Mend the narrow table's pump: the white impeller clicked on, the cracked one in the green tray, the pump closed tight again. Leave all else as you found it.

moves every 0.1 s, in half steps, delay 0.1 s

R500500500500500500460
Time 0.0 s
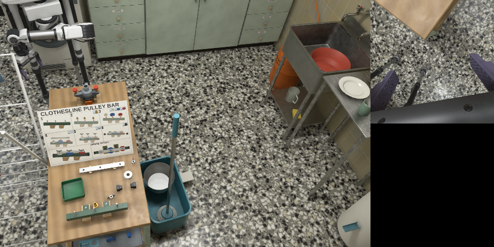C553 R309833582517598494456502410110e383785620

R512496497502512499460
R530492495501530497460
R556486489502552495500
R578480486505574491460e540528553
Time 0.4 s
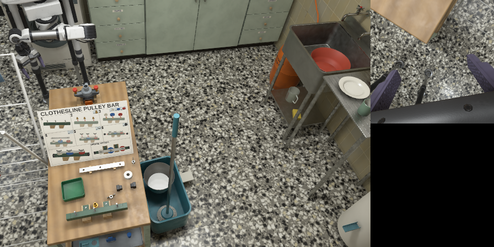C553 R315831581517598491439503421087e387789623

R592476483508586488473e543524565
R596476481507590486500e538514575
R596476481507592484500e530502581
R596476481508592482500e527498584
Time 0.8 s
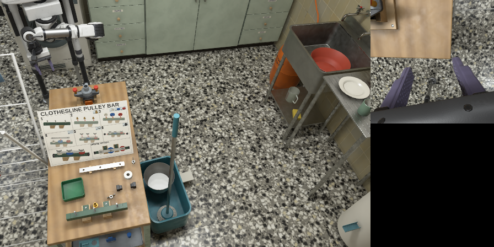C553 R335827577518597485405513472060e395792638

R597472483510592481500e519498576
R598474481509594479500e514498574
R600474480508596477500e512498573
R602474481509596475500e508496568
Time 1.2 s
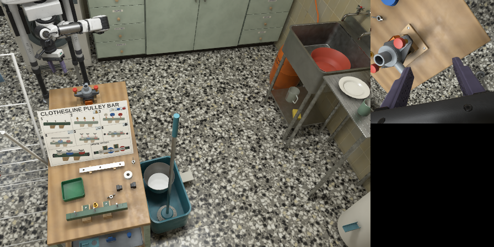C553 R355821573519595477411527537060e399792653

R600474480509592475500e508512548
R594474482509588473500e509522533
R582478485508576476500e502506533
R562484488507558480500e497490529
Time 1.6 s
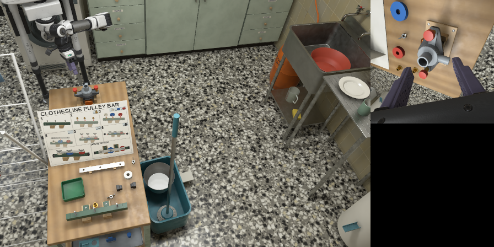C553 R375816569520593471455535582060e400794662

R538490493505536485500e498492516
R516496496502518493500e500500506
hold
R500500500
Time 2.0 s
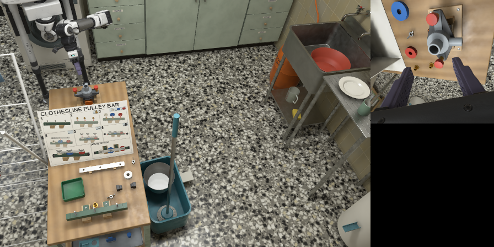C553 R380815568521593469472536589060e400794664

hold
R499504498504508499480
R496508495511526496500
R489516489519548493500
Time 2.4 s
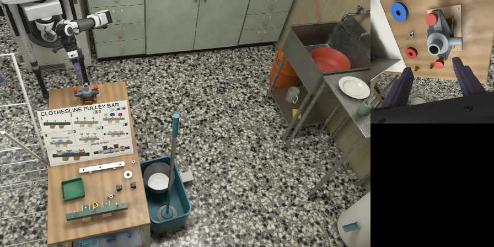C553 R379815568520593470479534592052e400794663

R485524484528572489500
R484530482532590487500e498500462
R482532481532600489500e494492464
R482530481529602493500
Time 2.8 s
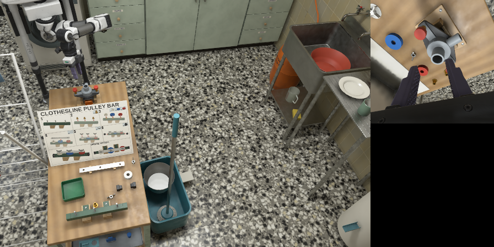C553 R376821565513597480537514592040e400794656

R484530481528604495500e496504457
R484532481527606498500e495502459
R482530481524606501500e496510457
R483536483521598505500e494504464
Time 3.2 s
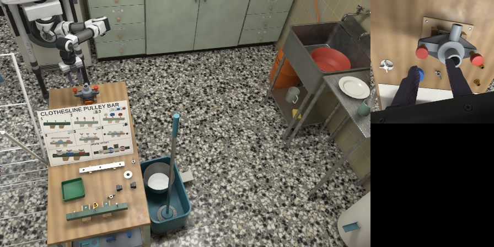C553 R372827561505600493591499542040e399796646

R487546484515584505500e496506474
R491550488510560504500
R493552494505530502500
R499546498
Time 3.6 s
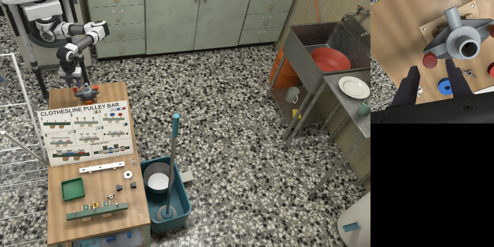C553 R370837558500600500600500499040e399799642

R501534502
R500520500
hold
R500502500
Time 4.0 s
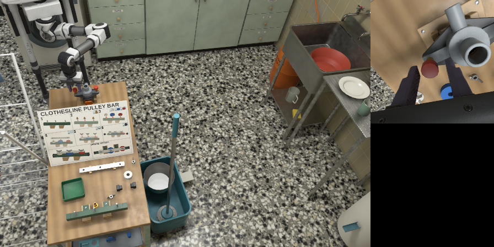C553 R370842558500600500600500499040e399801642

hold
hold
R497500503
R496500506500500500460
hold
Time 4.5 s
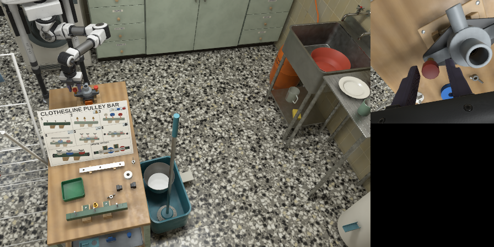C553 R370842559500600500600500499040e400801643

hold
hold
R502500499500500500500
hold
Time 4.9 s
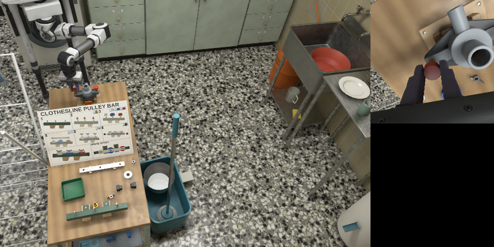C553 R370842559500600500600500499023e400802643

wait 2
R502500499500450500500
R502500499500400500500
R502500499500376500500
R502500499500374500500
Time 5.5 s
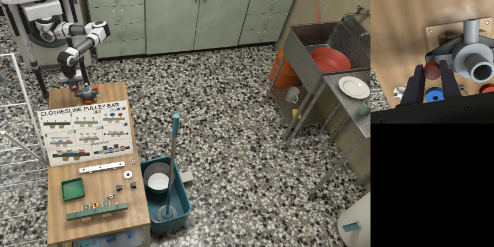C553 R370842559500600500586500552023e399798644

R502500499500372500500
R502500499500372500500
R502500499500372500500e492474507
R503500501499372498500e495486504
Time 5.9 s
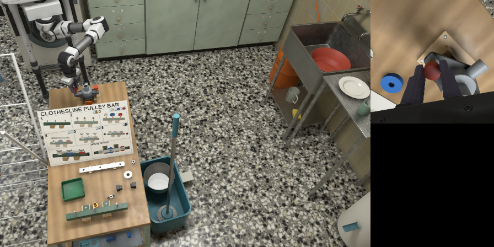C553 R369842559499600500513500599023e397792645

R503500501499372498500e499496503
R503500501499372498500e501502502
R503500501500372500500
R503500501500374500500e500500500
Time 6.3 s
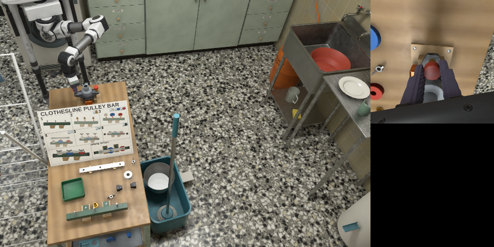C553 R369842559499600500430500571023e397791645

R503500501501374497500e500500500
R501500502502374499500e503510497
R501500502502372499500
R501500502502372499500e502502499
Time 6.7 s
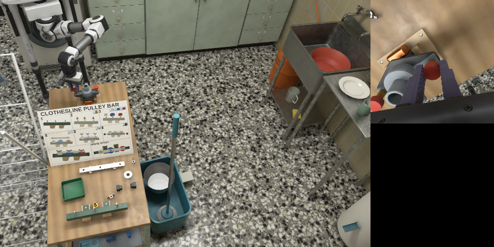C553 R370842559499600500401499490023e397791645

R501500502502374499500e500498500
R501500502502374499500e501504497
R501500502501374497500e498496501
R501500502502374499500e501504497
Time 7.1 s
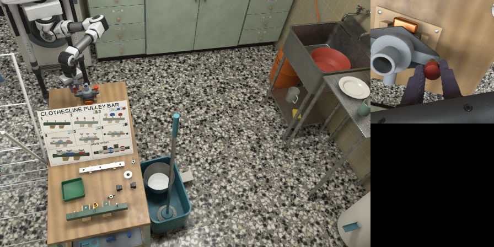C553 R370842559499600499446499416023e397791646

R501500502502374499500e499500498
R501500502502374499500e497494499
R501500502502374499500e499498496
R500500500502382499510
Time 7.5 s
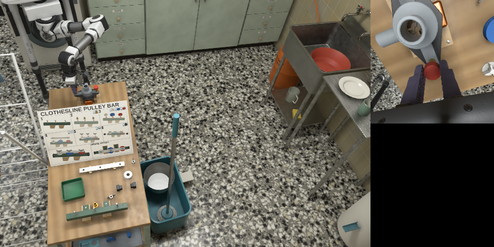C553 R370842559500600499532499405023e397791646

R500500500502424499500
R500500500502468499500
hold
hold
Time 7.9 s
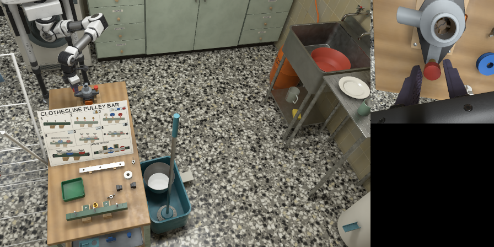C553 R370842559500600500563500422033e396789646

hold
R500500500500552500500e509524494
R500500500501602502500
R500500500501624502500
R500500500500624500500
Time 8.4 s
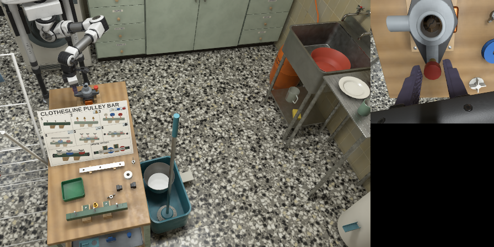C553 R370842559499600500522500402033e398794644

R500500500500626500500
R500500500500626500500
R500500500500626500500
R498500501500626500500e502508499
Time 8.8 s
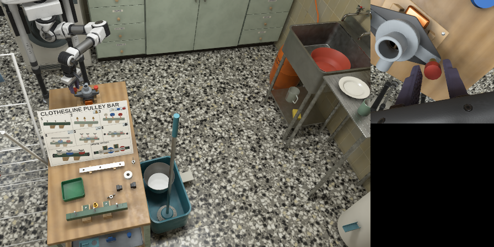C553 R370842559500600500438500422033e399801643

R499500498500626500500
R500500500500626500500e498488505
R500500500501626502500
R501500502501626502500e501500502
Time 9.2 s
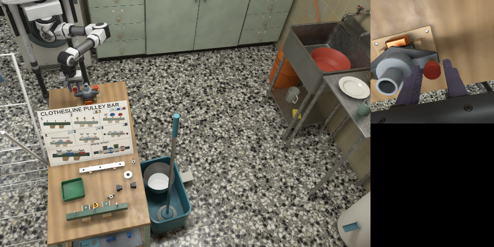C553 R370842559500600500400500500033e399800643

R500500500499626503500e499494503
R500500500498626501500
R500498500500626500500e500506496
R499500498500626500500e499498498
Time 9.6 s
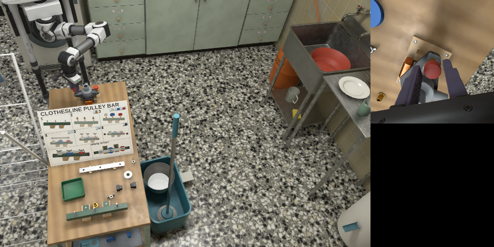C553 R370842559500600500438500578033e400801643

R502500499500626500500
R501500502500626500500e499494503
R500502500500626500500e498494501
R500500500500626500500
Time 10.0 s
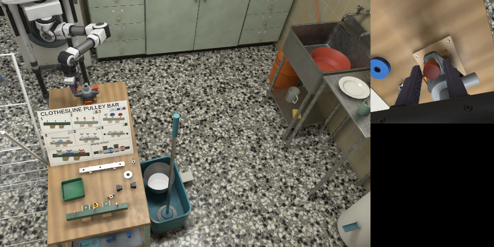C553 R370842559500600500522500598033e399800643

R500500500501628502500e499500498
R500500500501626502500
R500500500500626500500e502512495
R499500498500618500467
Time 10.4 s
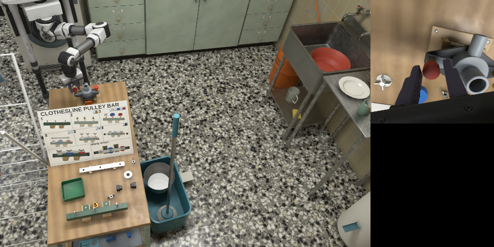C553 R370842559499600500590501543033e400802643

R500500500500576500500
R500500500500530500500
hold
hold
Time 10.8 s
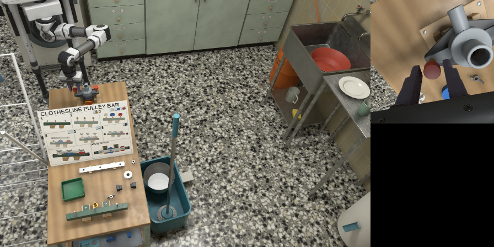C553 R370842559500600500600500499025e400804642

hold
hold
hold
R500500500500450500500
R500500500500400500500
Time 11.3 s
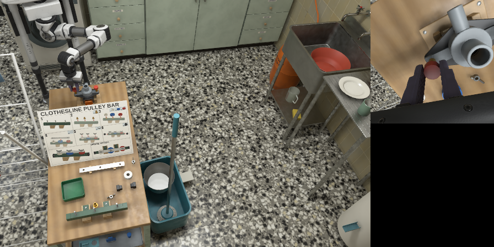C553 R370842559499600500599500511023e400803642

R500500500499376498500
R500500500499374498500
R500500500502374499500
R500500500502374499500
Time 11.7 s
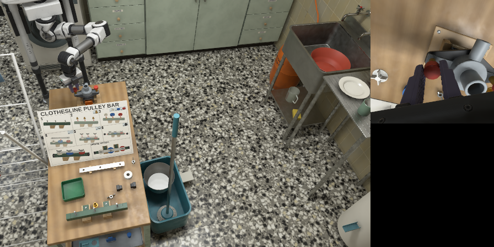C553 R370842559499600500554500584023e399797644

R501500502502374499500e487456510
R501500502501374497500e488464507
R501500502502374499500e496488501
R501500502502374499500
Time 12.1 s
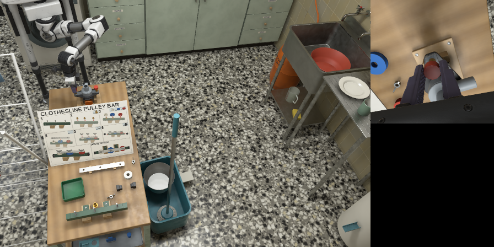C553 R370842559500600500468500595023e397791645

R500500500502374499500e501504497
R500500500502374499500
R500500500502374499500e501504497
R501500502500374500500e500500500
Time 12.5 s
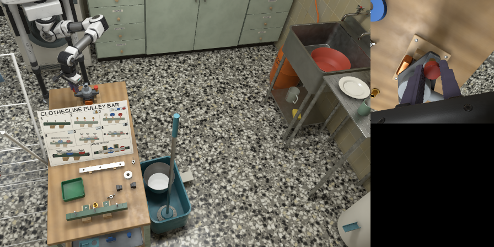C553 R370842559500600500410500544023e397791645

R501500502500374500500e502506499
R501500502500374500500e500500500
R500500500500374500500e500500500
R501500502502374499500e500500500
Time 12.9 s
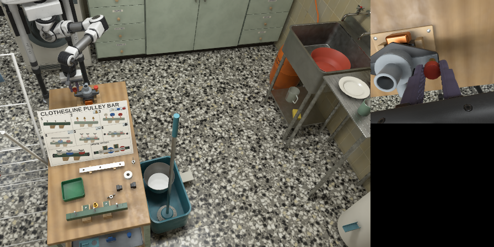C553 R370842559500600500415500448023e397791645

R501500502502374499500e499502498
R501500502502372499500e500500500
R501500502502372499500e497494499
R500500500502374499500e501502497
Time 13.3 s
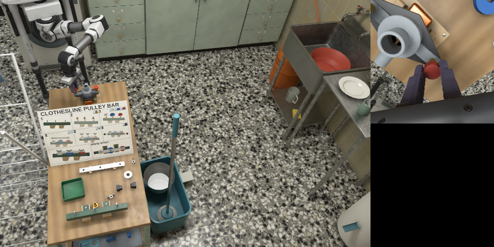C553 R370842559499600500489500401023e397791646

R500500500502374499500
R500500500502382499510e492480501
R501500502502424499500
R501500502502470499500
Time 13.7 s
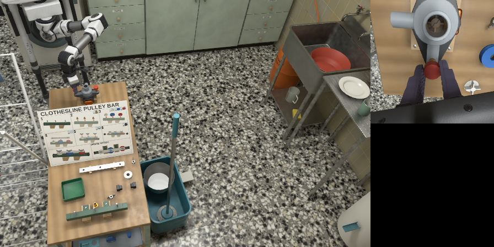C553 R370842559500600499560500420023e396788646

hold
hold
hold
hold
hold
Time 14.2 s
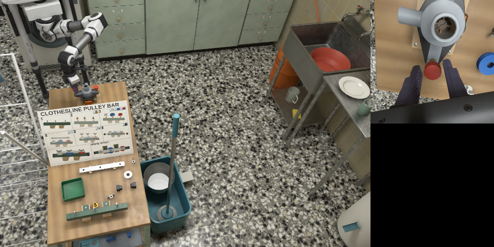C553 R370842559500600500562500422033e396788646

R499500498500550500500
R499500498500600500500
R500500500500624500500
R500500500500624500500
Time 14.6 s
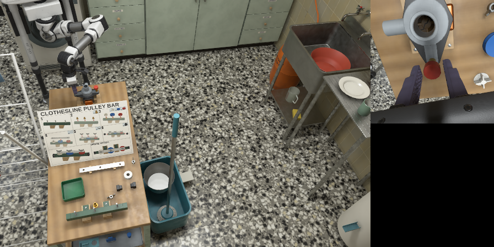C553 R370842559500600500511500401033e397792645

R500500500501626502500
R500500500501626502500
R500500500500626500500
R500500500498626501500e505518496
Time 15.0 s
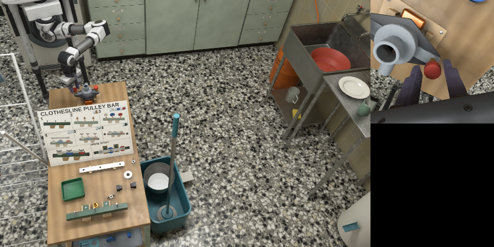C553 R370842559500600500430500429033e399799643

R500500500500626500500e502506499
R500500500500626500500
R500500500500626500500e498494501
R500500500501624502500
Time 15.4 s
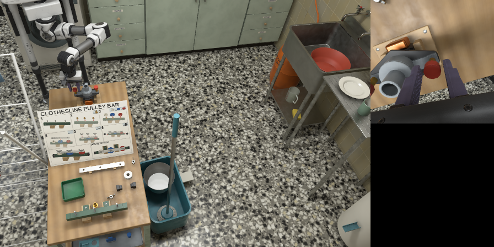C553 R370842559500600500401500511033e399800643

R502500499500624500500e501506497
R499502498500626500500e499494503
R500500500500626500500
R501498502500626500500e499496503
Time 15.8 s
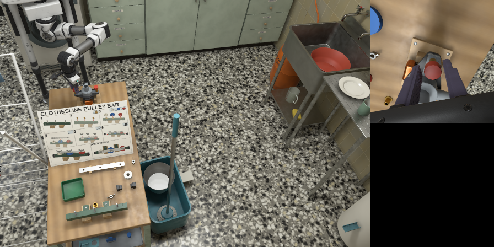C553 R370842559500600500446500584033e399800643

R500500500501626502500e500500500
R500500500500626500500
R498500501500626500500e500500500
R500502500500626500500e498494501
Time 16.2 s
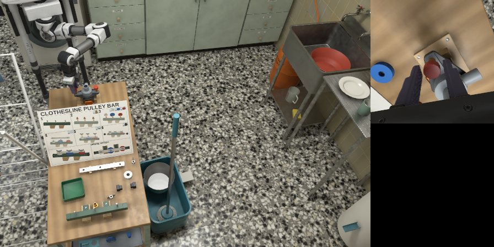C553 R370842559500600500533500595033e400801643

R502500499500626500500
R500500500501626502500e499498498
R500500500500626500500
R500498500500616500467e501506497
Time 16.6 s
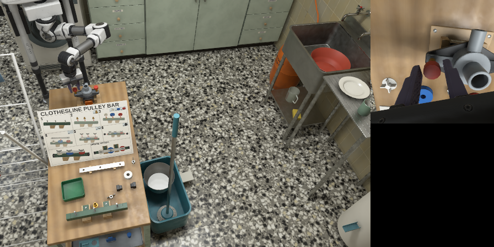C553 R370842559500600500594500534033e400801643

R499500498500576500500
hold
hold
R501500502500500500500
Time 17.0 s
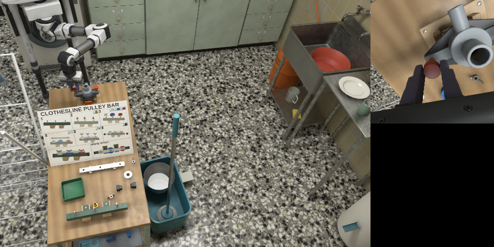C553 R370842559500600500600500501024e400802642

hold
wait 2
R501500502500450500500
R501500502500400500500
R501500502500374500500
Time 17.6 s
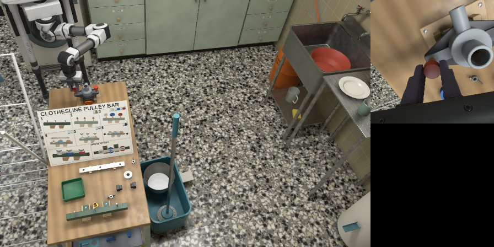C553 R370842559500600500597500522023e399800643

R501500502502372499500
R501500502502372499500
R501500502502374499500
R500500500502374499500
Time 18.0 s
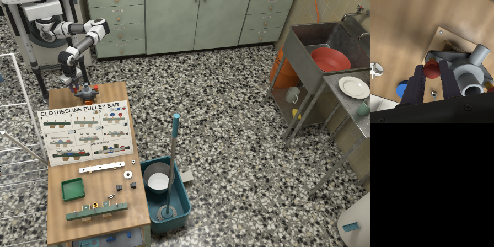C553 R370842559500600500543501590023e398793645

R500500500502374499500e494484502
R500500500502374499500e497494499
R500500500502374499500e501506497
R500500500502374499500
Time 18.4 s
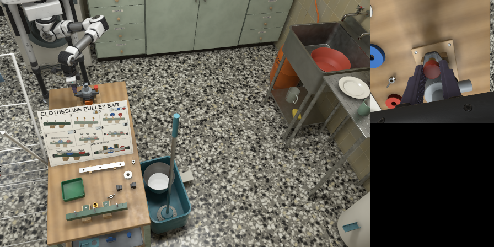C553 R370842559500600500456500590023e397791645

R500500500500374500500e501504497
R500500500500374500500e500498500
R499500498500374500500e501502497
R499500498500372500500e499498498
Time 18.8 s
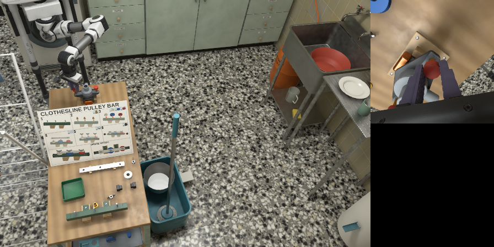C553 R370842559500600500402500522023e397791645

R499500498500372500500e501504497
R502500499500374500500e500500500
R502500499500374500500e498496501
R502500499499374498500e499500498
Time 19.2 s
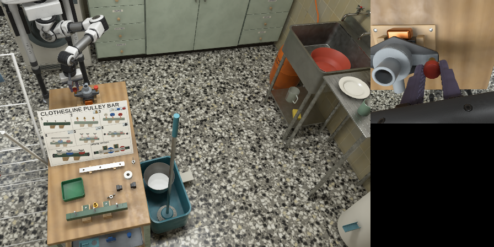C553 R369842559499600500422499437023e397791645

R502500499501374497500e499500498
R502500499502374499500e501504497
R502500499502372499500
R502500499502374499500e499500498
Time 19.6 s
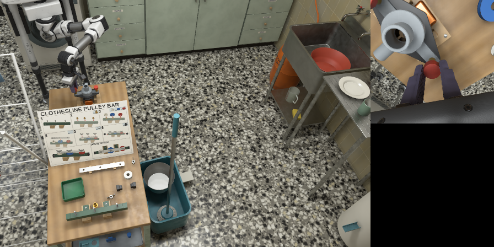C553 R369842559499600500501500400023e397790645

R503500501502382499510e499498498
R503500501502424499500
R503500501502468499500
hold
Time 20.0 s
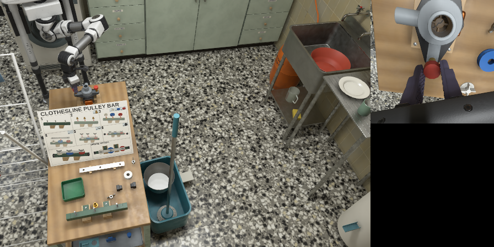C553 R370842559499600500561500421031e397790646

hold
hold
R498500501500550500500
R500500500500600500500
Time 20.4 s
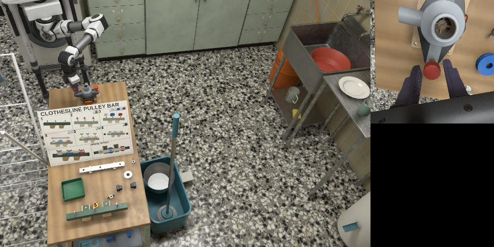C553 R370841559500600500562500421033e397790645

R500500500500626500500
R500500500500626500500e511542489
R498500501500626500500
R500500500500626500500
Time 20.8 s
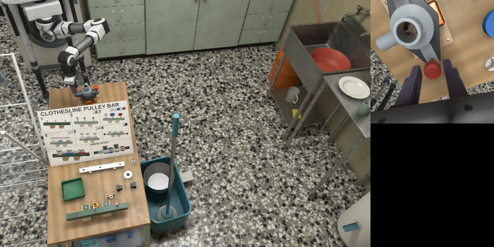C553 R370841559500600500479500402033e399798643

R500500500500626500500e502506499
R500500500500626500500
R500500500500626500500e502506499
R499500498501626502500e499494503
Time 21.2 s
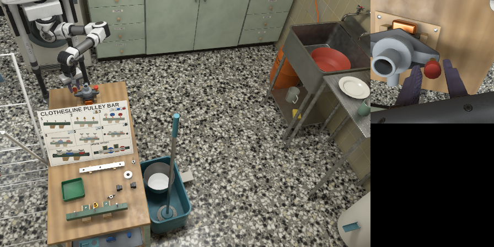C553 R370841559500600500411500455033e399801643

R500500500500626500500
R500500500500626500500e499494503
R500502500501626502500e500498500
R502500499500626500500
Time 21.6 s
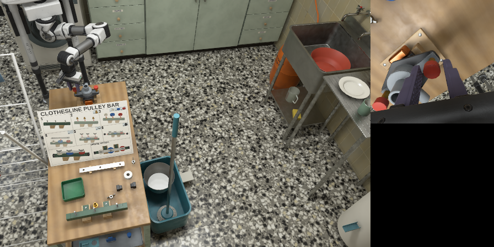C553 R370842559500600500409500542033e399799643

R500500500500626500500e500502500
R500500500500626500500e498494501
R500498500500626500500
R500498500501626502500e499498498
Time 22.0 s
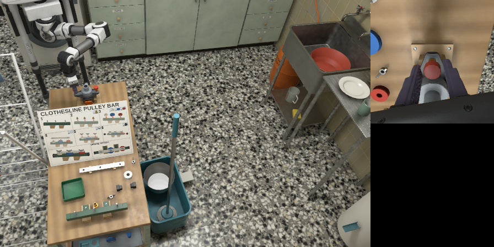C553 R370841559500600500476500597033e399801643

R500502500503626501500
R500500500500626500500e498492501
R500500500500626500500e499492503
R501500502500626500500
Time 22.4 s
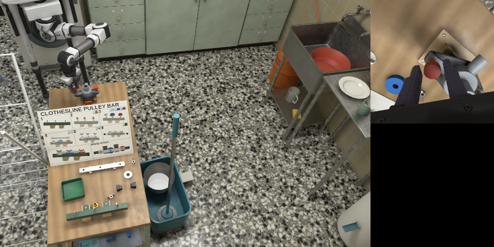C553 R370842559500600500562500579033e399799643

R500500500500626500500
R499502498500618500467
R500500500500576500500
R500500500500530500500
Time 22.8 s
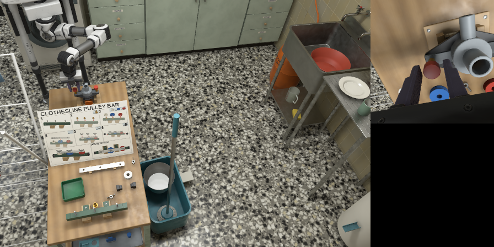C553 R370842559500600500600500506033e400804642

hold
R500500500
hold
hold
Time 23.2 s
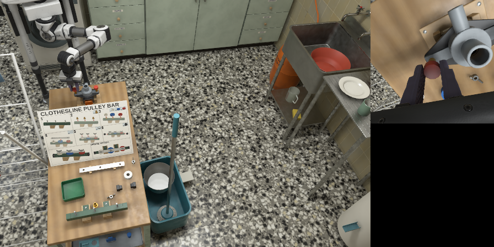C553 R370842559500600500600500501023e400805642

hold
R500500500500450500500e490450513
R500500500500400500500
R500500500502376499500
R500500500502374499500e493476505
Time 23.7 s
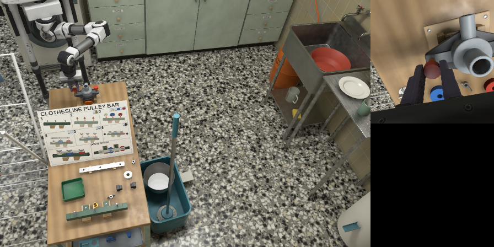C553 R370841559500600500590500544023e398796644

R500500500500374500500
R500500500499374498500
R500500500501374497500
R500500500500374500500e498494501
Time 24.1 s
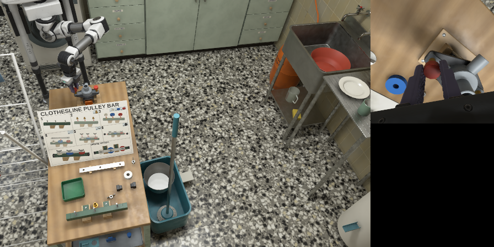C553 R370841559500600500522500598023e396790645

R500500500500374500500e504510499
R500500500500374500500e500502500
R500500500499374498500e500500500
R500500500500374500500e500500500
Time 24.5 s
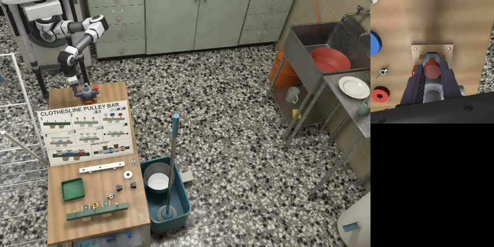C553 R370841559500600500437500578023e397791645

R500500500500374500500e502506499
R500500500499374498500
R500500500499374498500e502504499
R500500500499374498500
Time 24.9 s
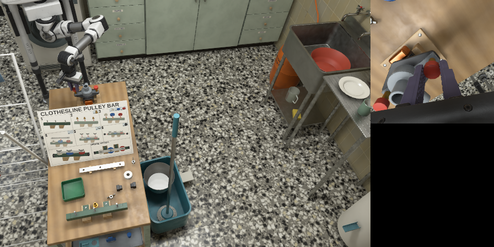C553 R370841559500600500400500500023e397791645

R500500500500374500500e501502497
R500500500500372500500e498496501
R500500500501372497500e501506497
R500500500501374497500e499500498
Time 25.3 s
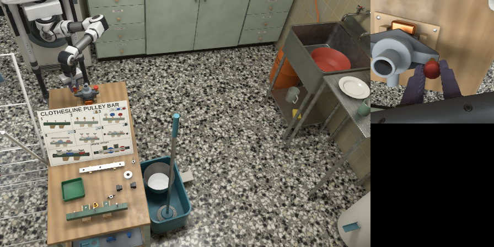C553 R370841559500600500438500421023e397791645

R500500500502374499500e499498498
R500500500502374499500e499498498
R500500500502374499500
R500498500502382499510e499498498
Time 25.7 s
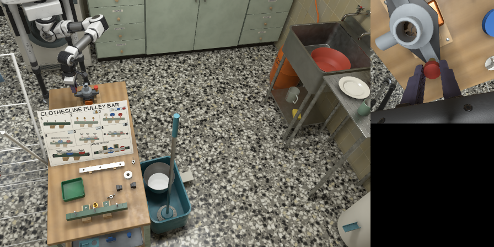C553 R370841559500600500523500403023e396790645

R501500502502424499500e503510497
R500500500500470500500
hold
hold
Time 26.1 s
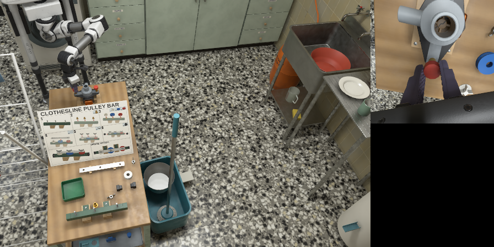C553 R370841559500600499563500423032e397791645

R503500501502500499500
hold
hold
hold
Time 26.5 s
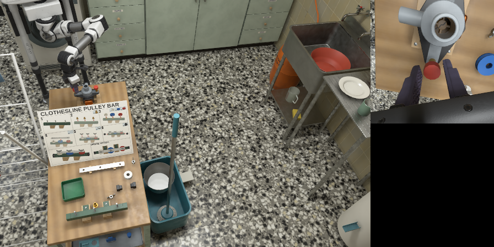C553 R370841559500600500564500423033e397791645

R498500501500550500500
R498500501500600500500
R499500498501624502500
R499500498501626502500e512540491
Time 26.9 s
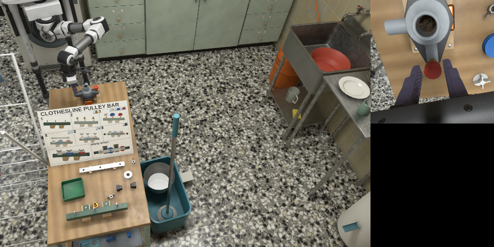C553 R370841559500600500513500401033e398795644

R500500500500626500500
R500500500500626500500e505518496
R500500500500626500500e501502502
R500500500501626502500
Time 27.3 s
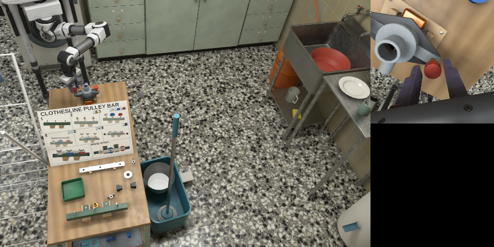C553 R370841559500600500430500428033e399799643

R500500500501626502500e499494503
R499502498500626500500
R500500500500626500500e502508499
R498502501501626502500e500500500
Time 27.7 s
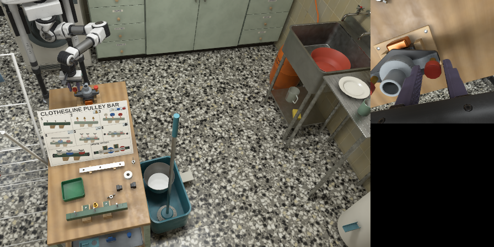C553 R369841559500600500400500510033e399800643

R502500499500626500500
R500498500500626500500e500494504
R500500500501626502500e498494501
R500500500500626500500
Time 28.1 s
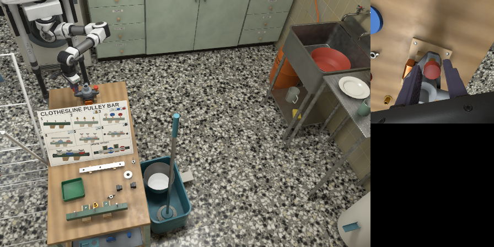C553 R370841559500600500446500584033e399799643

R500500500500626500500e500498500
R500502500500626500500
R500500500500626500500e501506497
R500502500501626502500e498496501
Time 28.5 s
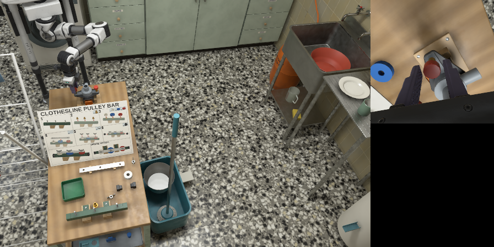C553 R370841559500600500532500595033e400801643

R500500500502626499500
R500498500500626500500e499494503
R499500498501628502500e500498500
R503500501500618500467
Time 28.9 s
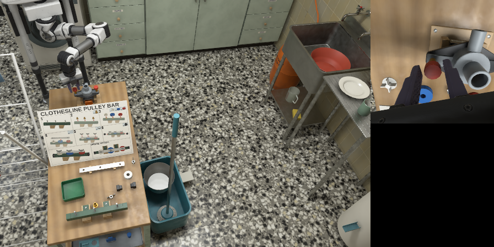C553 R370841559500600500594500534033e399800643

R500502500500576500500
R500502500500530500500
R500500500
hold
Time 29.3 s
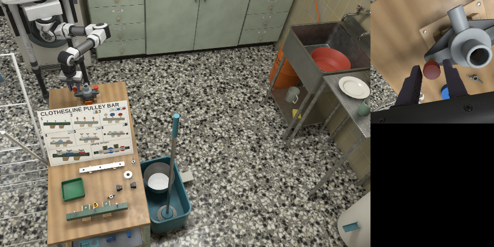C553 R370842559500600500600500500024e400802642

hold
hold
hold
R500498500500452500500
R500498500499402498500
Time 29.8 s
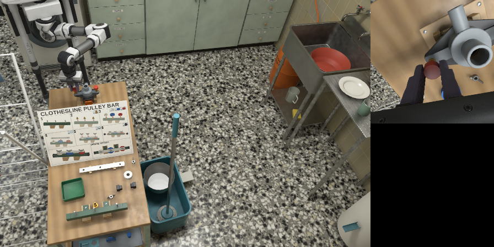C553 R370842559500600500599500512023e399801643

R501498502499378498500e491460510
R501498502500378500500
R501498502502378499500
R500498500502378499500
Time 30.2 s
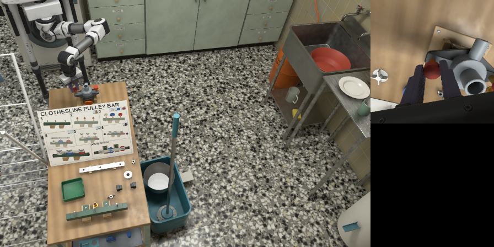C553 R370841559500600500555500583023e398794645

R500498500500378500500e493480503
R500498500499376498500e496490501
R501498502502376499500e497496499
R500498500500378500500e499498498
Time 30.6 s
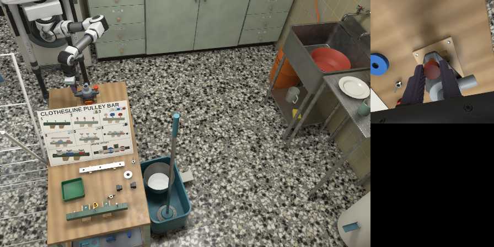C553 R370841559500600500471500596023e397791645

R500496500500378500500e496492501
R500496500500376500500e499500498
R500496500499376498500e500500500
R500496500499378498500e503506497
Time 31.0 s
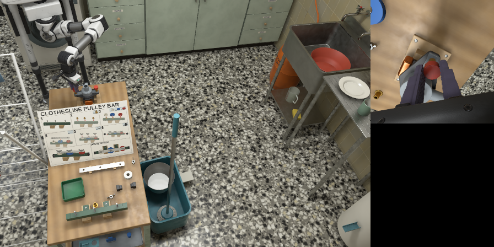C553 R370841559500600500408500539023e397791645

R500496500500378500500
R500496500500376500500e499500498
R500496500499376498500e497496499
R500496500499378498500e499502498
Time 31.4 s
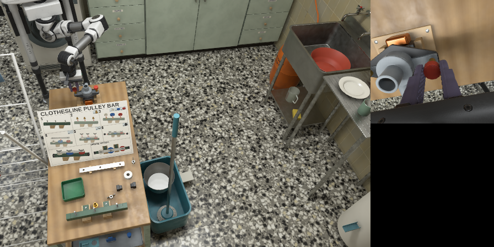C553 R370841559500600500411500454023e397791645

R500494500499378498500e497496499
R500498500500376500500e497494499
R500500500500376500500e500500500
R501500502500386500500
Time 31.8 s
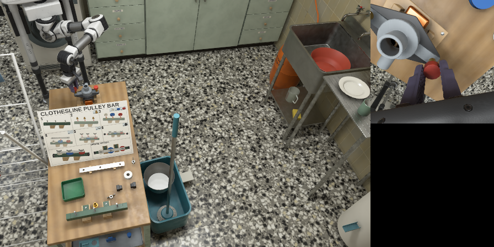C553 R370841559500600500478500402023e396790645

R500500500500426500500
hold
R500500500
R500500500500500500500
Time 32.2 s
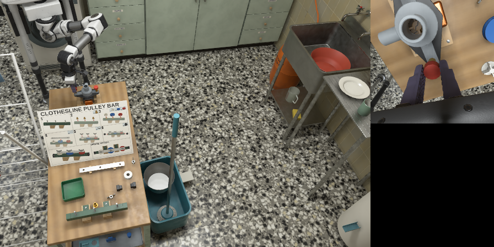C553 R370841559500600500511500401023e396788646

hold
R500498500
R500484500
R498470501500504500500
R489474500500524500500
R478488500502548499500
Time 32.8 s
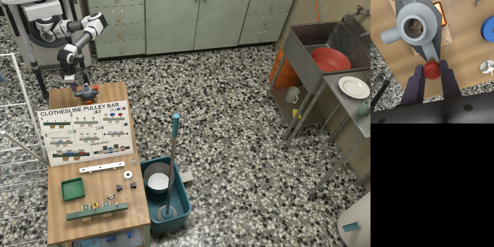C553 R369837559500600500509500400023e395787646

R465502499502574499500
R456510498501592502500e510536477
R452514499501602502500
R452514499501604502500
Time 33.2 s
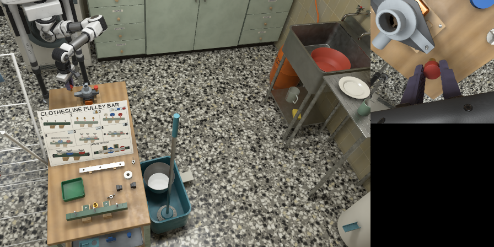C553 R362837559500600500455500411023e396793641

R452514499500606500500
R454514499500606500500
R461516498500606500500
R465518499501606502500e498512484
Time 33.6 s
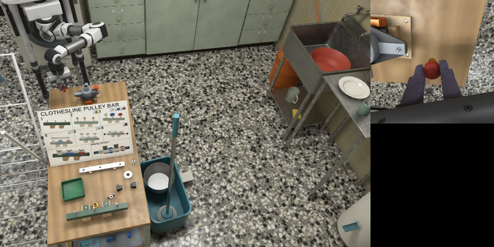C553 R352840559501600500406501466023e397799635

R467524498501606502500e495508483
R470532499500606500500
R477542501501606502500
R489548500501602502500
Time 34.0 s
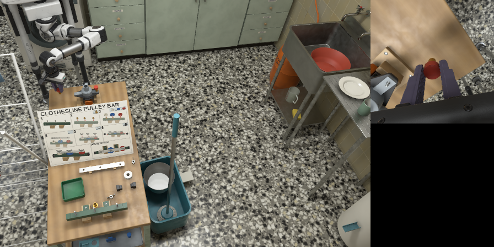C553 R346846559500600500409500540023e397804632

R498554501500584500500
R500558500500560500500
R500552500500532500500
R500542500
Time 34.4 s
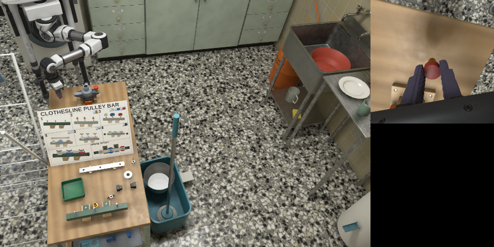C553 R345857559500600501442500582023e398812631

R500530500
R500522500
R500512500
hold
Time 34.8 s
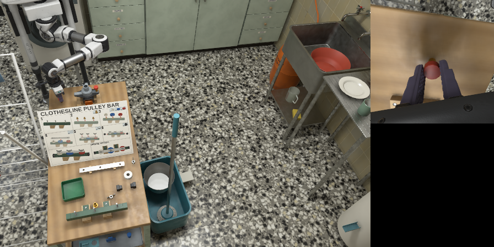C553 R345863559500600500444500583023e398815631

hold
R500502500500502500519
hold
R500502500500500500500
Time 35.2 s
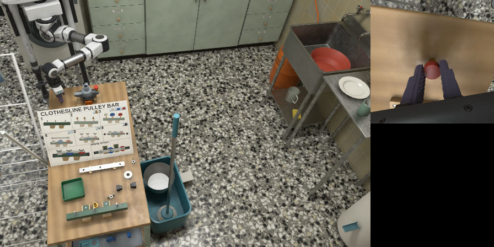C553 R345863559500600500444500583024e398815631

hold
hold
hold
R500488500
R500468500
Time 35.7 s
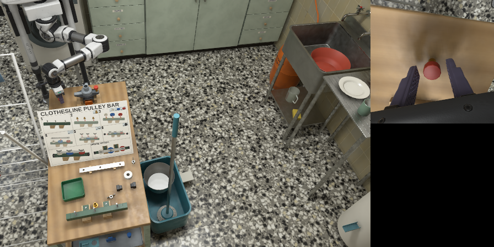C553 R345863559500600500444500583042e398814631

R500442500500512500500
R500420500500534500497e490438502
R504404500500556500500e488424507
R512398502500572500500e486420514
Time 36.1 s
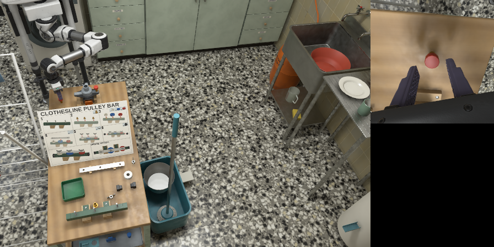C553 R345850559500600500458500591042e397804632

R534410504503584501500e495454519
R564432509502592499500e502470533
R589460512500592500500e511490545
R602480513500586500500e513490555
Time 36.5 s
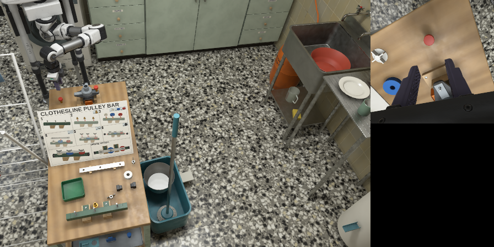C553 R354833560500600500517500599039e397796639

R607492514503580501500e513500549
R607496516502578499500e508492548
R607498516500576500500e507494545
R607496516500576500500e508506531
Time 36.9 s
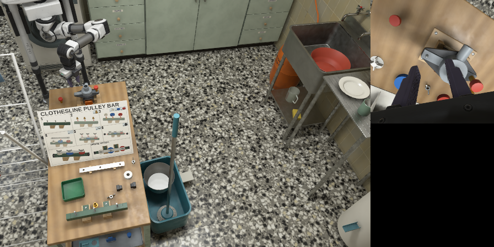C553 R376832563500600500568500574039e399795648

R602504513500574500500e508512525
R591522511500566500500e505504524
R566536508499548498500e506508519
R532544505499524498500
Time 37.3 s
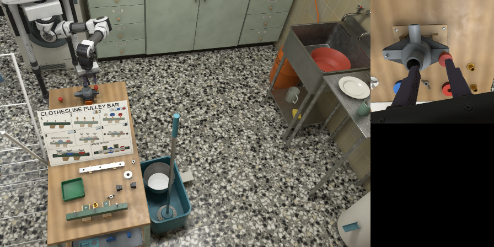C553 R396834565499600500594500533039e401797653

R507544502
R500532500
R497518499
hold
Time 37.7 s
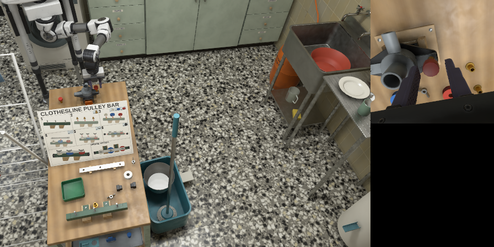C553 R398842566500600500596500528039e402801654

hold
R500500500
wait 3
R499502503500500500461
hold
R500500500
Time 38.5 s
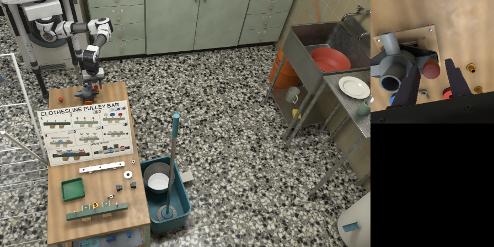C553 R398842566500600500596500528039e402801655

hold
hold
hold
hold
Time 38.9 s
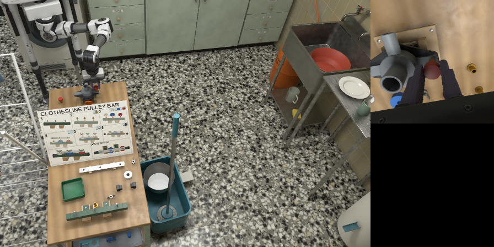C553 R398842566500600500596500528023e402801654

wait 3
R503500501500450500500
R501500502500400500500
R501500502500376500500
R501500502500374500500
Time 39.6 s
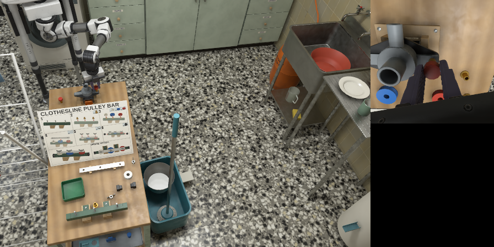C553 R398842566500600500575500566023e401798655

R501500502500372500500
R501500502500372500500
R501500502499372498500
R501500502499372498500e493480503
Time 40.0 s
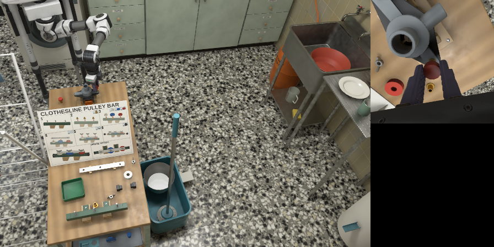C553 R398842566500600500496500600023e399793656

R500500500500372500500e496490500
R500500500500372500500
R500500500500374500500e500500500
R503500501500374500500
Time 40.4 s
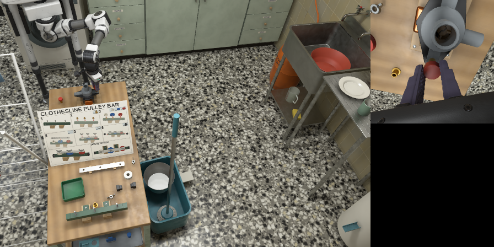C553 R398842566500600500419500558023e398791656

R502500499500374500500e504508499
R502500499500374500500e502504499
R502500499500374500500e499496496
R502500499500374500500e500500500
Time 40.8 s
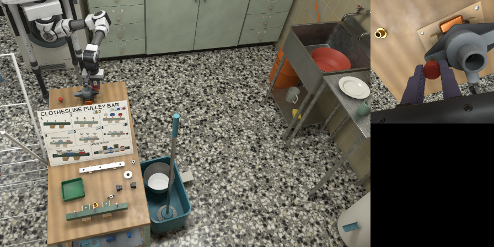C553 R398842566500600500404500473023e398791656

R502500499500374500500
R502500499500374500500e502506499
R503500501502372499500e501504497
R503500501502372499500e502506499
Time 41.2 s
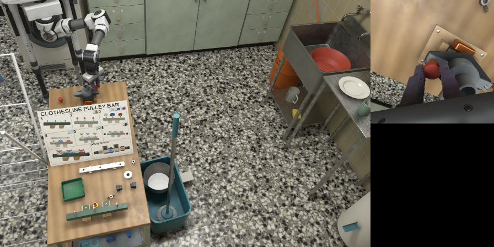C553 R398842566500600500461500408023e399791656

R503500501501374497500e500500500
R503500501501374497500
R503500501502374499500e499498498
R503500501502382499510e499500498
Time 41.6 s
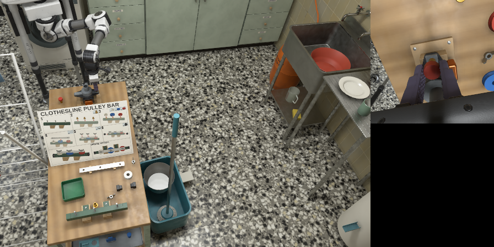C553 R398842566500600499548500412023e399791656

R503500501502424499500
R503500501502468499500
hold
hold
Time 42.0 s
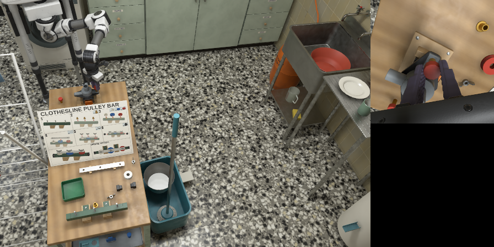C553 R398842566500600500582500443032e398790656

hold
hold
hold
R498500501500550500500
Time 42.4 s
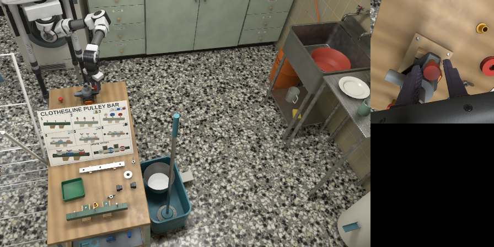C553 R398842566500600500582500443033e398790656

R498500501500600500500
R500500500500624500500
R499500498500626500500
R500500500500626500500
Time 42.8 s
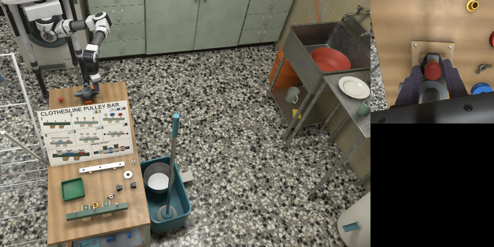C553 R398842566500600500529500404033e400795656

R500500500500626500500
R500500500501626502500e509532494
R500500500501626502500
R500500500500626500500e501502497
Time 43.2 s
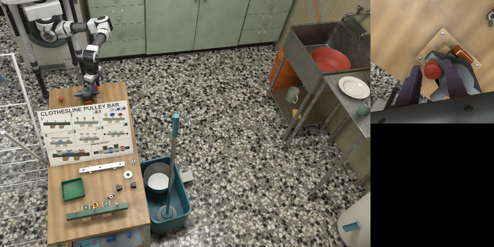C553 R398842566500600500443500418033e402801654

R500500500500626500500
R500500500500624500500
R500502500500624500500e500500500
R500500500500626500500e497488503
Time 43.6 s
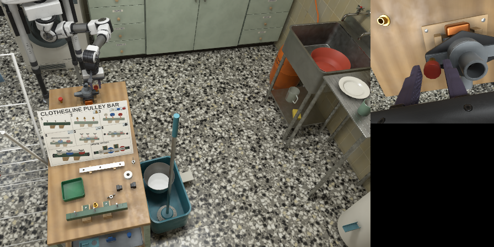C553 R398842566500600500400500493033e402802654

R500498500500626500500
R500500500501626502500e500502500
R500502500501626502500e498492501
R500500500500626500500
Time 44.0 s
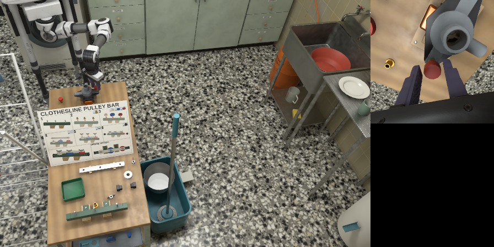C553 R398842566500600500433500574033e401800655

R500498500500626500500
R500500500500626500500e499496503
R500500500500626500500
R500500500500626500500
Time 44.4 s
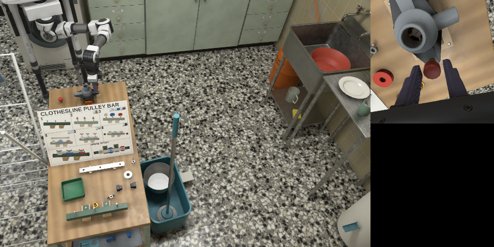C553 R398842566500600500516500599033e402801655

R500500500500626500500e500500500
R500502500500626500500e497486503
R500498500500616500467
R500500500500576500500
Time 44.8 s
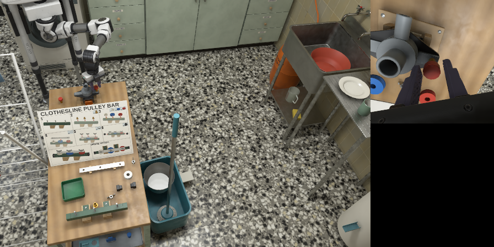C553 R398842566500600500587500550033e402801655

hold
hold
hold
hold
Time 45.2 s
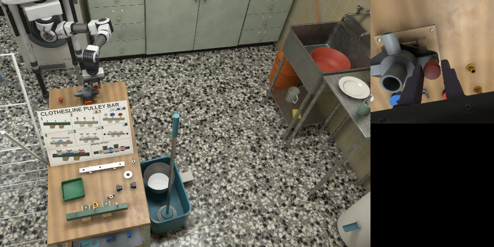C553 R398842566500600499596500529023e402802655

hold
hold
R502500499502450499500
R502500499502400499500
R502500499500376500500
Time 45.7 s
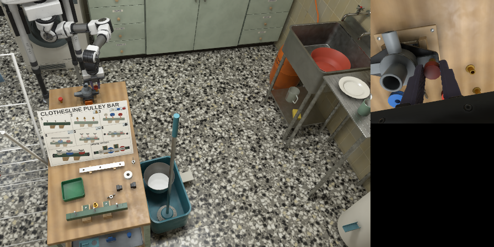C553 R398842566500600500587500549023e401800655

R502500499500374500500
R502500499500374500500
R502500499500374500500
R502500499502372499500
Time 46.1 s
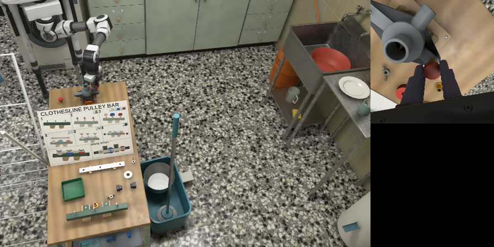C553 R398842566499600500516500599023e400795656

R502500499502372499500
R503500501501374497500e494484502
R503500501501374497500
R503500501502374499500e500502500
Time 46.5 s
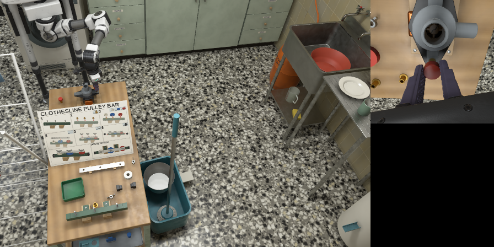C553 R398842566500600500433500574023e398791656

R500500500500372500500e502504499
R500500500500372500500
R501500502502374499500e500500500
R501500502502374499500
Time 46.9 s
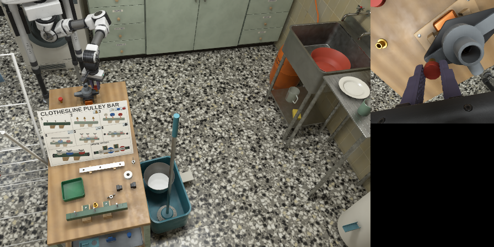C553 R398842566500600500400500493023e398790656

R501500502502374499500e503508501
R501500502501374497500e500500500
R500500500501374497500e502506499
R500500500501374497500e501504497
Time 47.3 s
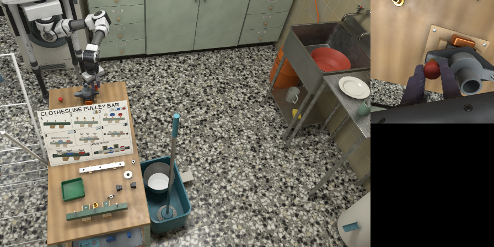C553 R398842566500600500443500418023e399791656

R500500500502374499500
R501500502502374499500e499498498
R501500502502374499500
R500500500502374499500e499498498
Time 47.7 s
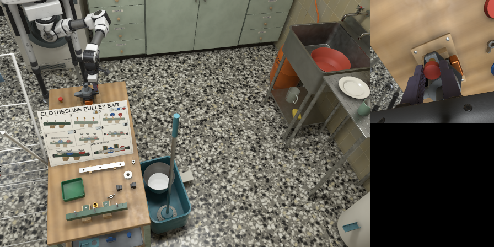C553 R398842566500600500529500404023e398790656

R500500500502382499510e501504497
R500500500502422499500
hold
hold
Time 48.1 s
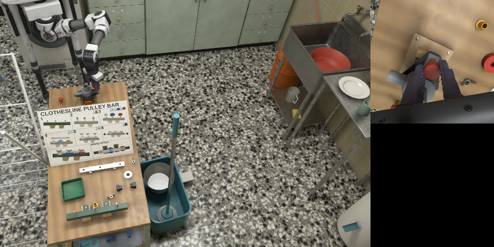C553 R398842566500600500582500443033e398790656

R500500500500500500500
hold
hold
R500500500500550500500
R500500500500600500500
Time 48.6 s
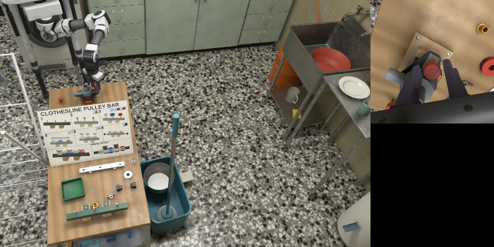C553 R398842566500600500576500435033e399791656

R500500500501626502500
R500500500501626502500
R500500500500626500500e510534494
R500500500500626500500
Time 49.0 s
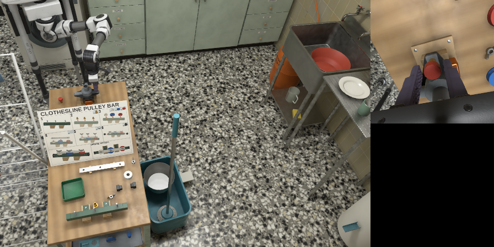C553 R398842566500600500496500400033e401797655

R500500500500626500500
R500500500500626500500
R500500500500626500500e500498500
R500500500501626502500
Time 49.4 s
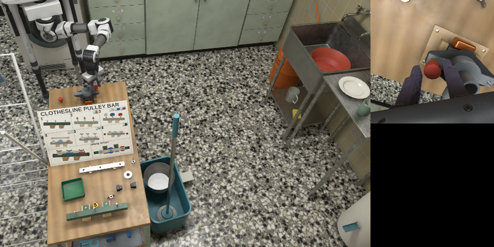C553 R398842566500600500420500441033e402801654

R500500500501626502500e500502500
R500500500500626500500e498494501
R500500500500626500500
R500498500500626500500
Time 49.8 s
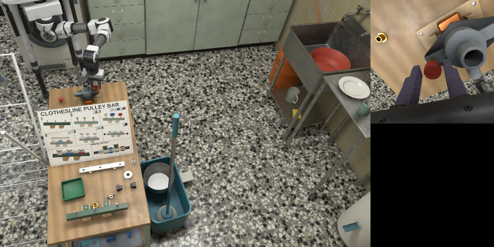C553 R398842566500600500403500526033e402801655

R502502499501626502500e500500500
R500502500501626502500e497488503
R500498500500626500500
R500498500500626500500e500498500
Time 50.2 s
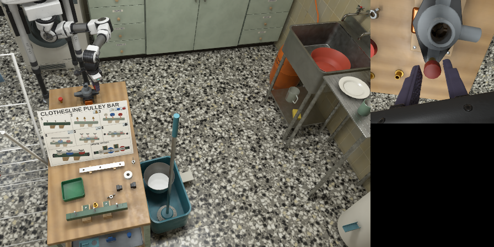C553 R398842566500600500460500592033e402801655

R500500500500626500500e499494503
R500500500500626500500
R500500500501626502500e502512495
R500502500501626502500e498494501
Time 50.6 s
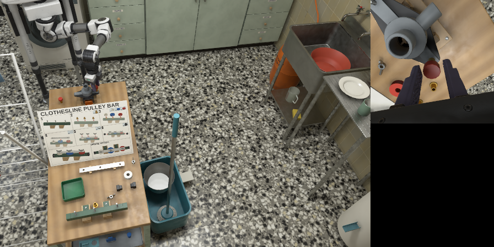C553 R398842566500600500547500588033e402802654

R500502500500626500500
R500500500500618500467
R499500498500576500500
R500500500500530500500
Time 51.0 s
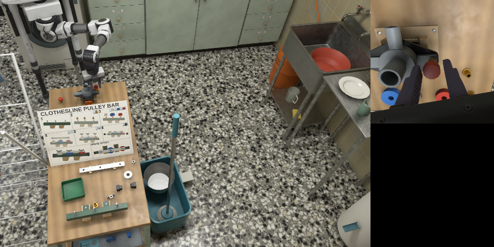C553 R398842566500600500595500531033e402803654

R498498501500506500500
R500500500
hold
hold
hold
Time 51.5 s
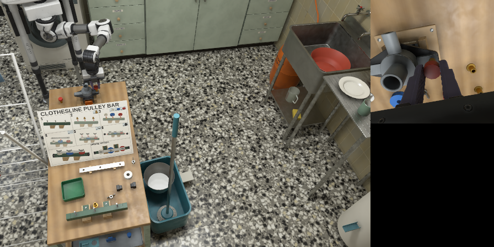C553 R398842566500600500596500528023e402803654

R501500502500450500500
R501500502500400500500
R501500502500374500500
R500500500500374500500e491466506
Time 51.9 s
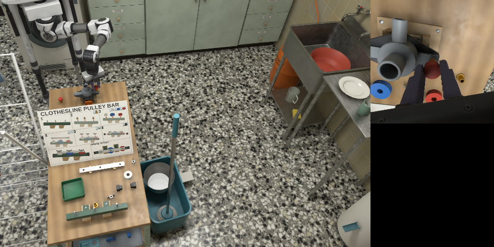C553 R398842566500600500566500575023e401800655

R500500500500374500500
R500500500500374500500
R501500502502372499500
R500500500502374499500
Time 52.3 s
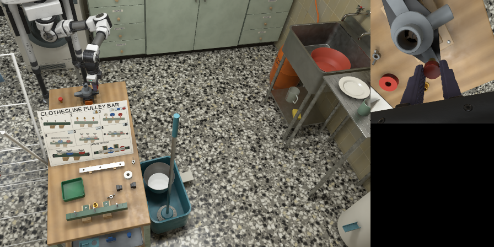C553 R398842566500600500482500598023e399793656

R500500500502374499500e496488500
R500500500502374499500e497496499
R500500500502374499500
R500500500500374500500e500500500
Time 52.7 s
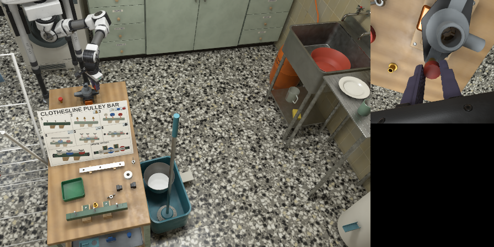C553 R398842566500600500412500548023e398790656

R500500500500374500500
R502500499500374500500e504510499
R502500499500374500500e502504499
R502500499500374500500e500498500
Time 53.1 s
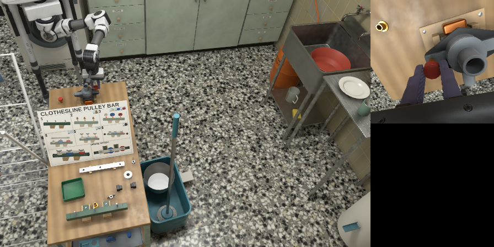C553 R398842566500600500408500461023e399791656

R502500499499372498500e500500500
R502500499501372497500
R502500499502374499500e501504497
R502500499501374497500e500500500
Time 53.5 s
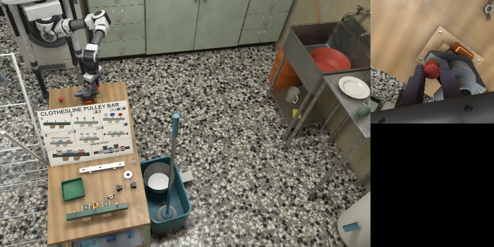C553 R398842566499600500473500404023e398791656

R502500499501374497500e500500500
R503500501502374499500e500500500
R503500501502374499500
R503500501502382499510
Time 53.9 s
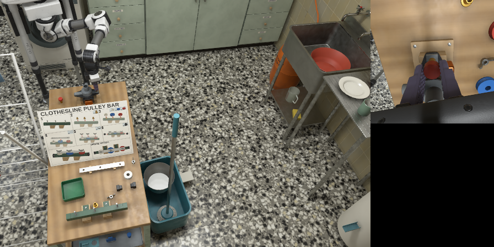C553 R398842566500600500559500419023e398790656

R503500501502422499500
hold
hold
hold
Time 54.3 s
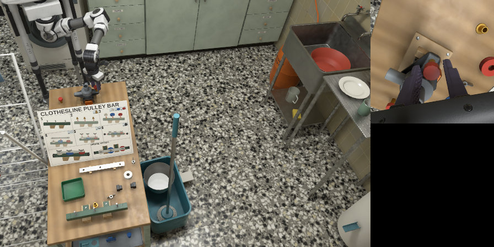C553 R398842566500600500583500444033e397787656

R497498499500500500500
hold
hold
hold
R500502500500550500500
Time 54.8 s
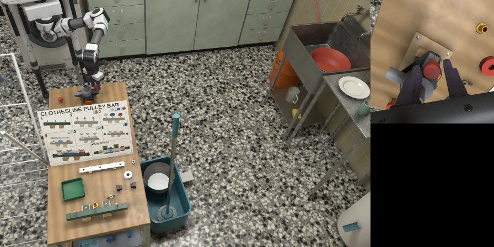C553 R398841566500600500583500444033e397787656

R500502500500600500500
R500502500500624500500
R500500500500626500500e514538497
R500500500500626500500
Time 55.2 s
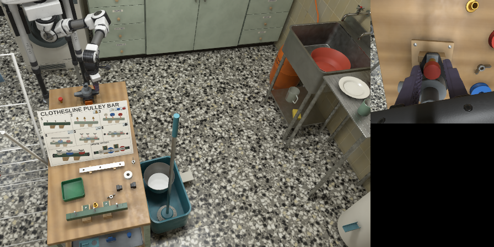C553 R398842566500600500530500405033e399793656

R500500500500626500500
R500500500500626500500
R501500502500626500500
R500502500500626500500
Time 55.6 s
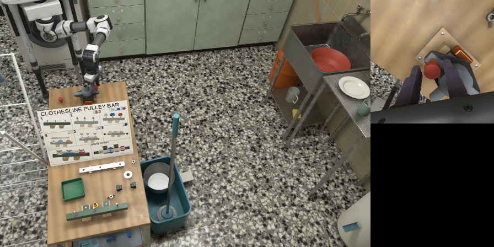C553 R398842566500600500444500417033e401799655

R500502500500626500500
R499500498500626500500e500500500
R500500500500624500500
R501500502500624500500e501502502
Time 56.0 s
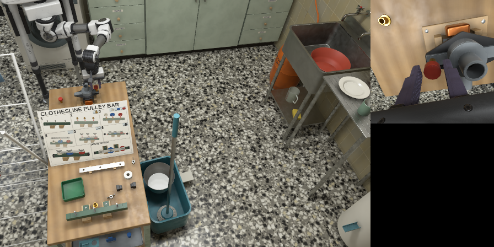C553 R398842566500600500400500492033e402801655

R500502500500626500500e498492501
R500500500502626499500
R500500500502626499500
R500500500501626502500e500500500
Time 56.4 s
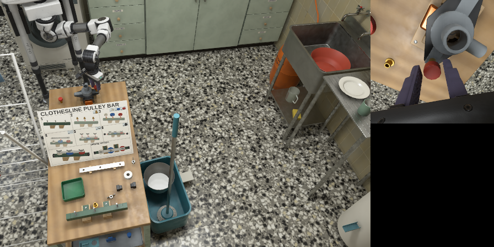C553 R398842566501600500431501573033e402802654

R500502500501626502500e498492501
R500500500500626500500
R500500500500626500500e500500500
R500500500500626500500e498492501
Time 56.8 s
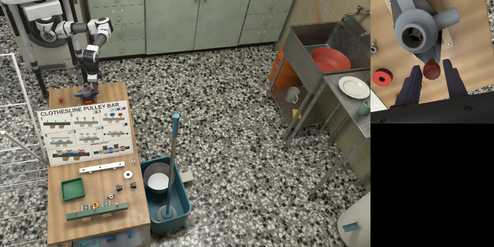C553 R398842566500600500514500599033e402801655

R500500500500624500500
R500500500500626500500
R502502499500618500467
R500500500500576500500
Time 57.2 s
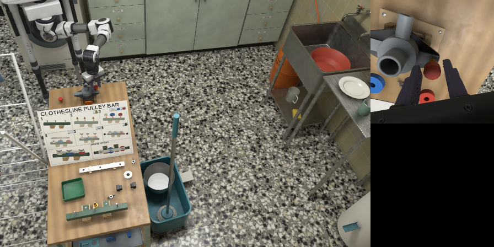C553 R398842566500600500586500551033e402804654

R500500500500530500500
R500500500
hold
hold
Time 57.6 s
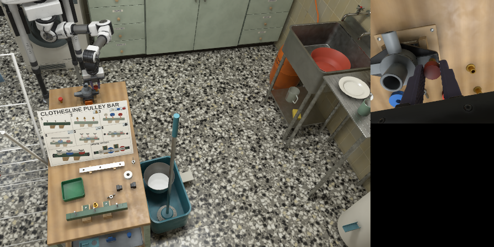C553 R398842566500600499595500530023e402804654

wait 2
R500502500502450499500
R500502500502400499500
R500502500500376500500
R500502500500374500500
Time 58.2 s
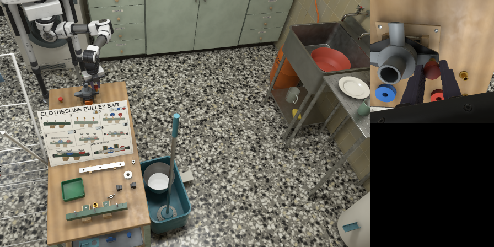C553 R398842566500600500573500568023e402801655

R500502500500374500500
R500502500500374500500e491466504
R500502500500374500500
R500502500500374500500
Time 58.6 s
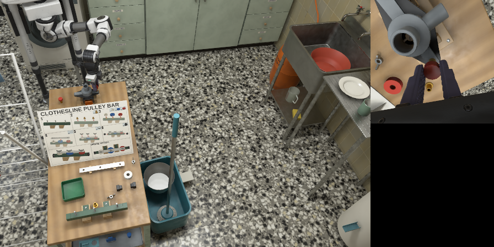C553 R398842566500600500492500600023e400795656

R500502500500374500500
R500502500500374500500e492476501
R500502500500374500500e499496496
R500502500500374500500
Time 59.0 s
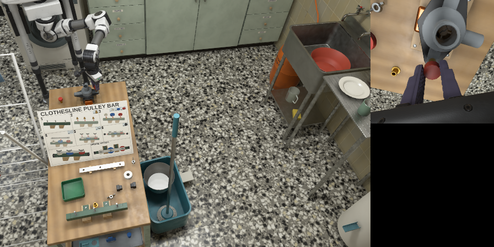C553 R398842566500600500417500556023e399791656

R500502500500374500500e500502500
R500502500500374500500e500500500
R500502500500374500500e502504499
R500500500500374500500e502504499
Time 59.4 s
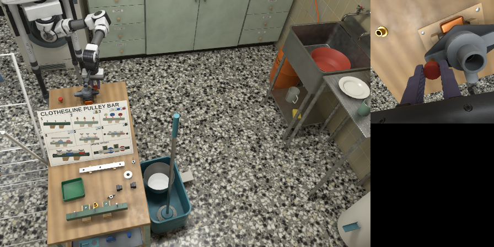C553 R398842566500600500405500470023e398791656

R500500500500374500500e499500498
R500500500500374500500e502506499
R500500500500372500500
R500500500500372500500e500500500
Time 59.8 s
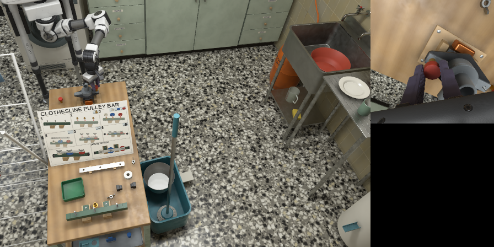C553 R398842566500600500464500407023e398791656

R500500500500374500500e502504499
R500500500500374500500e502502499
R500500500500374500500e502502499
R500500500500382500510
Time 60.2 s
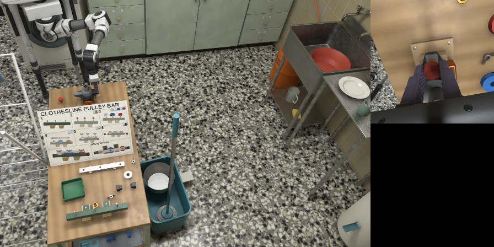C553 R398842566500600500551500414023e399791656

R500500500500424500500
R500500500500470500500
hold
R500500500500500500500
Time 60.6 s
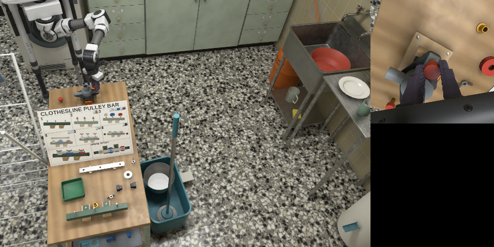C553 R398842566500600500583500445027e398789656

hold
hold
hold
R500500500500550500500
R500500500500600500500e511532496
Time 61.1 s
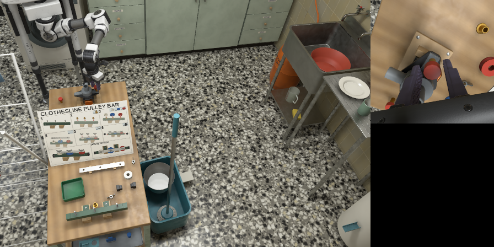C553 R398842566500600500576500435033e398790656

R502502499500624500500
R502502499500626500500
R500500500500626500500
R500500500500626500500
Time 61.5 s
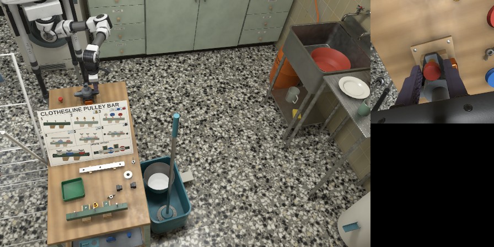C553 R398842566500600500498500400033e401797655

R500500500500626500500
R500500500500626500500
R498500501500626500500e500502500
R500500500500626500500
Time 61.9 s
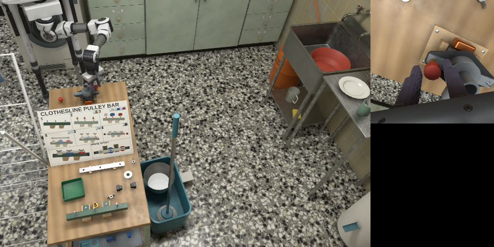C553 R398842566500600500420500439033e402801655

R501498502500626500500
R500500500500626500500e501500502
R500502500500626500500e498490501
R500500500500626500500
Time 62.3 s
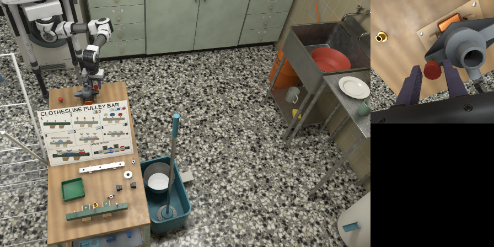C553 R398842566500600500403500525033e402800655

R500500500500626500500e500502496
R500500500500626500500e498490501
R500500500502626499500
R500500500500626500500
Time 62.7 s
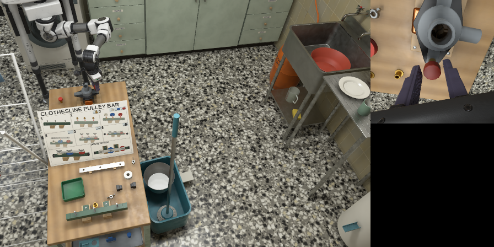C553 R398842566500600500459500591033e402800655

R500502500501626502500e498496501
R500500500501626502500
R500498500500626500500
R500500500500626500500e500500500
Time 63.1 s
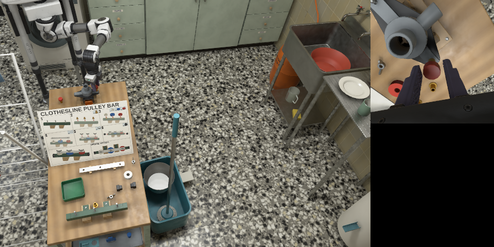C553 R398842566500600500546500589033e402802654

R500502500502626499500e496486501
R500498500500618500467
R500500500500576500500
R502500499500530500500
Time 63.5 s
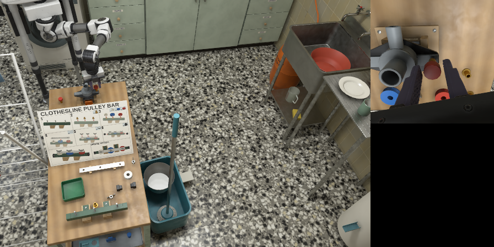C553 R398842566500600500595500532028e402801654

R500500500
hold
hold
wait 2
R500500500500452500500
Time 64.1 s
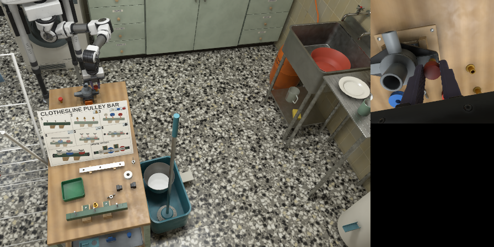C553 R398842566500600500595500530023e402802654

R500500500500404500500
R501498502499380498500
R501498502499378498500
R501498502500376500500
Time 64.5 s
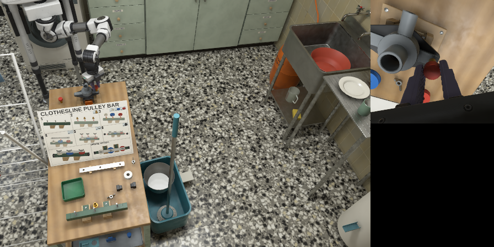C553 R398842566500600500548500587023e401797655

R500498500500376500500
R500498500500376500500
R500498500500378500500
R500498500500378500500e496486501
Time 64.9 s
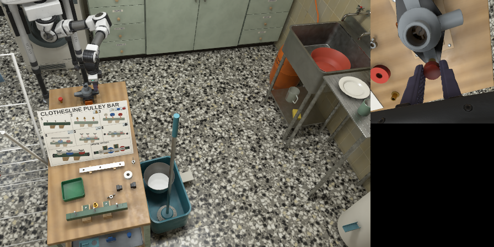C553 R398842566500600500464500593023e399792656

R500498500500378500500
R500498500499376498500e498496501
R500498500499376498500e500502500
R500496500500378500500
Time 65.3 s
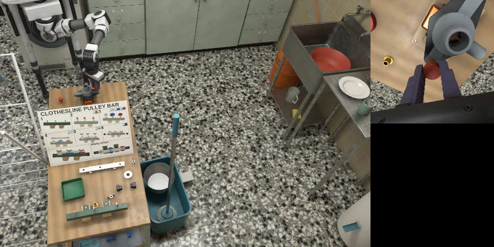C553 R398842566500600500405500531023e399791656

R500496500499378498500e500500500
R502496499499376498500
R502496499500376500500e502504499
R502496499499378498500e502502499
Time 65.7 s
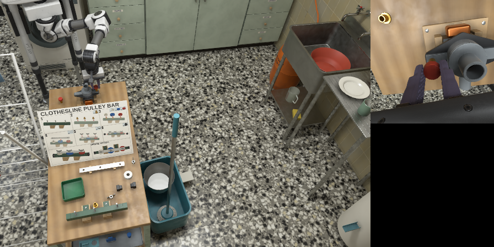C553 R398842566500600500415500447023e398791656

R502496499499378498500
R502496499499376498500e500500500
R500498500499376498500
R500502500500378500500e500502500
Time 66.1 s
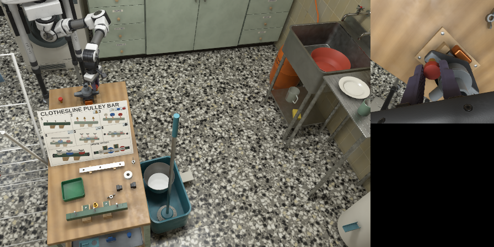C553 R398841566500600500486500401023e398790656

R501498502500386500500e502504499
R500500500500426500500
R500500500500470500500
hold
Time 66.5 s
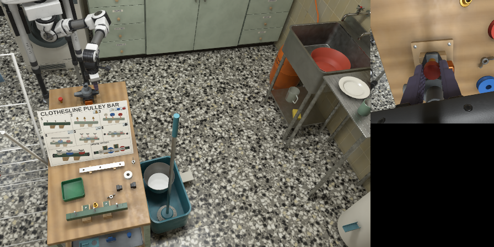C553 R398841566500600500540500408023e399790656

hold
R500482500
R500464500
R498448501502508499500
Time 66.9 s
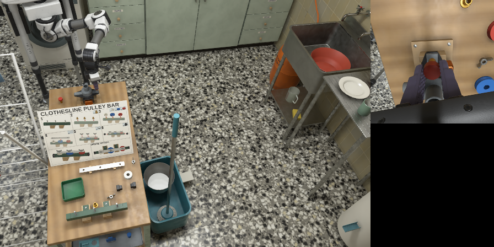C553 R398837566500600500540500408023e398789656

R493444503502518499500
R462450517500530500500
R430464534500540500500
R408480545500544500500e501498534
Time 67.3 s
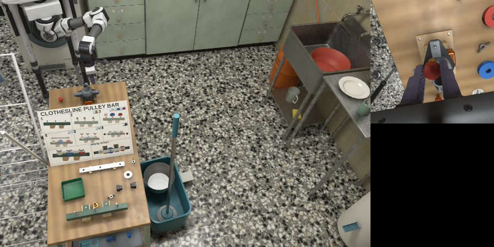C553 R391828569501600500521500402023e396785658

R401492548501544502500
R399504549501544502500
R401514548503546501500
R414538543503550501500
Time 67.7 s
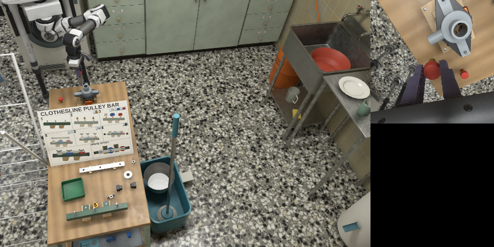C553 R371827579501600500489500401023e397785664

R430564534501552502500
R456590520501550502500
R480604510501544502500
R494606502501536502500
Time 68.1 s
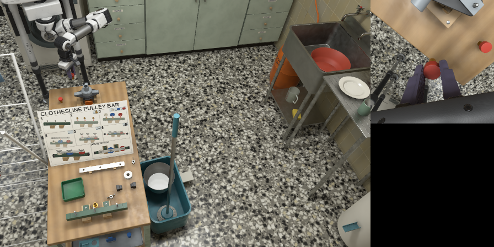C553 R361844584501600500456501410023e400795664

R500598500500526500500e518562497
R500576500500516500500
R500554500
R500532500
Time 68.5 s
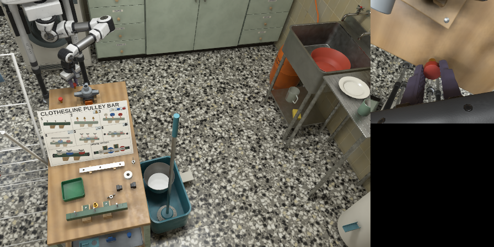C553 R361861584500600501444501417023e403805664

R500522500
R500512500
hold
hold
R500500500
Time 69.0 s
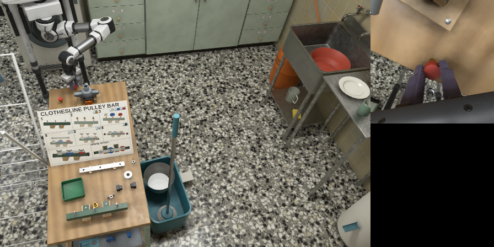C553 R361863584500600500445501417023e403806664

hold
hold
hold
R500500500500500500519
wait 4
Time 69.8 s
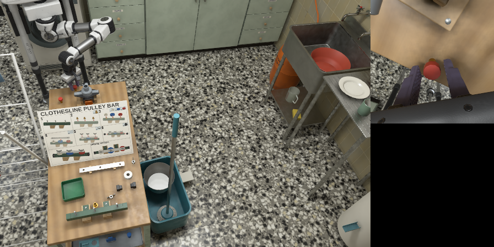C553 R361863584500600500445501417042e403806664

hold
R500494500
R500478500
R504456499497502499510
R510434492494506496500
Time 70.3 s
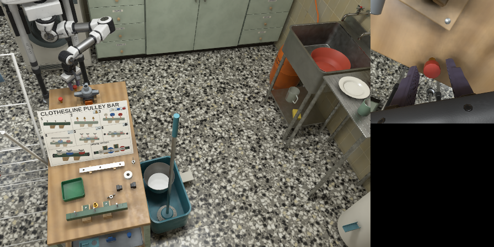C553 R361860584500600500444500417042e403804664

R519426484488512492500
R529436476484518487500
R539446469483522485500
R545448463483524483500
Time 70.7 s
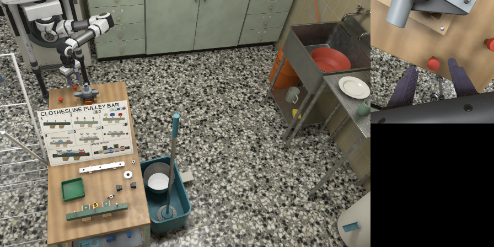C553 R365847580507599491436497423052e402799666

R550446459482524481500
R554444457481524480500
R554444457483522479500
R552448458484522481500
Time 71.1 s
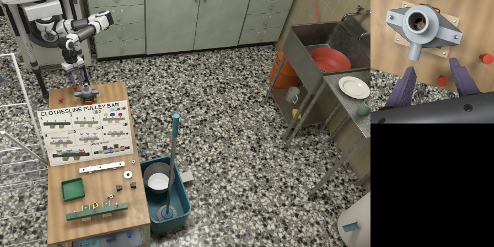C553 R376835572517596476424497435052e401796667

R544466463487518484500
R530498473492510490500
R515518483
R505516491
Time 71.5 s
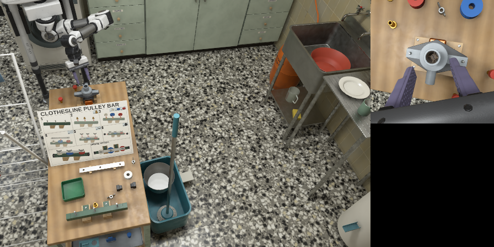C553 R383831565523592467417500444052e401797667

hold
hold
R501514497
R504526494500498500500
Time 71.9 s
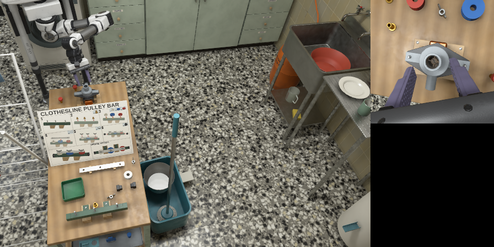C553 R384833564523592467417500444052e401798667

R507532491
R506530489
R506526489
R505522491
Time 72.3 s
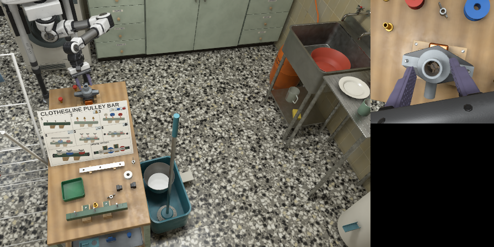C553 R385839562523592467418500443052e402800665

R503514497
hold
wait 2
R501500497
R503500497500500500460
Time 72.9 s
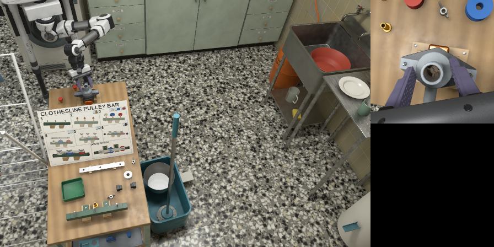C553 R386841562523592467418500443052e402801665

R501500497500500500460
R500500500500500500460
hold
R500500500500500500460
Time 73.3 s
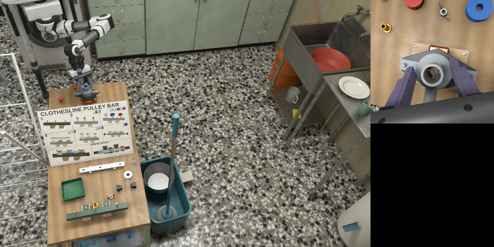C553 R386841561523592467418500443038e402801665

R500500500500500500469
hold
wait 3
R500482500e501502497
R502466499e499492496
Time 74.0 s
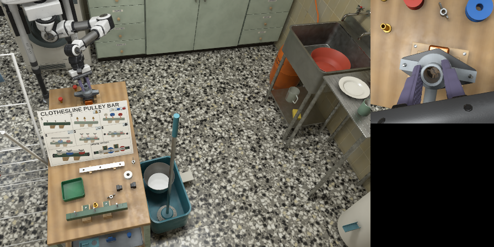C553 R386841561523592467418500443029e402801665

R505456502
R513458506
R537470513
R563488522
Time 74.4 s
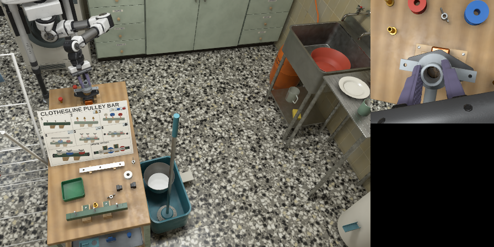C553 R388832562523592467418500443029e402799666

R587500530
R601506533
R606512535
R602522535
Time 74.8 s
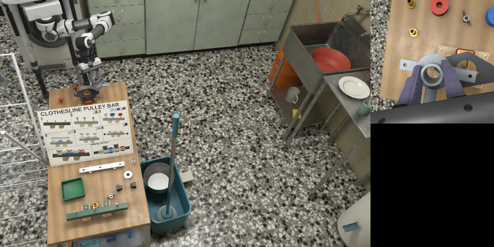C553 R406832568523592467418500443029e402803675

R585546529
R562572521
R532592511500500500500
R510594504
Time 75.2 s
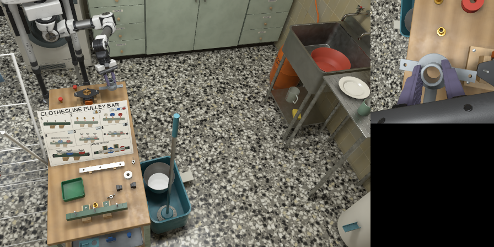C553 R422844573523592468418500443029e403812681

R501578502
R500556500
R500534500
R497524499
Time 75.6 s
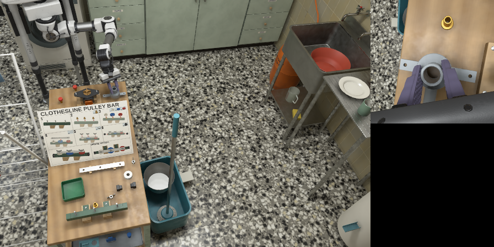C553 R423859573523592467418500443029e403818682

hold
R500504500
hold
hold
R500502500500500500526
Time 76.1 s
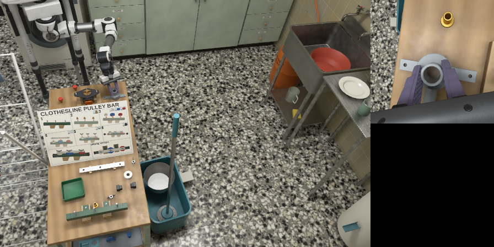C553 R423861573523592467418500443029e403819682

hold
hold
hold
hold
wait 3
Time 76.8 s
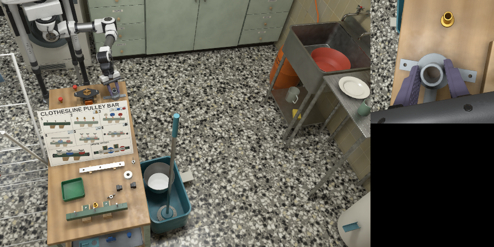C553 R423861573523592467418500443050e403819682

hold
hold
R497488503
R492468512
R482444516500502500503e497482508
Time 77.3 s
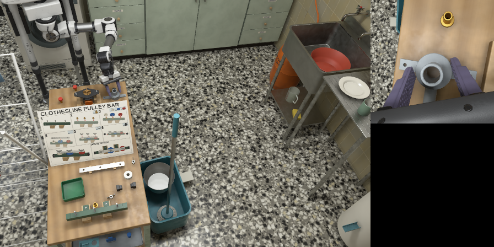C553 R422859574523592467418500443055e403818683

R472424511500506500500e496470506
R452424498501516502500
R423438485503526501500
R402454474502530499500
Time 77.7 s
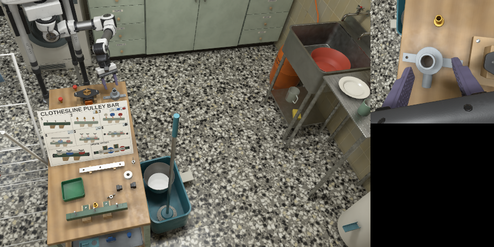C553 R414845575520592466414500450058e402811683

R394462471500530500500
R396464470498528501500
R398466471498526501500
R421484473500520500500
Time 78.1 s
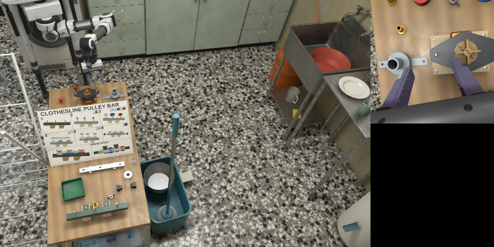C553 R393837569513592462405500469058e403807676

R456512476501512502500
R487524484
R499516492
hold
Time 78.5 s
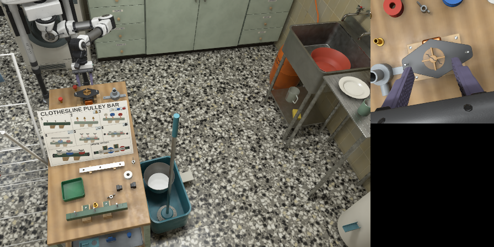C553 R384838565509592462403500476058e403807672

R500500500
hold
R501508497
R502518493499502498500
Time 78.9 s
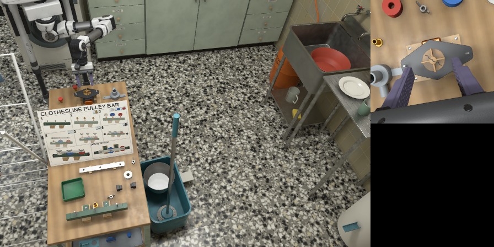C553 R384839565509592462403500476058e403808672

R502528488
R501530487
R502528488
R502526488
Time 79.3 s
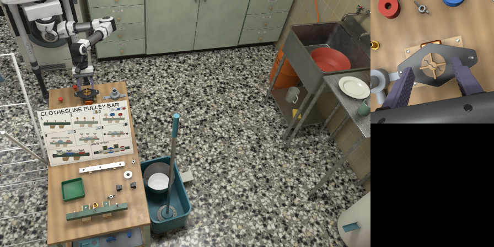C553 R385845563510592461403500476058e404810670

R503520492
hold
R500502500
hold
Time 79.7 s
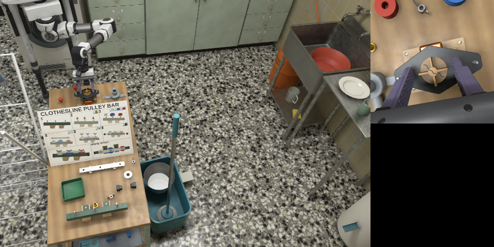C553 R385847562510592461403500476058e404811670

hold
R500500500500500500460
R500500500500500500460
R500500500500500500460
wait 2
R500500500500500500460
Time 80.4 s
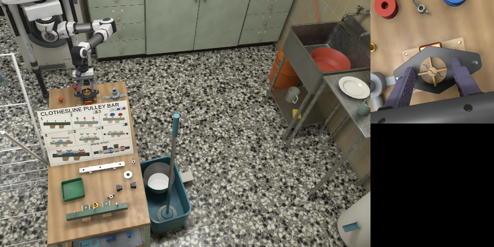C553 R385847561510592461403500476042e404811670

R500500500500500500490
R500500500500500500490
R500500500500500500490
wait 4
R500494500
R500484500
R500466500
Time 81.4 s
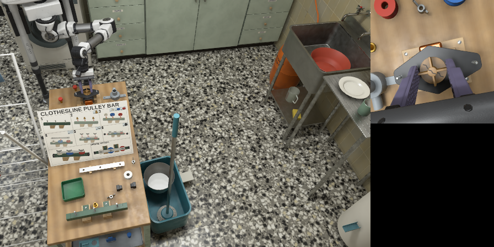C553 R385847561510592461403500476041e404811670

R500460500
R500470500
hold
hold
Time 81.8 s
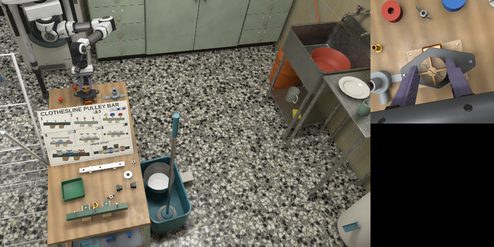C553 R385840562510592461403500476041e404808669

hold
R497484503500498500500
R491468510500494500500
R471464529500490500500
R450470548500486500500e494480522
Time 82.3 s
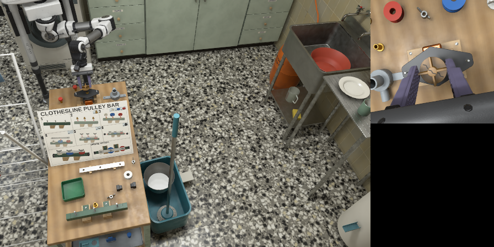C553 R384836563511592461404500474041e403804670

R436474562500484500500e490474530
R431478564503484501500e490472530
R430482567503484501500
R430482567501486502500
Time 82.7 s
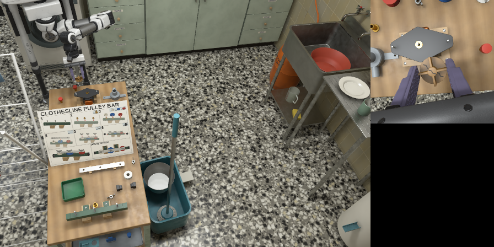C553 R371831575515592463407500463041e401799676

R433482563500486500500
R437484559500488500500
R451490545503490501500
R467492530501492502500
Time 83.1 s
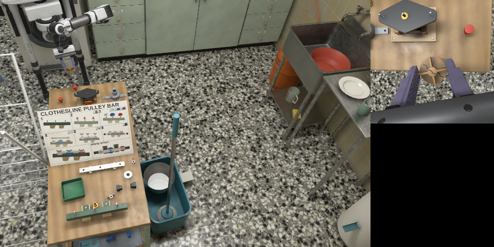C553 R357827588519591464411500455041e398793681

R482496516
hold
hold
hold
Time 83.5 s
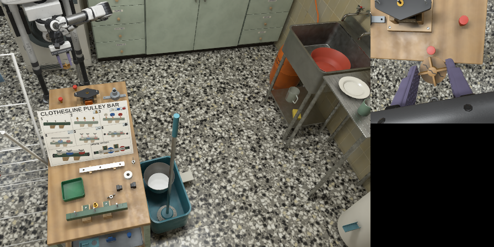C553 R354827591519592465412500452041e397792682

B501501502
B506504507
B512509515
B519515523
B525520531
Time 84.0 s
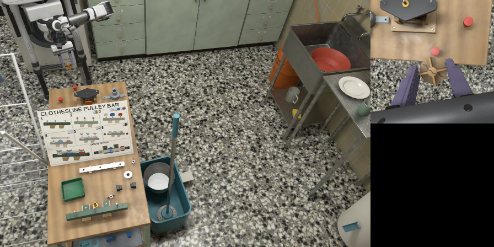C553 R361826591520592465413500450041e404792684

B531524538
B536529545
B541533551
B545537557
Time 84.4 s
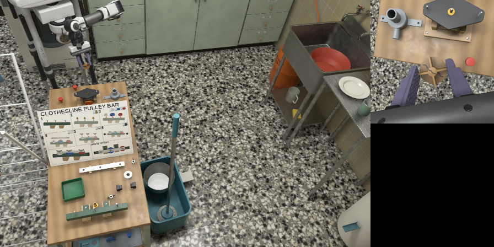C553 R391827595524592468420500440041e424792692

B549540562
B552543566
B554545570
B555547572
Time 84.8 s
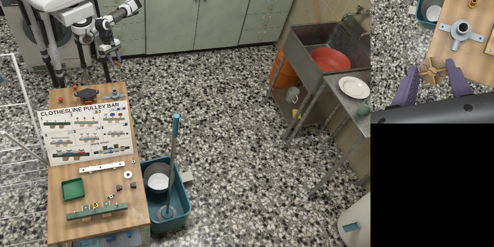C553 R436827607529592473432500427041e452792709

B556549573
B557549574
B557548574
B556547572
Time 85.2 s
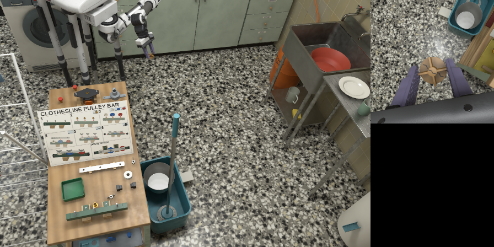C553 R485827631534592479449500414041e479792735

B555546570
B552544567
B549541563
R498498501502500499500 B546537558
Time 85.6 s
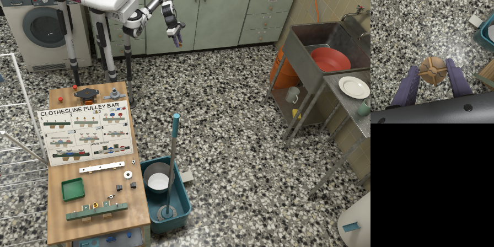C553 R526827663537592486467500406041e499792763

B542534553
B537530547
B531525540
B526520532
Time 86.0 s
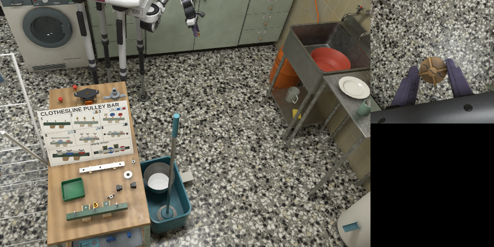C553 R551827692539592493481500402041e509791784

R499500498 B520515525
B514511517
B507505509
hold
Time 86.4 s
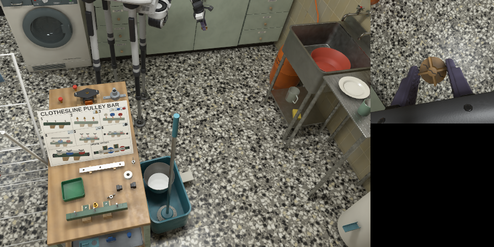C553 R561827706539592495487500401041e513792793

hold
hold
hold
hold
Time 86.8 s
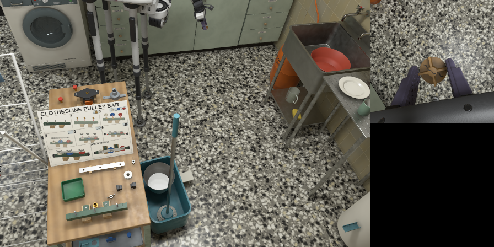C553 R561827705540592495488500401041e513791793

hold
hold
B502500499
B505501497
B509502494
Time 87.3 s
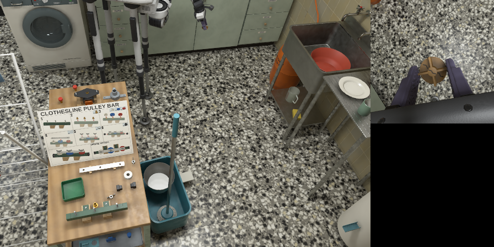C553 R562826705540592495487500401041e514791793

B512503492
B516504490
B519505488
B523505485
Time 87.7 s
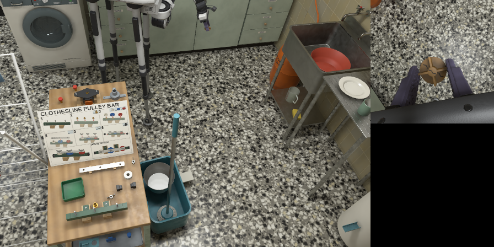C553 R568826702540592494484500401041e522791791

B526506483
B530506481
B533507480
B536508477
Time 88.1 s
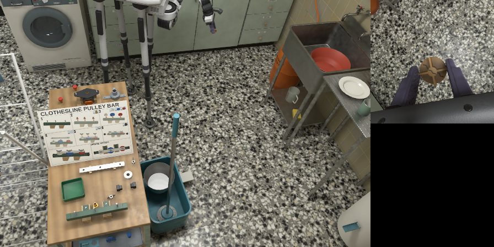C553 R579826695539592492479500402041e537791786

B539509475
B542509473
B545509472
B548510469
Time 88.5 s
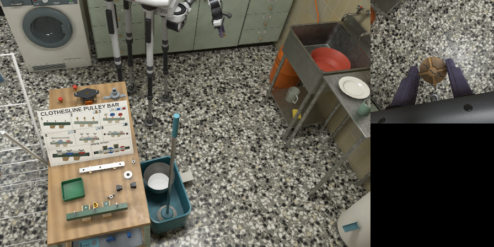C553 R593827684538592489472500404041e559791779

B551511467
B554512466
B556512465
B559512463
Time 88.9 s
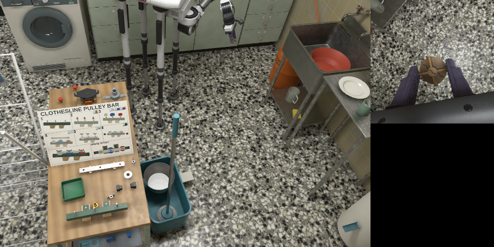C553 R611827669537592486463500407041e587791766

B561512461
B563512460
B565513458
B568514457
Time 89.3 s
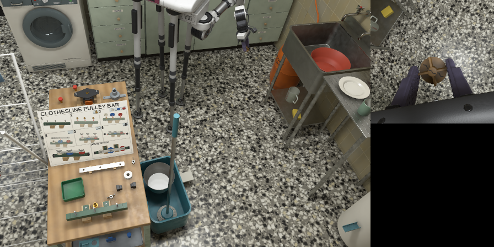C553 R630826649535592481452500412041e617791748

B570514456
B571514455
B572514454
B573514453
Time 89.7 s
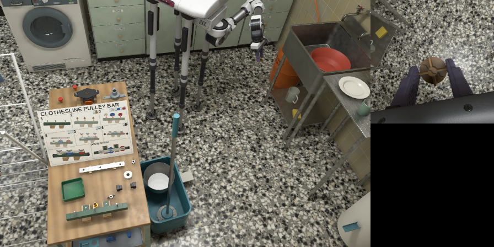C553 R649827624533592477441500419041e648791724

B575515453
B576515452
B577515451
B578515450
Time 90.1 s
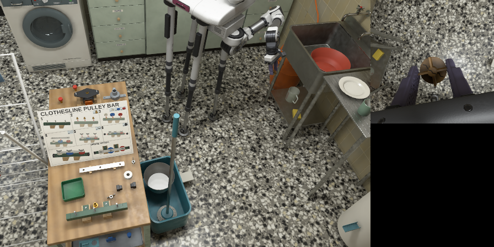C553 R665827595529592473431500428041e678791694

B579515450
B579515450
B579516450
B579516450
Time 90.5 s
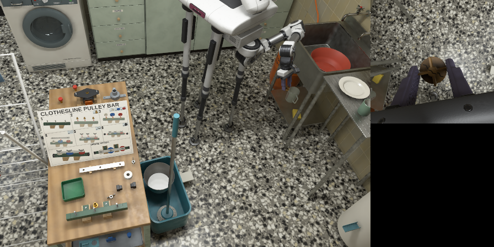C553 R677827562525592469421501439041e705791659

B580515450
B580515450
B579515450
B578515450
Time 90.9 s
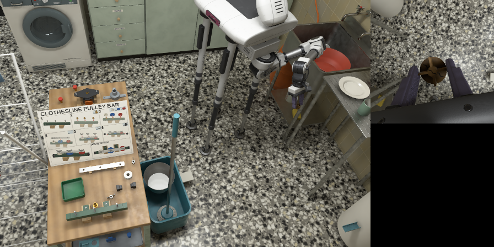C553 R685827528520592466413500451041e726791619

B577515451
B576515451
B575515452
B575515453
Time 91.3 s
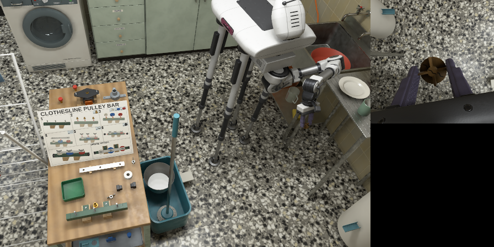C553 R687827495515592463407500463041e741791579

B573515454
B572514455
B570514456
B568513457
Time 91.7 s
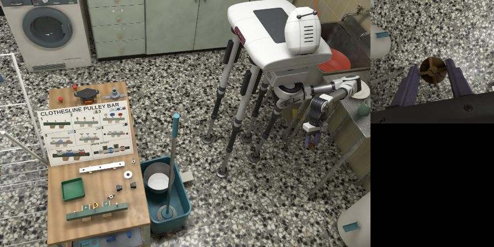C553 R685827463510592461403500476041e749791540

B566513457
B564513459
B562513460
B560512462
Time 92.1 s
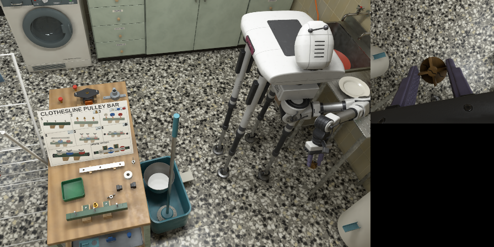C553 R680827435505592461401500488041e753791504

B558512464
B555512466
B552511467
B549510468
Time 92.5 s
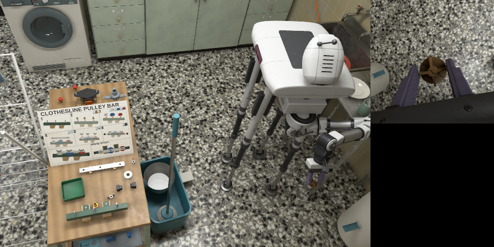C553 R673827411501592460400500498041e752791472

B546510470
B544509472
B541509474
B537508476
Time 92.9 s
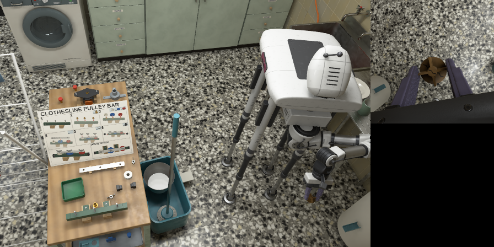C553 R665827393498592460400500506041e749791448

B534508479
B531507481
B528506483
B524505484
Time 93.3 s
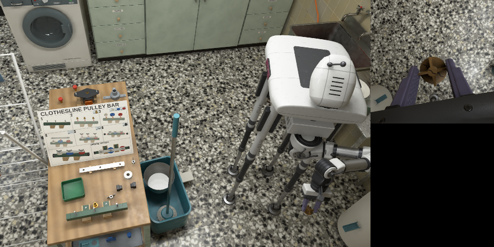C553 R659827381496592460401500512041e746791430

B520505486
B517504489
B514503492
B511502494
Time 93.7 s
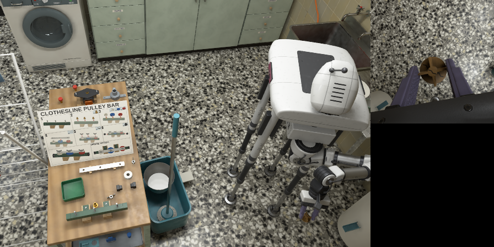C553 R655827374494592461401500515041e744791420

B507502495
hold
hold
hold
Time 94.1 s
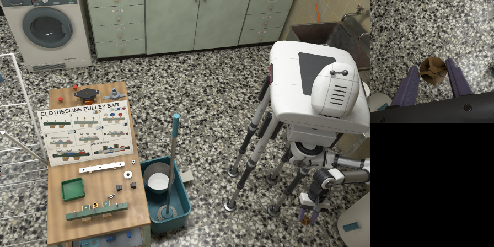C553 R654827372494592461401500516041e743791418

hold
hold
B501500499
B503502496
B506504490
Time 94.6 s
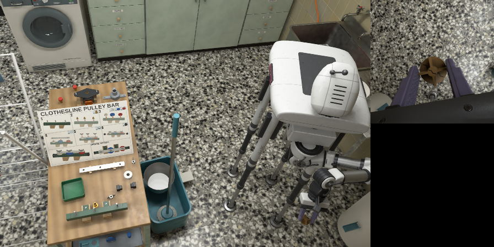C553 R654827372494592461401500516041e743791418

B511507482
B515510476
B520512470
B523514464
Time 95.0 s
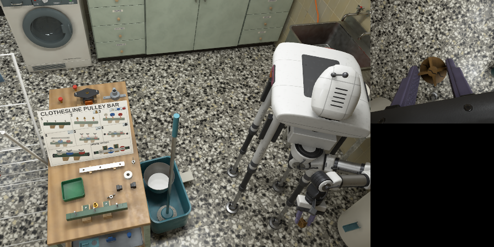C553 R647827367491592461403500522041e739791407

B527516457
B531519451
B535521446
B538522442
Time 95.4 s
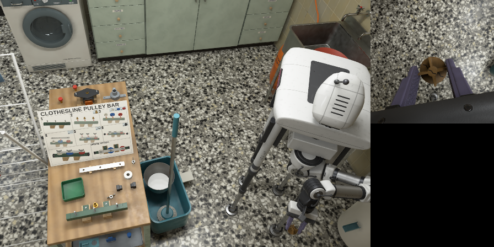C553 R633826359486592463406500535041e729791386

B541523437
B543525432
B546526428
B549528425
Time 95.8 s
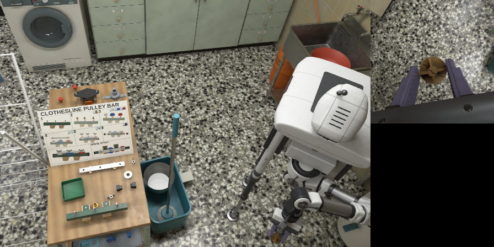C553 R611826351479592466415500553041e711791359

B551529422
B553529419
B554530417
B555530415
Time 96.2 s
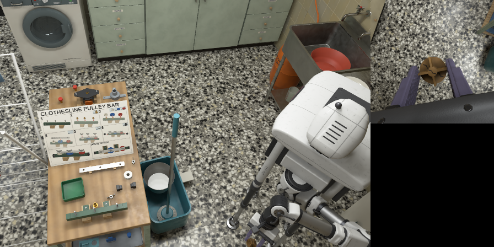C553 R583826347472592471429501571041e682791331

B556531414
B557531413
B557531413
B557531413
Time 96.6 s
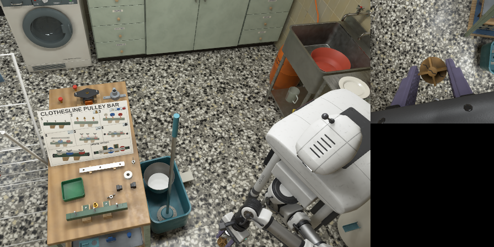C553 R556827349467592478446500584041e654791314

B556531414
B555531415
B554530417
B553529419
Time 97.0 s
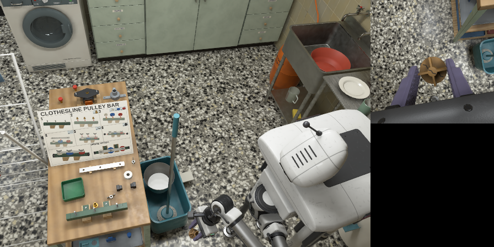C553 R527827358462592487469500595041e614791301

B551528422
B548527425
B546526429
B543525433
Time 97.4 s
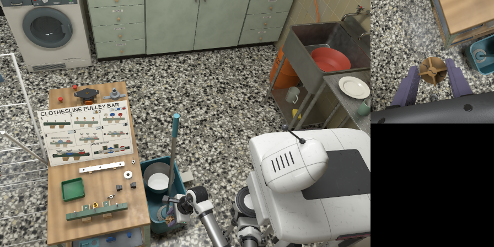C553 R502827374460592497493501600041e566791298

B540524438
B537522442
B534520447
B530518453
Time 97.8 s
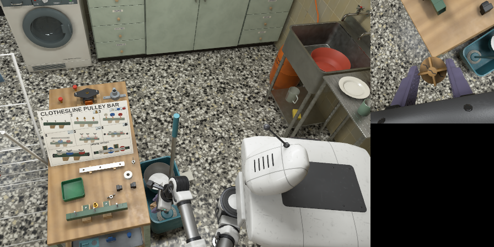C553 R487827389460592503510501600041e537791302

B526516459
B522513465
B519511471
B515509477
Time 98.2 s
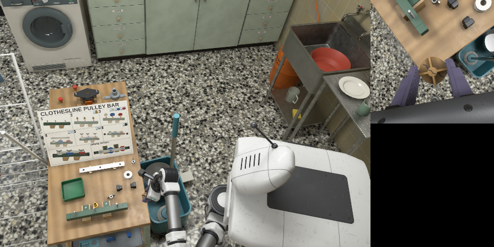C553 R479827399461592508520501598041e520791308

B510507483
B506504490
hold
hold
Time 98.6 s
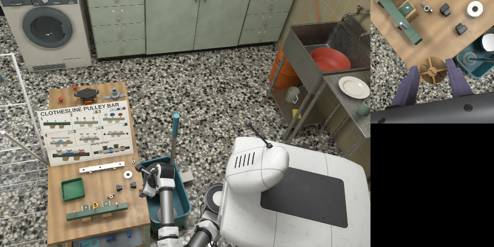C553 R476827402461592509524500597041e515791310

hold
hold
hold
R480504504
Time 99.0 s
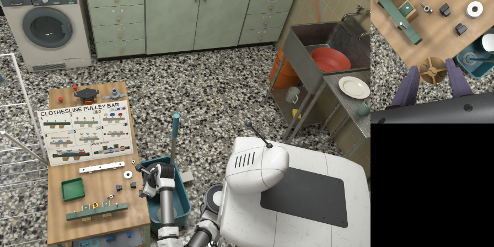C553 R476827402461592509524500597041e515791310

R456508509
R428512514
R410514516
R398516519501498502500
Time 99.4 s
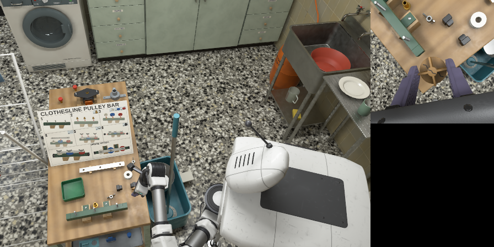C553 R463829405462592509524500597041e509792314

R394518520
R391518519
R391518519
R391516519
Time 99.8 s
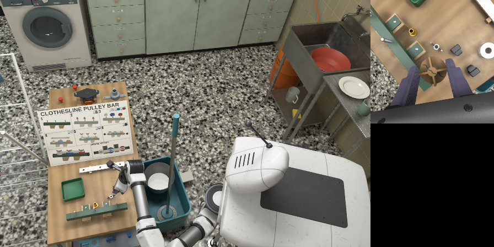C553 R441833409462592509523500597041e498793321

R392516521501498502500
R392518521
R392518521e449524550
R391518519
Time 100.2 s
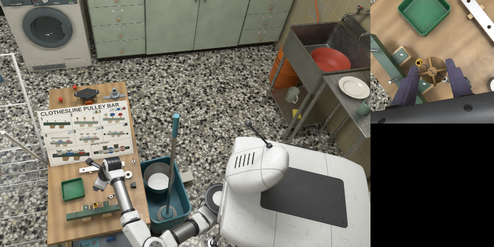C553 R419836413461592508522500598041e488796332

R393518519
R396516520501498502500
R404514519
R424512515
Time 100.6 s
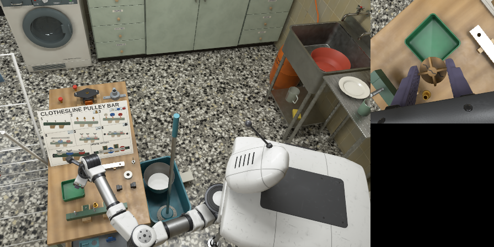C553 R398840417461592508521500598041e479800344

R446508511
R472504505
R490500502
hold
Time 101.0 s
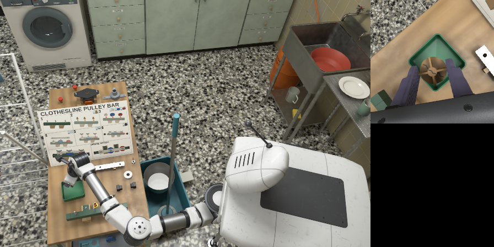C553 R391841419461592508521500598041e476802349

hold
hold
R499522503
R500548504
R500578504
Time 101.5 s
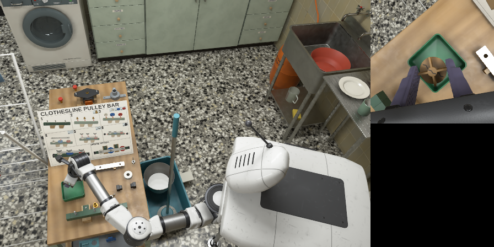C553 R391846419461592508521500598041e476804349

R501592502
R501582502
R501560502
R501540502
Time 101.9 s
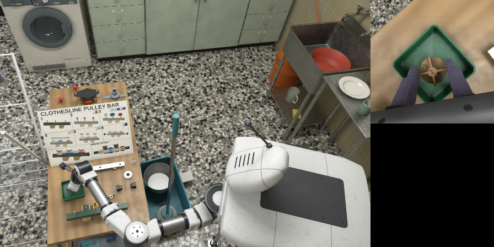C553 R391862420461592508521500598041e475811348

R500526500
R500514500
R500506500
hold
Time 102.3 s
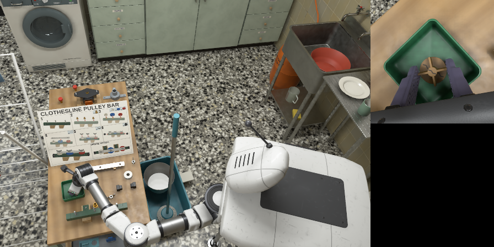C553 R391866420461592508521500598041e475813347

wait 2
R500504500
R500508500
R500512500
R500500500
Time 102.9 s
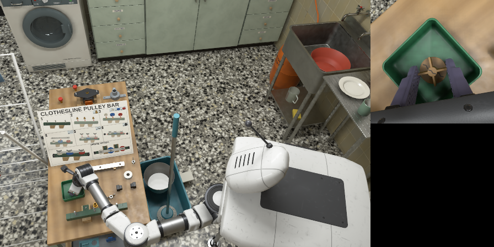C553 R391866420461592508521500598041e475813347

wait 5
R500500500500500500511
hold
hold
hold
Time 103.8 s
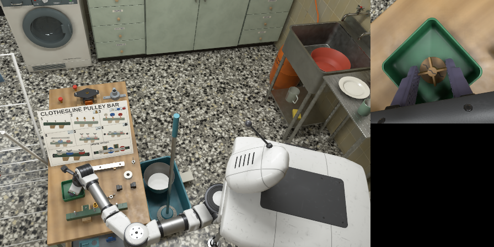C553 R391866420461592508521500598041e475813347

hold
hold
hold
R504486499
R507464497500500500506
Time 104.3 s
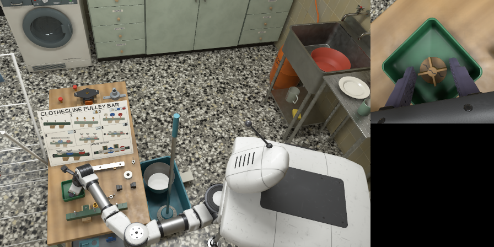C553 R391866420461592508521500598052e475813347

R511436496
R514416497
R538418492
R573436484
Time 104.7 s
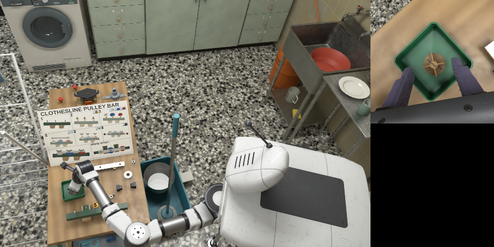C553 R393852419461592508521500598058e477805345

R598456476
R607466477
R608470474
R611472475502500499500
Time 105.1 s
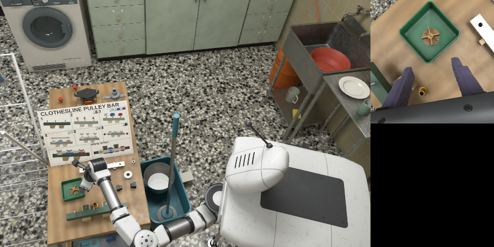C553 R413843414460591508521500598058e487799332

R611472475
R611474475
R610472474
R610472474500498500500e556486456
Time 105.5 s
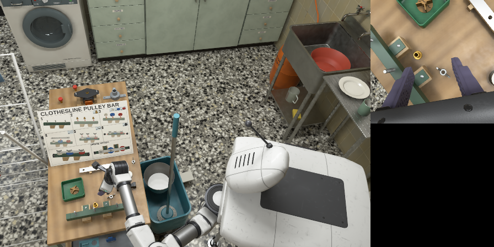C553 R436837409460591509521500598058e499794321

R611472475e557488458
R611472475e557492460
R608472474
R604474476
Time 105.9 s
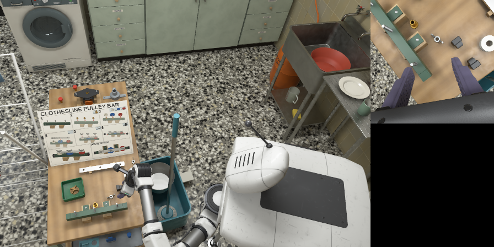C553 R458831404459591509520500598058e511792312

R589478480500500500500
R568484486
R539492491
hold
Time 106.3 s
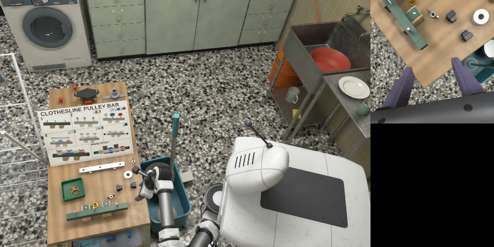C553 R475826400458590509520500598058e519791308

hold
R500500500
hold
B499498502
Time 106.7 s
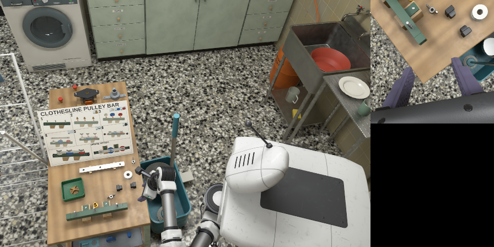C553 R476826399459591509520500598058e519791307

B497496504
B495494506
B494492508
B493490510
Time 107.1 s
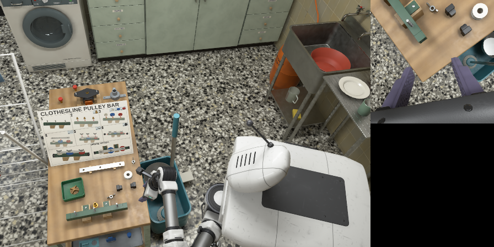C553 R477826399459591508519499598058e522791308

B492488512
B490486514
B489484516
B488482518
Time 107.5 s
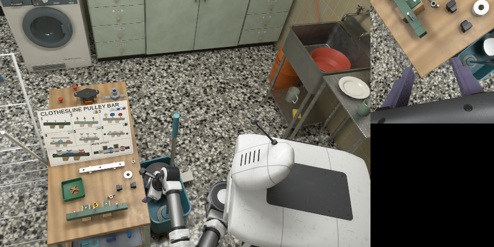C553 R481826398458591507515499599058e529791309

B487480520
B485478522
B484477523
B482475525
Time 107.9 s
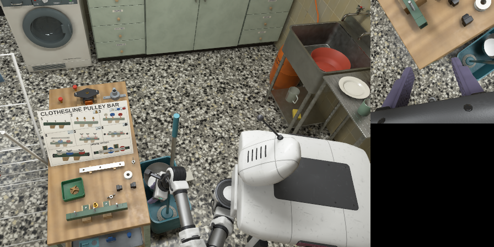C553 R488826397458591504509499600058e541791311

B481473527
B480471529
B480470530
B479468531
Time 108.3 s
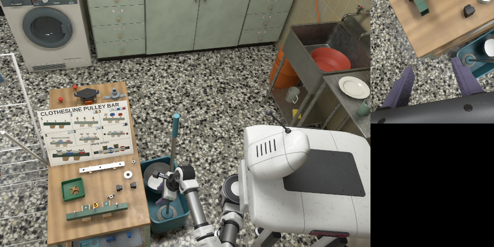C553 R496826396458591501501499600058e556791315

B478466533
B476465535
B475463537
B474462538
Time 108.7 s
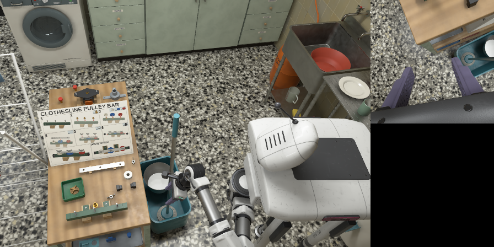C553 R506826396458591497491499600058e574791321

B474460539
B473459540
B472458541
B472457542
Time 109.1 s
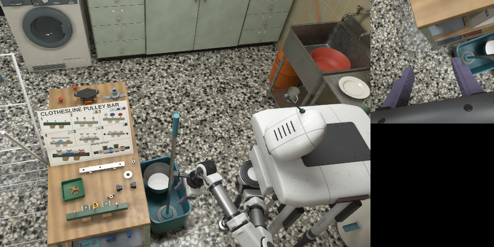C553 R518826398459591492480499598058e595791331

B471456544
B470455545
B469454545
B469453546
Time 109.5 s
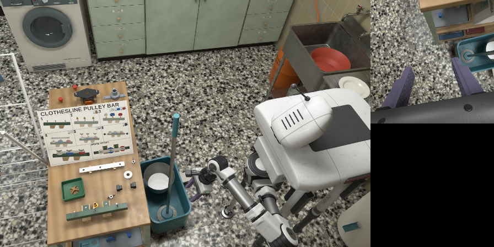C553 R531826401460591487467499594058e615791344

B469452547
B469452548
B468451548
B468451549
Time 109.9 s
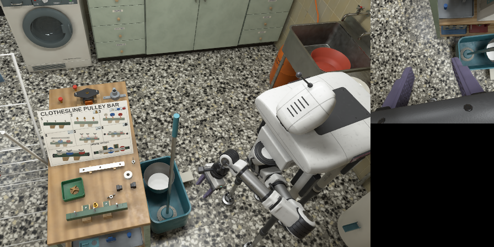C553 R544826406462591481455499589058e636791361

B467450549
B467450549
B467449549
B467449550
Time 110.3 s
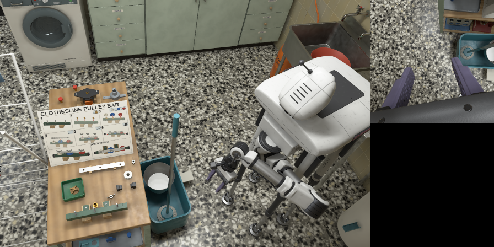C553 R557826413465591476442499582058e654791382

B467449550
B467449550
B467449550
B467450550
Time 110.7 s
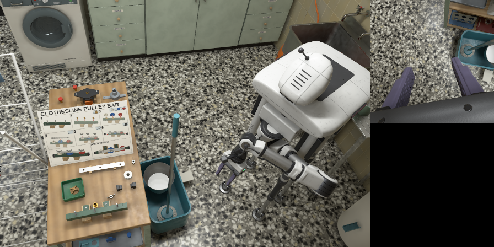C553 R569826422469591471431499573058e669791405

B467450549
B467450549
B468450549
B468451548
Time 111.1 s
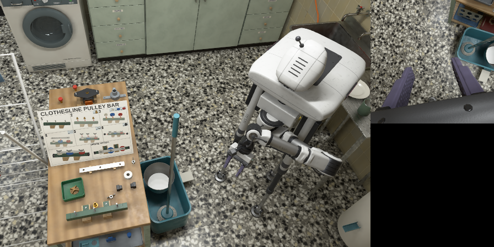C553 R580826433473591467422499562058e681791430

B469452547
B469453547
B469453547
B469454546
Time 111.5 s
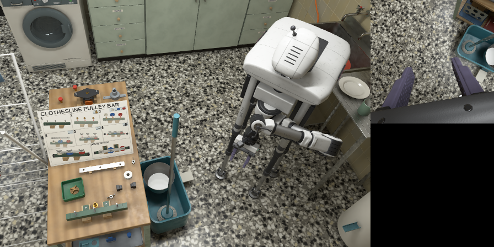C553 R588826444478591464414499551058e689791455

B470455544
B471456543
B472456542
B472458542
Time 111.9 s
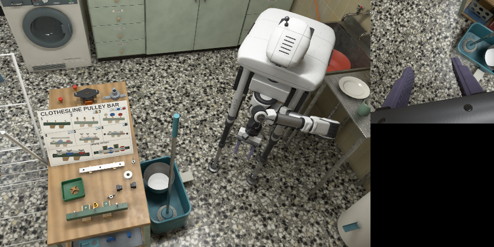C553 R595826455483591461408499540058e693791479

B473459541
R500500500 B474461539
B474462537
B475463536
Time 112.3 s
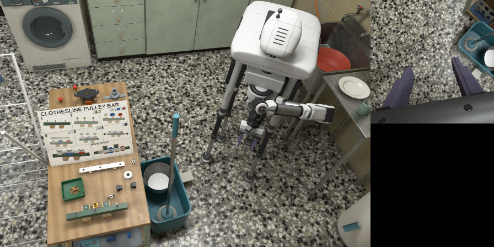C553 R599826466487591460404499529058e695791501

B476464535
B478466534
B479468532
B479470530
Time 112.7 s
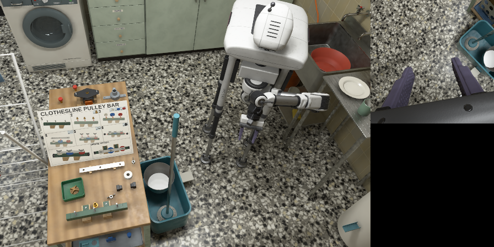C553 R602826475491591459402500521058e694791515

B480472529
B481473527
B483474525
B484476523
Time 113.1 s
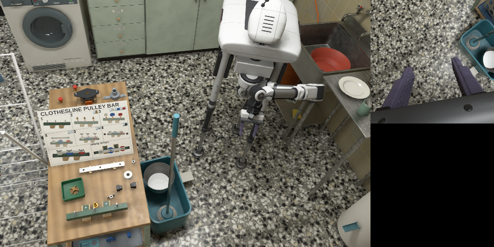C553 R604826484495591458401499512058e691791535

B485479522
B486481520
B488482518
B489484516
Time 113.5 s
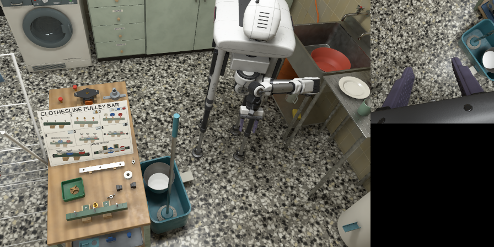C553 R604826490497591458400499506058e689791546

B490486514
B491488512
B493490510
B495492508
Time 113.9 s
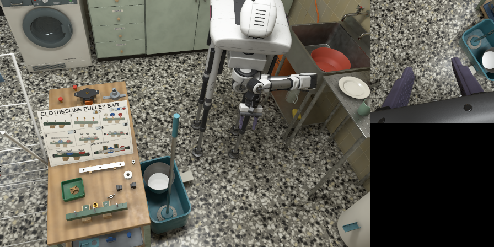C553 R605826494499591458400500502058e687791553

B496494506
B497496504
hold
B499499500
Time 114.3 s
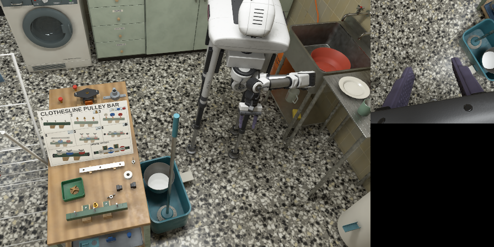C553 R605826495499591458400500501058e687791555

B499497500
B499494499
B498491498
B497489497
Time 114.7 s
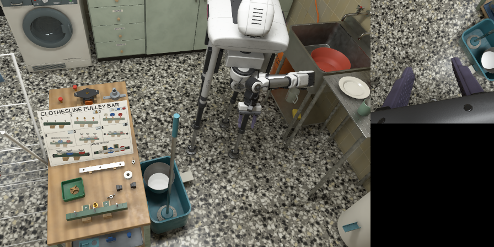C553 R602826495499591458400499501058e684791555

B496487497
B495484497
B494481496
B494478495
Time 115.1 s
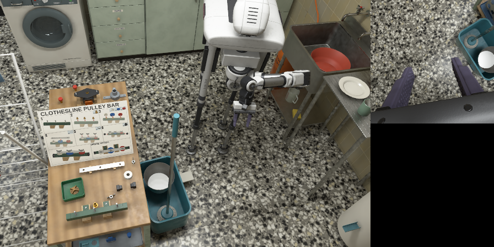C553 R595826498499591458400499502058e677791557

B493476494
B492474494
B492472494
B491470494
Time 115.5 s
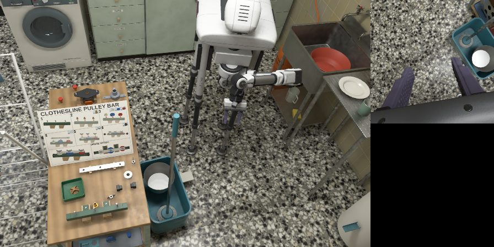C553 R582826502498591458400499504058e665791559

B491468493
B490466492
B489464491
B488462491
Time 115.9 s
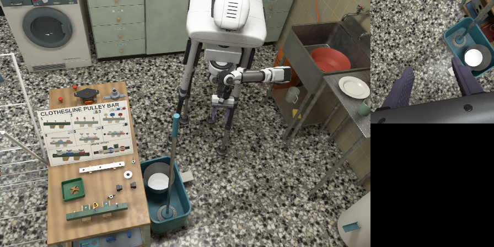C553 R565826507497591458400500506058e650791562

B488460491
B488459491
B488458491
B487456490
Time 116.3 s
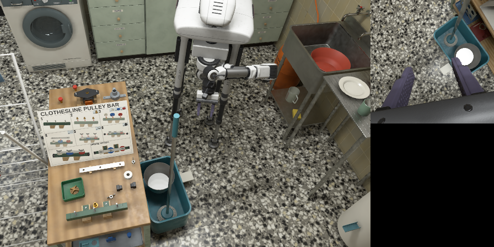C553 R545826513496591458400500509058e631791567

B487455490
B486454490
B486454490
B486453489
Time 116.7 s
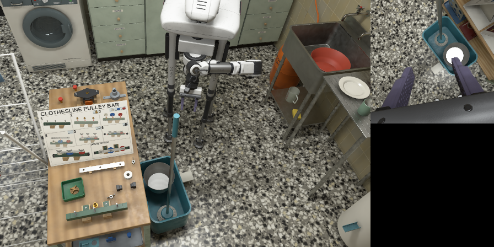C553 R523826522495591458401500512058e611791573

B486452489
B485452489
B485452489
B486452489
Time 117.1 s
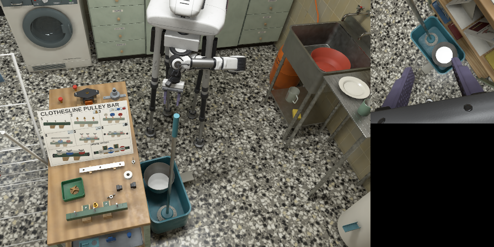C553 R499826531493591458401500515058e589791579

B486451489
B486452489
B485452489
B486453489
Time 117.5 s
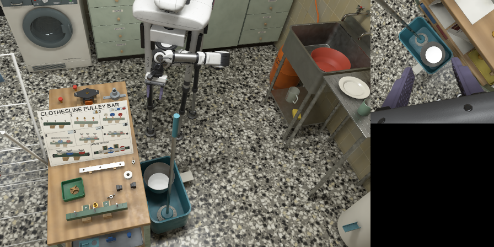C553 R476826541492591458402500518058e567791587

B486454490
B487455490
B487455490
B487456490
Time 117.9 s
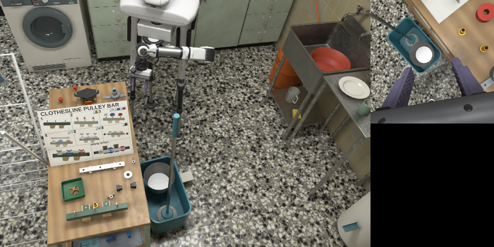C553 R455826552491591459402500521058e547791594

B487458490
B488459491
B488461491
B489462492
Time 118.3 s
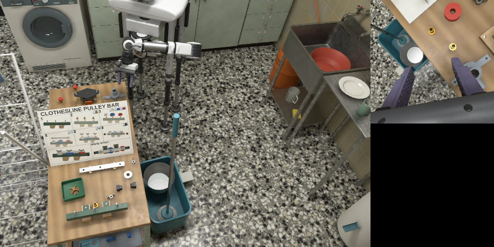C553 R436826562490591459403500524058e529791602

B489464492
B490466492
B491468492
B491470493
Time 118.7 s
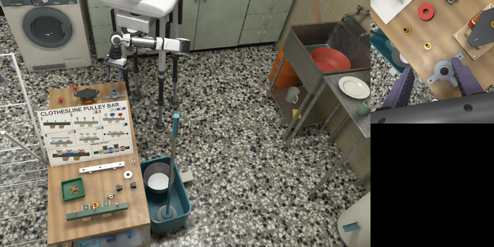C553 R420826570489591459403500526058e514791608

B492472494
B492475495
B493477495
B494479495
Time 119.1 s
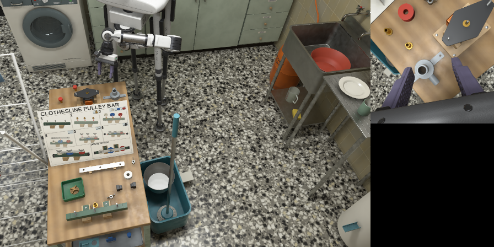C553 R408826577488591459404500527058e503791613

B495482496
B496484497
B496487497
B497489497
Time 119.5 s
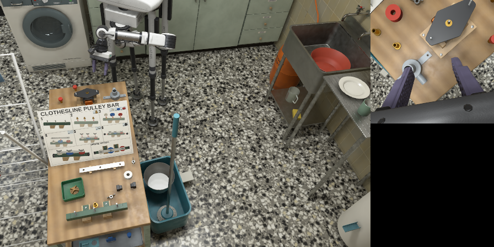C553 R401826581488591460404500528058e496791617

B498492498
B499495499
hold
hold
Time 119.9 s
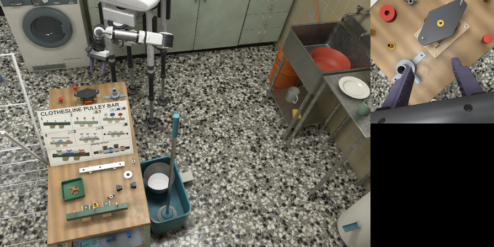C553 R398826583487591460404500529058e494791618

hold
hold
hold
R487506484500506500500
R473514465502514499500
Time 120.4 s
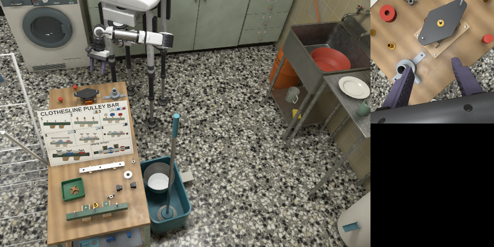C553 R398826583487591460404500529058e493792617

R458522443504524499500
R449526430504530499500
R440530420502534499500
R439532417502534499500
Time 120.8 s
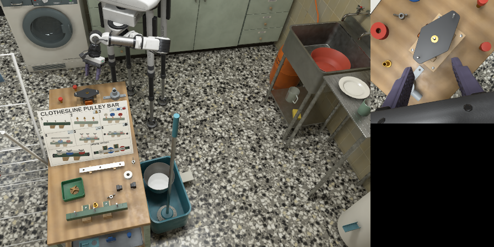C553 R389831571482592465411500545058e486795605

R438532415501536502500
R439530417501536502500
R437530417499536503500
R436530416497536503500
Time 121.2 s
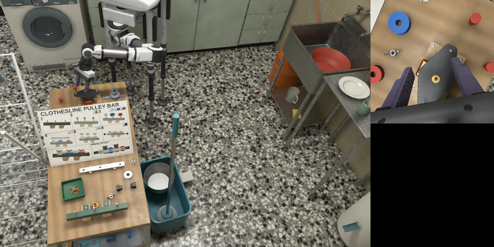C553 R376838553473592472425499566058e476803593

R438530415497536503500
R438530415497536503500
R437532417495536504500
R438536419494538507500
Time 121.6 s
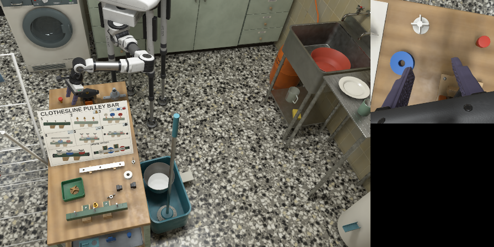C553 R363844536465591479445498583058e463810583

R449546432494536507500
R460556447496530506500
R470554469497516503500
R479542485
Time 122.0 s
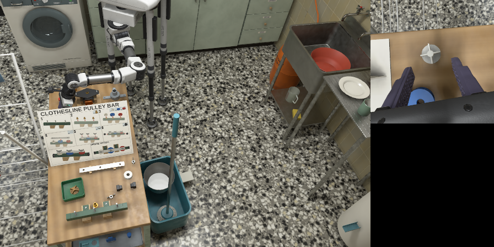C553 R353854524458590486465499594058e454819578

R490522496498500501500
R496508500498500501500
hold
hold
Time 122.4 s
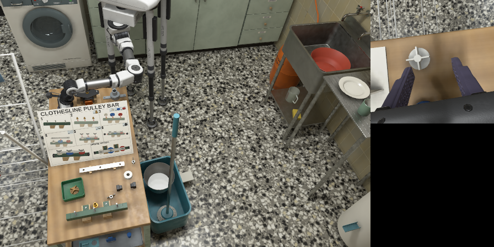C553 R351859523457589485466500594058e453821578

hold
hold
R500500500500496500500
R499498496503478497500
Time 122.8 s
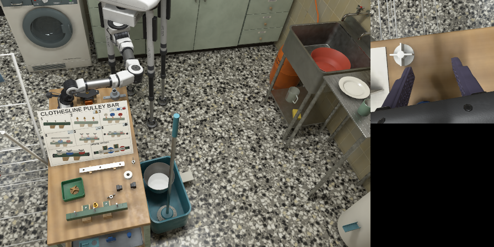C553 R351859523457589485466500594058e453821578

R496496491507454491500
R490492487508426488500e460456490
R489492483506404489500e444450488
R488490481502390493500e433450488
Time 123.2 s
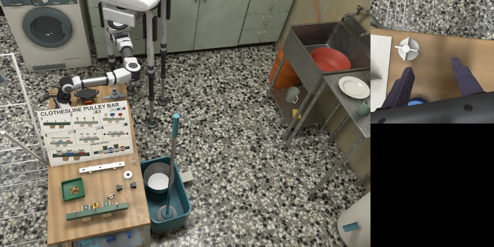C553 R350858521471592475433499574058e446813576

R489488478494386496500
R492488480486390501500
R493494481480400504500
R496508480484434504500
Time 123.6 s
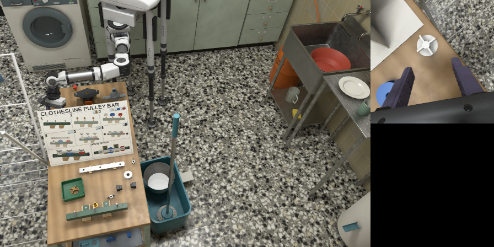C553 R348855517499591458400501505058e431805574

R496522480492472501500
R500522485498492501500
hold
hold
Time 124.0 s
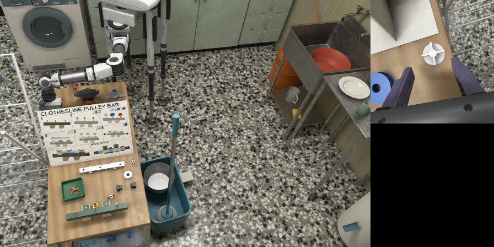C553 R347859513508588454401500483058e427806574

hold
R501510487
R500520474500502500500
R502528471
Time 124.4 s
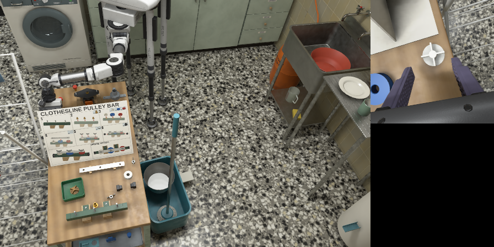C553 R347860512508588454401500484058e426807574

R501528476
R502528482
R501526487
R501516491
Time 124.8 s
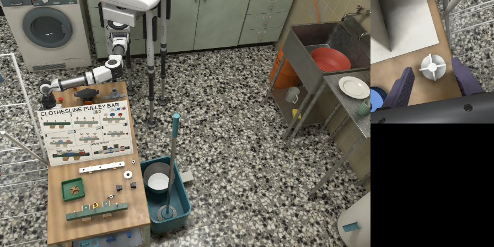C553 R348866507507588454401500484058e425811573

hold
hold
hold
R502500499498500501460
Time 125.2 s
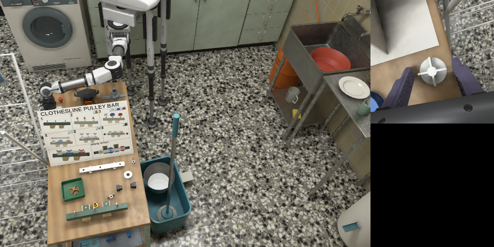C553 R348867506507588454401500484058e425811573

R500500500498500501460
R500500500500500500460
R500500500500500500460
R500500500500500500460
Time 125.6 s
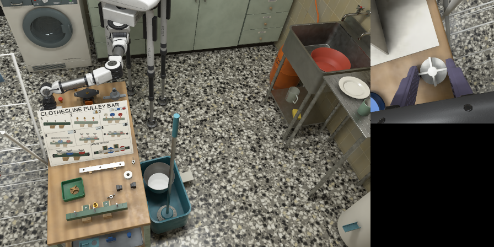C553 R348867506507588453401500484041e425811573

hold
hold
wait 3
R501478502
R505456507500502500500
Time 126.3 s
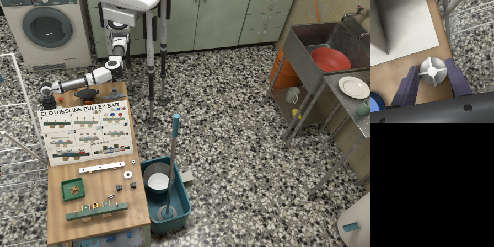C553 R348866506507588453401500484041e425811573

R521444532502508499500
R539452560502516499500
R553458580502522499500
R559464589502524499500
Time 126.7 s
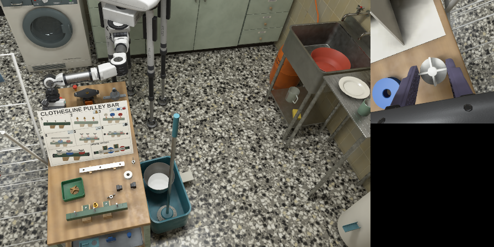C553 R355855516502588453400500494041e438804576

R558466591504524499500
R558466591504524499500
R558466591502524499500
R560466590502524499500
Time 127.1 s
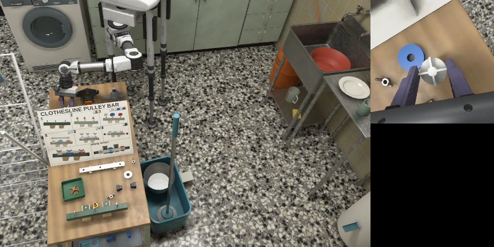C553 R367848535495588454401500512041e458799583

R560466590502524499500e589496551
R558468591500524500500
R557468589500524500500
R551472581500522500500
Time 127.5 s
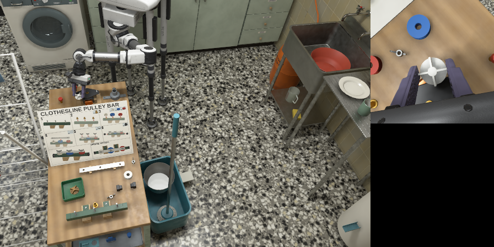C553 R379841553487588454404500528041e476798594

R537494556500516500500
R521516531
R507518512
hold
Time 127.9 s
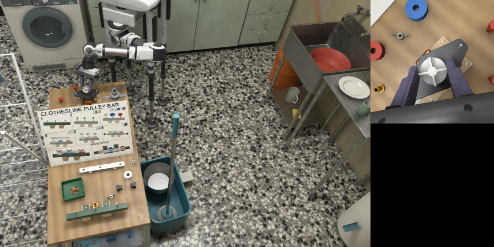C553 R384842561483588455406500535041e483800600

hold
R500500500500502500500
hold
hold
hold
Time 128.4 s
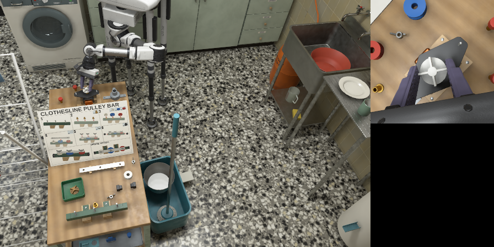C553 R384842562483588456407500536041e483800600

R500502500
R500506500
R500510500
R500512500
R500512500
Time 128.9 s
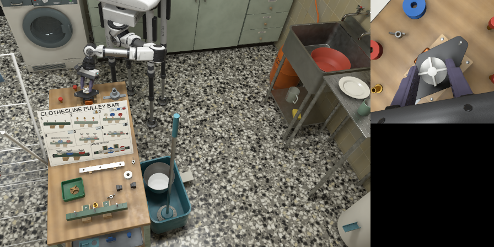C553 R384843562483588456407500536041e483801600

R500512500
R500512500
R500512500
R500512500
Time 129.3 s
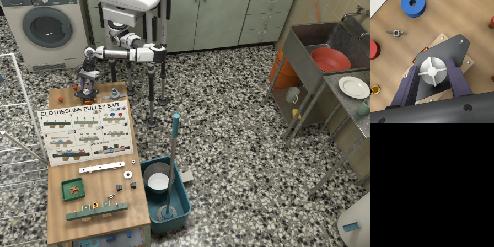C553 R384846561483588456407500536041e483802600

R500512500
R500510500
R500500500500500500500
R500500500502500499500
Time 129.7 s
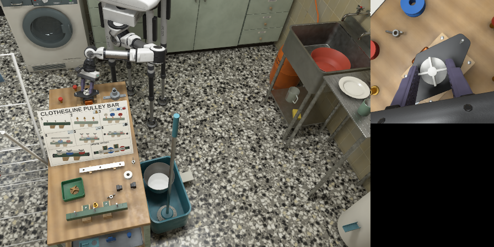C553 R384847561483588455407500536041e483803600

hold
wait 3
R500504500
R500508500
R500512500
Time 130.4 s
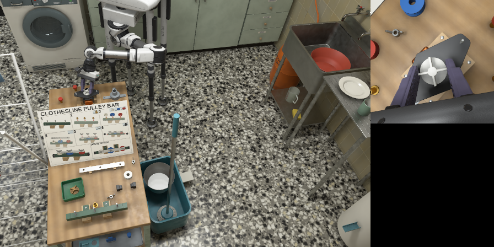C553 R384847561483588455407500536041e483802600

R500516500
R500520500
R500524500
hold
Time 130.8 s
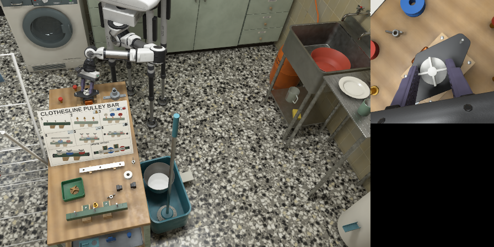C553 R384847562483587454407500536041e484803600

hold
R500516500
R500510500
R500504500
R501500502
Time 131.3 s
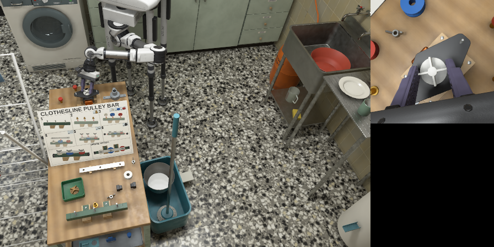C553 R384847561482587455407500536041e484803600

hold
R501498502
hold
hold
R501498502502500499519
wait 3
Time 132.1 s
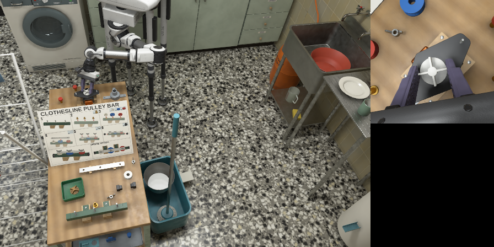C553 R384847561483588456407500536041e484803600

hold
hold
R501492504
R503474514
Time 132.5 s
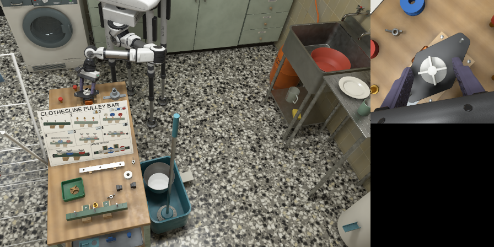C553 R384847562483588456407500536060e484802600

R520464524502500499492
R546468534504500499500
R569484537506500498500
R588506536507500497500
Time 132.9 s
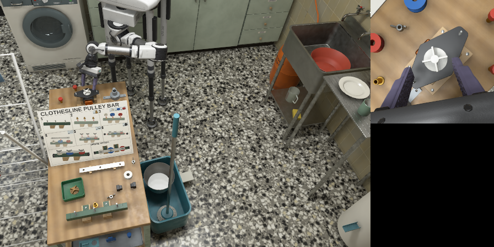C553 R390840567483589457407500536052e490801608

R598522534509500496500
R600526536511498496500
R598526534511500496500
R592528530509500496500
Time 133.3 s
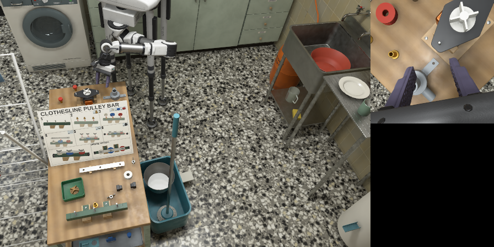C553 R410844574486592463406500535052e504810627

R568532520507500497500
R534536504
R509530494
hold
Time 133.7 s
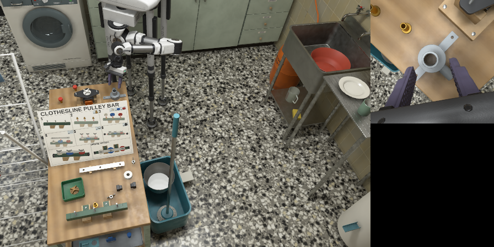C553 R422851577487593467407500536052e508817636

R499504498
hold
hold
R500512494
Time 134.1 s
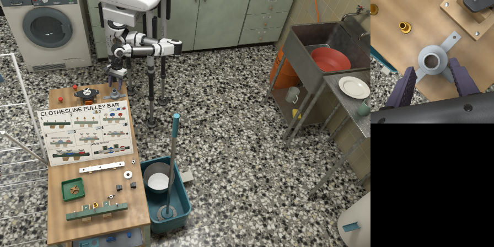C553 R422852577487593467407500536052e508817636

R498524490
R497530488
R498530490
R498528490
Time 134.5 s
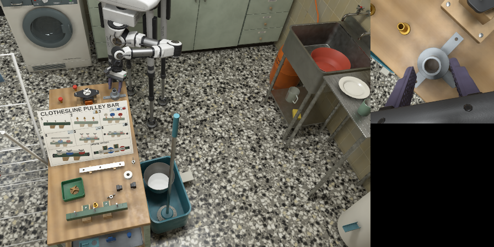C553 R421857575487593467407500536052e508820634

R496522491
R498514494
hold
hold
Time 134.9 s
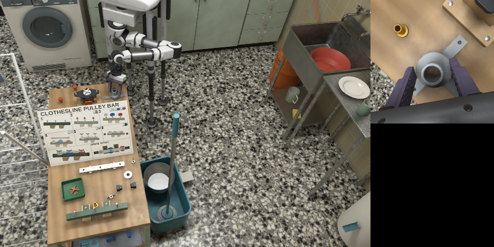C553 R421861573487593467407500536052e508821634

hold
R498500501500500500460
R500500500500500500460
R500500500500500500460
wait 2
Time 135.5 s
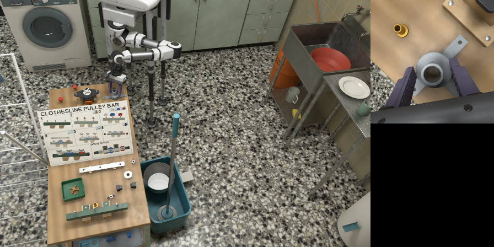C553 R421861573487593467407500536039e508821634

R500500500500500500461
hold
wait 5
R500478500
R500452500
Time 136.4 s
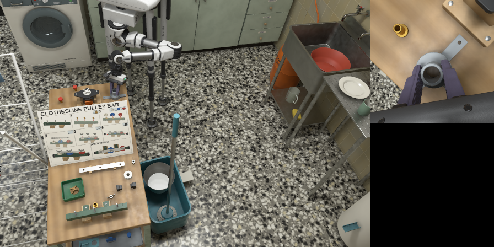C553 R421860573487593467407500536029e508821634

R500424500e494466490
R497408499
R484400493
R467406487
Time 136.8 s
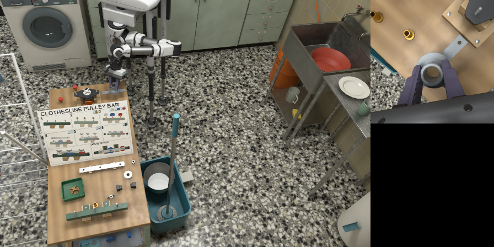C553 R420844573487593466407500536029e506812630

R437432478
R411460471
R398482465
R395492464
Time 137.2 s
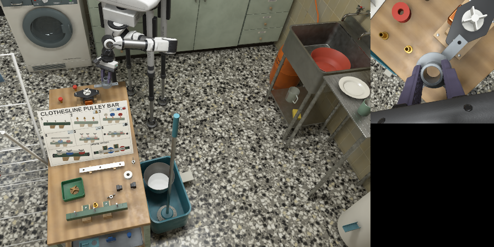C553 R406831569488594467407500536029e494798614

R398496465
R406498469
R435512478
R470524488
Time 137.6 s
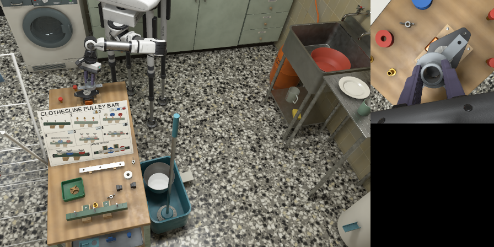C553 R386831562488594467407500536029e479791601

R491520495
hold
R500502500
hold
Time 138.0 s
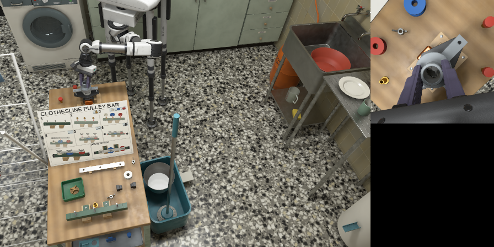C553 R384834561487593467407500536029e479792600

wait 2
R500502500
R500506500
R498510501
R499512503
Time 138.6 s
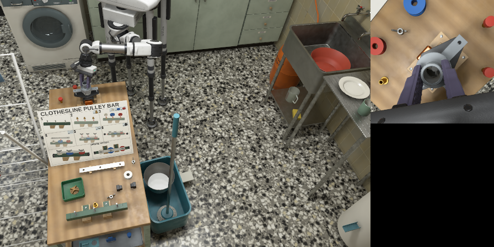C553 R384835561487593467407500536029e479793600

R501512502
R500512500
R500512500
R500512500
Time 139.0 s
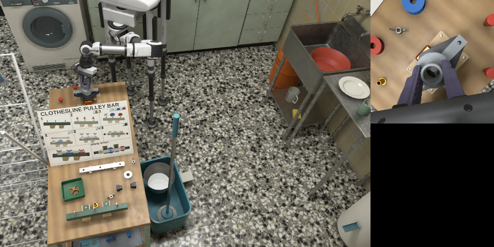C553 R384838561487593467407500536029e479793599

R500512500
R500512500
R500512500
R500512500
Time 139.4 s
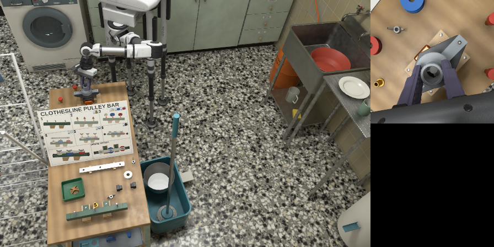C553 R384840561487593467407500536029e479795599

R500510500
hold
R500500500
hold
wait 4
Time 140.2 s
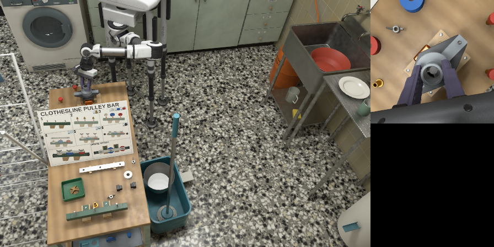C553 R384841561487593467407500536029e480795599

R500500500500500500521
hold
hold
hold
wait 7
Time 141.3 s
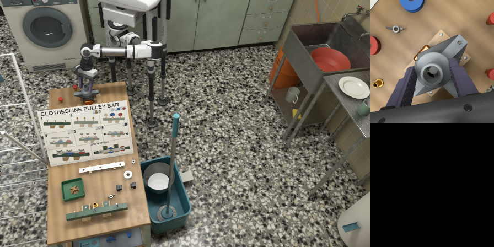C553 R384841561487593467407500536050e480795599

R502488506
R504470511500500500492
R493452514503494501500
R471440509507486502500e462486474
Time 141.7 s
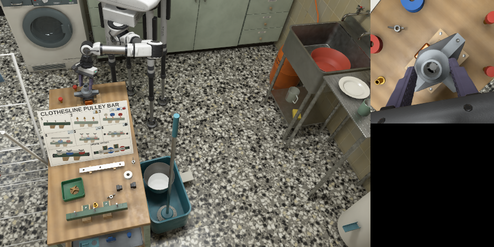C553 R384836563487594467406499534044e479792600

R442448499514478503500e430490448
R416468490517472504500e405482441
R402484485519466503500e392470446
R396494483520462503500e385492442
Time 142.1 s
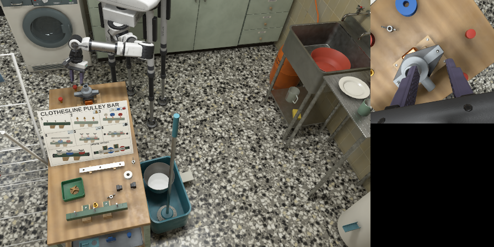C553 R368828562491597476401494515042e462788589

R398504482520460503500e381512444
R401518483522456500500e383516454
R416540488521454498500
R439566492519456499500
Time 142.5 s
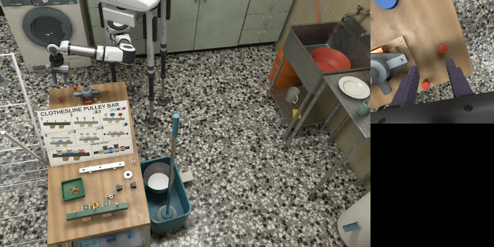C553 R348831559497599489402495484042e438791580

R468588495516460498500
R489596500516466496500
R499582503510476498500
R501562502
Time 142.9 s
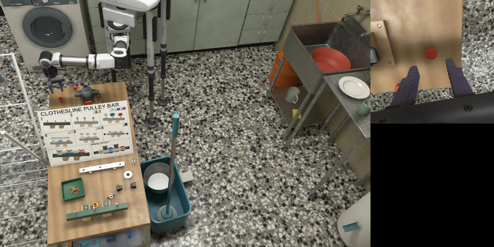C553 R344849559500600500408500460042e432798576

R503534501
R502514499500500500500
R500502500
hold
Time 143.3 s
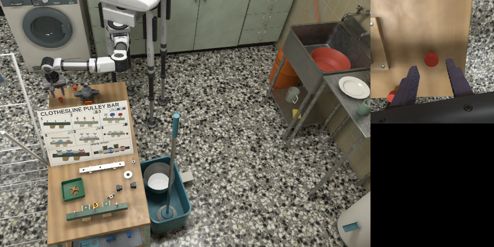C553 R344854559500600500409500459042e433800576

hold
R502508499
R504520499
R504530499
R502532499
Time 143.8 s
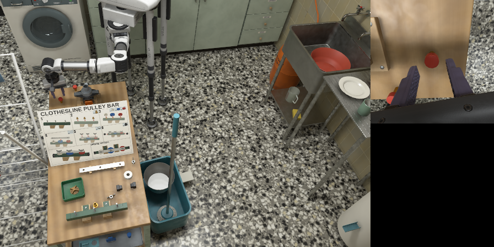C553 R345857559500600500409500459042e434802576

R500532500
R500528500
R500520500
hold
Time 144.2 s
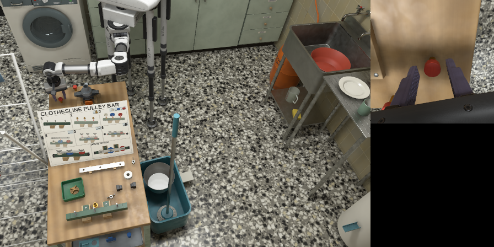C553 R345863559500600500409500459042e434804575

hold
hold
R500500500500502500460
R500500500500502500460
R500500500500500500460
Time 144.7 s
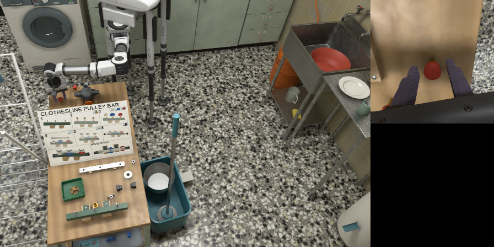C553 R345863559500600500409500459042e434805575

hold
R500500500500500500464
hold
hold
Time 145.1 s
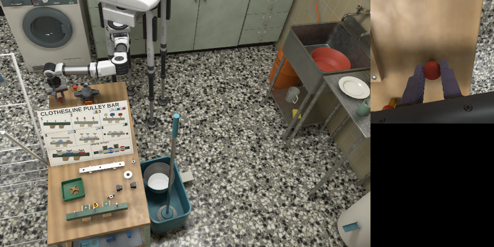C553 R345863559500600500409500459023e434805575

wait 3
R500482500
R500462500500498500500
R504438500500484500500e500474506
R511426500500466500500e508468510
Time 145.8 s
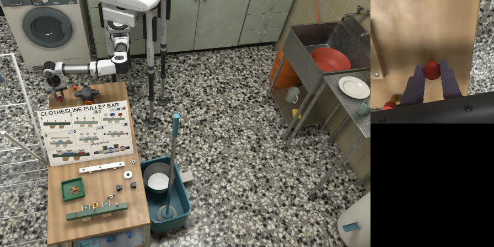C553 R345858559500600500409500458023e434801576

R534426499500446500500e528458517
R558434501500432500500
R576442502500426500500
R578448501500428500500
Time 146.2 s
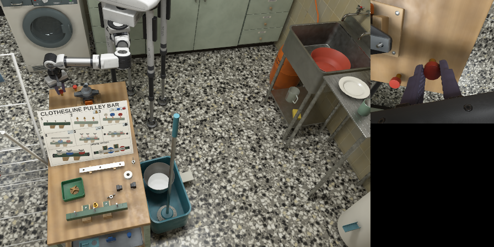C553 R353844559499600500433499425023e443792581

R576456502502432499500
R569466501502438499500
R545492499500460500500
R517516500
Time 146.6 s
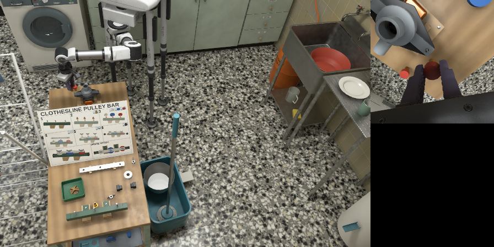C553 R368835559499600500474500403023e455786587

R502520499
hold
hold
hold
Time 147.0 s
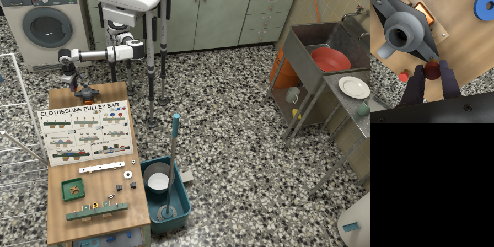C553 R369838559499600500476500403023e455786587

R501506502
R501508504
R503512503
R503512501
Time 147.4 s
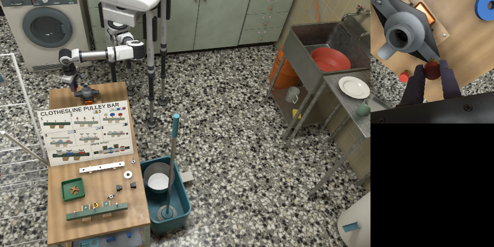C553 R369840559499600500476499403023e456787587

R500512500
R499510498
R500508500
R500506500
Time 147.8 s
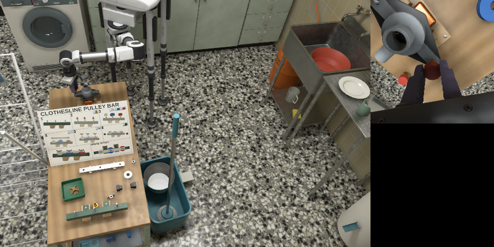C553 R369841559499600500476500403023e456788587

hold
hold
R500506500501550497500e500524489
R501506502501600497500
R501506502502624499500
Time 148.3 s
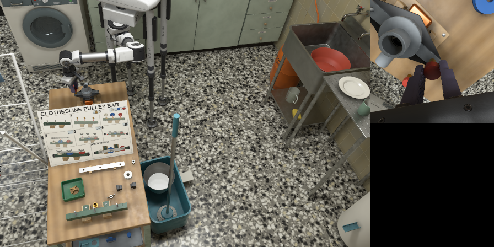C553 R369842559500600500446500416023e456791585

R501506502502626499500
R501506502502628499500
R503506501502628499500
R503506501502628499500
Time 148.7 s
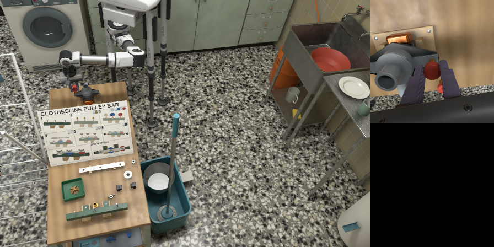C553 R369842559500600500401500489023e456799582

R503506501501628497500e499512496
R503506501501628497500
R503506501501628497500e501494502
R504506500501628497500
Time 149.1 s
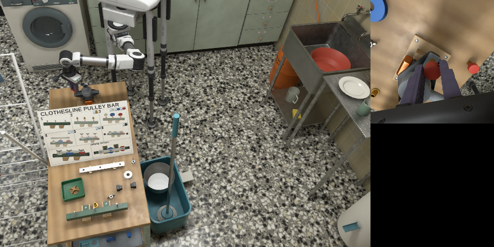C553 R369842559499600500430500571023e455801582

R504506500501628497500e501492502
R504506500501628497500e501494502
R504506500501626497500
R504506499501626497500e501496502
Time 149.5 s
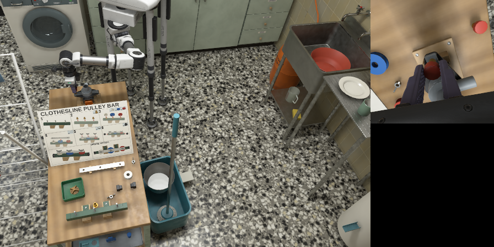C553 R369842559499600500512500599023e456801582

R504506499501628497500
R504506499501628497500e500500500
R504506499501628497500e500500500
R504506499501628497500
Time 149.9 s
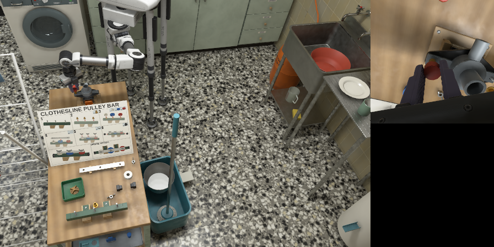C553 R369842559500600500585500552023e455800582

R503506497501626497500e501494502
R503506497502626499500e501496502
R501506497499628498500e500500500
R501506497499628498500e500500500
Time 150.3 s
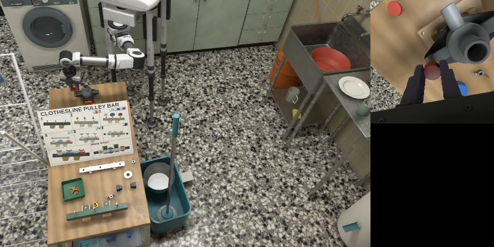C553 R369842559500600500594500466023e455801582

R501508497502618499510
R501508497500578500500
hold
R500502500499506498500
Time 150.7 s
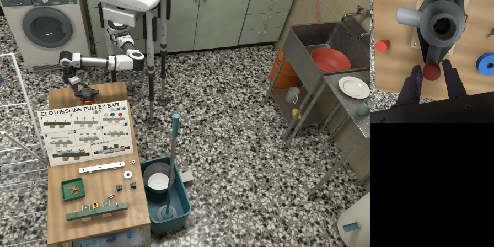C553 R369843559500600500561500421033e455802581

hold
R500500500500500500500
hold
R500500500
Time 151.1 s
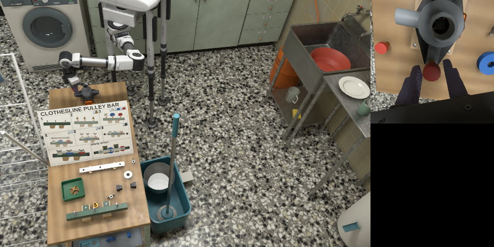C553 R369843559500600500561500420033e455802581

hold
hold
hold
R500500500500450500500
R500500500500400500500e504468511
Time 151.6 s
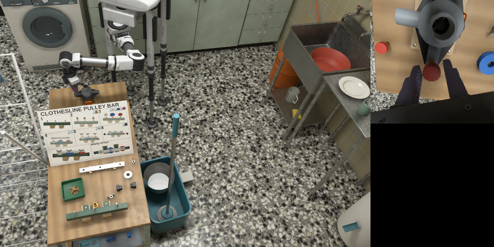C553 R369843559500600500569500428033e455801581

R503500501499376498500
R503498501499374498500
R500500500498374501500
R499498498498374501500
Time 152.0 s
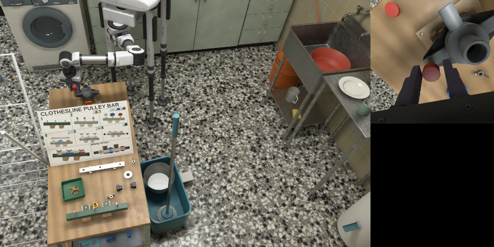C553 R369842559501600500600499509033e456793584

R500500500500374500500e500486506
R500498500500374500500e500498500
R500500500498374501500e501508497
R500498500497374499500e500500500
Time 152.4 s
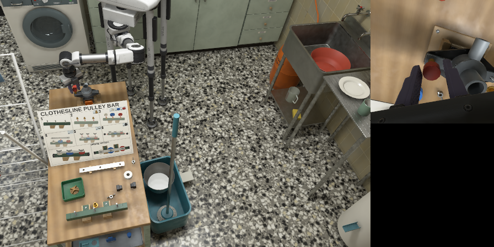C553 R369842559500600500555500583033e456791585

R501500502500374500500e499506498
R500500500500374500500
R500500500498374501500e500500500
R500498500497374499500e500498500
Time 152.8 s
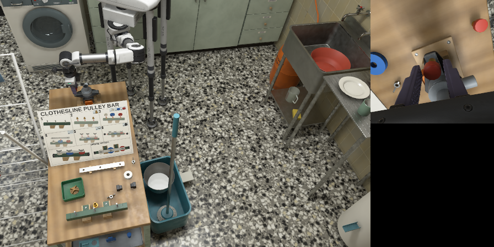C553 R370842559501600500469500595033e456790586

R500500500500374500500e500510496
R500500500500374500500e500500500
R500500500498374501500e501508497
R500498500497374499500
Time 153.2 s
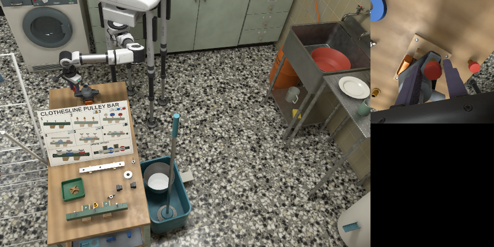C553 R370842559500600500406500535033e456791585

R500498500500374500500e500500500
R500498500500374500500e500500500
R500502500500374500500e499508496
R500500500499374498500e498496501
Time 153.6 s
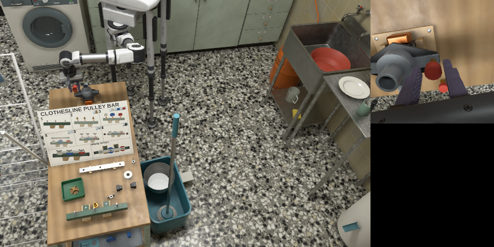C553 R370842559500600500414500448033e456791585

R500498500499374498500e498496501
R500498500497382499467e500498500
R500500500498424501500
R500500500500470500500
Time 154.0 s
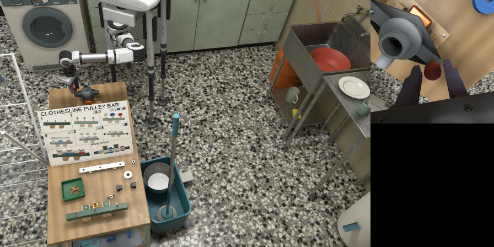C553 R369842559500600500474500403033e456791585

R500500500
hold
hold
hold
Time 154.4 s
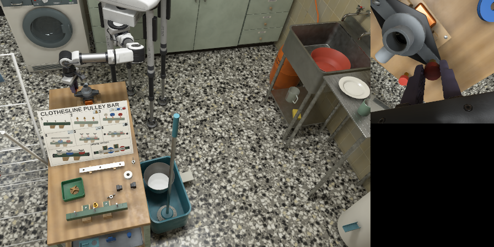C553 R370842559501600500476500403023e456790585

hold
R500500500500550500500
R500500500501600502500
R500500500501624502500
R501500502501626502500e499542486
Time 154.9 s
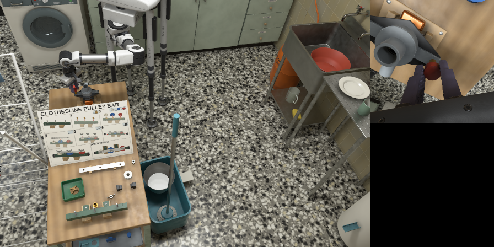C553 R369842559500600500428500430023e456795584

R501500502500626500500
R501500502502626499500e502524493
R501500502502626499500e499504498
R501500504502626499500
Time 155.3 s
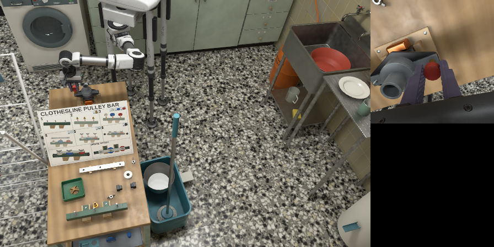C553 R369842559500600499401500513023e455800582

R503502503502626499500e503500501
R503502503502626499500
R503502503502626499500e503500501
R505502502502626499500e501494502
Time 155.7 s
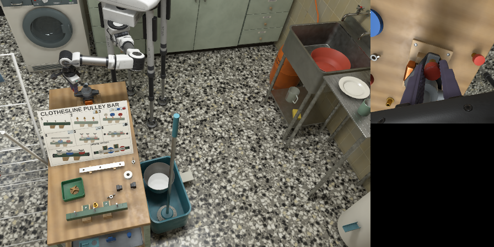C553 R369842559499600499448500586023e455801582

R505502502501626497500
R504502500501626497500e501496502
R504502500501626497500
R504502500501626497500e501490504
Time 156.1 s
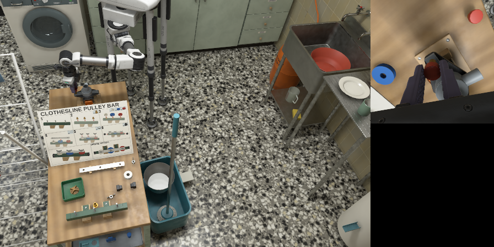C553 R369842559499600500535501594023e456801582

R506502500501626497500e501494502
R506502498501626497500
R506502498501626497500e498496501
R504502499499626498500
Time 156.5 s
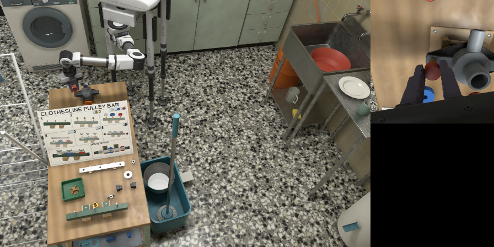C553 R369842559499600500591501541023e456801582

R503502497499626498500e501494502
R503502497499626498500e501494502
R503502497499624498500
R503502497499616498510
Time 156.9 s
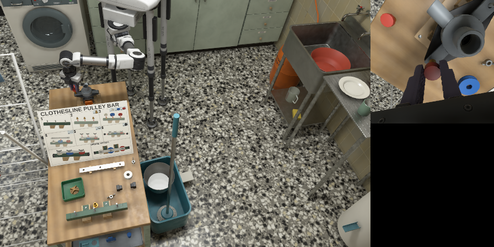C553 R369842559500600500584501445023e456801582

R501502497499576498500
hold
R500500500500506500500
hold
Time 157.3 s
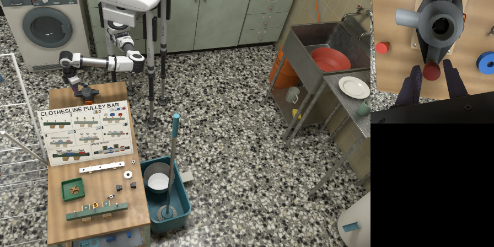C553 R370842559500600500560500420033e455804581

hold
hold
R500500500499450498500
R500500500497400499500
R500500500498374501500e506458515
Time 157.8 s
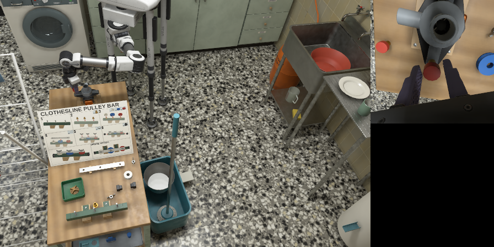C553 R370842559500600500569500428033e455803581

R500500500500374500500
R500500500500374500500
R500500500500374500500
R500500500498374501500
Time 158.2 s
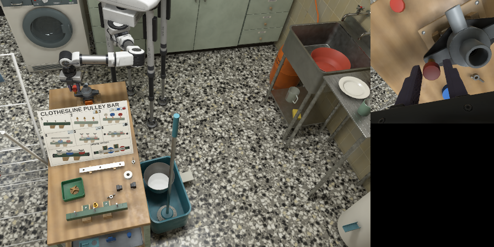C553 R369842559501600500598499520033e456793585

R500500500498374501500e502490506
R500500500498374501500e501498502
R500500500501374502500e503510497
R500498500500374500500e500498500
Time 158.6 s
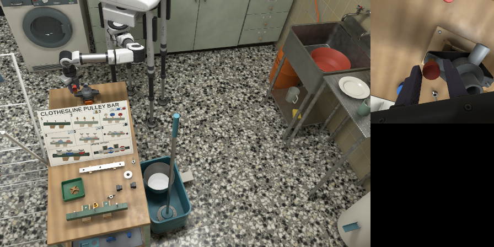C553 R369842559500600500546500589033e456791585

R500500500500374500500e501506497
R500500500498374501500
R500500500498374501500e502504499
R500500500500374500500e500500500
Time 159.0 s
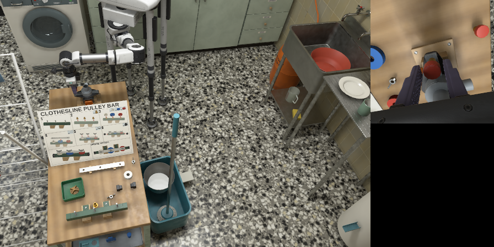C553 R370842559500600500459500591033e456790586

R500502500500374500500e499508496
R500500500499374498500e498496501
R500500500500374500500e499508496
R500500500498374501500e500500500
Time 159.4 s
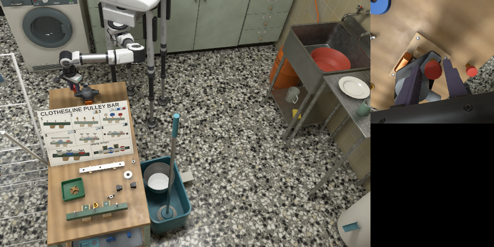C553 R369842559500600500403500524033e456791585

R500500500498374501500e500500500
R500498500500374500500e499494503
R500500500500374500500e499502498
R500500500500374500500e500500500
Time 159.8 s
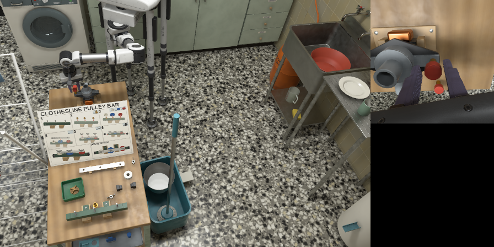C553 R369842559500600500421500439033e456791585

R500500500500382500467
R500500500499424498500
R500500500499470498500
R500500500500494500500
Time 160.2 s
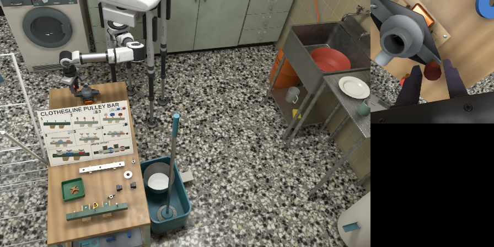C553 R369842559501600500475500403029e455788586

hold
hold
hold
hold
R500500500500550500500e503524490
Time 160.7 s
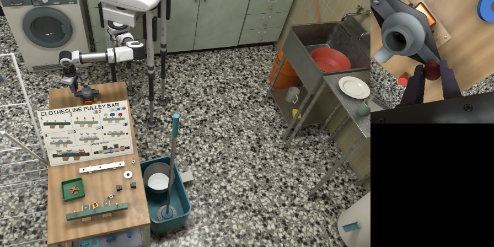C553 R369842559500600500477500403023e456788587

R500500500500600500500
R501500502502626499500
R501500502502626499500
R503500501502626499500
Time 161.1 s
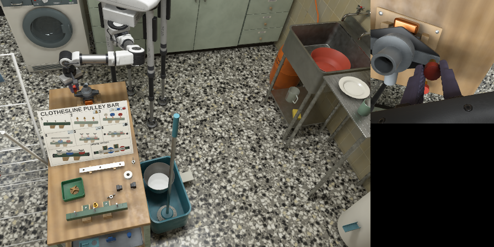C553 R369842559500600499415500448023e456796583

R503500501502626499500
R503500501502626499500e500518494
R503500501502626499500e499510496
R503500501502626499500e497506497
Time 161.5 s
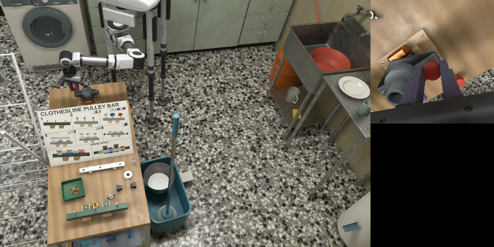C553 R369842559499600499406500534023e456800582

R503500501501626497500e501496502
R503500501501626497500
R504500500501626497500e501496502
R504500500501626497500e501492502
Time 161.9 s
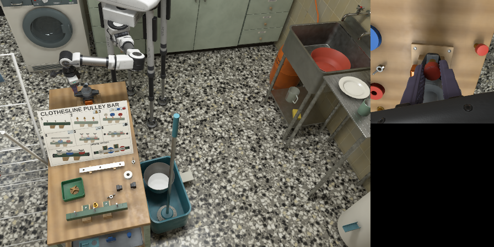C553 R369842559499600500468500595023e455801582

R504500500501626497500
R504500500501626497500e501494502
R504500500501626497500
R504500500499626498500e501496502
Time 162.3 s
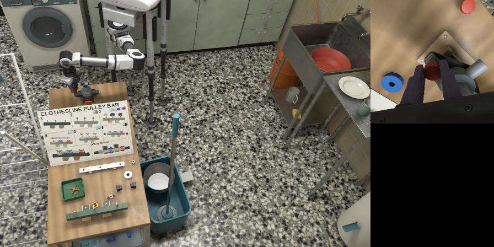C553 R369842559499600500555500584023e455801582

R504500499499626498500e501494502
R504500499501626497500
R504502499499626498500e501494502
R504502499499626498500e501494502
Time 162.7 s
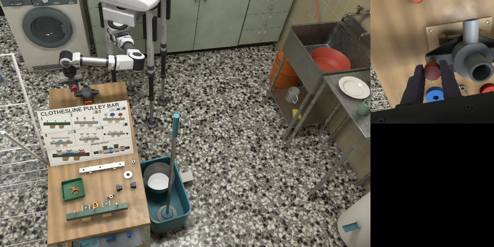C553 R369842559500600500600500509023e456801582

R504502499499626498500e498496501
R504502499501626497500e501494502
R504502499501618497510
R502502499499576498500
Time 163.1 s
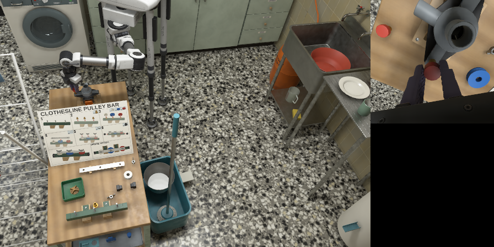C553 R369842559500600500571500429023e456801582

R502502499500530500500
hold
hold
hold
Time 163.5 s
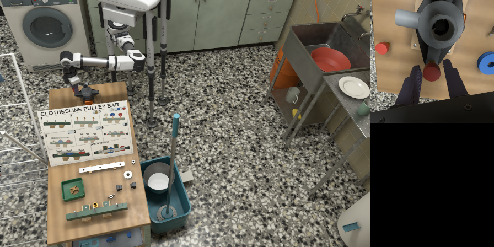C553 R370842559500600500561500420033e456802581

hold
hold
R500498500499450498500
R500498500499400498500
R500500500500376500500e501458514
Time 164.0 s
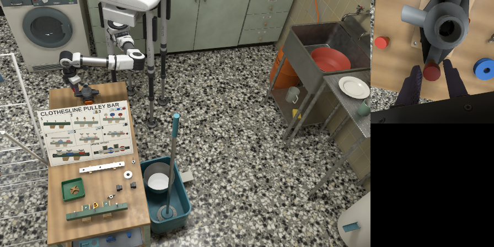C553 R370842559501600500583499445033e456799582

R500500500500374500500
R499500498498374501500
R499500498498374501500e501470513
R500500500500374500500e501492504
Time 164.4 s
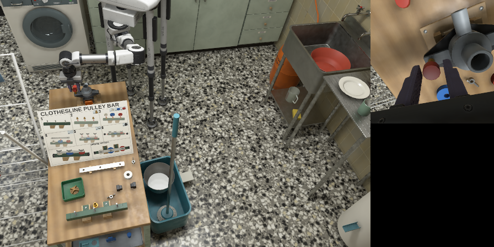C553 R369842559500600500595500531033e456791585

R500498500500374500500e500500500
R500500500498374501500e501506497
R500500500498374501500
R500500500498374501500e502502499
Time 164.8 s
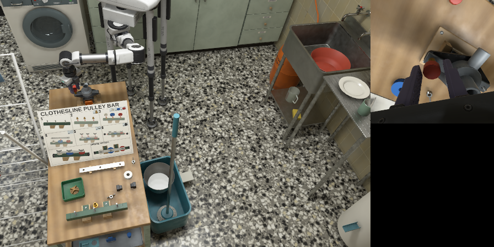C553 R369842559500600500535500594033e456791585

R500498500500374500500
R500500500500374500500e501510497
R500500500500374500500
R500502500498374501500e501508497
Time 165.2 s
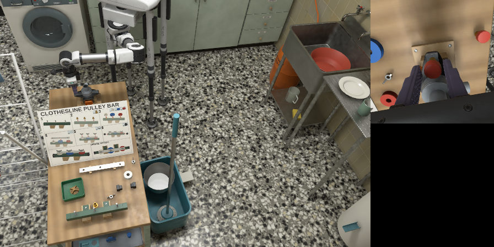C553 R369842559500600500449500586033e456791585

R500498500497374499500e500498500
R501500502500374500500e501508497
R500500500500374500500e501498502
R500500500498374501500e501506497
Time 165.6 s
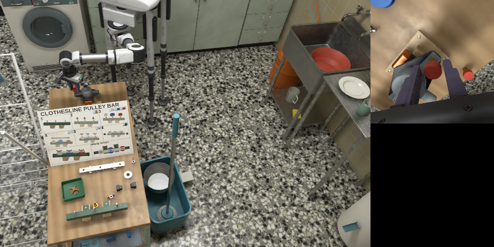C553 R370842559500600500401500513033e456791585

R500498500498374501500e500498500
R500500500500374500500e498496501
R500500500500374500500e498496501
R500500500500374500500
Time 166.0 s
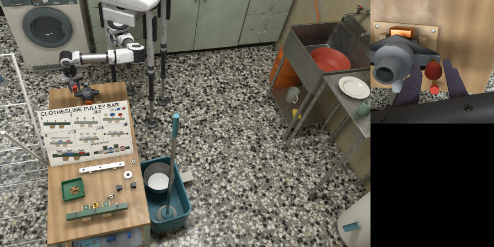C553 R370842559500600500428500431033e456791585

R500500500500382500467
R500500500500424500500e497478510
R500500500500470500500
hold
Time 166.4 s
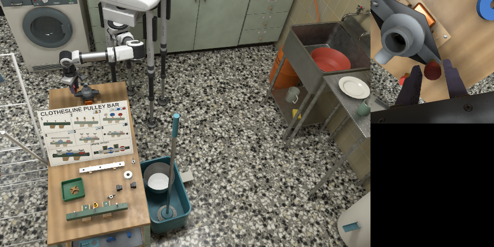C553 R369842559500600500476500403033e456787587

hold
hold
hold
hold
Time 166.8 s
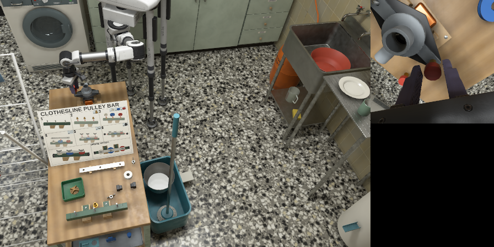C553 R370842559500600500476500403024e456787587

hold
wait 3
R500500500500548500500
R500500500500600500500
R500500500500624500500
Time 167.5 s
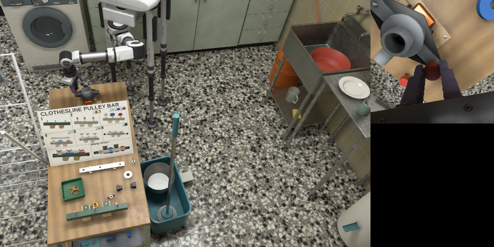C553 R369842559500600500456500410023e456790586

R501500502500626500500
R501500502500626500500e500546483
R501500502502626499500
R501500502502626499500
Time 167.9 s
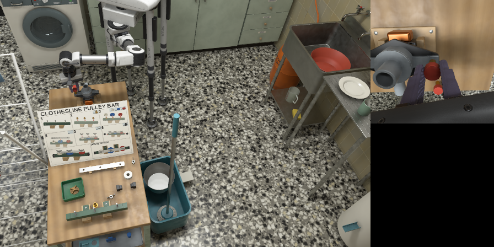C553 R369842559500600500402500479023e456799582

R503500503502626499500e499510496
R503500503502628499500e500500500
R503500503502628499500e500502500
R505500502501626497500e501496502
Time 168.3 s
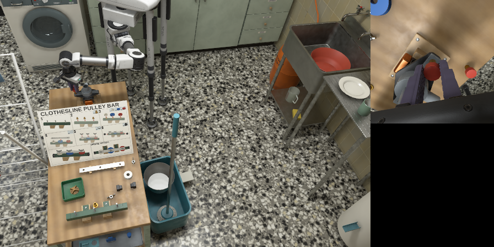C553 R369842559500600500423500564023e455801582

R505500502501626497500
R505500502501626497500e503498501
R504500500501626497500e501494502
R506500500501626497500
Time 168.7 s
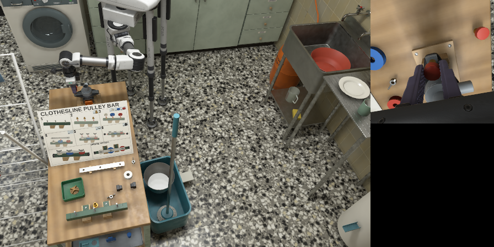C553 R369842559499600500502500600023e456800582

R506500500501626497500e501494502
R506500498501626497500
R506500498499626498500e499490503
R506500498499626498500e501494502
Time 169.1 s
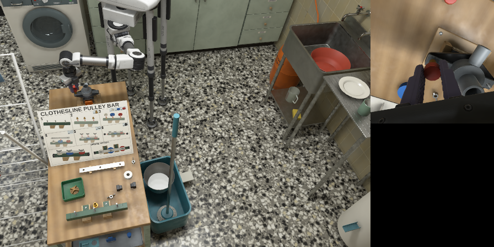C553 R369842559499600500579501561023e456801582

R505500496499626498500
R505500496499626498500e501496502
R503500497499626498500
R503500497499626498500e497508497
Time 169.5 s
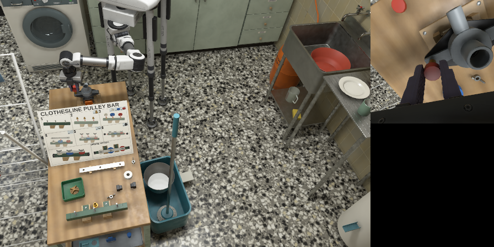C553 R369842560499600500597501475023e456801582

R503500497499618498510
R501500497499576498500
R501500497
hold
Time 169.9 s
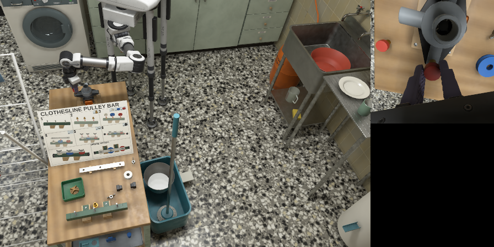C553 R369842559500600500561500420024e455804581

hold
hold
R500500500500500500500
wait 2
R500500500500450500500
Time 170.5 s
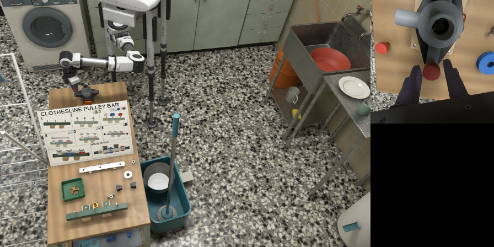C553 R370842559500600500560500420033e455804581

R500500500498400501500
R500500500498376501500
R500500500500374500500
R500500500500374500500
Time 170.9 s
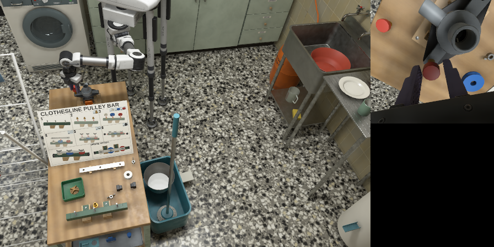C553 R369842559500600500597500475033e456798583

R500500500500374500500
R500500500500374500500
R500500500498374501500e502476510
R500500500498374501500e502488506
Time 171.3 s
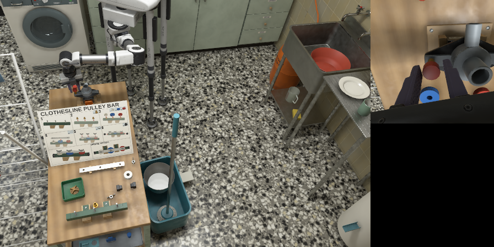C553 R369842559501600500580499560033e456792585

R500500500498374501500e502502499
R500498500500374500500e500500500
R500500500500374500500e501496502
R500500500498374501500e500500500
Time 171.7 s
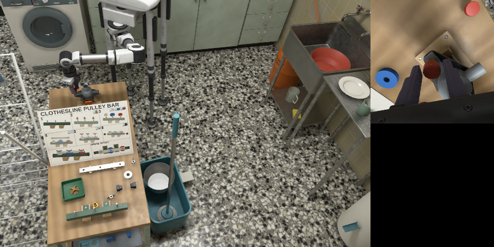C553 R370842559500600500502500600033e456791585

R500500500498374501500e500500500
R500500500500374500500e502504499
R500500500500374500500e500500500
R500500500500374500500e501506497
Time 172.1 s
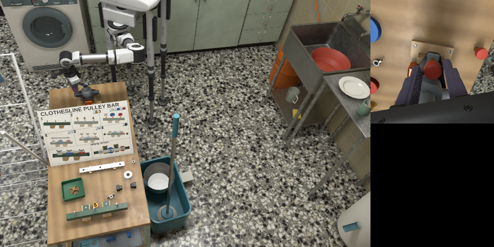C553 R370842559500600500423500564033e456792585

R500500500498374501500
R500500500498374501500e500502500
R500500500500374500500e498498501
R500502500500374500500e499508496
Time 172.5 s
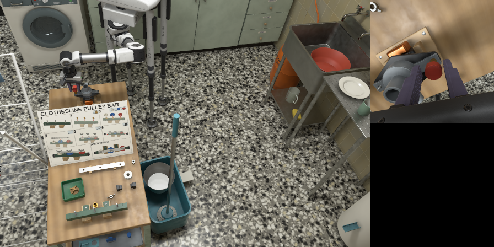C553 R370842559500600500402500480033e456791585

R500498500500374500500e498496501
R498500501500374500500e501496502
R500500500500382500467e498498501
R500500500500424500500
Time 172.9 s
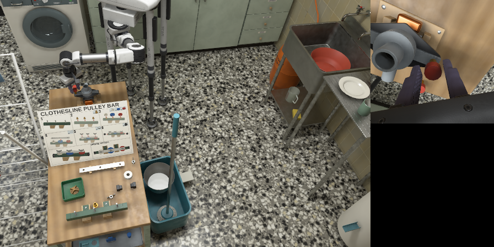C553 R369842559500600500455500411033e456791586

R500500500500470500500
hold
hold
hold
R500500500500550500500
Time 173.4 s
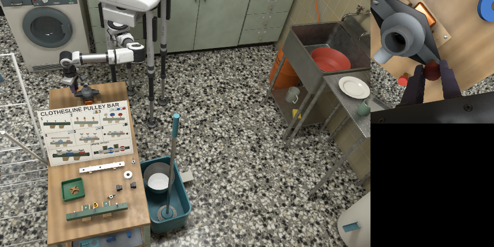C553 R369842559500600500476500403023e456791586

R500500500500600500500
R500500500500624500500e500542483
R501500502500624500500
R501500502500626500500
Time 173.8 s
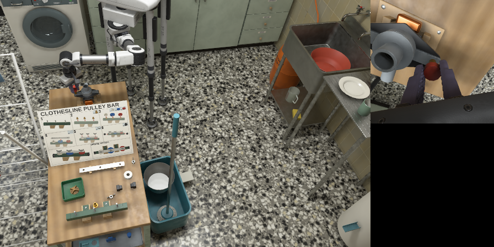C553 R369842559500600500421500439023e456798583

R503500501500626500500
R503500501500626500500e499506498
R503500501502626499500
R503500501502626499500e501494502
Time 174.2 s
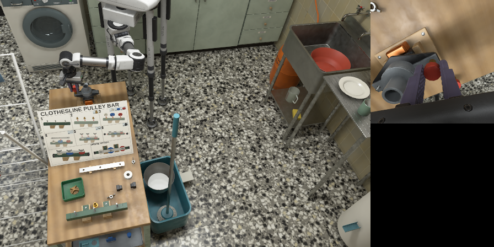C553 R369843559500600500401500512023e456801582

R503500501501626497500e501496502
R504500500499626498500
R504500500499626498500e501496502
R504500500501626497500
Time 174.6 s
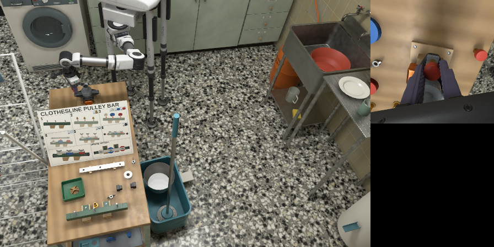C553 R369843559499600500458500591023e455801582

R504500500501626497500e501488504
R504500500499626498500e501490504
R506500500499626498500
R506500498499626498500e501496502
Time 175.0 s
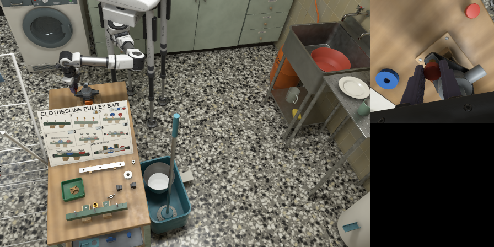C553 R369843559499600500545500589023e455801582

R506500498499626498500
R504500499499626498500e501494502
R504500499499626498500e501494502
R504500499499626498500
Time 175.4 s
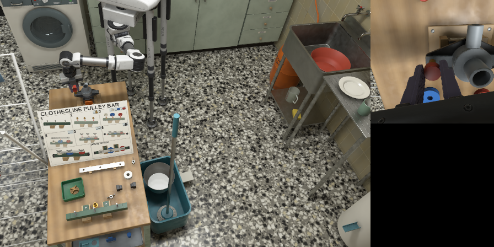C553 R369843559499600500598501521023e456801582

R503500497499622498500e499490503
R500500500500500500500e500500500
hold
hold
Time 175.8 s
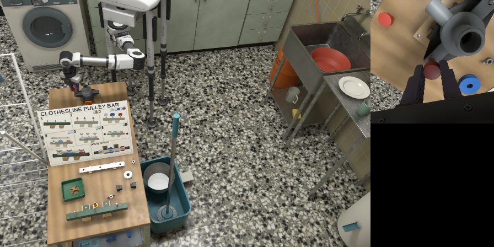C553 R369843559500600500599500484024e456802581

hold
hold
R500500500500500500500
R500500500500514500500
R500500500500528500500
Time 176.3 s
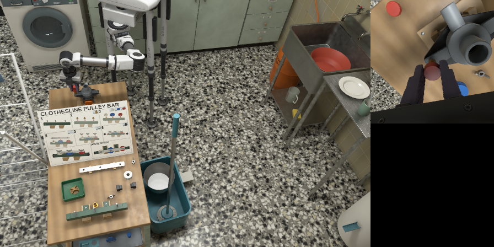C553 R369843559500600500599500487023e456802581

R500500500500540500500e501494502
R500500500500540500500e503478507
R500500500500526500500
hold
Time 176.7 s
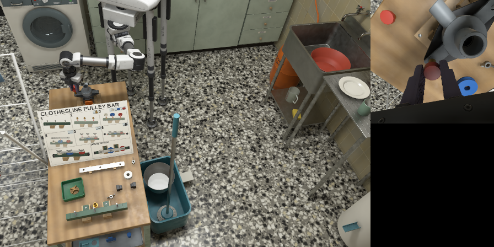C553 R369843559499600500593500464023e456800582

R500500500500504500500
hold
hold
R500500500500502500510
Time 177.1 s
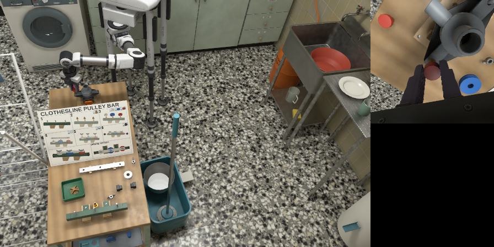C553 R369843559499600500592500462023e456800582

hold
hold
hold
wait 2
R500500500500492500500
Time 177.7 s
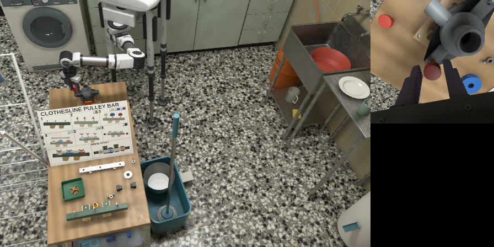C553 R369843559499600500592500461033e456800582

R500500500500450500500
R502500499500406500500
R502500499500382500500
R502500499500376500500e500456517
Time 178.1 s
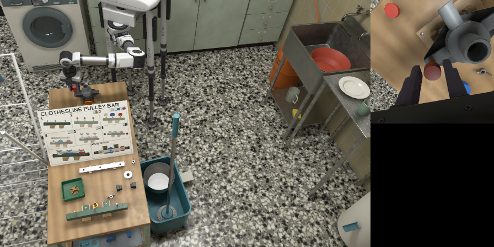C553 R369843559500600499600500504033e456795584

R501500497500374500500e498470512
R500498500500374500500e500490504
R500500500501376502500e500500500
R500500500500376500500e502502499
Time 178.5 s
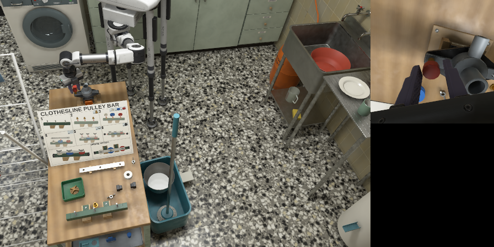C553 R369842559500600500559500580033e456791585

R500500500500376500500e501494502
R500500500500376500500e499504498
R500500500498376501500e501498502
R500500500498376501500e501508497
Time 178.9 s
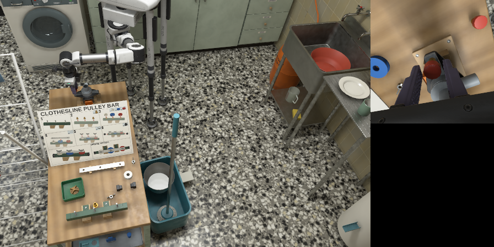C553 R370843559500600500476500597033e456791585

R500498500500376500500
R500500500500376500500e499502498
R500500500500374500500e498498501
R498500501500376500500e500510496
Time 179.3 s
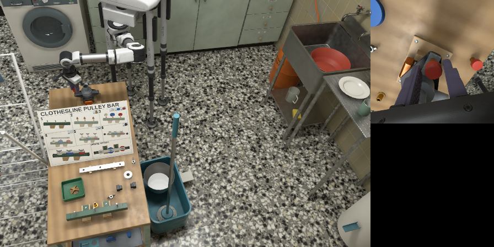C553 R370842559500600500409500542033e456791585

R500498500500376500500e498498501
R500500500500376500500e500500500
R502500499500374500500e501496502
R500500500500376500500e499504498
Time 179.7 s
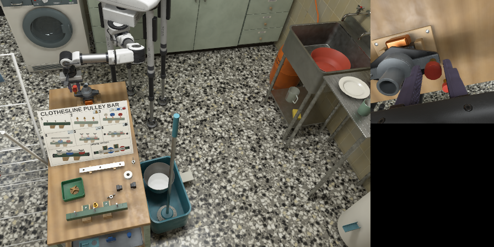C553 R370842559500600500410500457033e456791585

R500500500499376498500e499502498
R500500500499384498467
R500500500500424500500
R500500500500470500500
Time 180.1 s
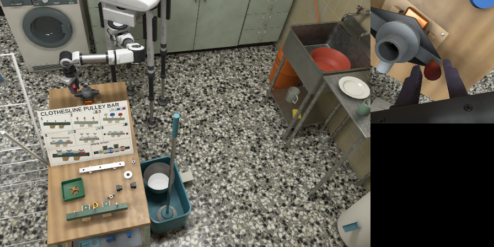C553 R370842559500600500472500404033e456789586

R500500500500494500500
hold
R500500500
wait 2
R500500500500550500500
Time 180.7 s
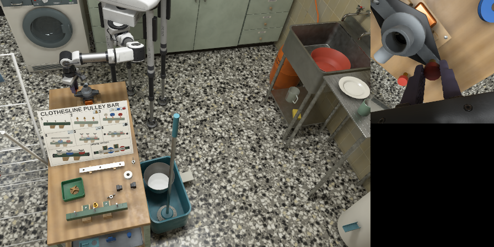C553 R369842559500600500477500403023e456789586

R500500500500600500500
R500500500500626500500e500546483
R500500500500480500500
hold
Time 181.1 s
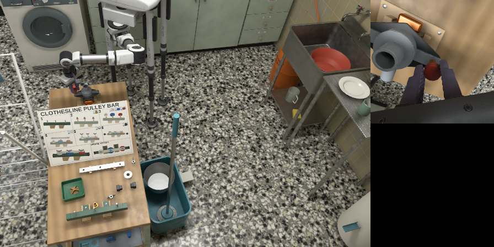C553 R369842559500600500426500432024e456794584

hold
hold
hold
R500500500500514500500
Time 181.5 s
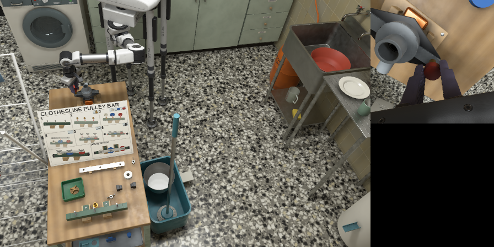C553 R369842559500600500454500411023e456792585

R500500500500530500500
R500500500500540500500
R500500500500538500500
R500500500500526500500
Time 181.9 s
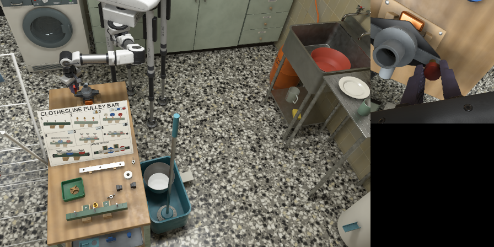C553 R370842559500600500438500421023e456794585

hold
hold
R501500502500502500519
hold
hold
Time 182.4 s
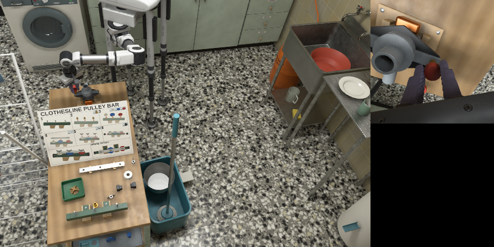C553 R370842559500600500433500426023e456794584

hold
R500500500500502500500
hold
R500498500
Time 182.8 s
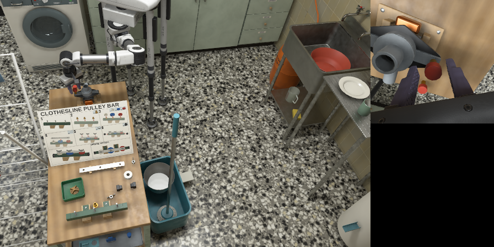C553 R370842559500600500432500427042e456794584

R500482500
R498466505
R488466529500502500500
R479478556500504500500
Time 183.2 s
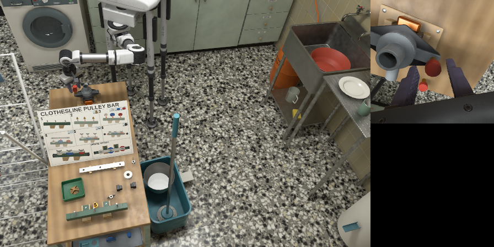C553 R369838560500600500432500427042e455791585

R470494576500506500500
R467506586500506500500
R467524586502508499500
R470540576502508499500
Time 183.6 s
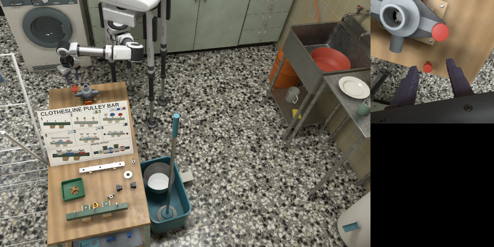C553 R363837576500600499429500430042e452788585

R481560550502508499500
R492572523e495532483
R500564504
R500546500500502500500
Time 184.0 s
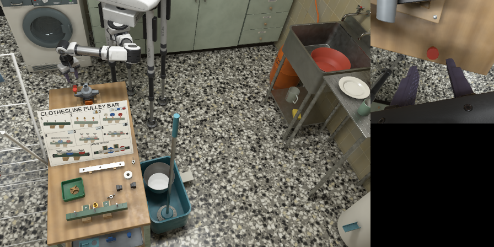C553 R360850585500600500426501433042e450793582

R500522500
R500506500
hold
hold
R501514497501498502500
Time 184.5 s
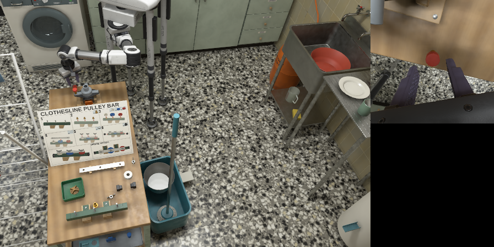C553 R360854585501600500425500433042e450794582

R501528497499496503500
R501534497
R499530498
R500528500
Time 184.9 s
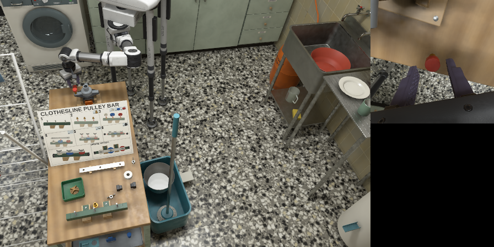C553 R360859584499600500427499432042e451797581

R500524500
R500516500
hold
hold
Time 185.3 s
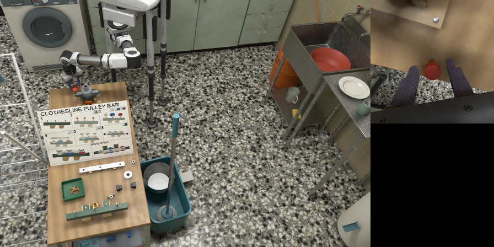C553 R360863584499600500427499432042e451798581

hold
R500500500500500500460
R500500500500500500460
R500500500500500500460
hold
R500500500500500500462
hold
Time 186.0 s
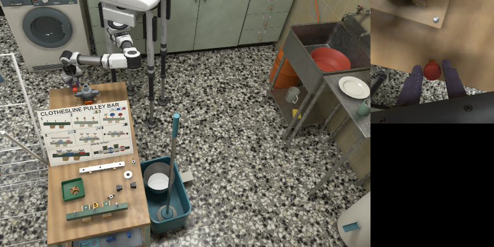C553 R360863584499600500427499432024e451798581

hold
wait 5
R500480500
R500456500500498500500
R502430499500492500500
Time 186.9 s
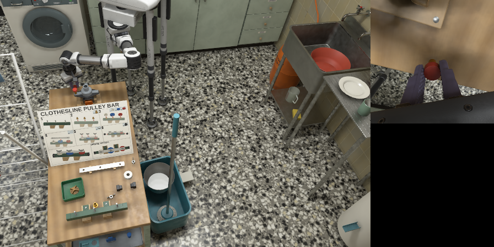C553 R360861584499600500427499432023e451796581

R500414500502486499500
R502402499502478499500e498456518
R504400499499474498500e499454520
R520406490499470498500
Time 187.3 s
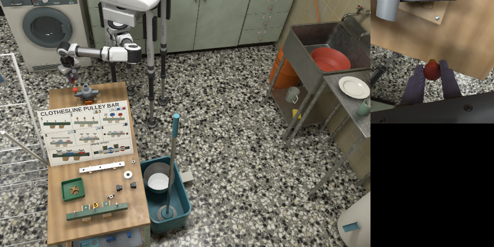C553 R360843584499600500435500424023e451787585

R539416480500468500500
R565442468500466500500
R581466461502468499500
R590486456502470499500e570508537
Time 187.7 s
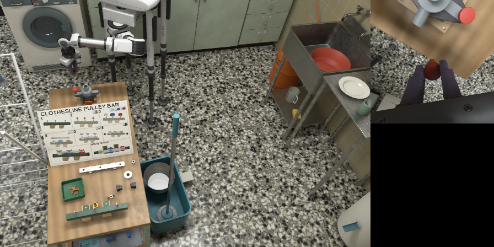C553 R370828579500600499454499411023e461781593

R594496454500472500500e569514537
R592504455499470498500e565514539
R587512459499470498500
R567532467499472498500
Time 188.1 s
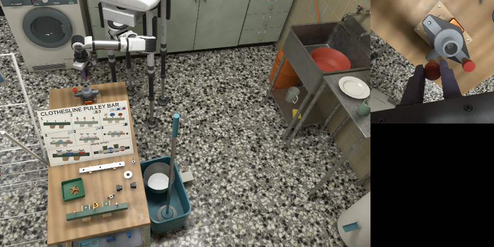C553 R389827570500600500474500403023e475784600

R545550478500478500500
R523554489500488500500
R509544496
R500524500
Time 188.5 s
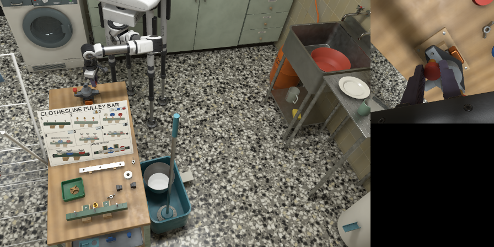C553 R398836565500600500487500401023e480788603

R498508501
hold
hold
R502504499
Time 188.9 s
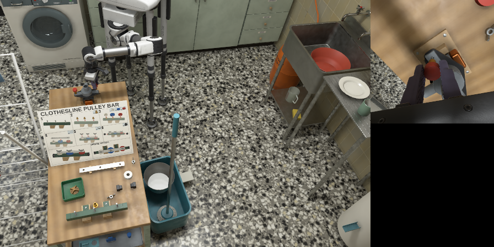C553 R397838566500600500487500401023e480789603

R502508499
R502512499
R500510500
R500510500
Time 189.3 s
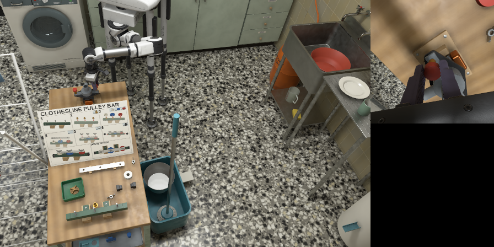C553 R398840565500600500487500401023e480789602

R500508500
R500508500
R500506500
R499506498
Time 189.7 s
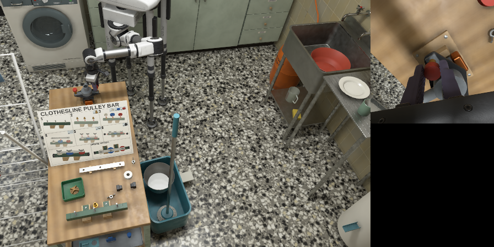C553 R398842566500600500487500401023e480790602

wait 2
R499506498500550500500e501528487
R499506498500600500500
R499506498502624499500
R499506498502626499500
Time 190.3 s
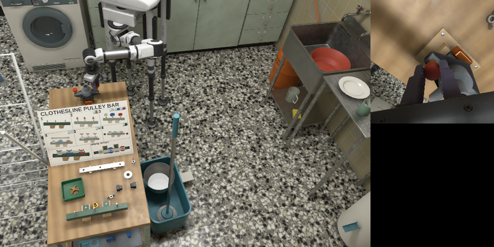C553 R398842566500600500446500416023e481796599

R500506500502628499500e501522491
R500506500503628501500
R500506500502628499500e500500500
R500506500502628499500e499504498
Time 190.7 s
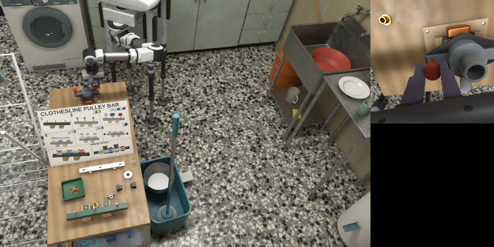C553 R397842565500600500401500490023e480800598

R500506500502626499500e503496503
R502506499502626499500e501508497
R503506501502628499500e501496502
R502506499502628499500e499504498
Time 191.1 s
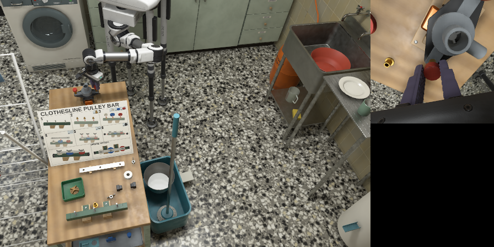C553 R397842566500600500430500571023e480800598

R502506499502628499500e501496502
R504506499502628499500e501510497
R504506499502628499500e501498502
R504506499502626499500e499506498
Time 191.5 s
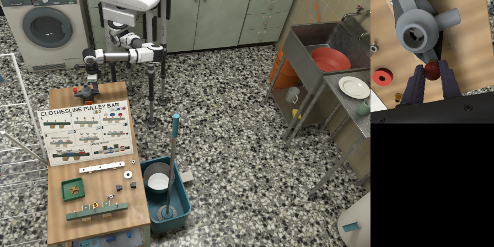C553 R397842566500600500501500600023e481800598

R504506499502626499500e499492503
R503506497502628499500
R503506497501628497500e500496500
R503506497501628497500e499502498
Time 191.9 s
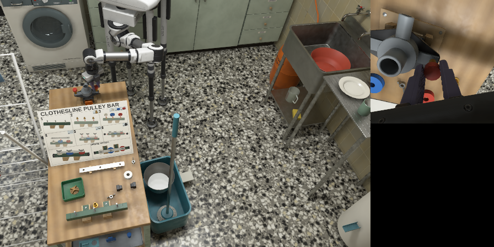C553 R397842566499600500586500552023e481801598

R503506497500626500500e499492503
R502506495500626500500e499504498
R500506496499628498500e498494501
R500506496500620500510e499506498
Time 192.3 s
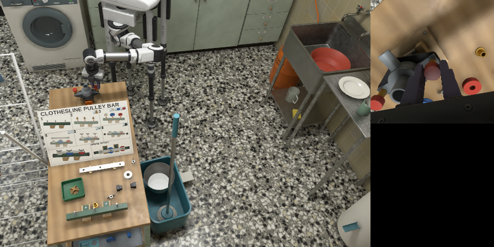C553 R398842566500600501594500466023e481800598

R500506496500578500500
hold
hold
hold
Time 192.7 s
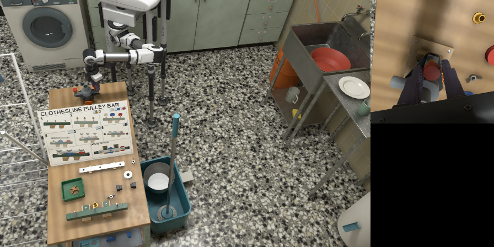C553 R398843565500600501569500428033e481801597

hold
hold
hold
R500500500500452500500
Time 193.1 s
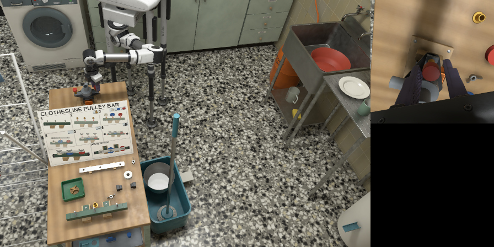C553 R398843565500600500569500428033e481801597

R500500500500402500500
R501498502499376498500
R500498500499374498500e498444522
R500500500498372501500e499470513
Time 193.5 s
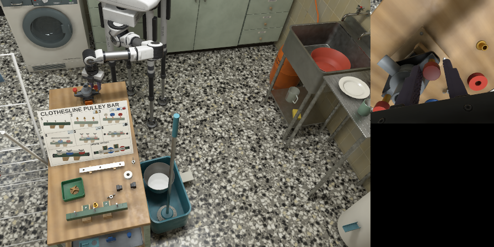C553 R398842566501600500600499497033e480792601

R500500500498374501500e501486508
R500500500500374500500e502504499
R500498500500374500500e500500500
R500500500500374500500e502504499
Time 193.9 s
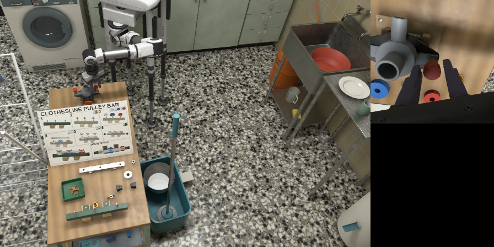C553 R398842565500600500572500569033e480791602

R500500500500374500500e501506497
R500500500500374500500e500500500
R500500500497374499500e501498502
R500500500497374499500e500492504
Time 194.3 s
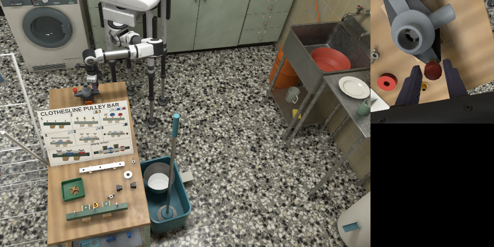C553 R398842565500600500480500598033e480791602

R500498500500374500500e499502498
R500498500500374500500e500498500
R500500500500374500500e499504498
R500500500499374498500e500502500
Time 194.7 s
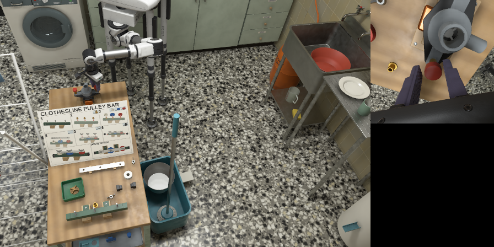C553 R398842565500600500411500546033e480791602

R500500500499374498500e500500500
R500498500497374499500e501504497
R500498500498374501500e501496502
R500500500500374500500e501498502
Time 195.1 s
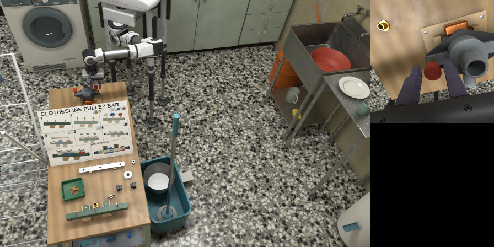C553 R398842565500600500409500459033e480791601

R500500500500374500500e497492503
R498500501500374500500e499504498
R500498500499382498467e499492503
R500500500499424498500
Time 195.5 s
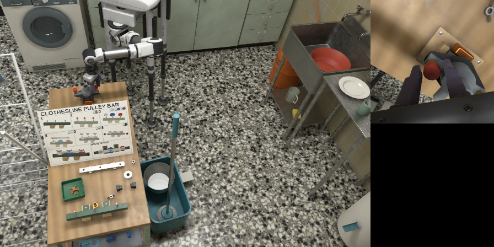C553 R397842566500600500465500407033e480790602

R500500500500468500500
hold
hold
hold
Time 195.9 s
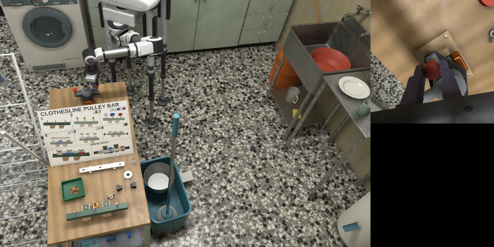C553 R397842566500600500488500401023e480789602

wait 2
R501500497500550500500
R501500497500600500500
R501500497500626500500
R501500497500628500500e501556476
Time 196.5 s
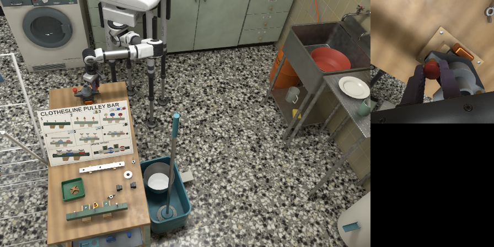C553 R397842566500600500437500422023e480795600

R501500497500628500500e501532487
R501500497500626500500e500516494
R501500497500626500500e501496502
R501500497502628499500e499504498
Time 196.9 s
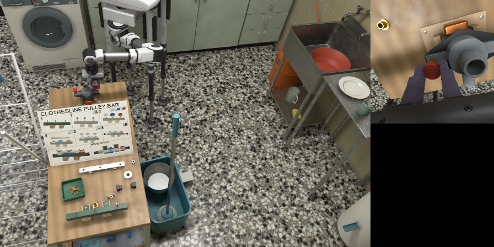C553 R397842566500600500400500501023e481799598

R501500497502628499500e501496502
R501500497500626500500e499504498
R501500497500626500500e501496502
R501500497500628500500e499504498
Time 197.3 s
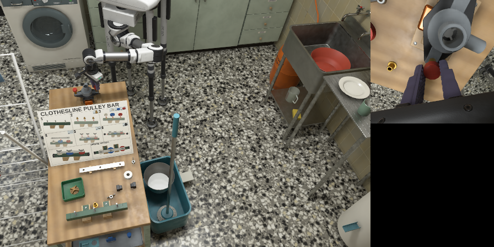C553 R397842566500600500438500579023e480799598

R501500497501628502500e501496504
R501500497503628501500e499504498
R501500497502626499500e500498500
R501500497502626499500e499504496
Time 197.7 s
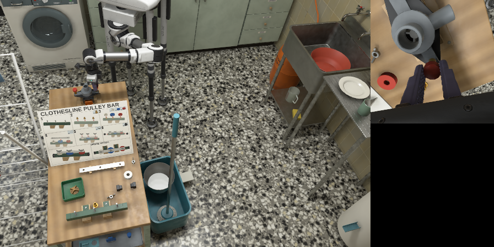C553 R397842566500600500524500597023e481800598

R501500497502628499500e500496500
R501500497502628499500e499502498
R501500497502628499500e498494501
R501500497502626499500e499502498
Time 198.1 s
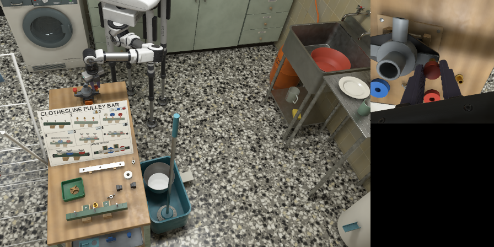C553 R397842566500600500591500542023e481800598

R501502497500626500500e498494501
R501502497500628500500e499504498
R501502497500628500500e499504498
R501502497500620500510e500502500
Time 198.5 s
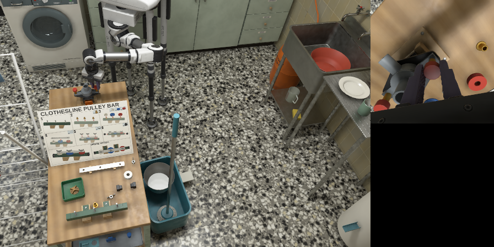C553 R397842566500600500589500455023e480800598

R501502497500578500500
hold
hold
hold
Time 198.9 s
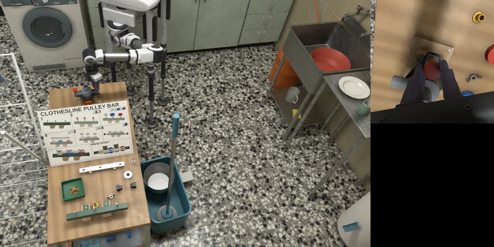C553 R398842565500600500569500428033e480800598

R500500500
hold
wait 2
R498500501500452500500
R498500501500402500500
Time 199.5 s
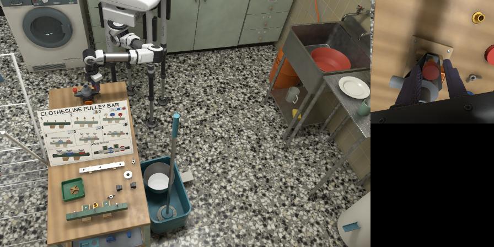C553 R398842565500600500571500429033e480799598

R501500502500376500500e501446523
R502500499498374501500
R502500499499372498500e497476510
R500500500500374500500e498498501
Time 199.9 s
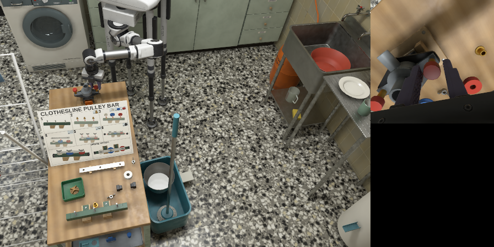C553 R398842565500600500600500508033e480790602

R498500501500374500500e502504499
R500498500498374501500e502504499
R500500500500374500500e501498502
R500500500500374500500e502504499
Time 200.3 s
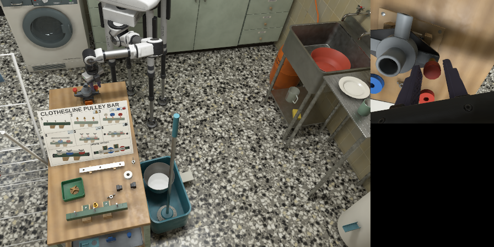C553 R397842566500600500555500583033e480791602

R500500500500374500500e500500500
R500500500499374498500e501506497
R500500500499374498500e499494503
R498500501498374501500e500500500
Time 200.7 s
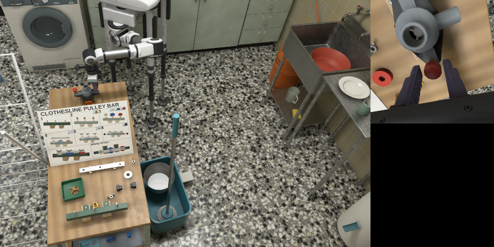C553 R398842566500600500469500595033e480791601

R500500500498374501500e501498502
R500500500500374500500e500500500
R500500500500374500500e499504498
R500500500499374498500e500498500
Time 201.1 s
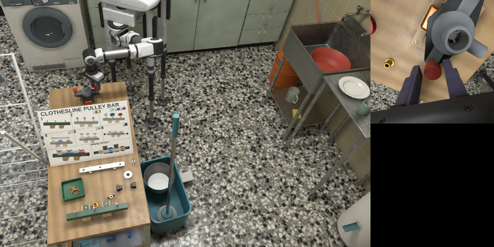C553 R397842566500600500406500535033e480791602

R500500500499374498500e501504497
R500500500500374500500e499494503
R500500500498374501500e501500502
R500500500499374498500e501496502
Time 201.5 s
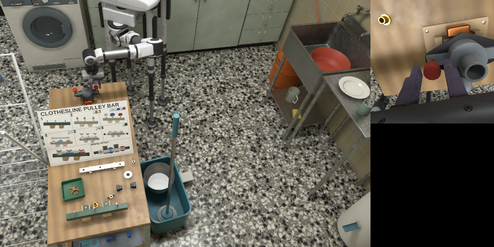C553 R398842566500600500414500449033e480790602

R500500500500374500500e499502498
R500500500500382500467
R500500500500424500500e498484507
R500500500499470498500
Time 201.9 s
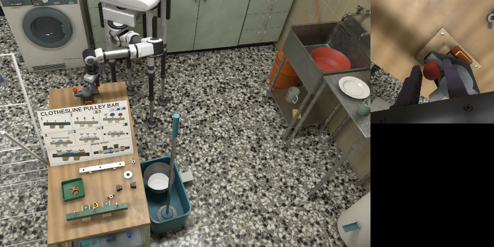C553 R397842566500600500474500403033e480789602

R500500500500494500500
hold
hold
hold
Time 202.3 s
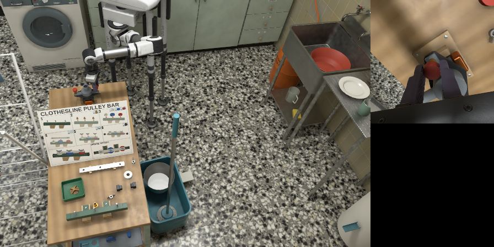C553 R397842566500600500487500401023e480788603

hold
R501500497500550500500
R501500497500600500500
R501500497500624500500
R501500497500626500500e502554478
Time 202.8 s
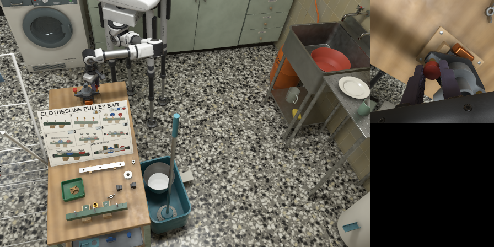C553 R397842566500600500437500422023e480794600

R501500497500628500500
R501500497501628502500e502522493
R501500497501626502500e499506498
R501500497500626500500e501496502
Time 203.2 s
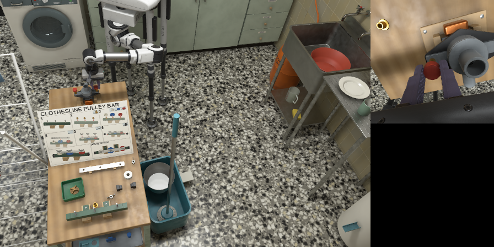C553 R397842566500600500400500501023e481800598

R501500497500628500500e499504498
R501500497500628500500e501496502
R501500497500626500500e500502500
R501500497500626500500e499492503
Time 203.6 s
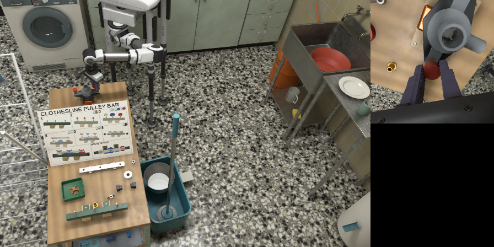C553 R397842566500600500439500579023e481800598

R501500497500628500500e499504498
R501500497502628499500e501494502
R501500497502626499500e499504498
R501500497502626499500e501496502
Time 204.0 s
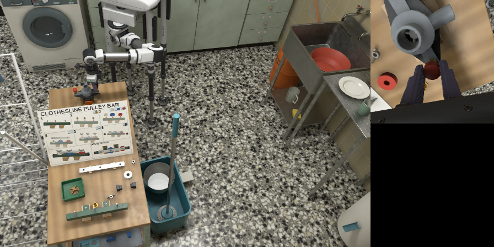C553 R397842566500600500524500597023e481800598

R501500497502626499500e499502498
R501500497502628499500e501494502
R501500497502628499500e501506497
R501500497500626500500e498496501
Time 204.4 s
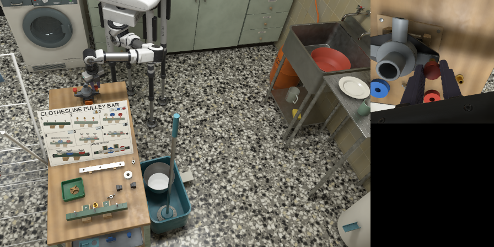C553 R397842566500600500591500542023e481800598

R501500497500626500500e499502498
R501502497499626498500e498492501
R501500497500628500500
R501500497500620500510e498526490
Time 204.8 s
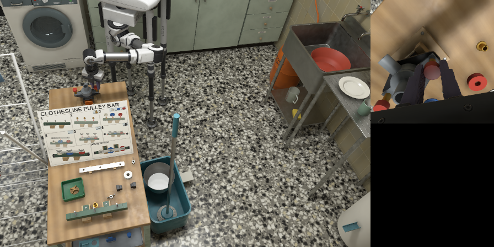C553 R397842566500600500589500455023e481801597

R501500497500578500500
hold
hold
R500502500500500500500
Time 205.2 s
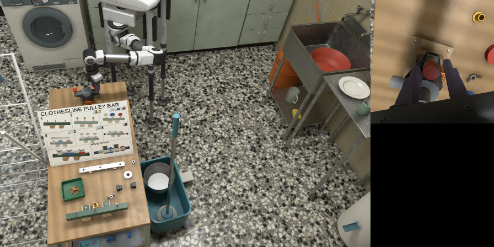C553 R398842565500600500569500428033e480804596

hold
hold
hold
R500500500500450500500
R500500500499400498500
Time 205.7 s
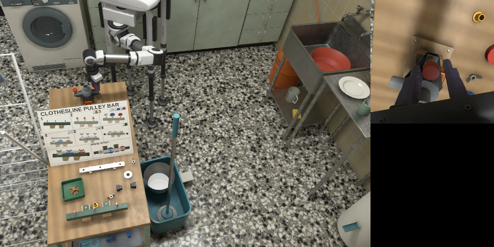C553 R398842565500600500571500429033e481803597

R500498500499376498500
R500498500498374501500e500448522
R500500500498374501500
R500500500500374500500e500468515
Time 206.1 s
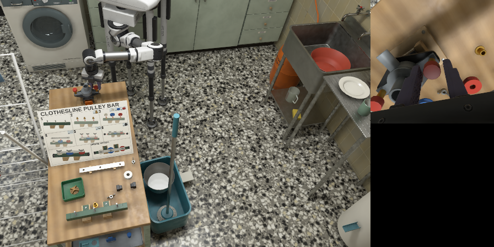C553 R398842565500600500600500509033e480793601

R498500501500374500500e498484507
R500500500500374500500e502504499
R500500500498374501500e503500501
R500500500498374501500e502506499
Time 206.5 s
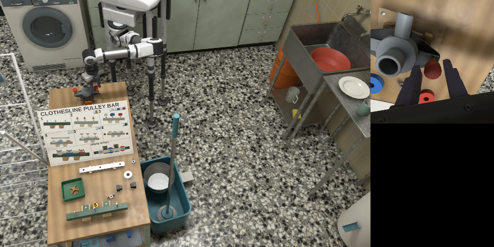C553 R398842565500600500555500583033e480791601

R500500500500374500500e500492504
R500500500500374500500e500500500
R500500500500374500500e499502498
R500500500498374501500e503502501
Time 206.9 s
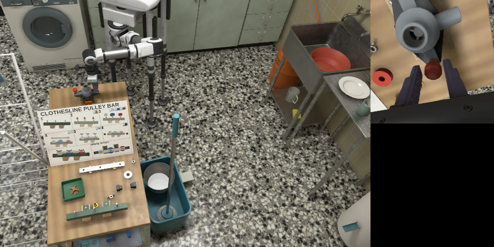C553 R398842565500600500469500595033e480791601

R500500500498374501500e502506499
R500500500500374500500e501498502
R500500500500374500500e499504496
R500500500499374498500e499492503
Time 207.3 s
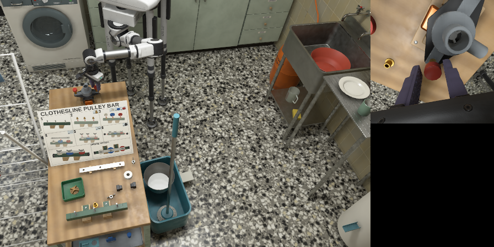C553 R398842565500600500406500535033e480791601

R500500500500374500500e500500500
R500500500500374500500e501498502
R500500500500374500500e502504499
R500500500499374498500e499502498
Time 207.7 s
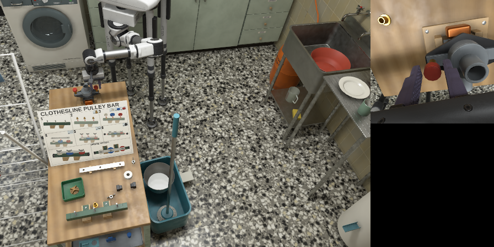C553 R398842565500600500414500449033e480791602

R500500500499374498500e500498500
R500500500500382500467
R500500500500424500500
R500500500500470500500
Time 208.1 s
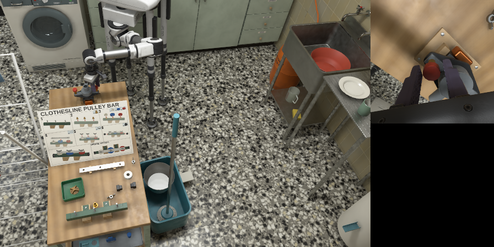C553 R398842565500600500482500402033e480788603

hold
hold
hold
hold
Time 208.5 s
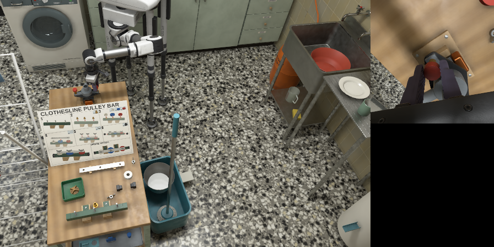C553 R397842566500600501487501401023e480788603

hold
R499500498498550501500e504526490
R499500498498600501500
R499500498498624501500
R499500498498626501500
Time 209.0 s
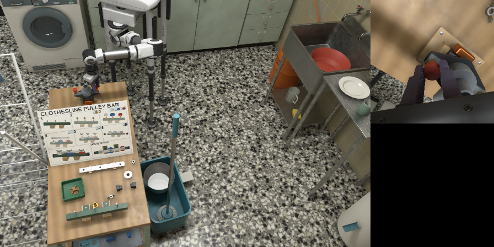C553 R397842566500600500437501423023e480794600

R499500498500626500500
R499500498501626502500e502522493
R501500497501626502500e501512497
R501500497500626500500e501498502
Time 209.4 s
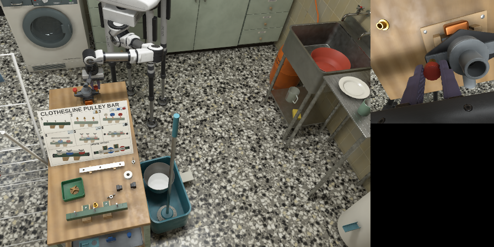C553 R397842566500600500400500501023e480800598

R501500497500626500500e502504499
R499500498500626500500e501496502
R501500497500628500500e502504499
R501500497501628502500e499494503
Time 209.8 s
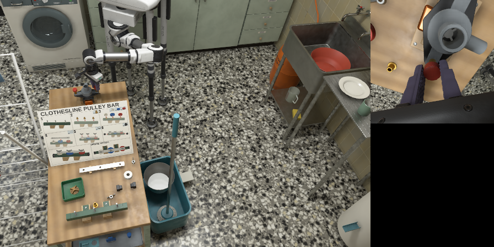C553 R397842566500600500439501579023e481800598

R501500497502626499500
R501500497502626499500e501496502
R501500497502626499500e500500500
R501500497502626499500e501492504
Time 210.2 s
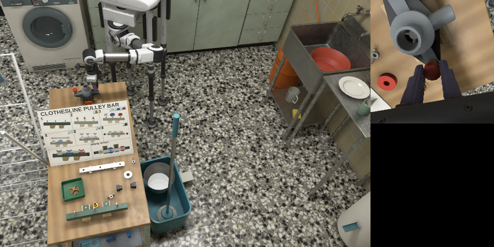C553 R397842566500600500524500597023e481800598

R501500497502626499500
R501500497502626499500e502502499
R501500497502626499500e499502498
R501500497500626500500e497486503
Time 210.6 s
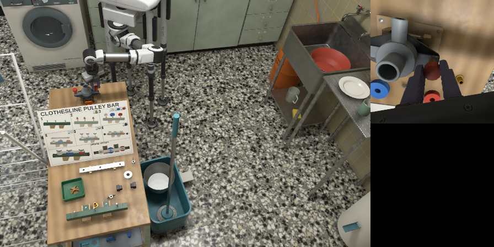C553 R397842566500600500591500542023e481801598

R501500497500626500500e499504498
R501500497500626500500e498494501
R501500497500626500500e499504498
R501500497500618500510
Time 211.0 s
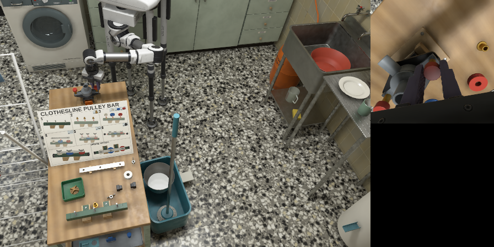C553 R397843566500600500589500455023e481801598

R501500497500576500500
R501500497500530500500
hold
hold
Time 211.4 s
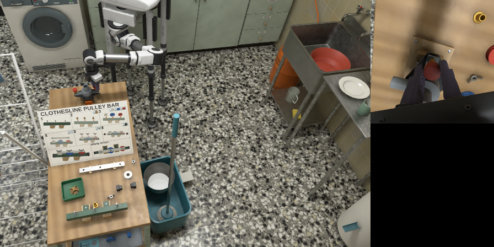C553 R398843566500600500569500427033e480804596

hold
hold
hold
R498500501500450500500
R498500501500400500500
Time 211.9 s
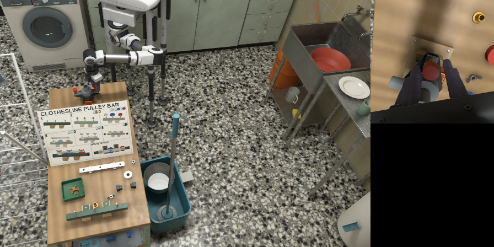C553 R397843565500600500577500436033e481803597

R500500500497376499500e502448521
R500500500497376499500
R500500500500374500500
R500500500501374502500e500478511
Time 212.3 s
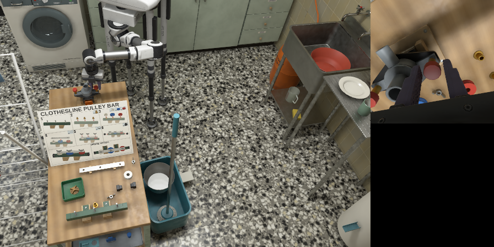C553 R397843566501600500598500520033e480792601

R500500500498374501500e500490506
R500500500498374501500e502504499
R500500500500374500500e501494504
R500500500501374502500e500500500
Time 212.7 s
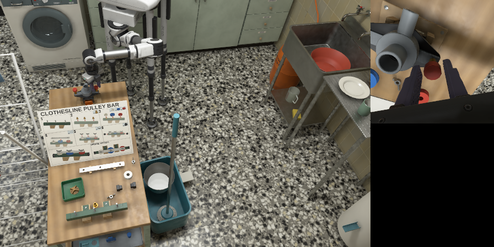C553 R397843565500600500546500589033e480791601

R500500500500374500500e500502500
R500500500500374500500e500502500
R500500500500374500500e501506497
R500500500498374501500e501496502
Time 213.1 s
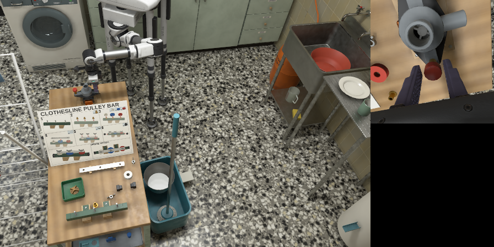C553 R398843565500600500459500591033e480792601

R500500500497374499500e500500500
R500500500499374498500e499494503
R500500500500374500500e501506497
R500500500500374500500e502502499
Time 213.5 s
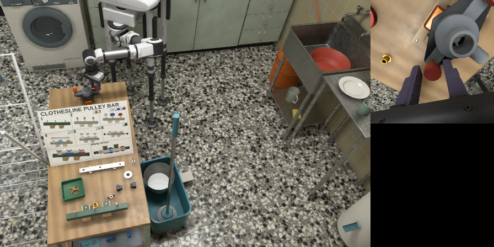C553 R398843565500600500403500524033e480791601

R500500500498374501500e502504499
R500500500498374501500e500494504
R500500500500374500500e501496502
R500500500500374500500e499502498
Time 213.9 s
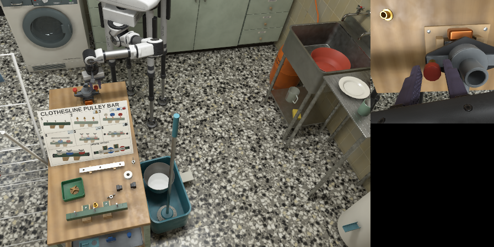C553 R398843565500600500420500439033e480791602

R500500500500374500500e500498500
R500500500500382500467
R500500500500424500500
R500500500500470500500
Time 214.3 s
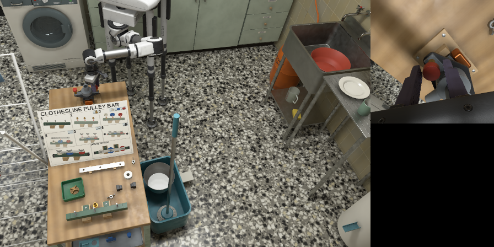C553 R397843566500600500485500401025e480788603

R500500500500494500500
hold
hold
R499500498500552500500e504528488
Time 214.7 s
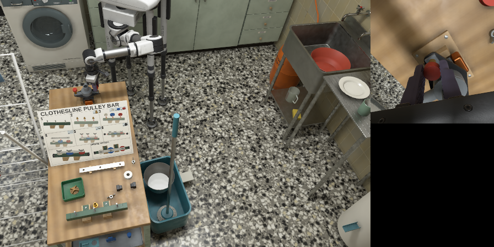C553 R398843566500600500488500401023e480787603

R499500498500602500500
R499500498500624500500
R499500498500626500500
R499500498500626500500e500552478
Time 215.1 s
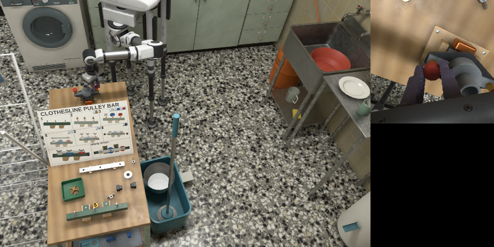C553 R397843566500600500421500439023e481797599

R499500498500628500500e500526489
R499500498500628500500e500516494
R499500498500626500500e501496502
R499500498502626499500e499502498
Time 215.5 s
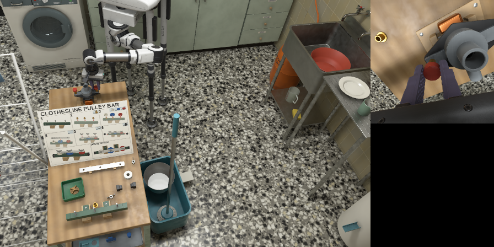C553 R397843566500600500403500524023e481801598

R500500500502626499500e499490503
R501500497500628500500e497500499
R501500497500626500500e501496502
R501500497500626500500e499506498
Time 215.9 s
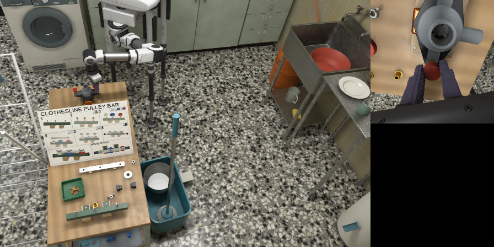C553 R397843566500600500458500591023e481800598

R501500497500626500500e501494504
R501500497500626500500e499504498
R501500497502626499500e501492502
R501500497502626499500e499502498
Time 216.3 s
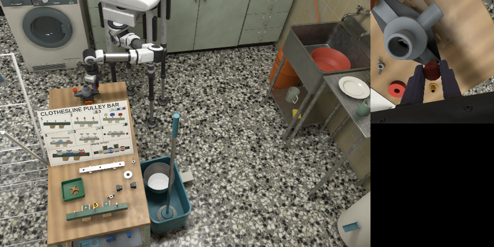C553 R397843566500600500545500589023e481800598

R501500497502626499500e498494501
R501500497500628500500e499504498
R501500497499628498500e499502498
R501500497499628498500e497502497
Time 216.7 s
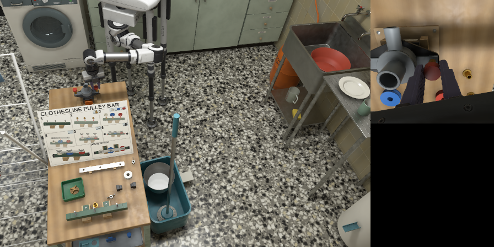C553 R397843566500600500598500521023e481801598

R499500498500622500500e500500500
R500500500500460500500e500500500
R501500502
hold
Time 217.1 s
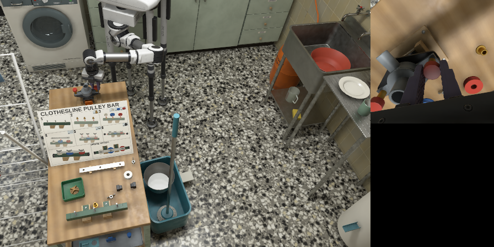C553 R397843565500600500600500508023e481801598

hold
hold
R501500502500514500500
R501500502500530500500
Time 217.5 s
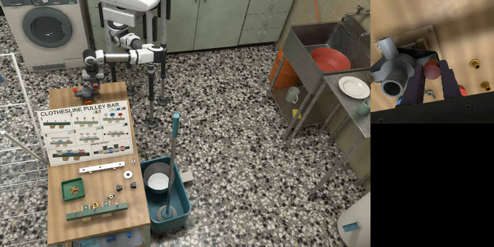C553 R397843565500600500599500514023e481801598

R501500502500540500500e501496502
R501500502500540500500e501480508
R501500502500528500500
hold
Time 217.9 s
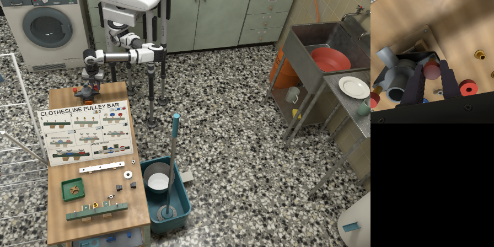C553 R397843565499600499600501492023e481799598

hold
R501500502502504499519
hold
hold
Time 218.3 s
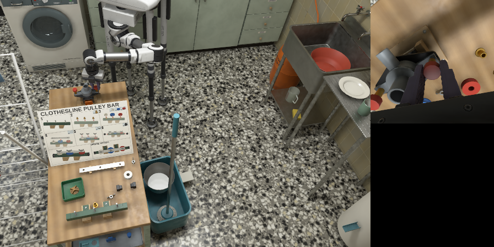C553 R397843566500600500600500490023e481799598

hold
hold
hold
R500496500
R500478500
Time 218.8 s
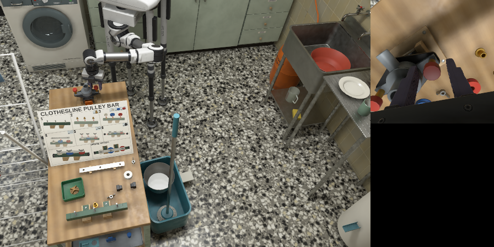C553 R398843566500600500599500489042e481799598

R498454501498500501538
R493432509488500503500
R485418521479500506500e506454526
R479412530470500510500
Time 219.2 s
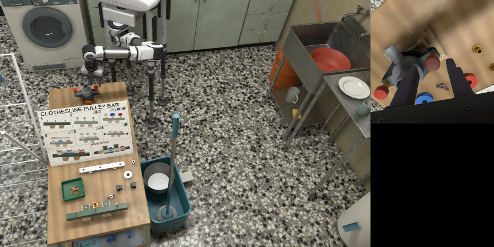C553 R397832567498600495599501489042e481793601

R477410533467500513500
R477414535465500514500
R477420533466500511500
R482436526473500508500
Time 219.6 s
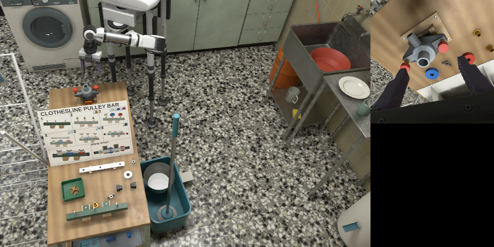C553 R392814574489595471599508488080e483785608

R486454519481500507500
R493476509
hold
hold
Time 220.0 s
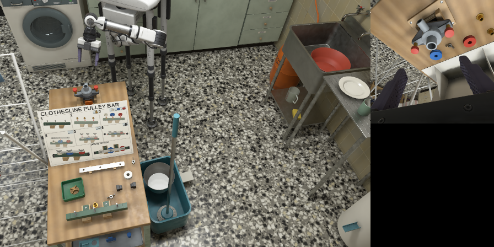C553 R390805577486591460599510487080e483782610

hold
hold
hold
hold
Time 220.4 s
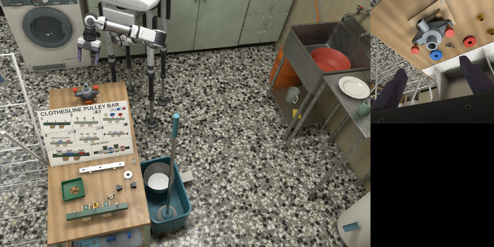C553 R390806577486591461599510487080e483783610

hold
hold
hold
hold
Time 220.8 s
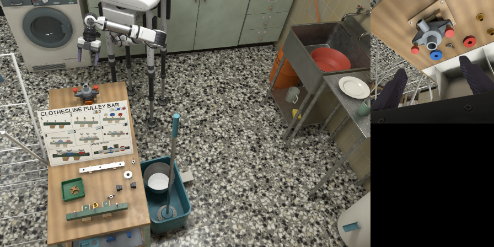C553 R390806577486591461599510487080e483783610

hold
hold
hold
hold
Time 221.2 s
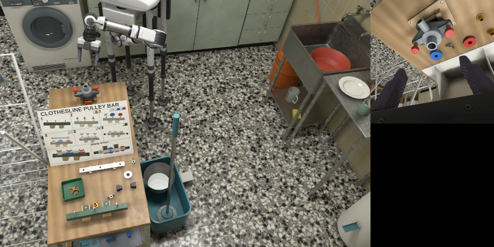C553 R390806577486591461599510487080e483783610

done
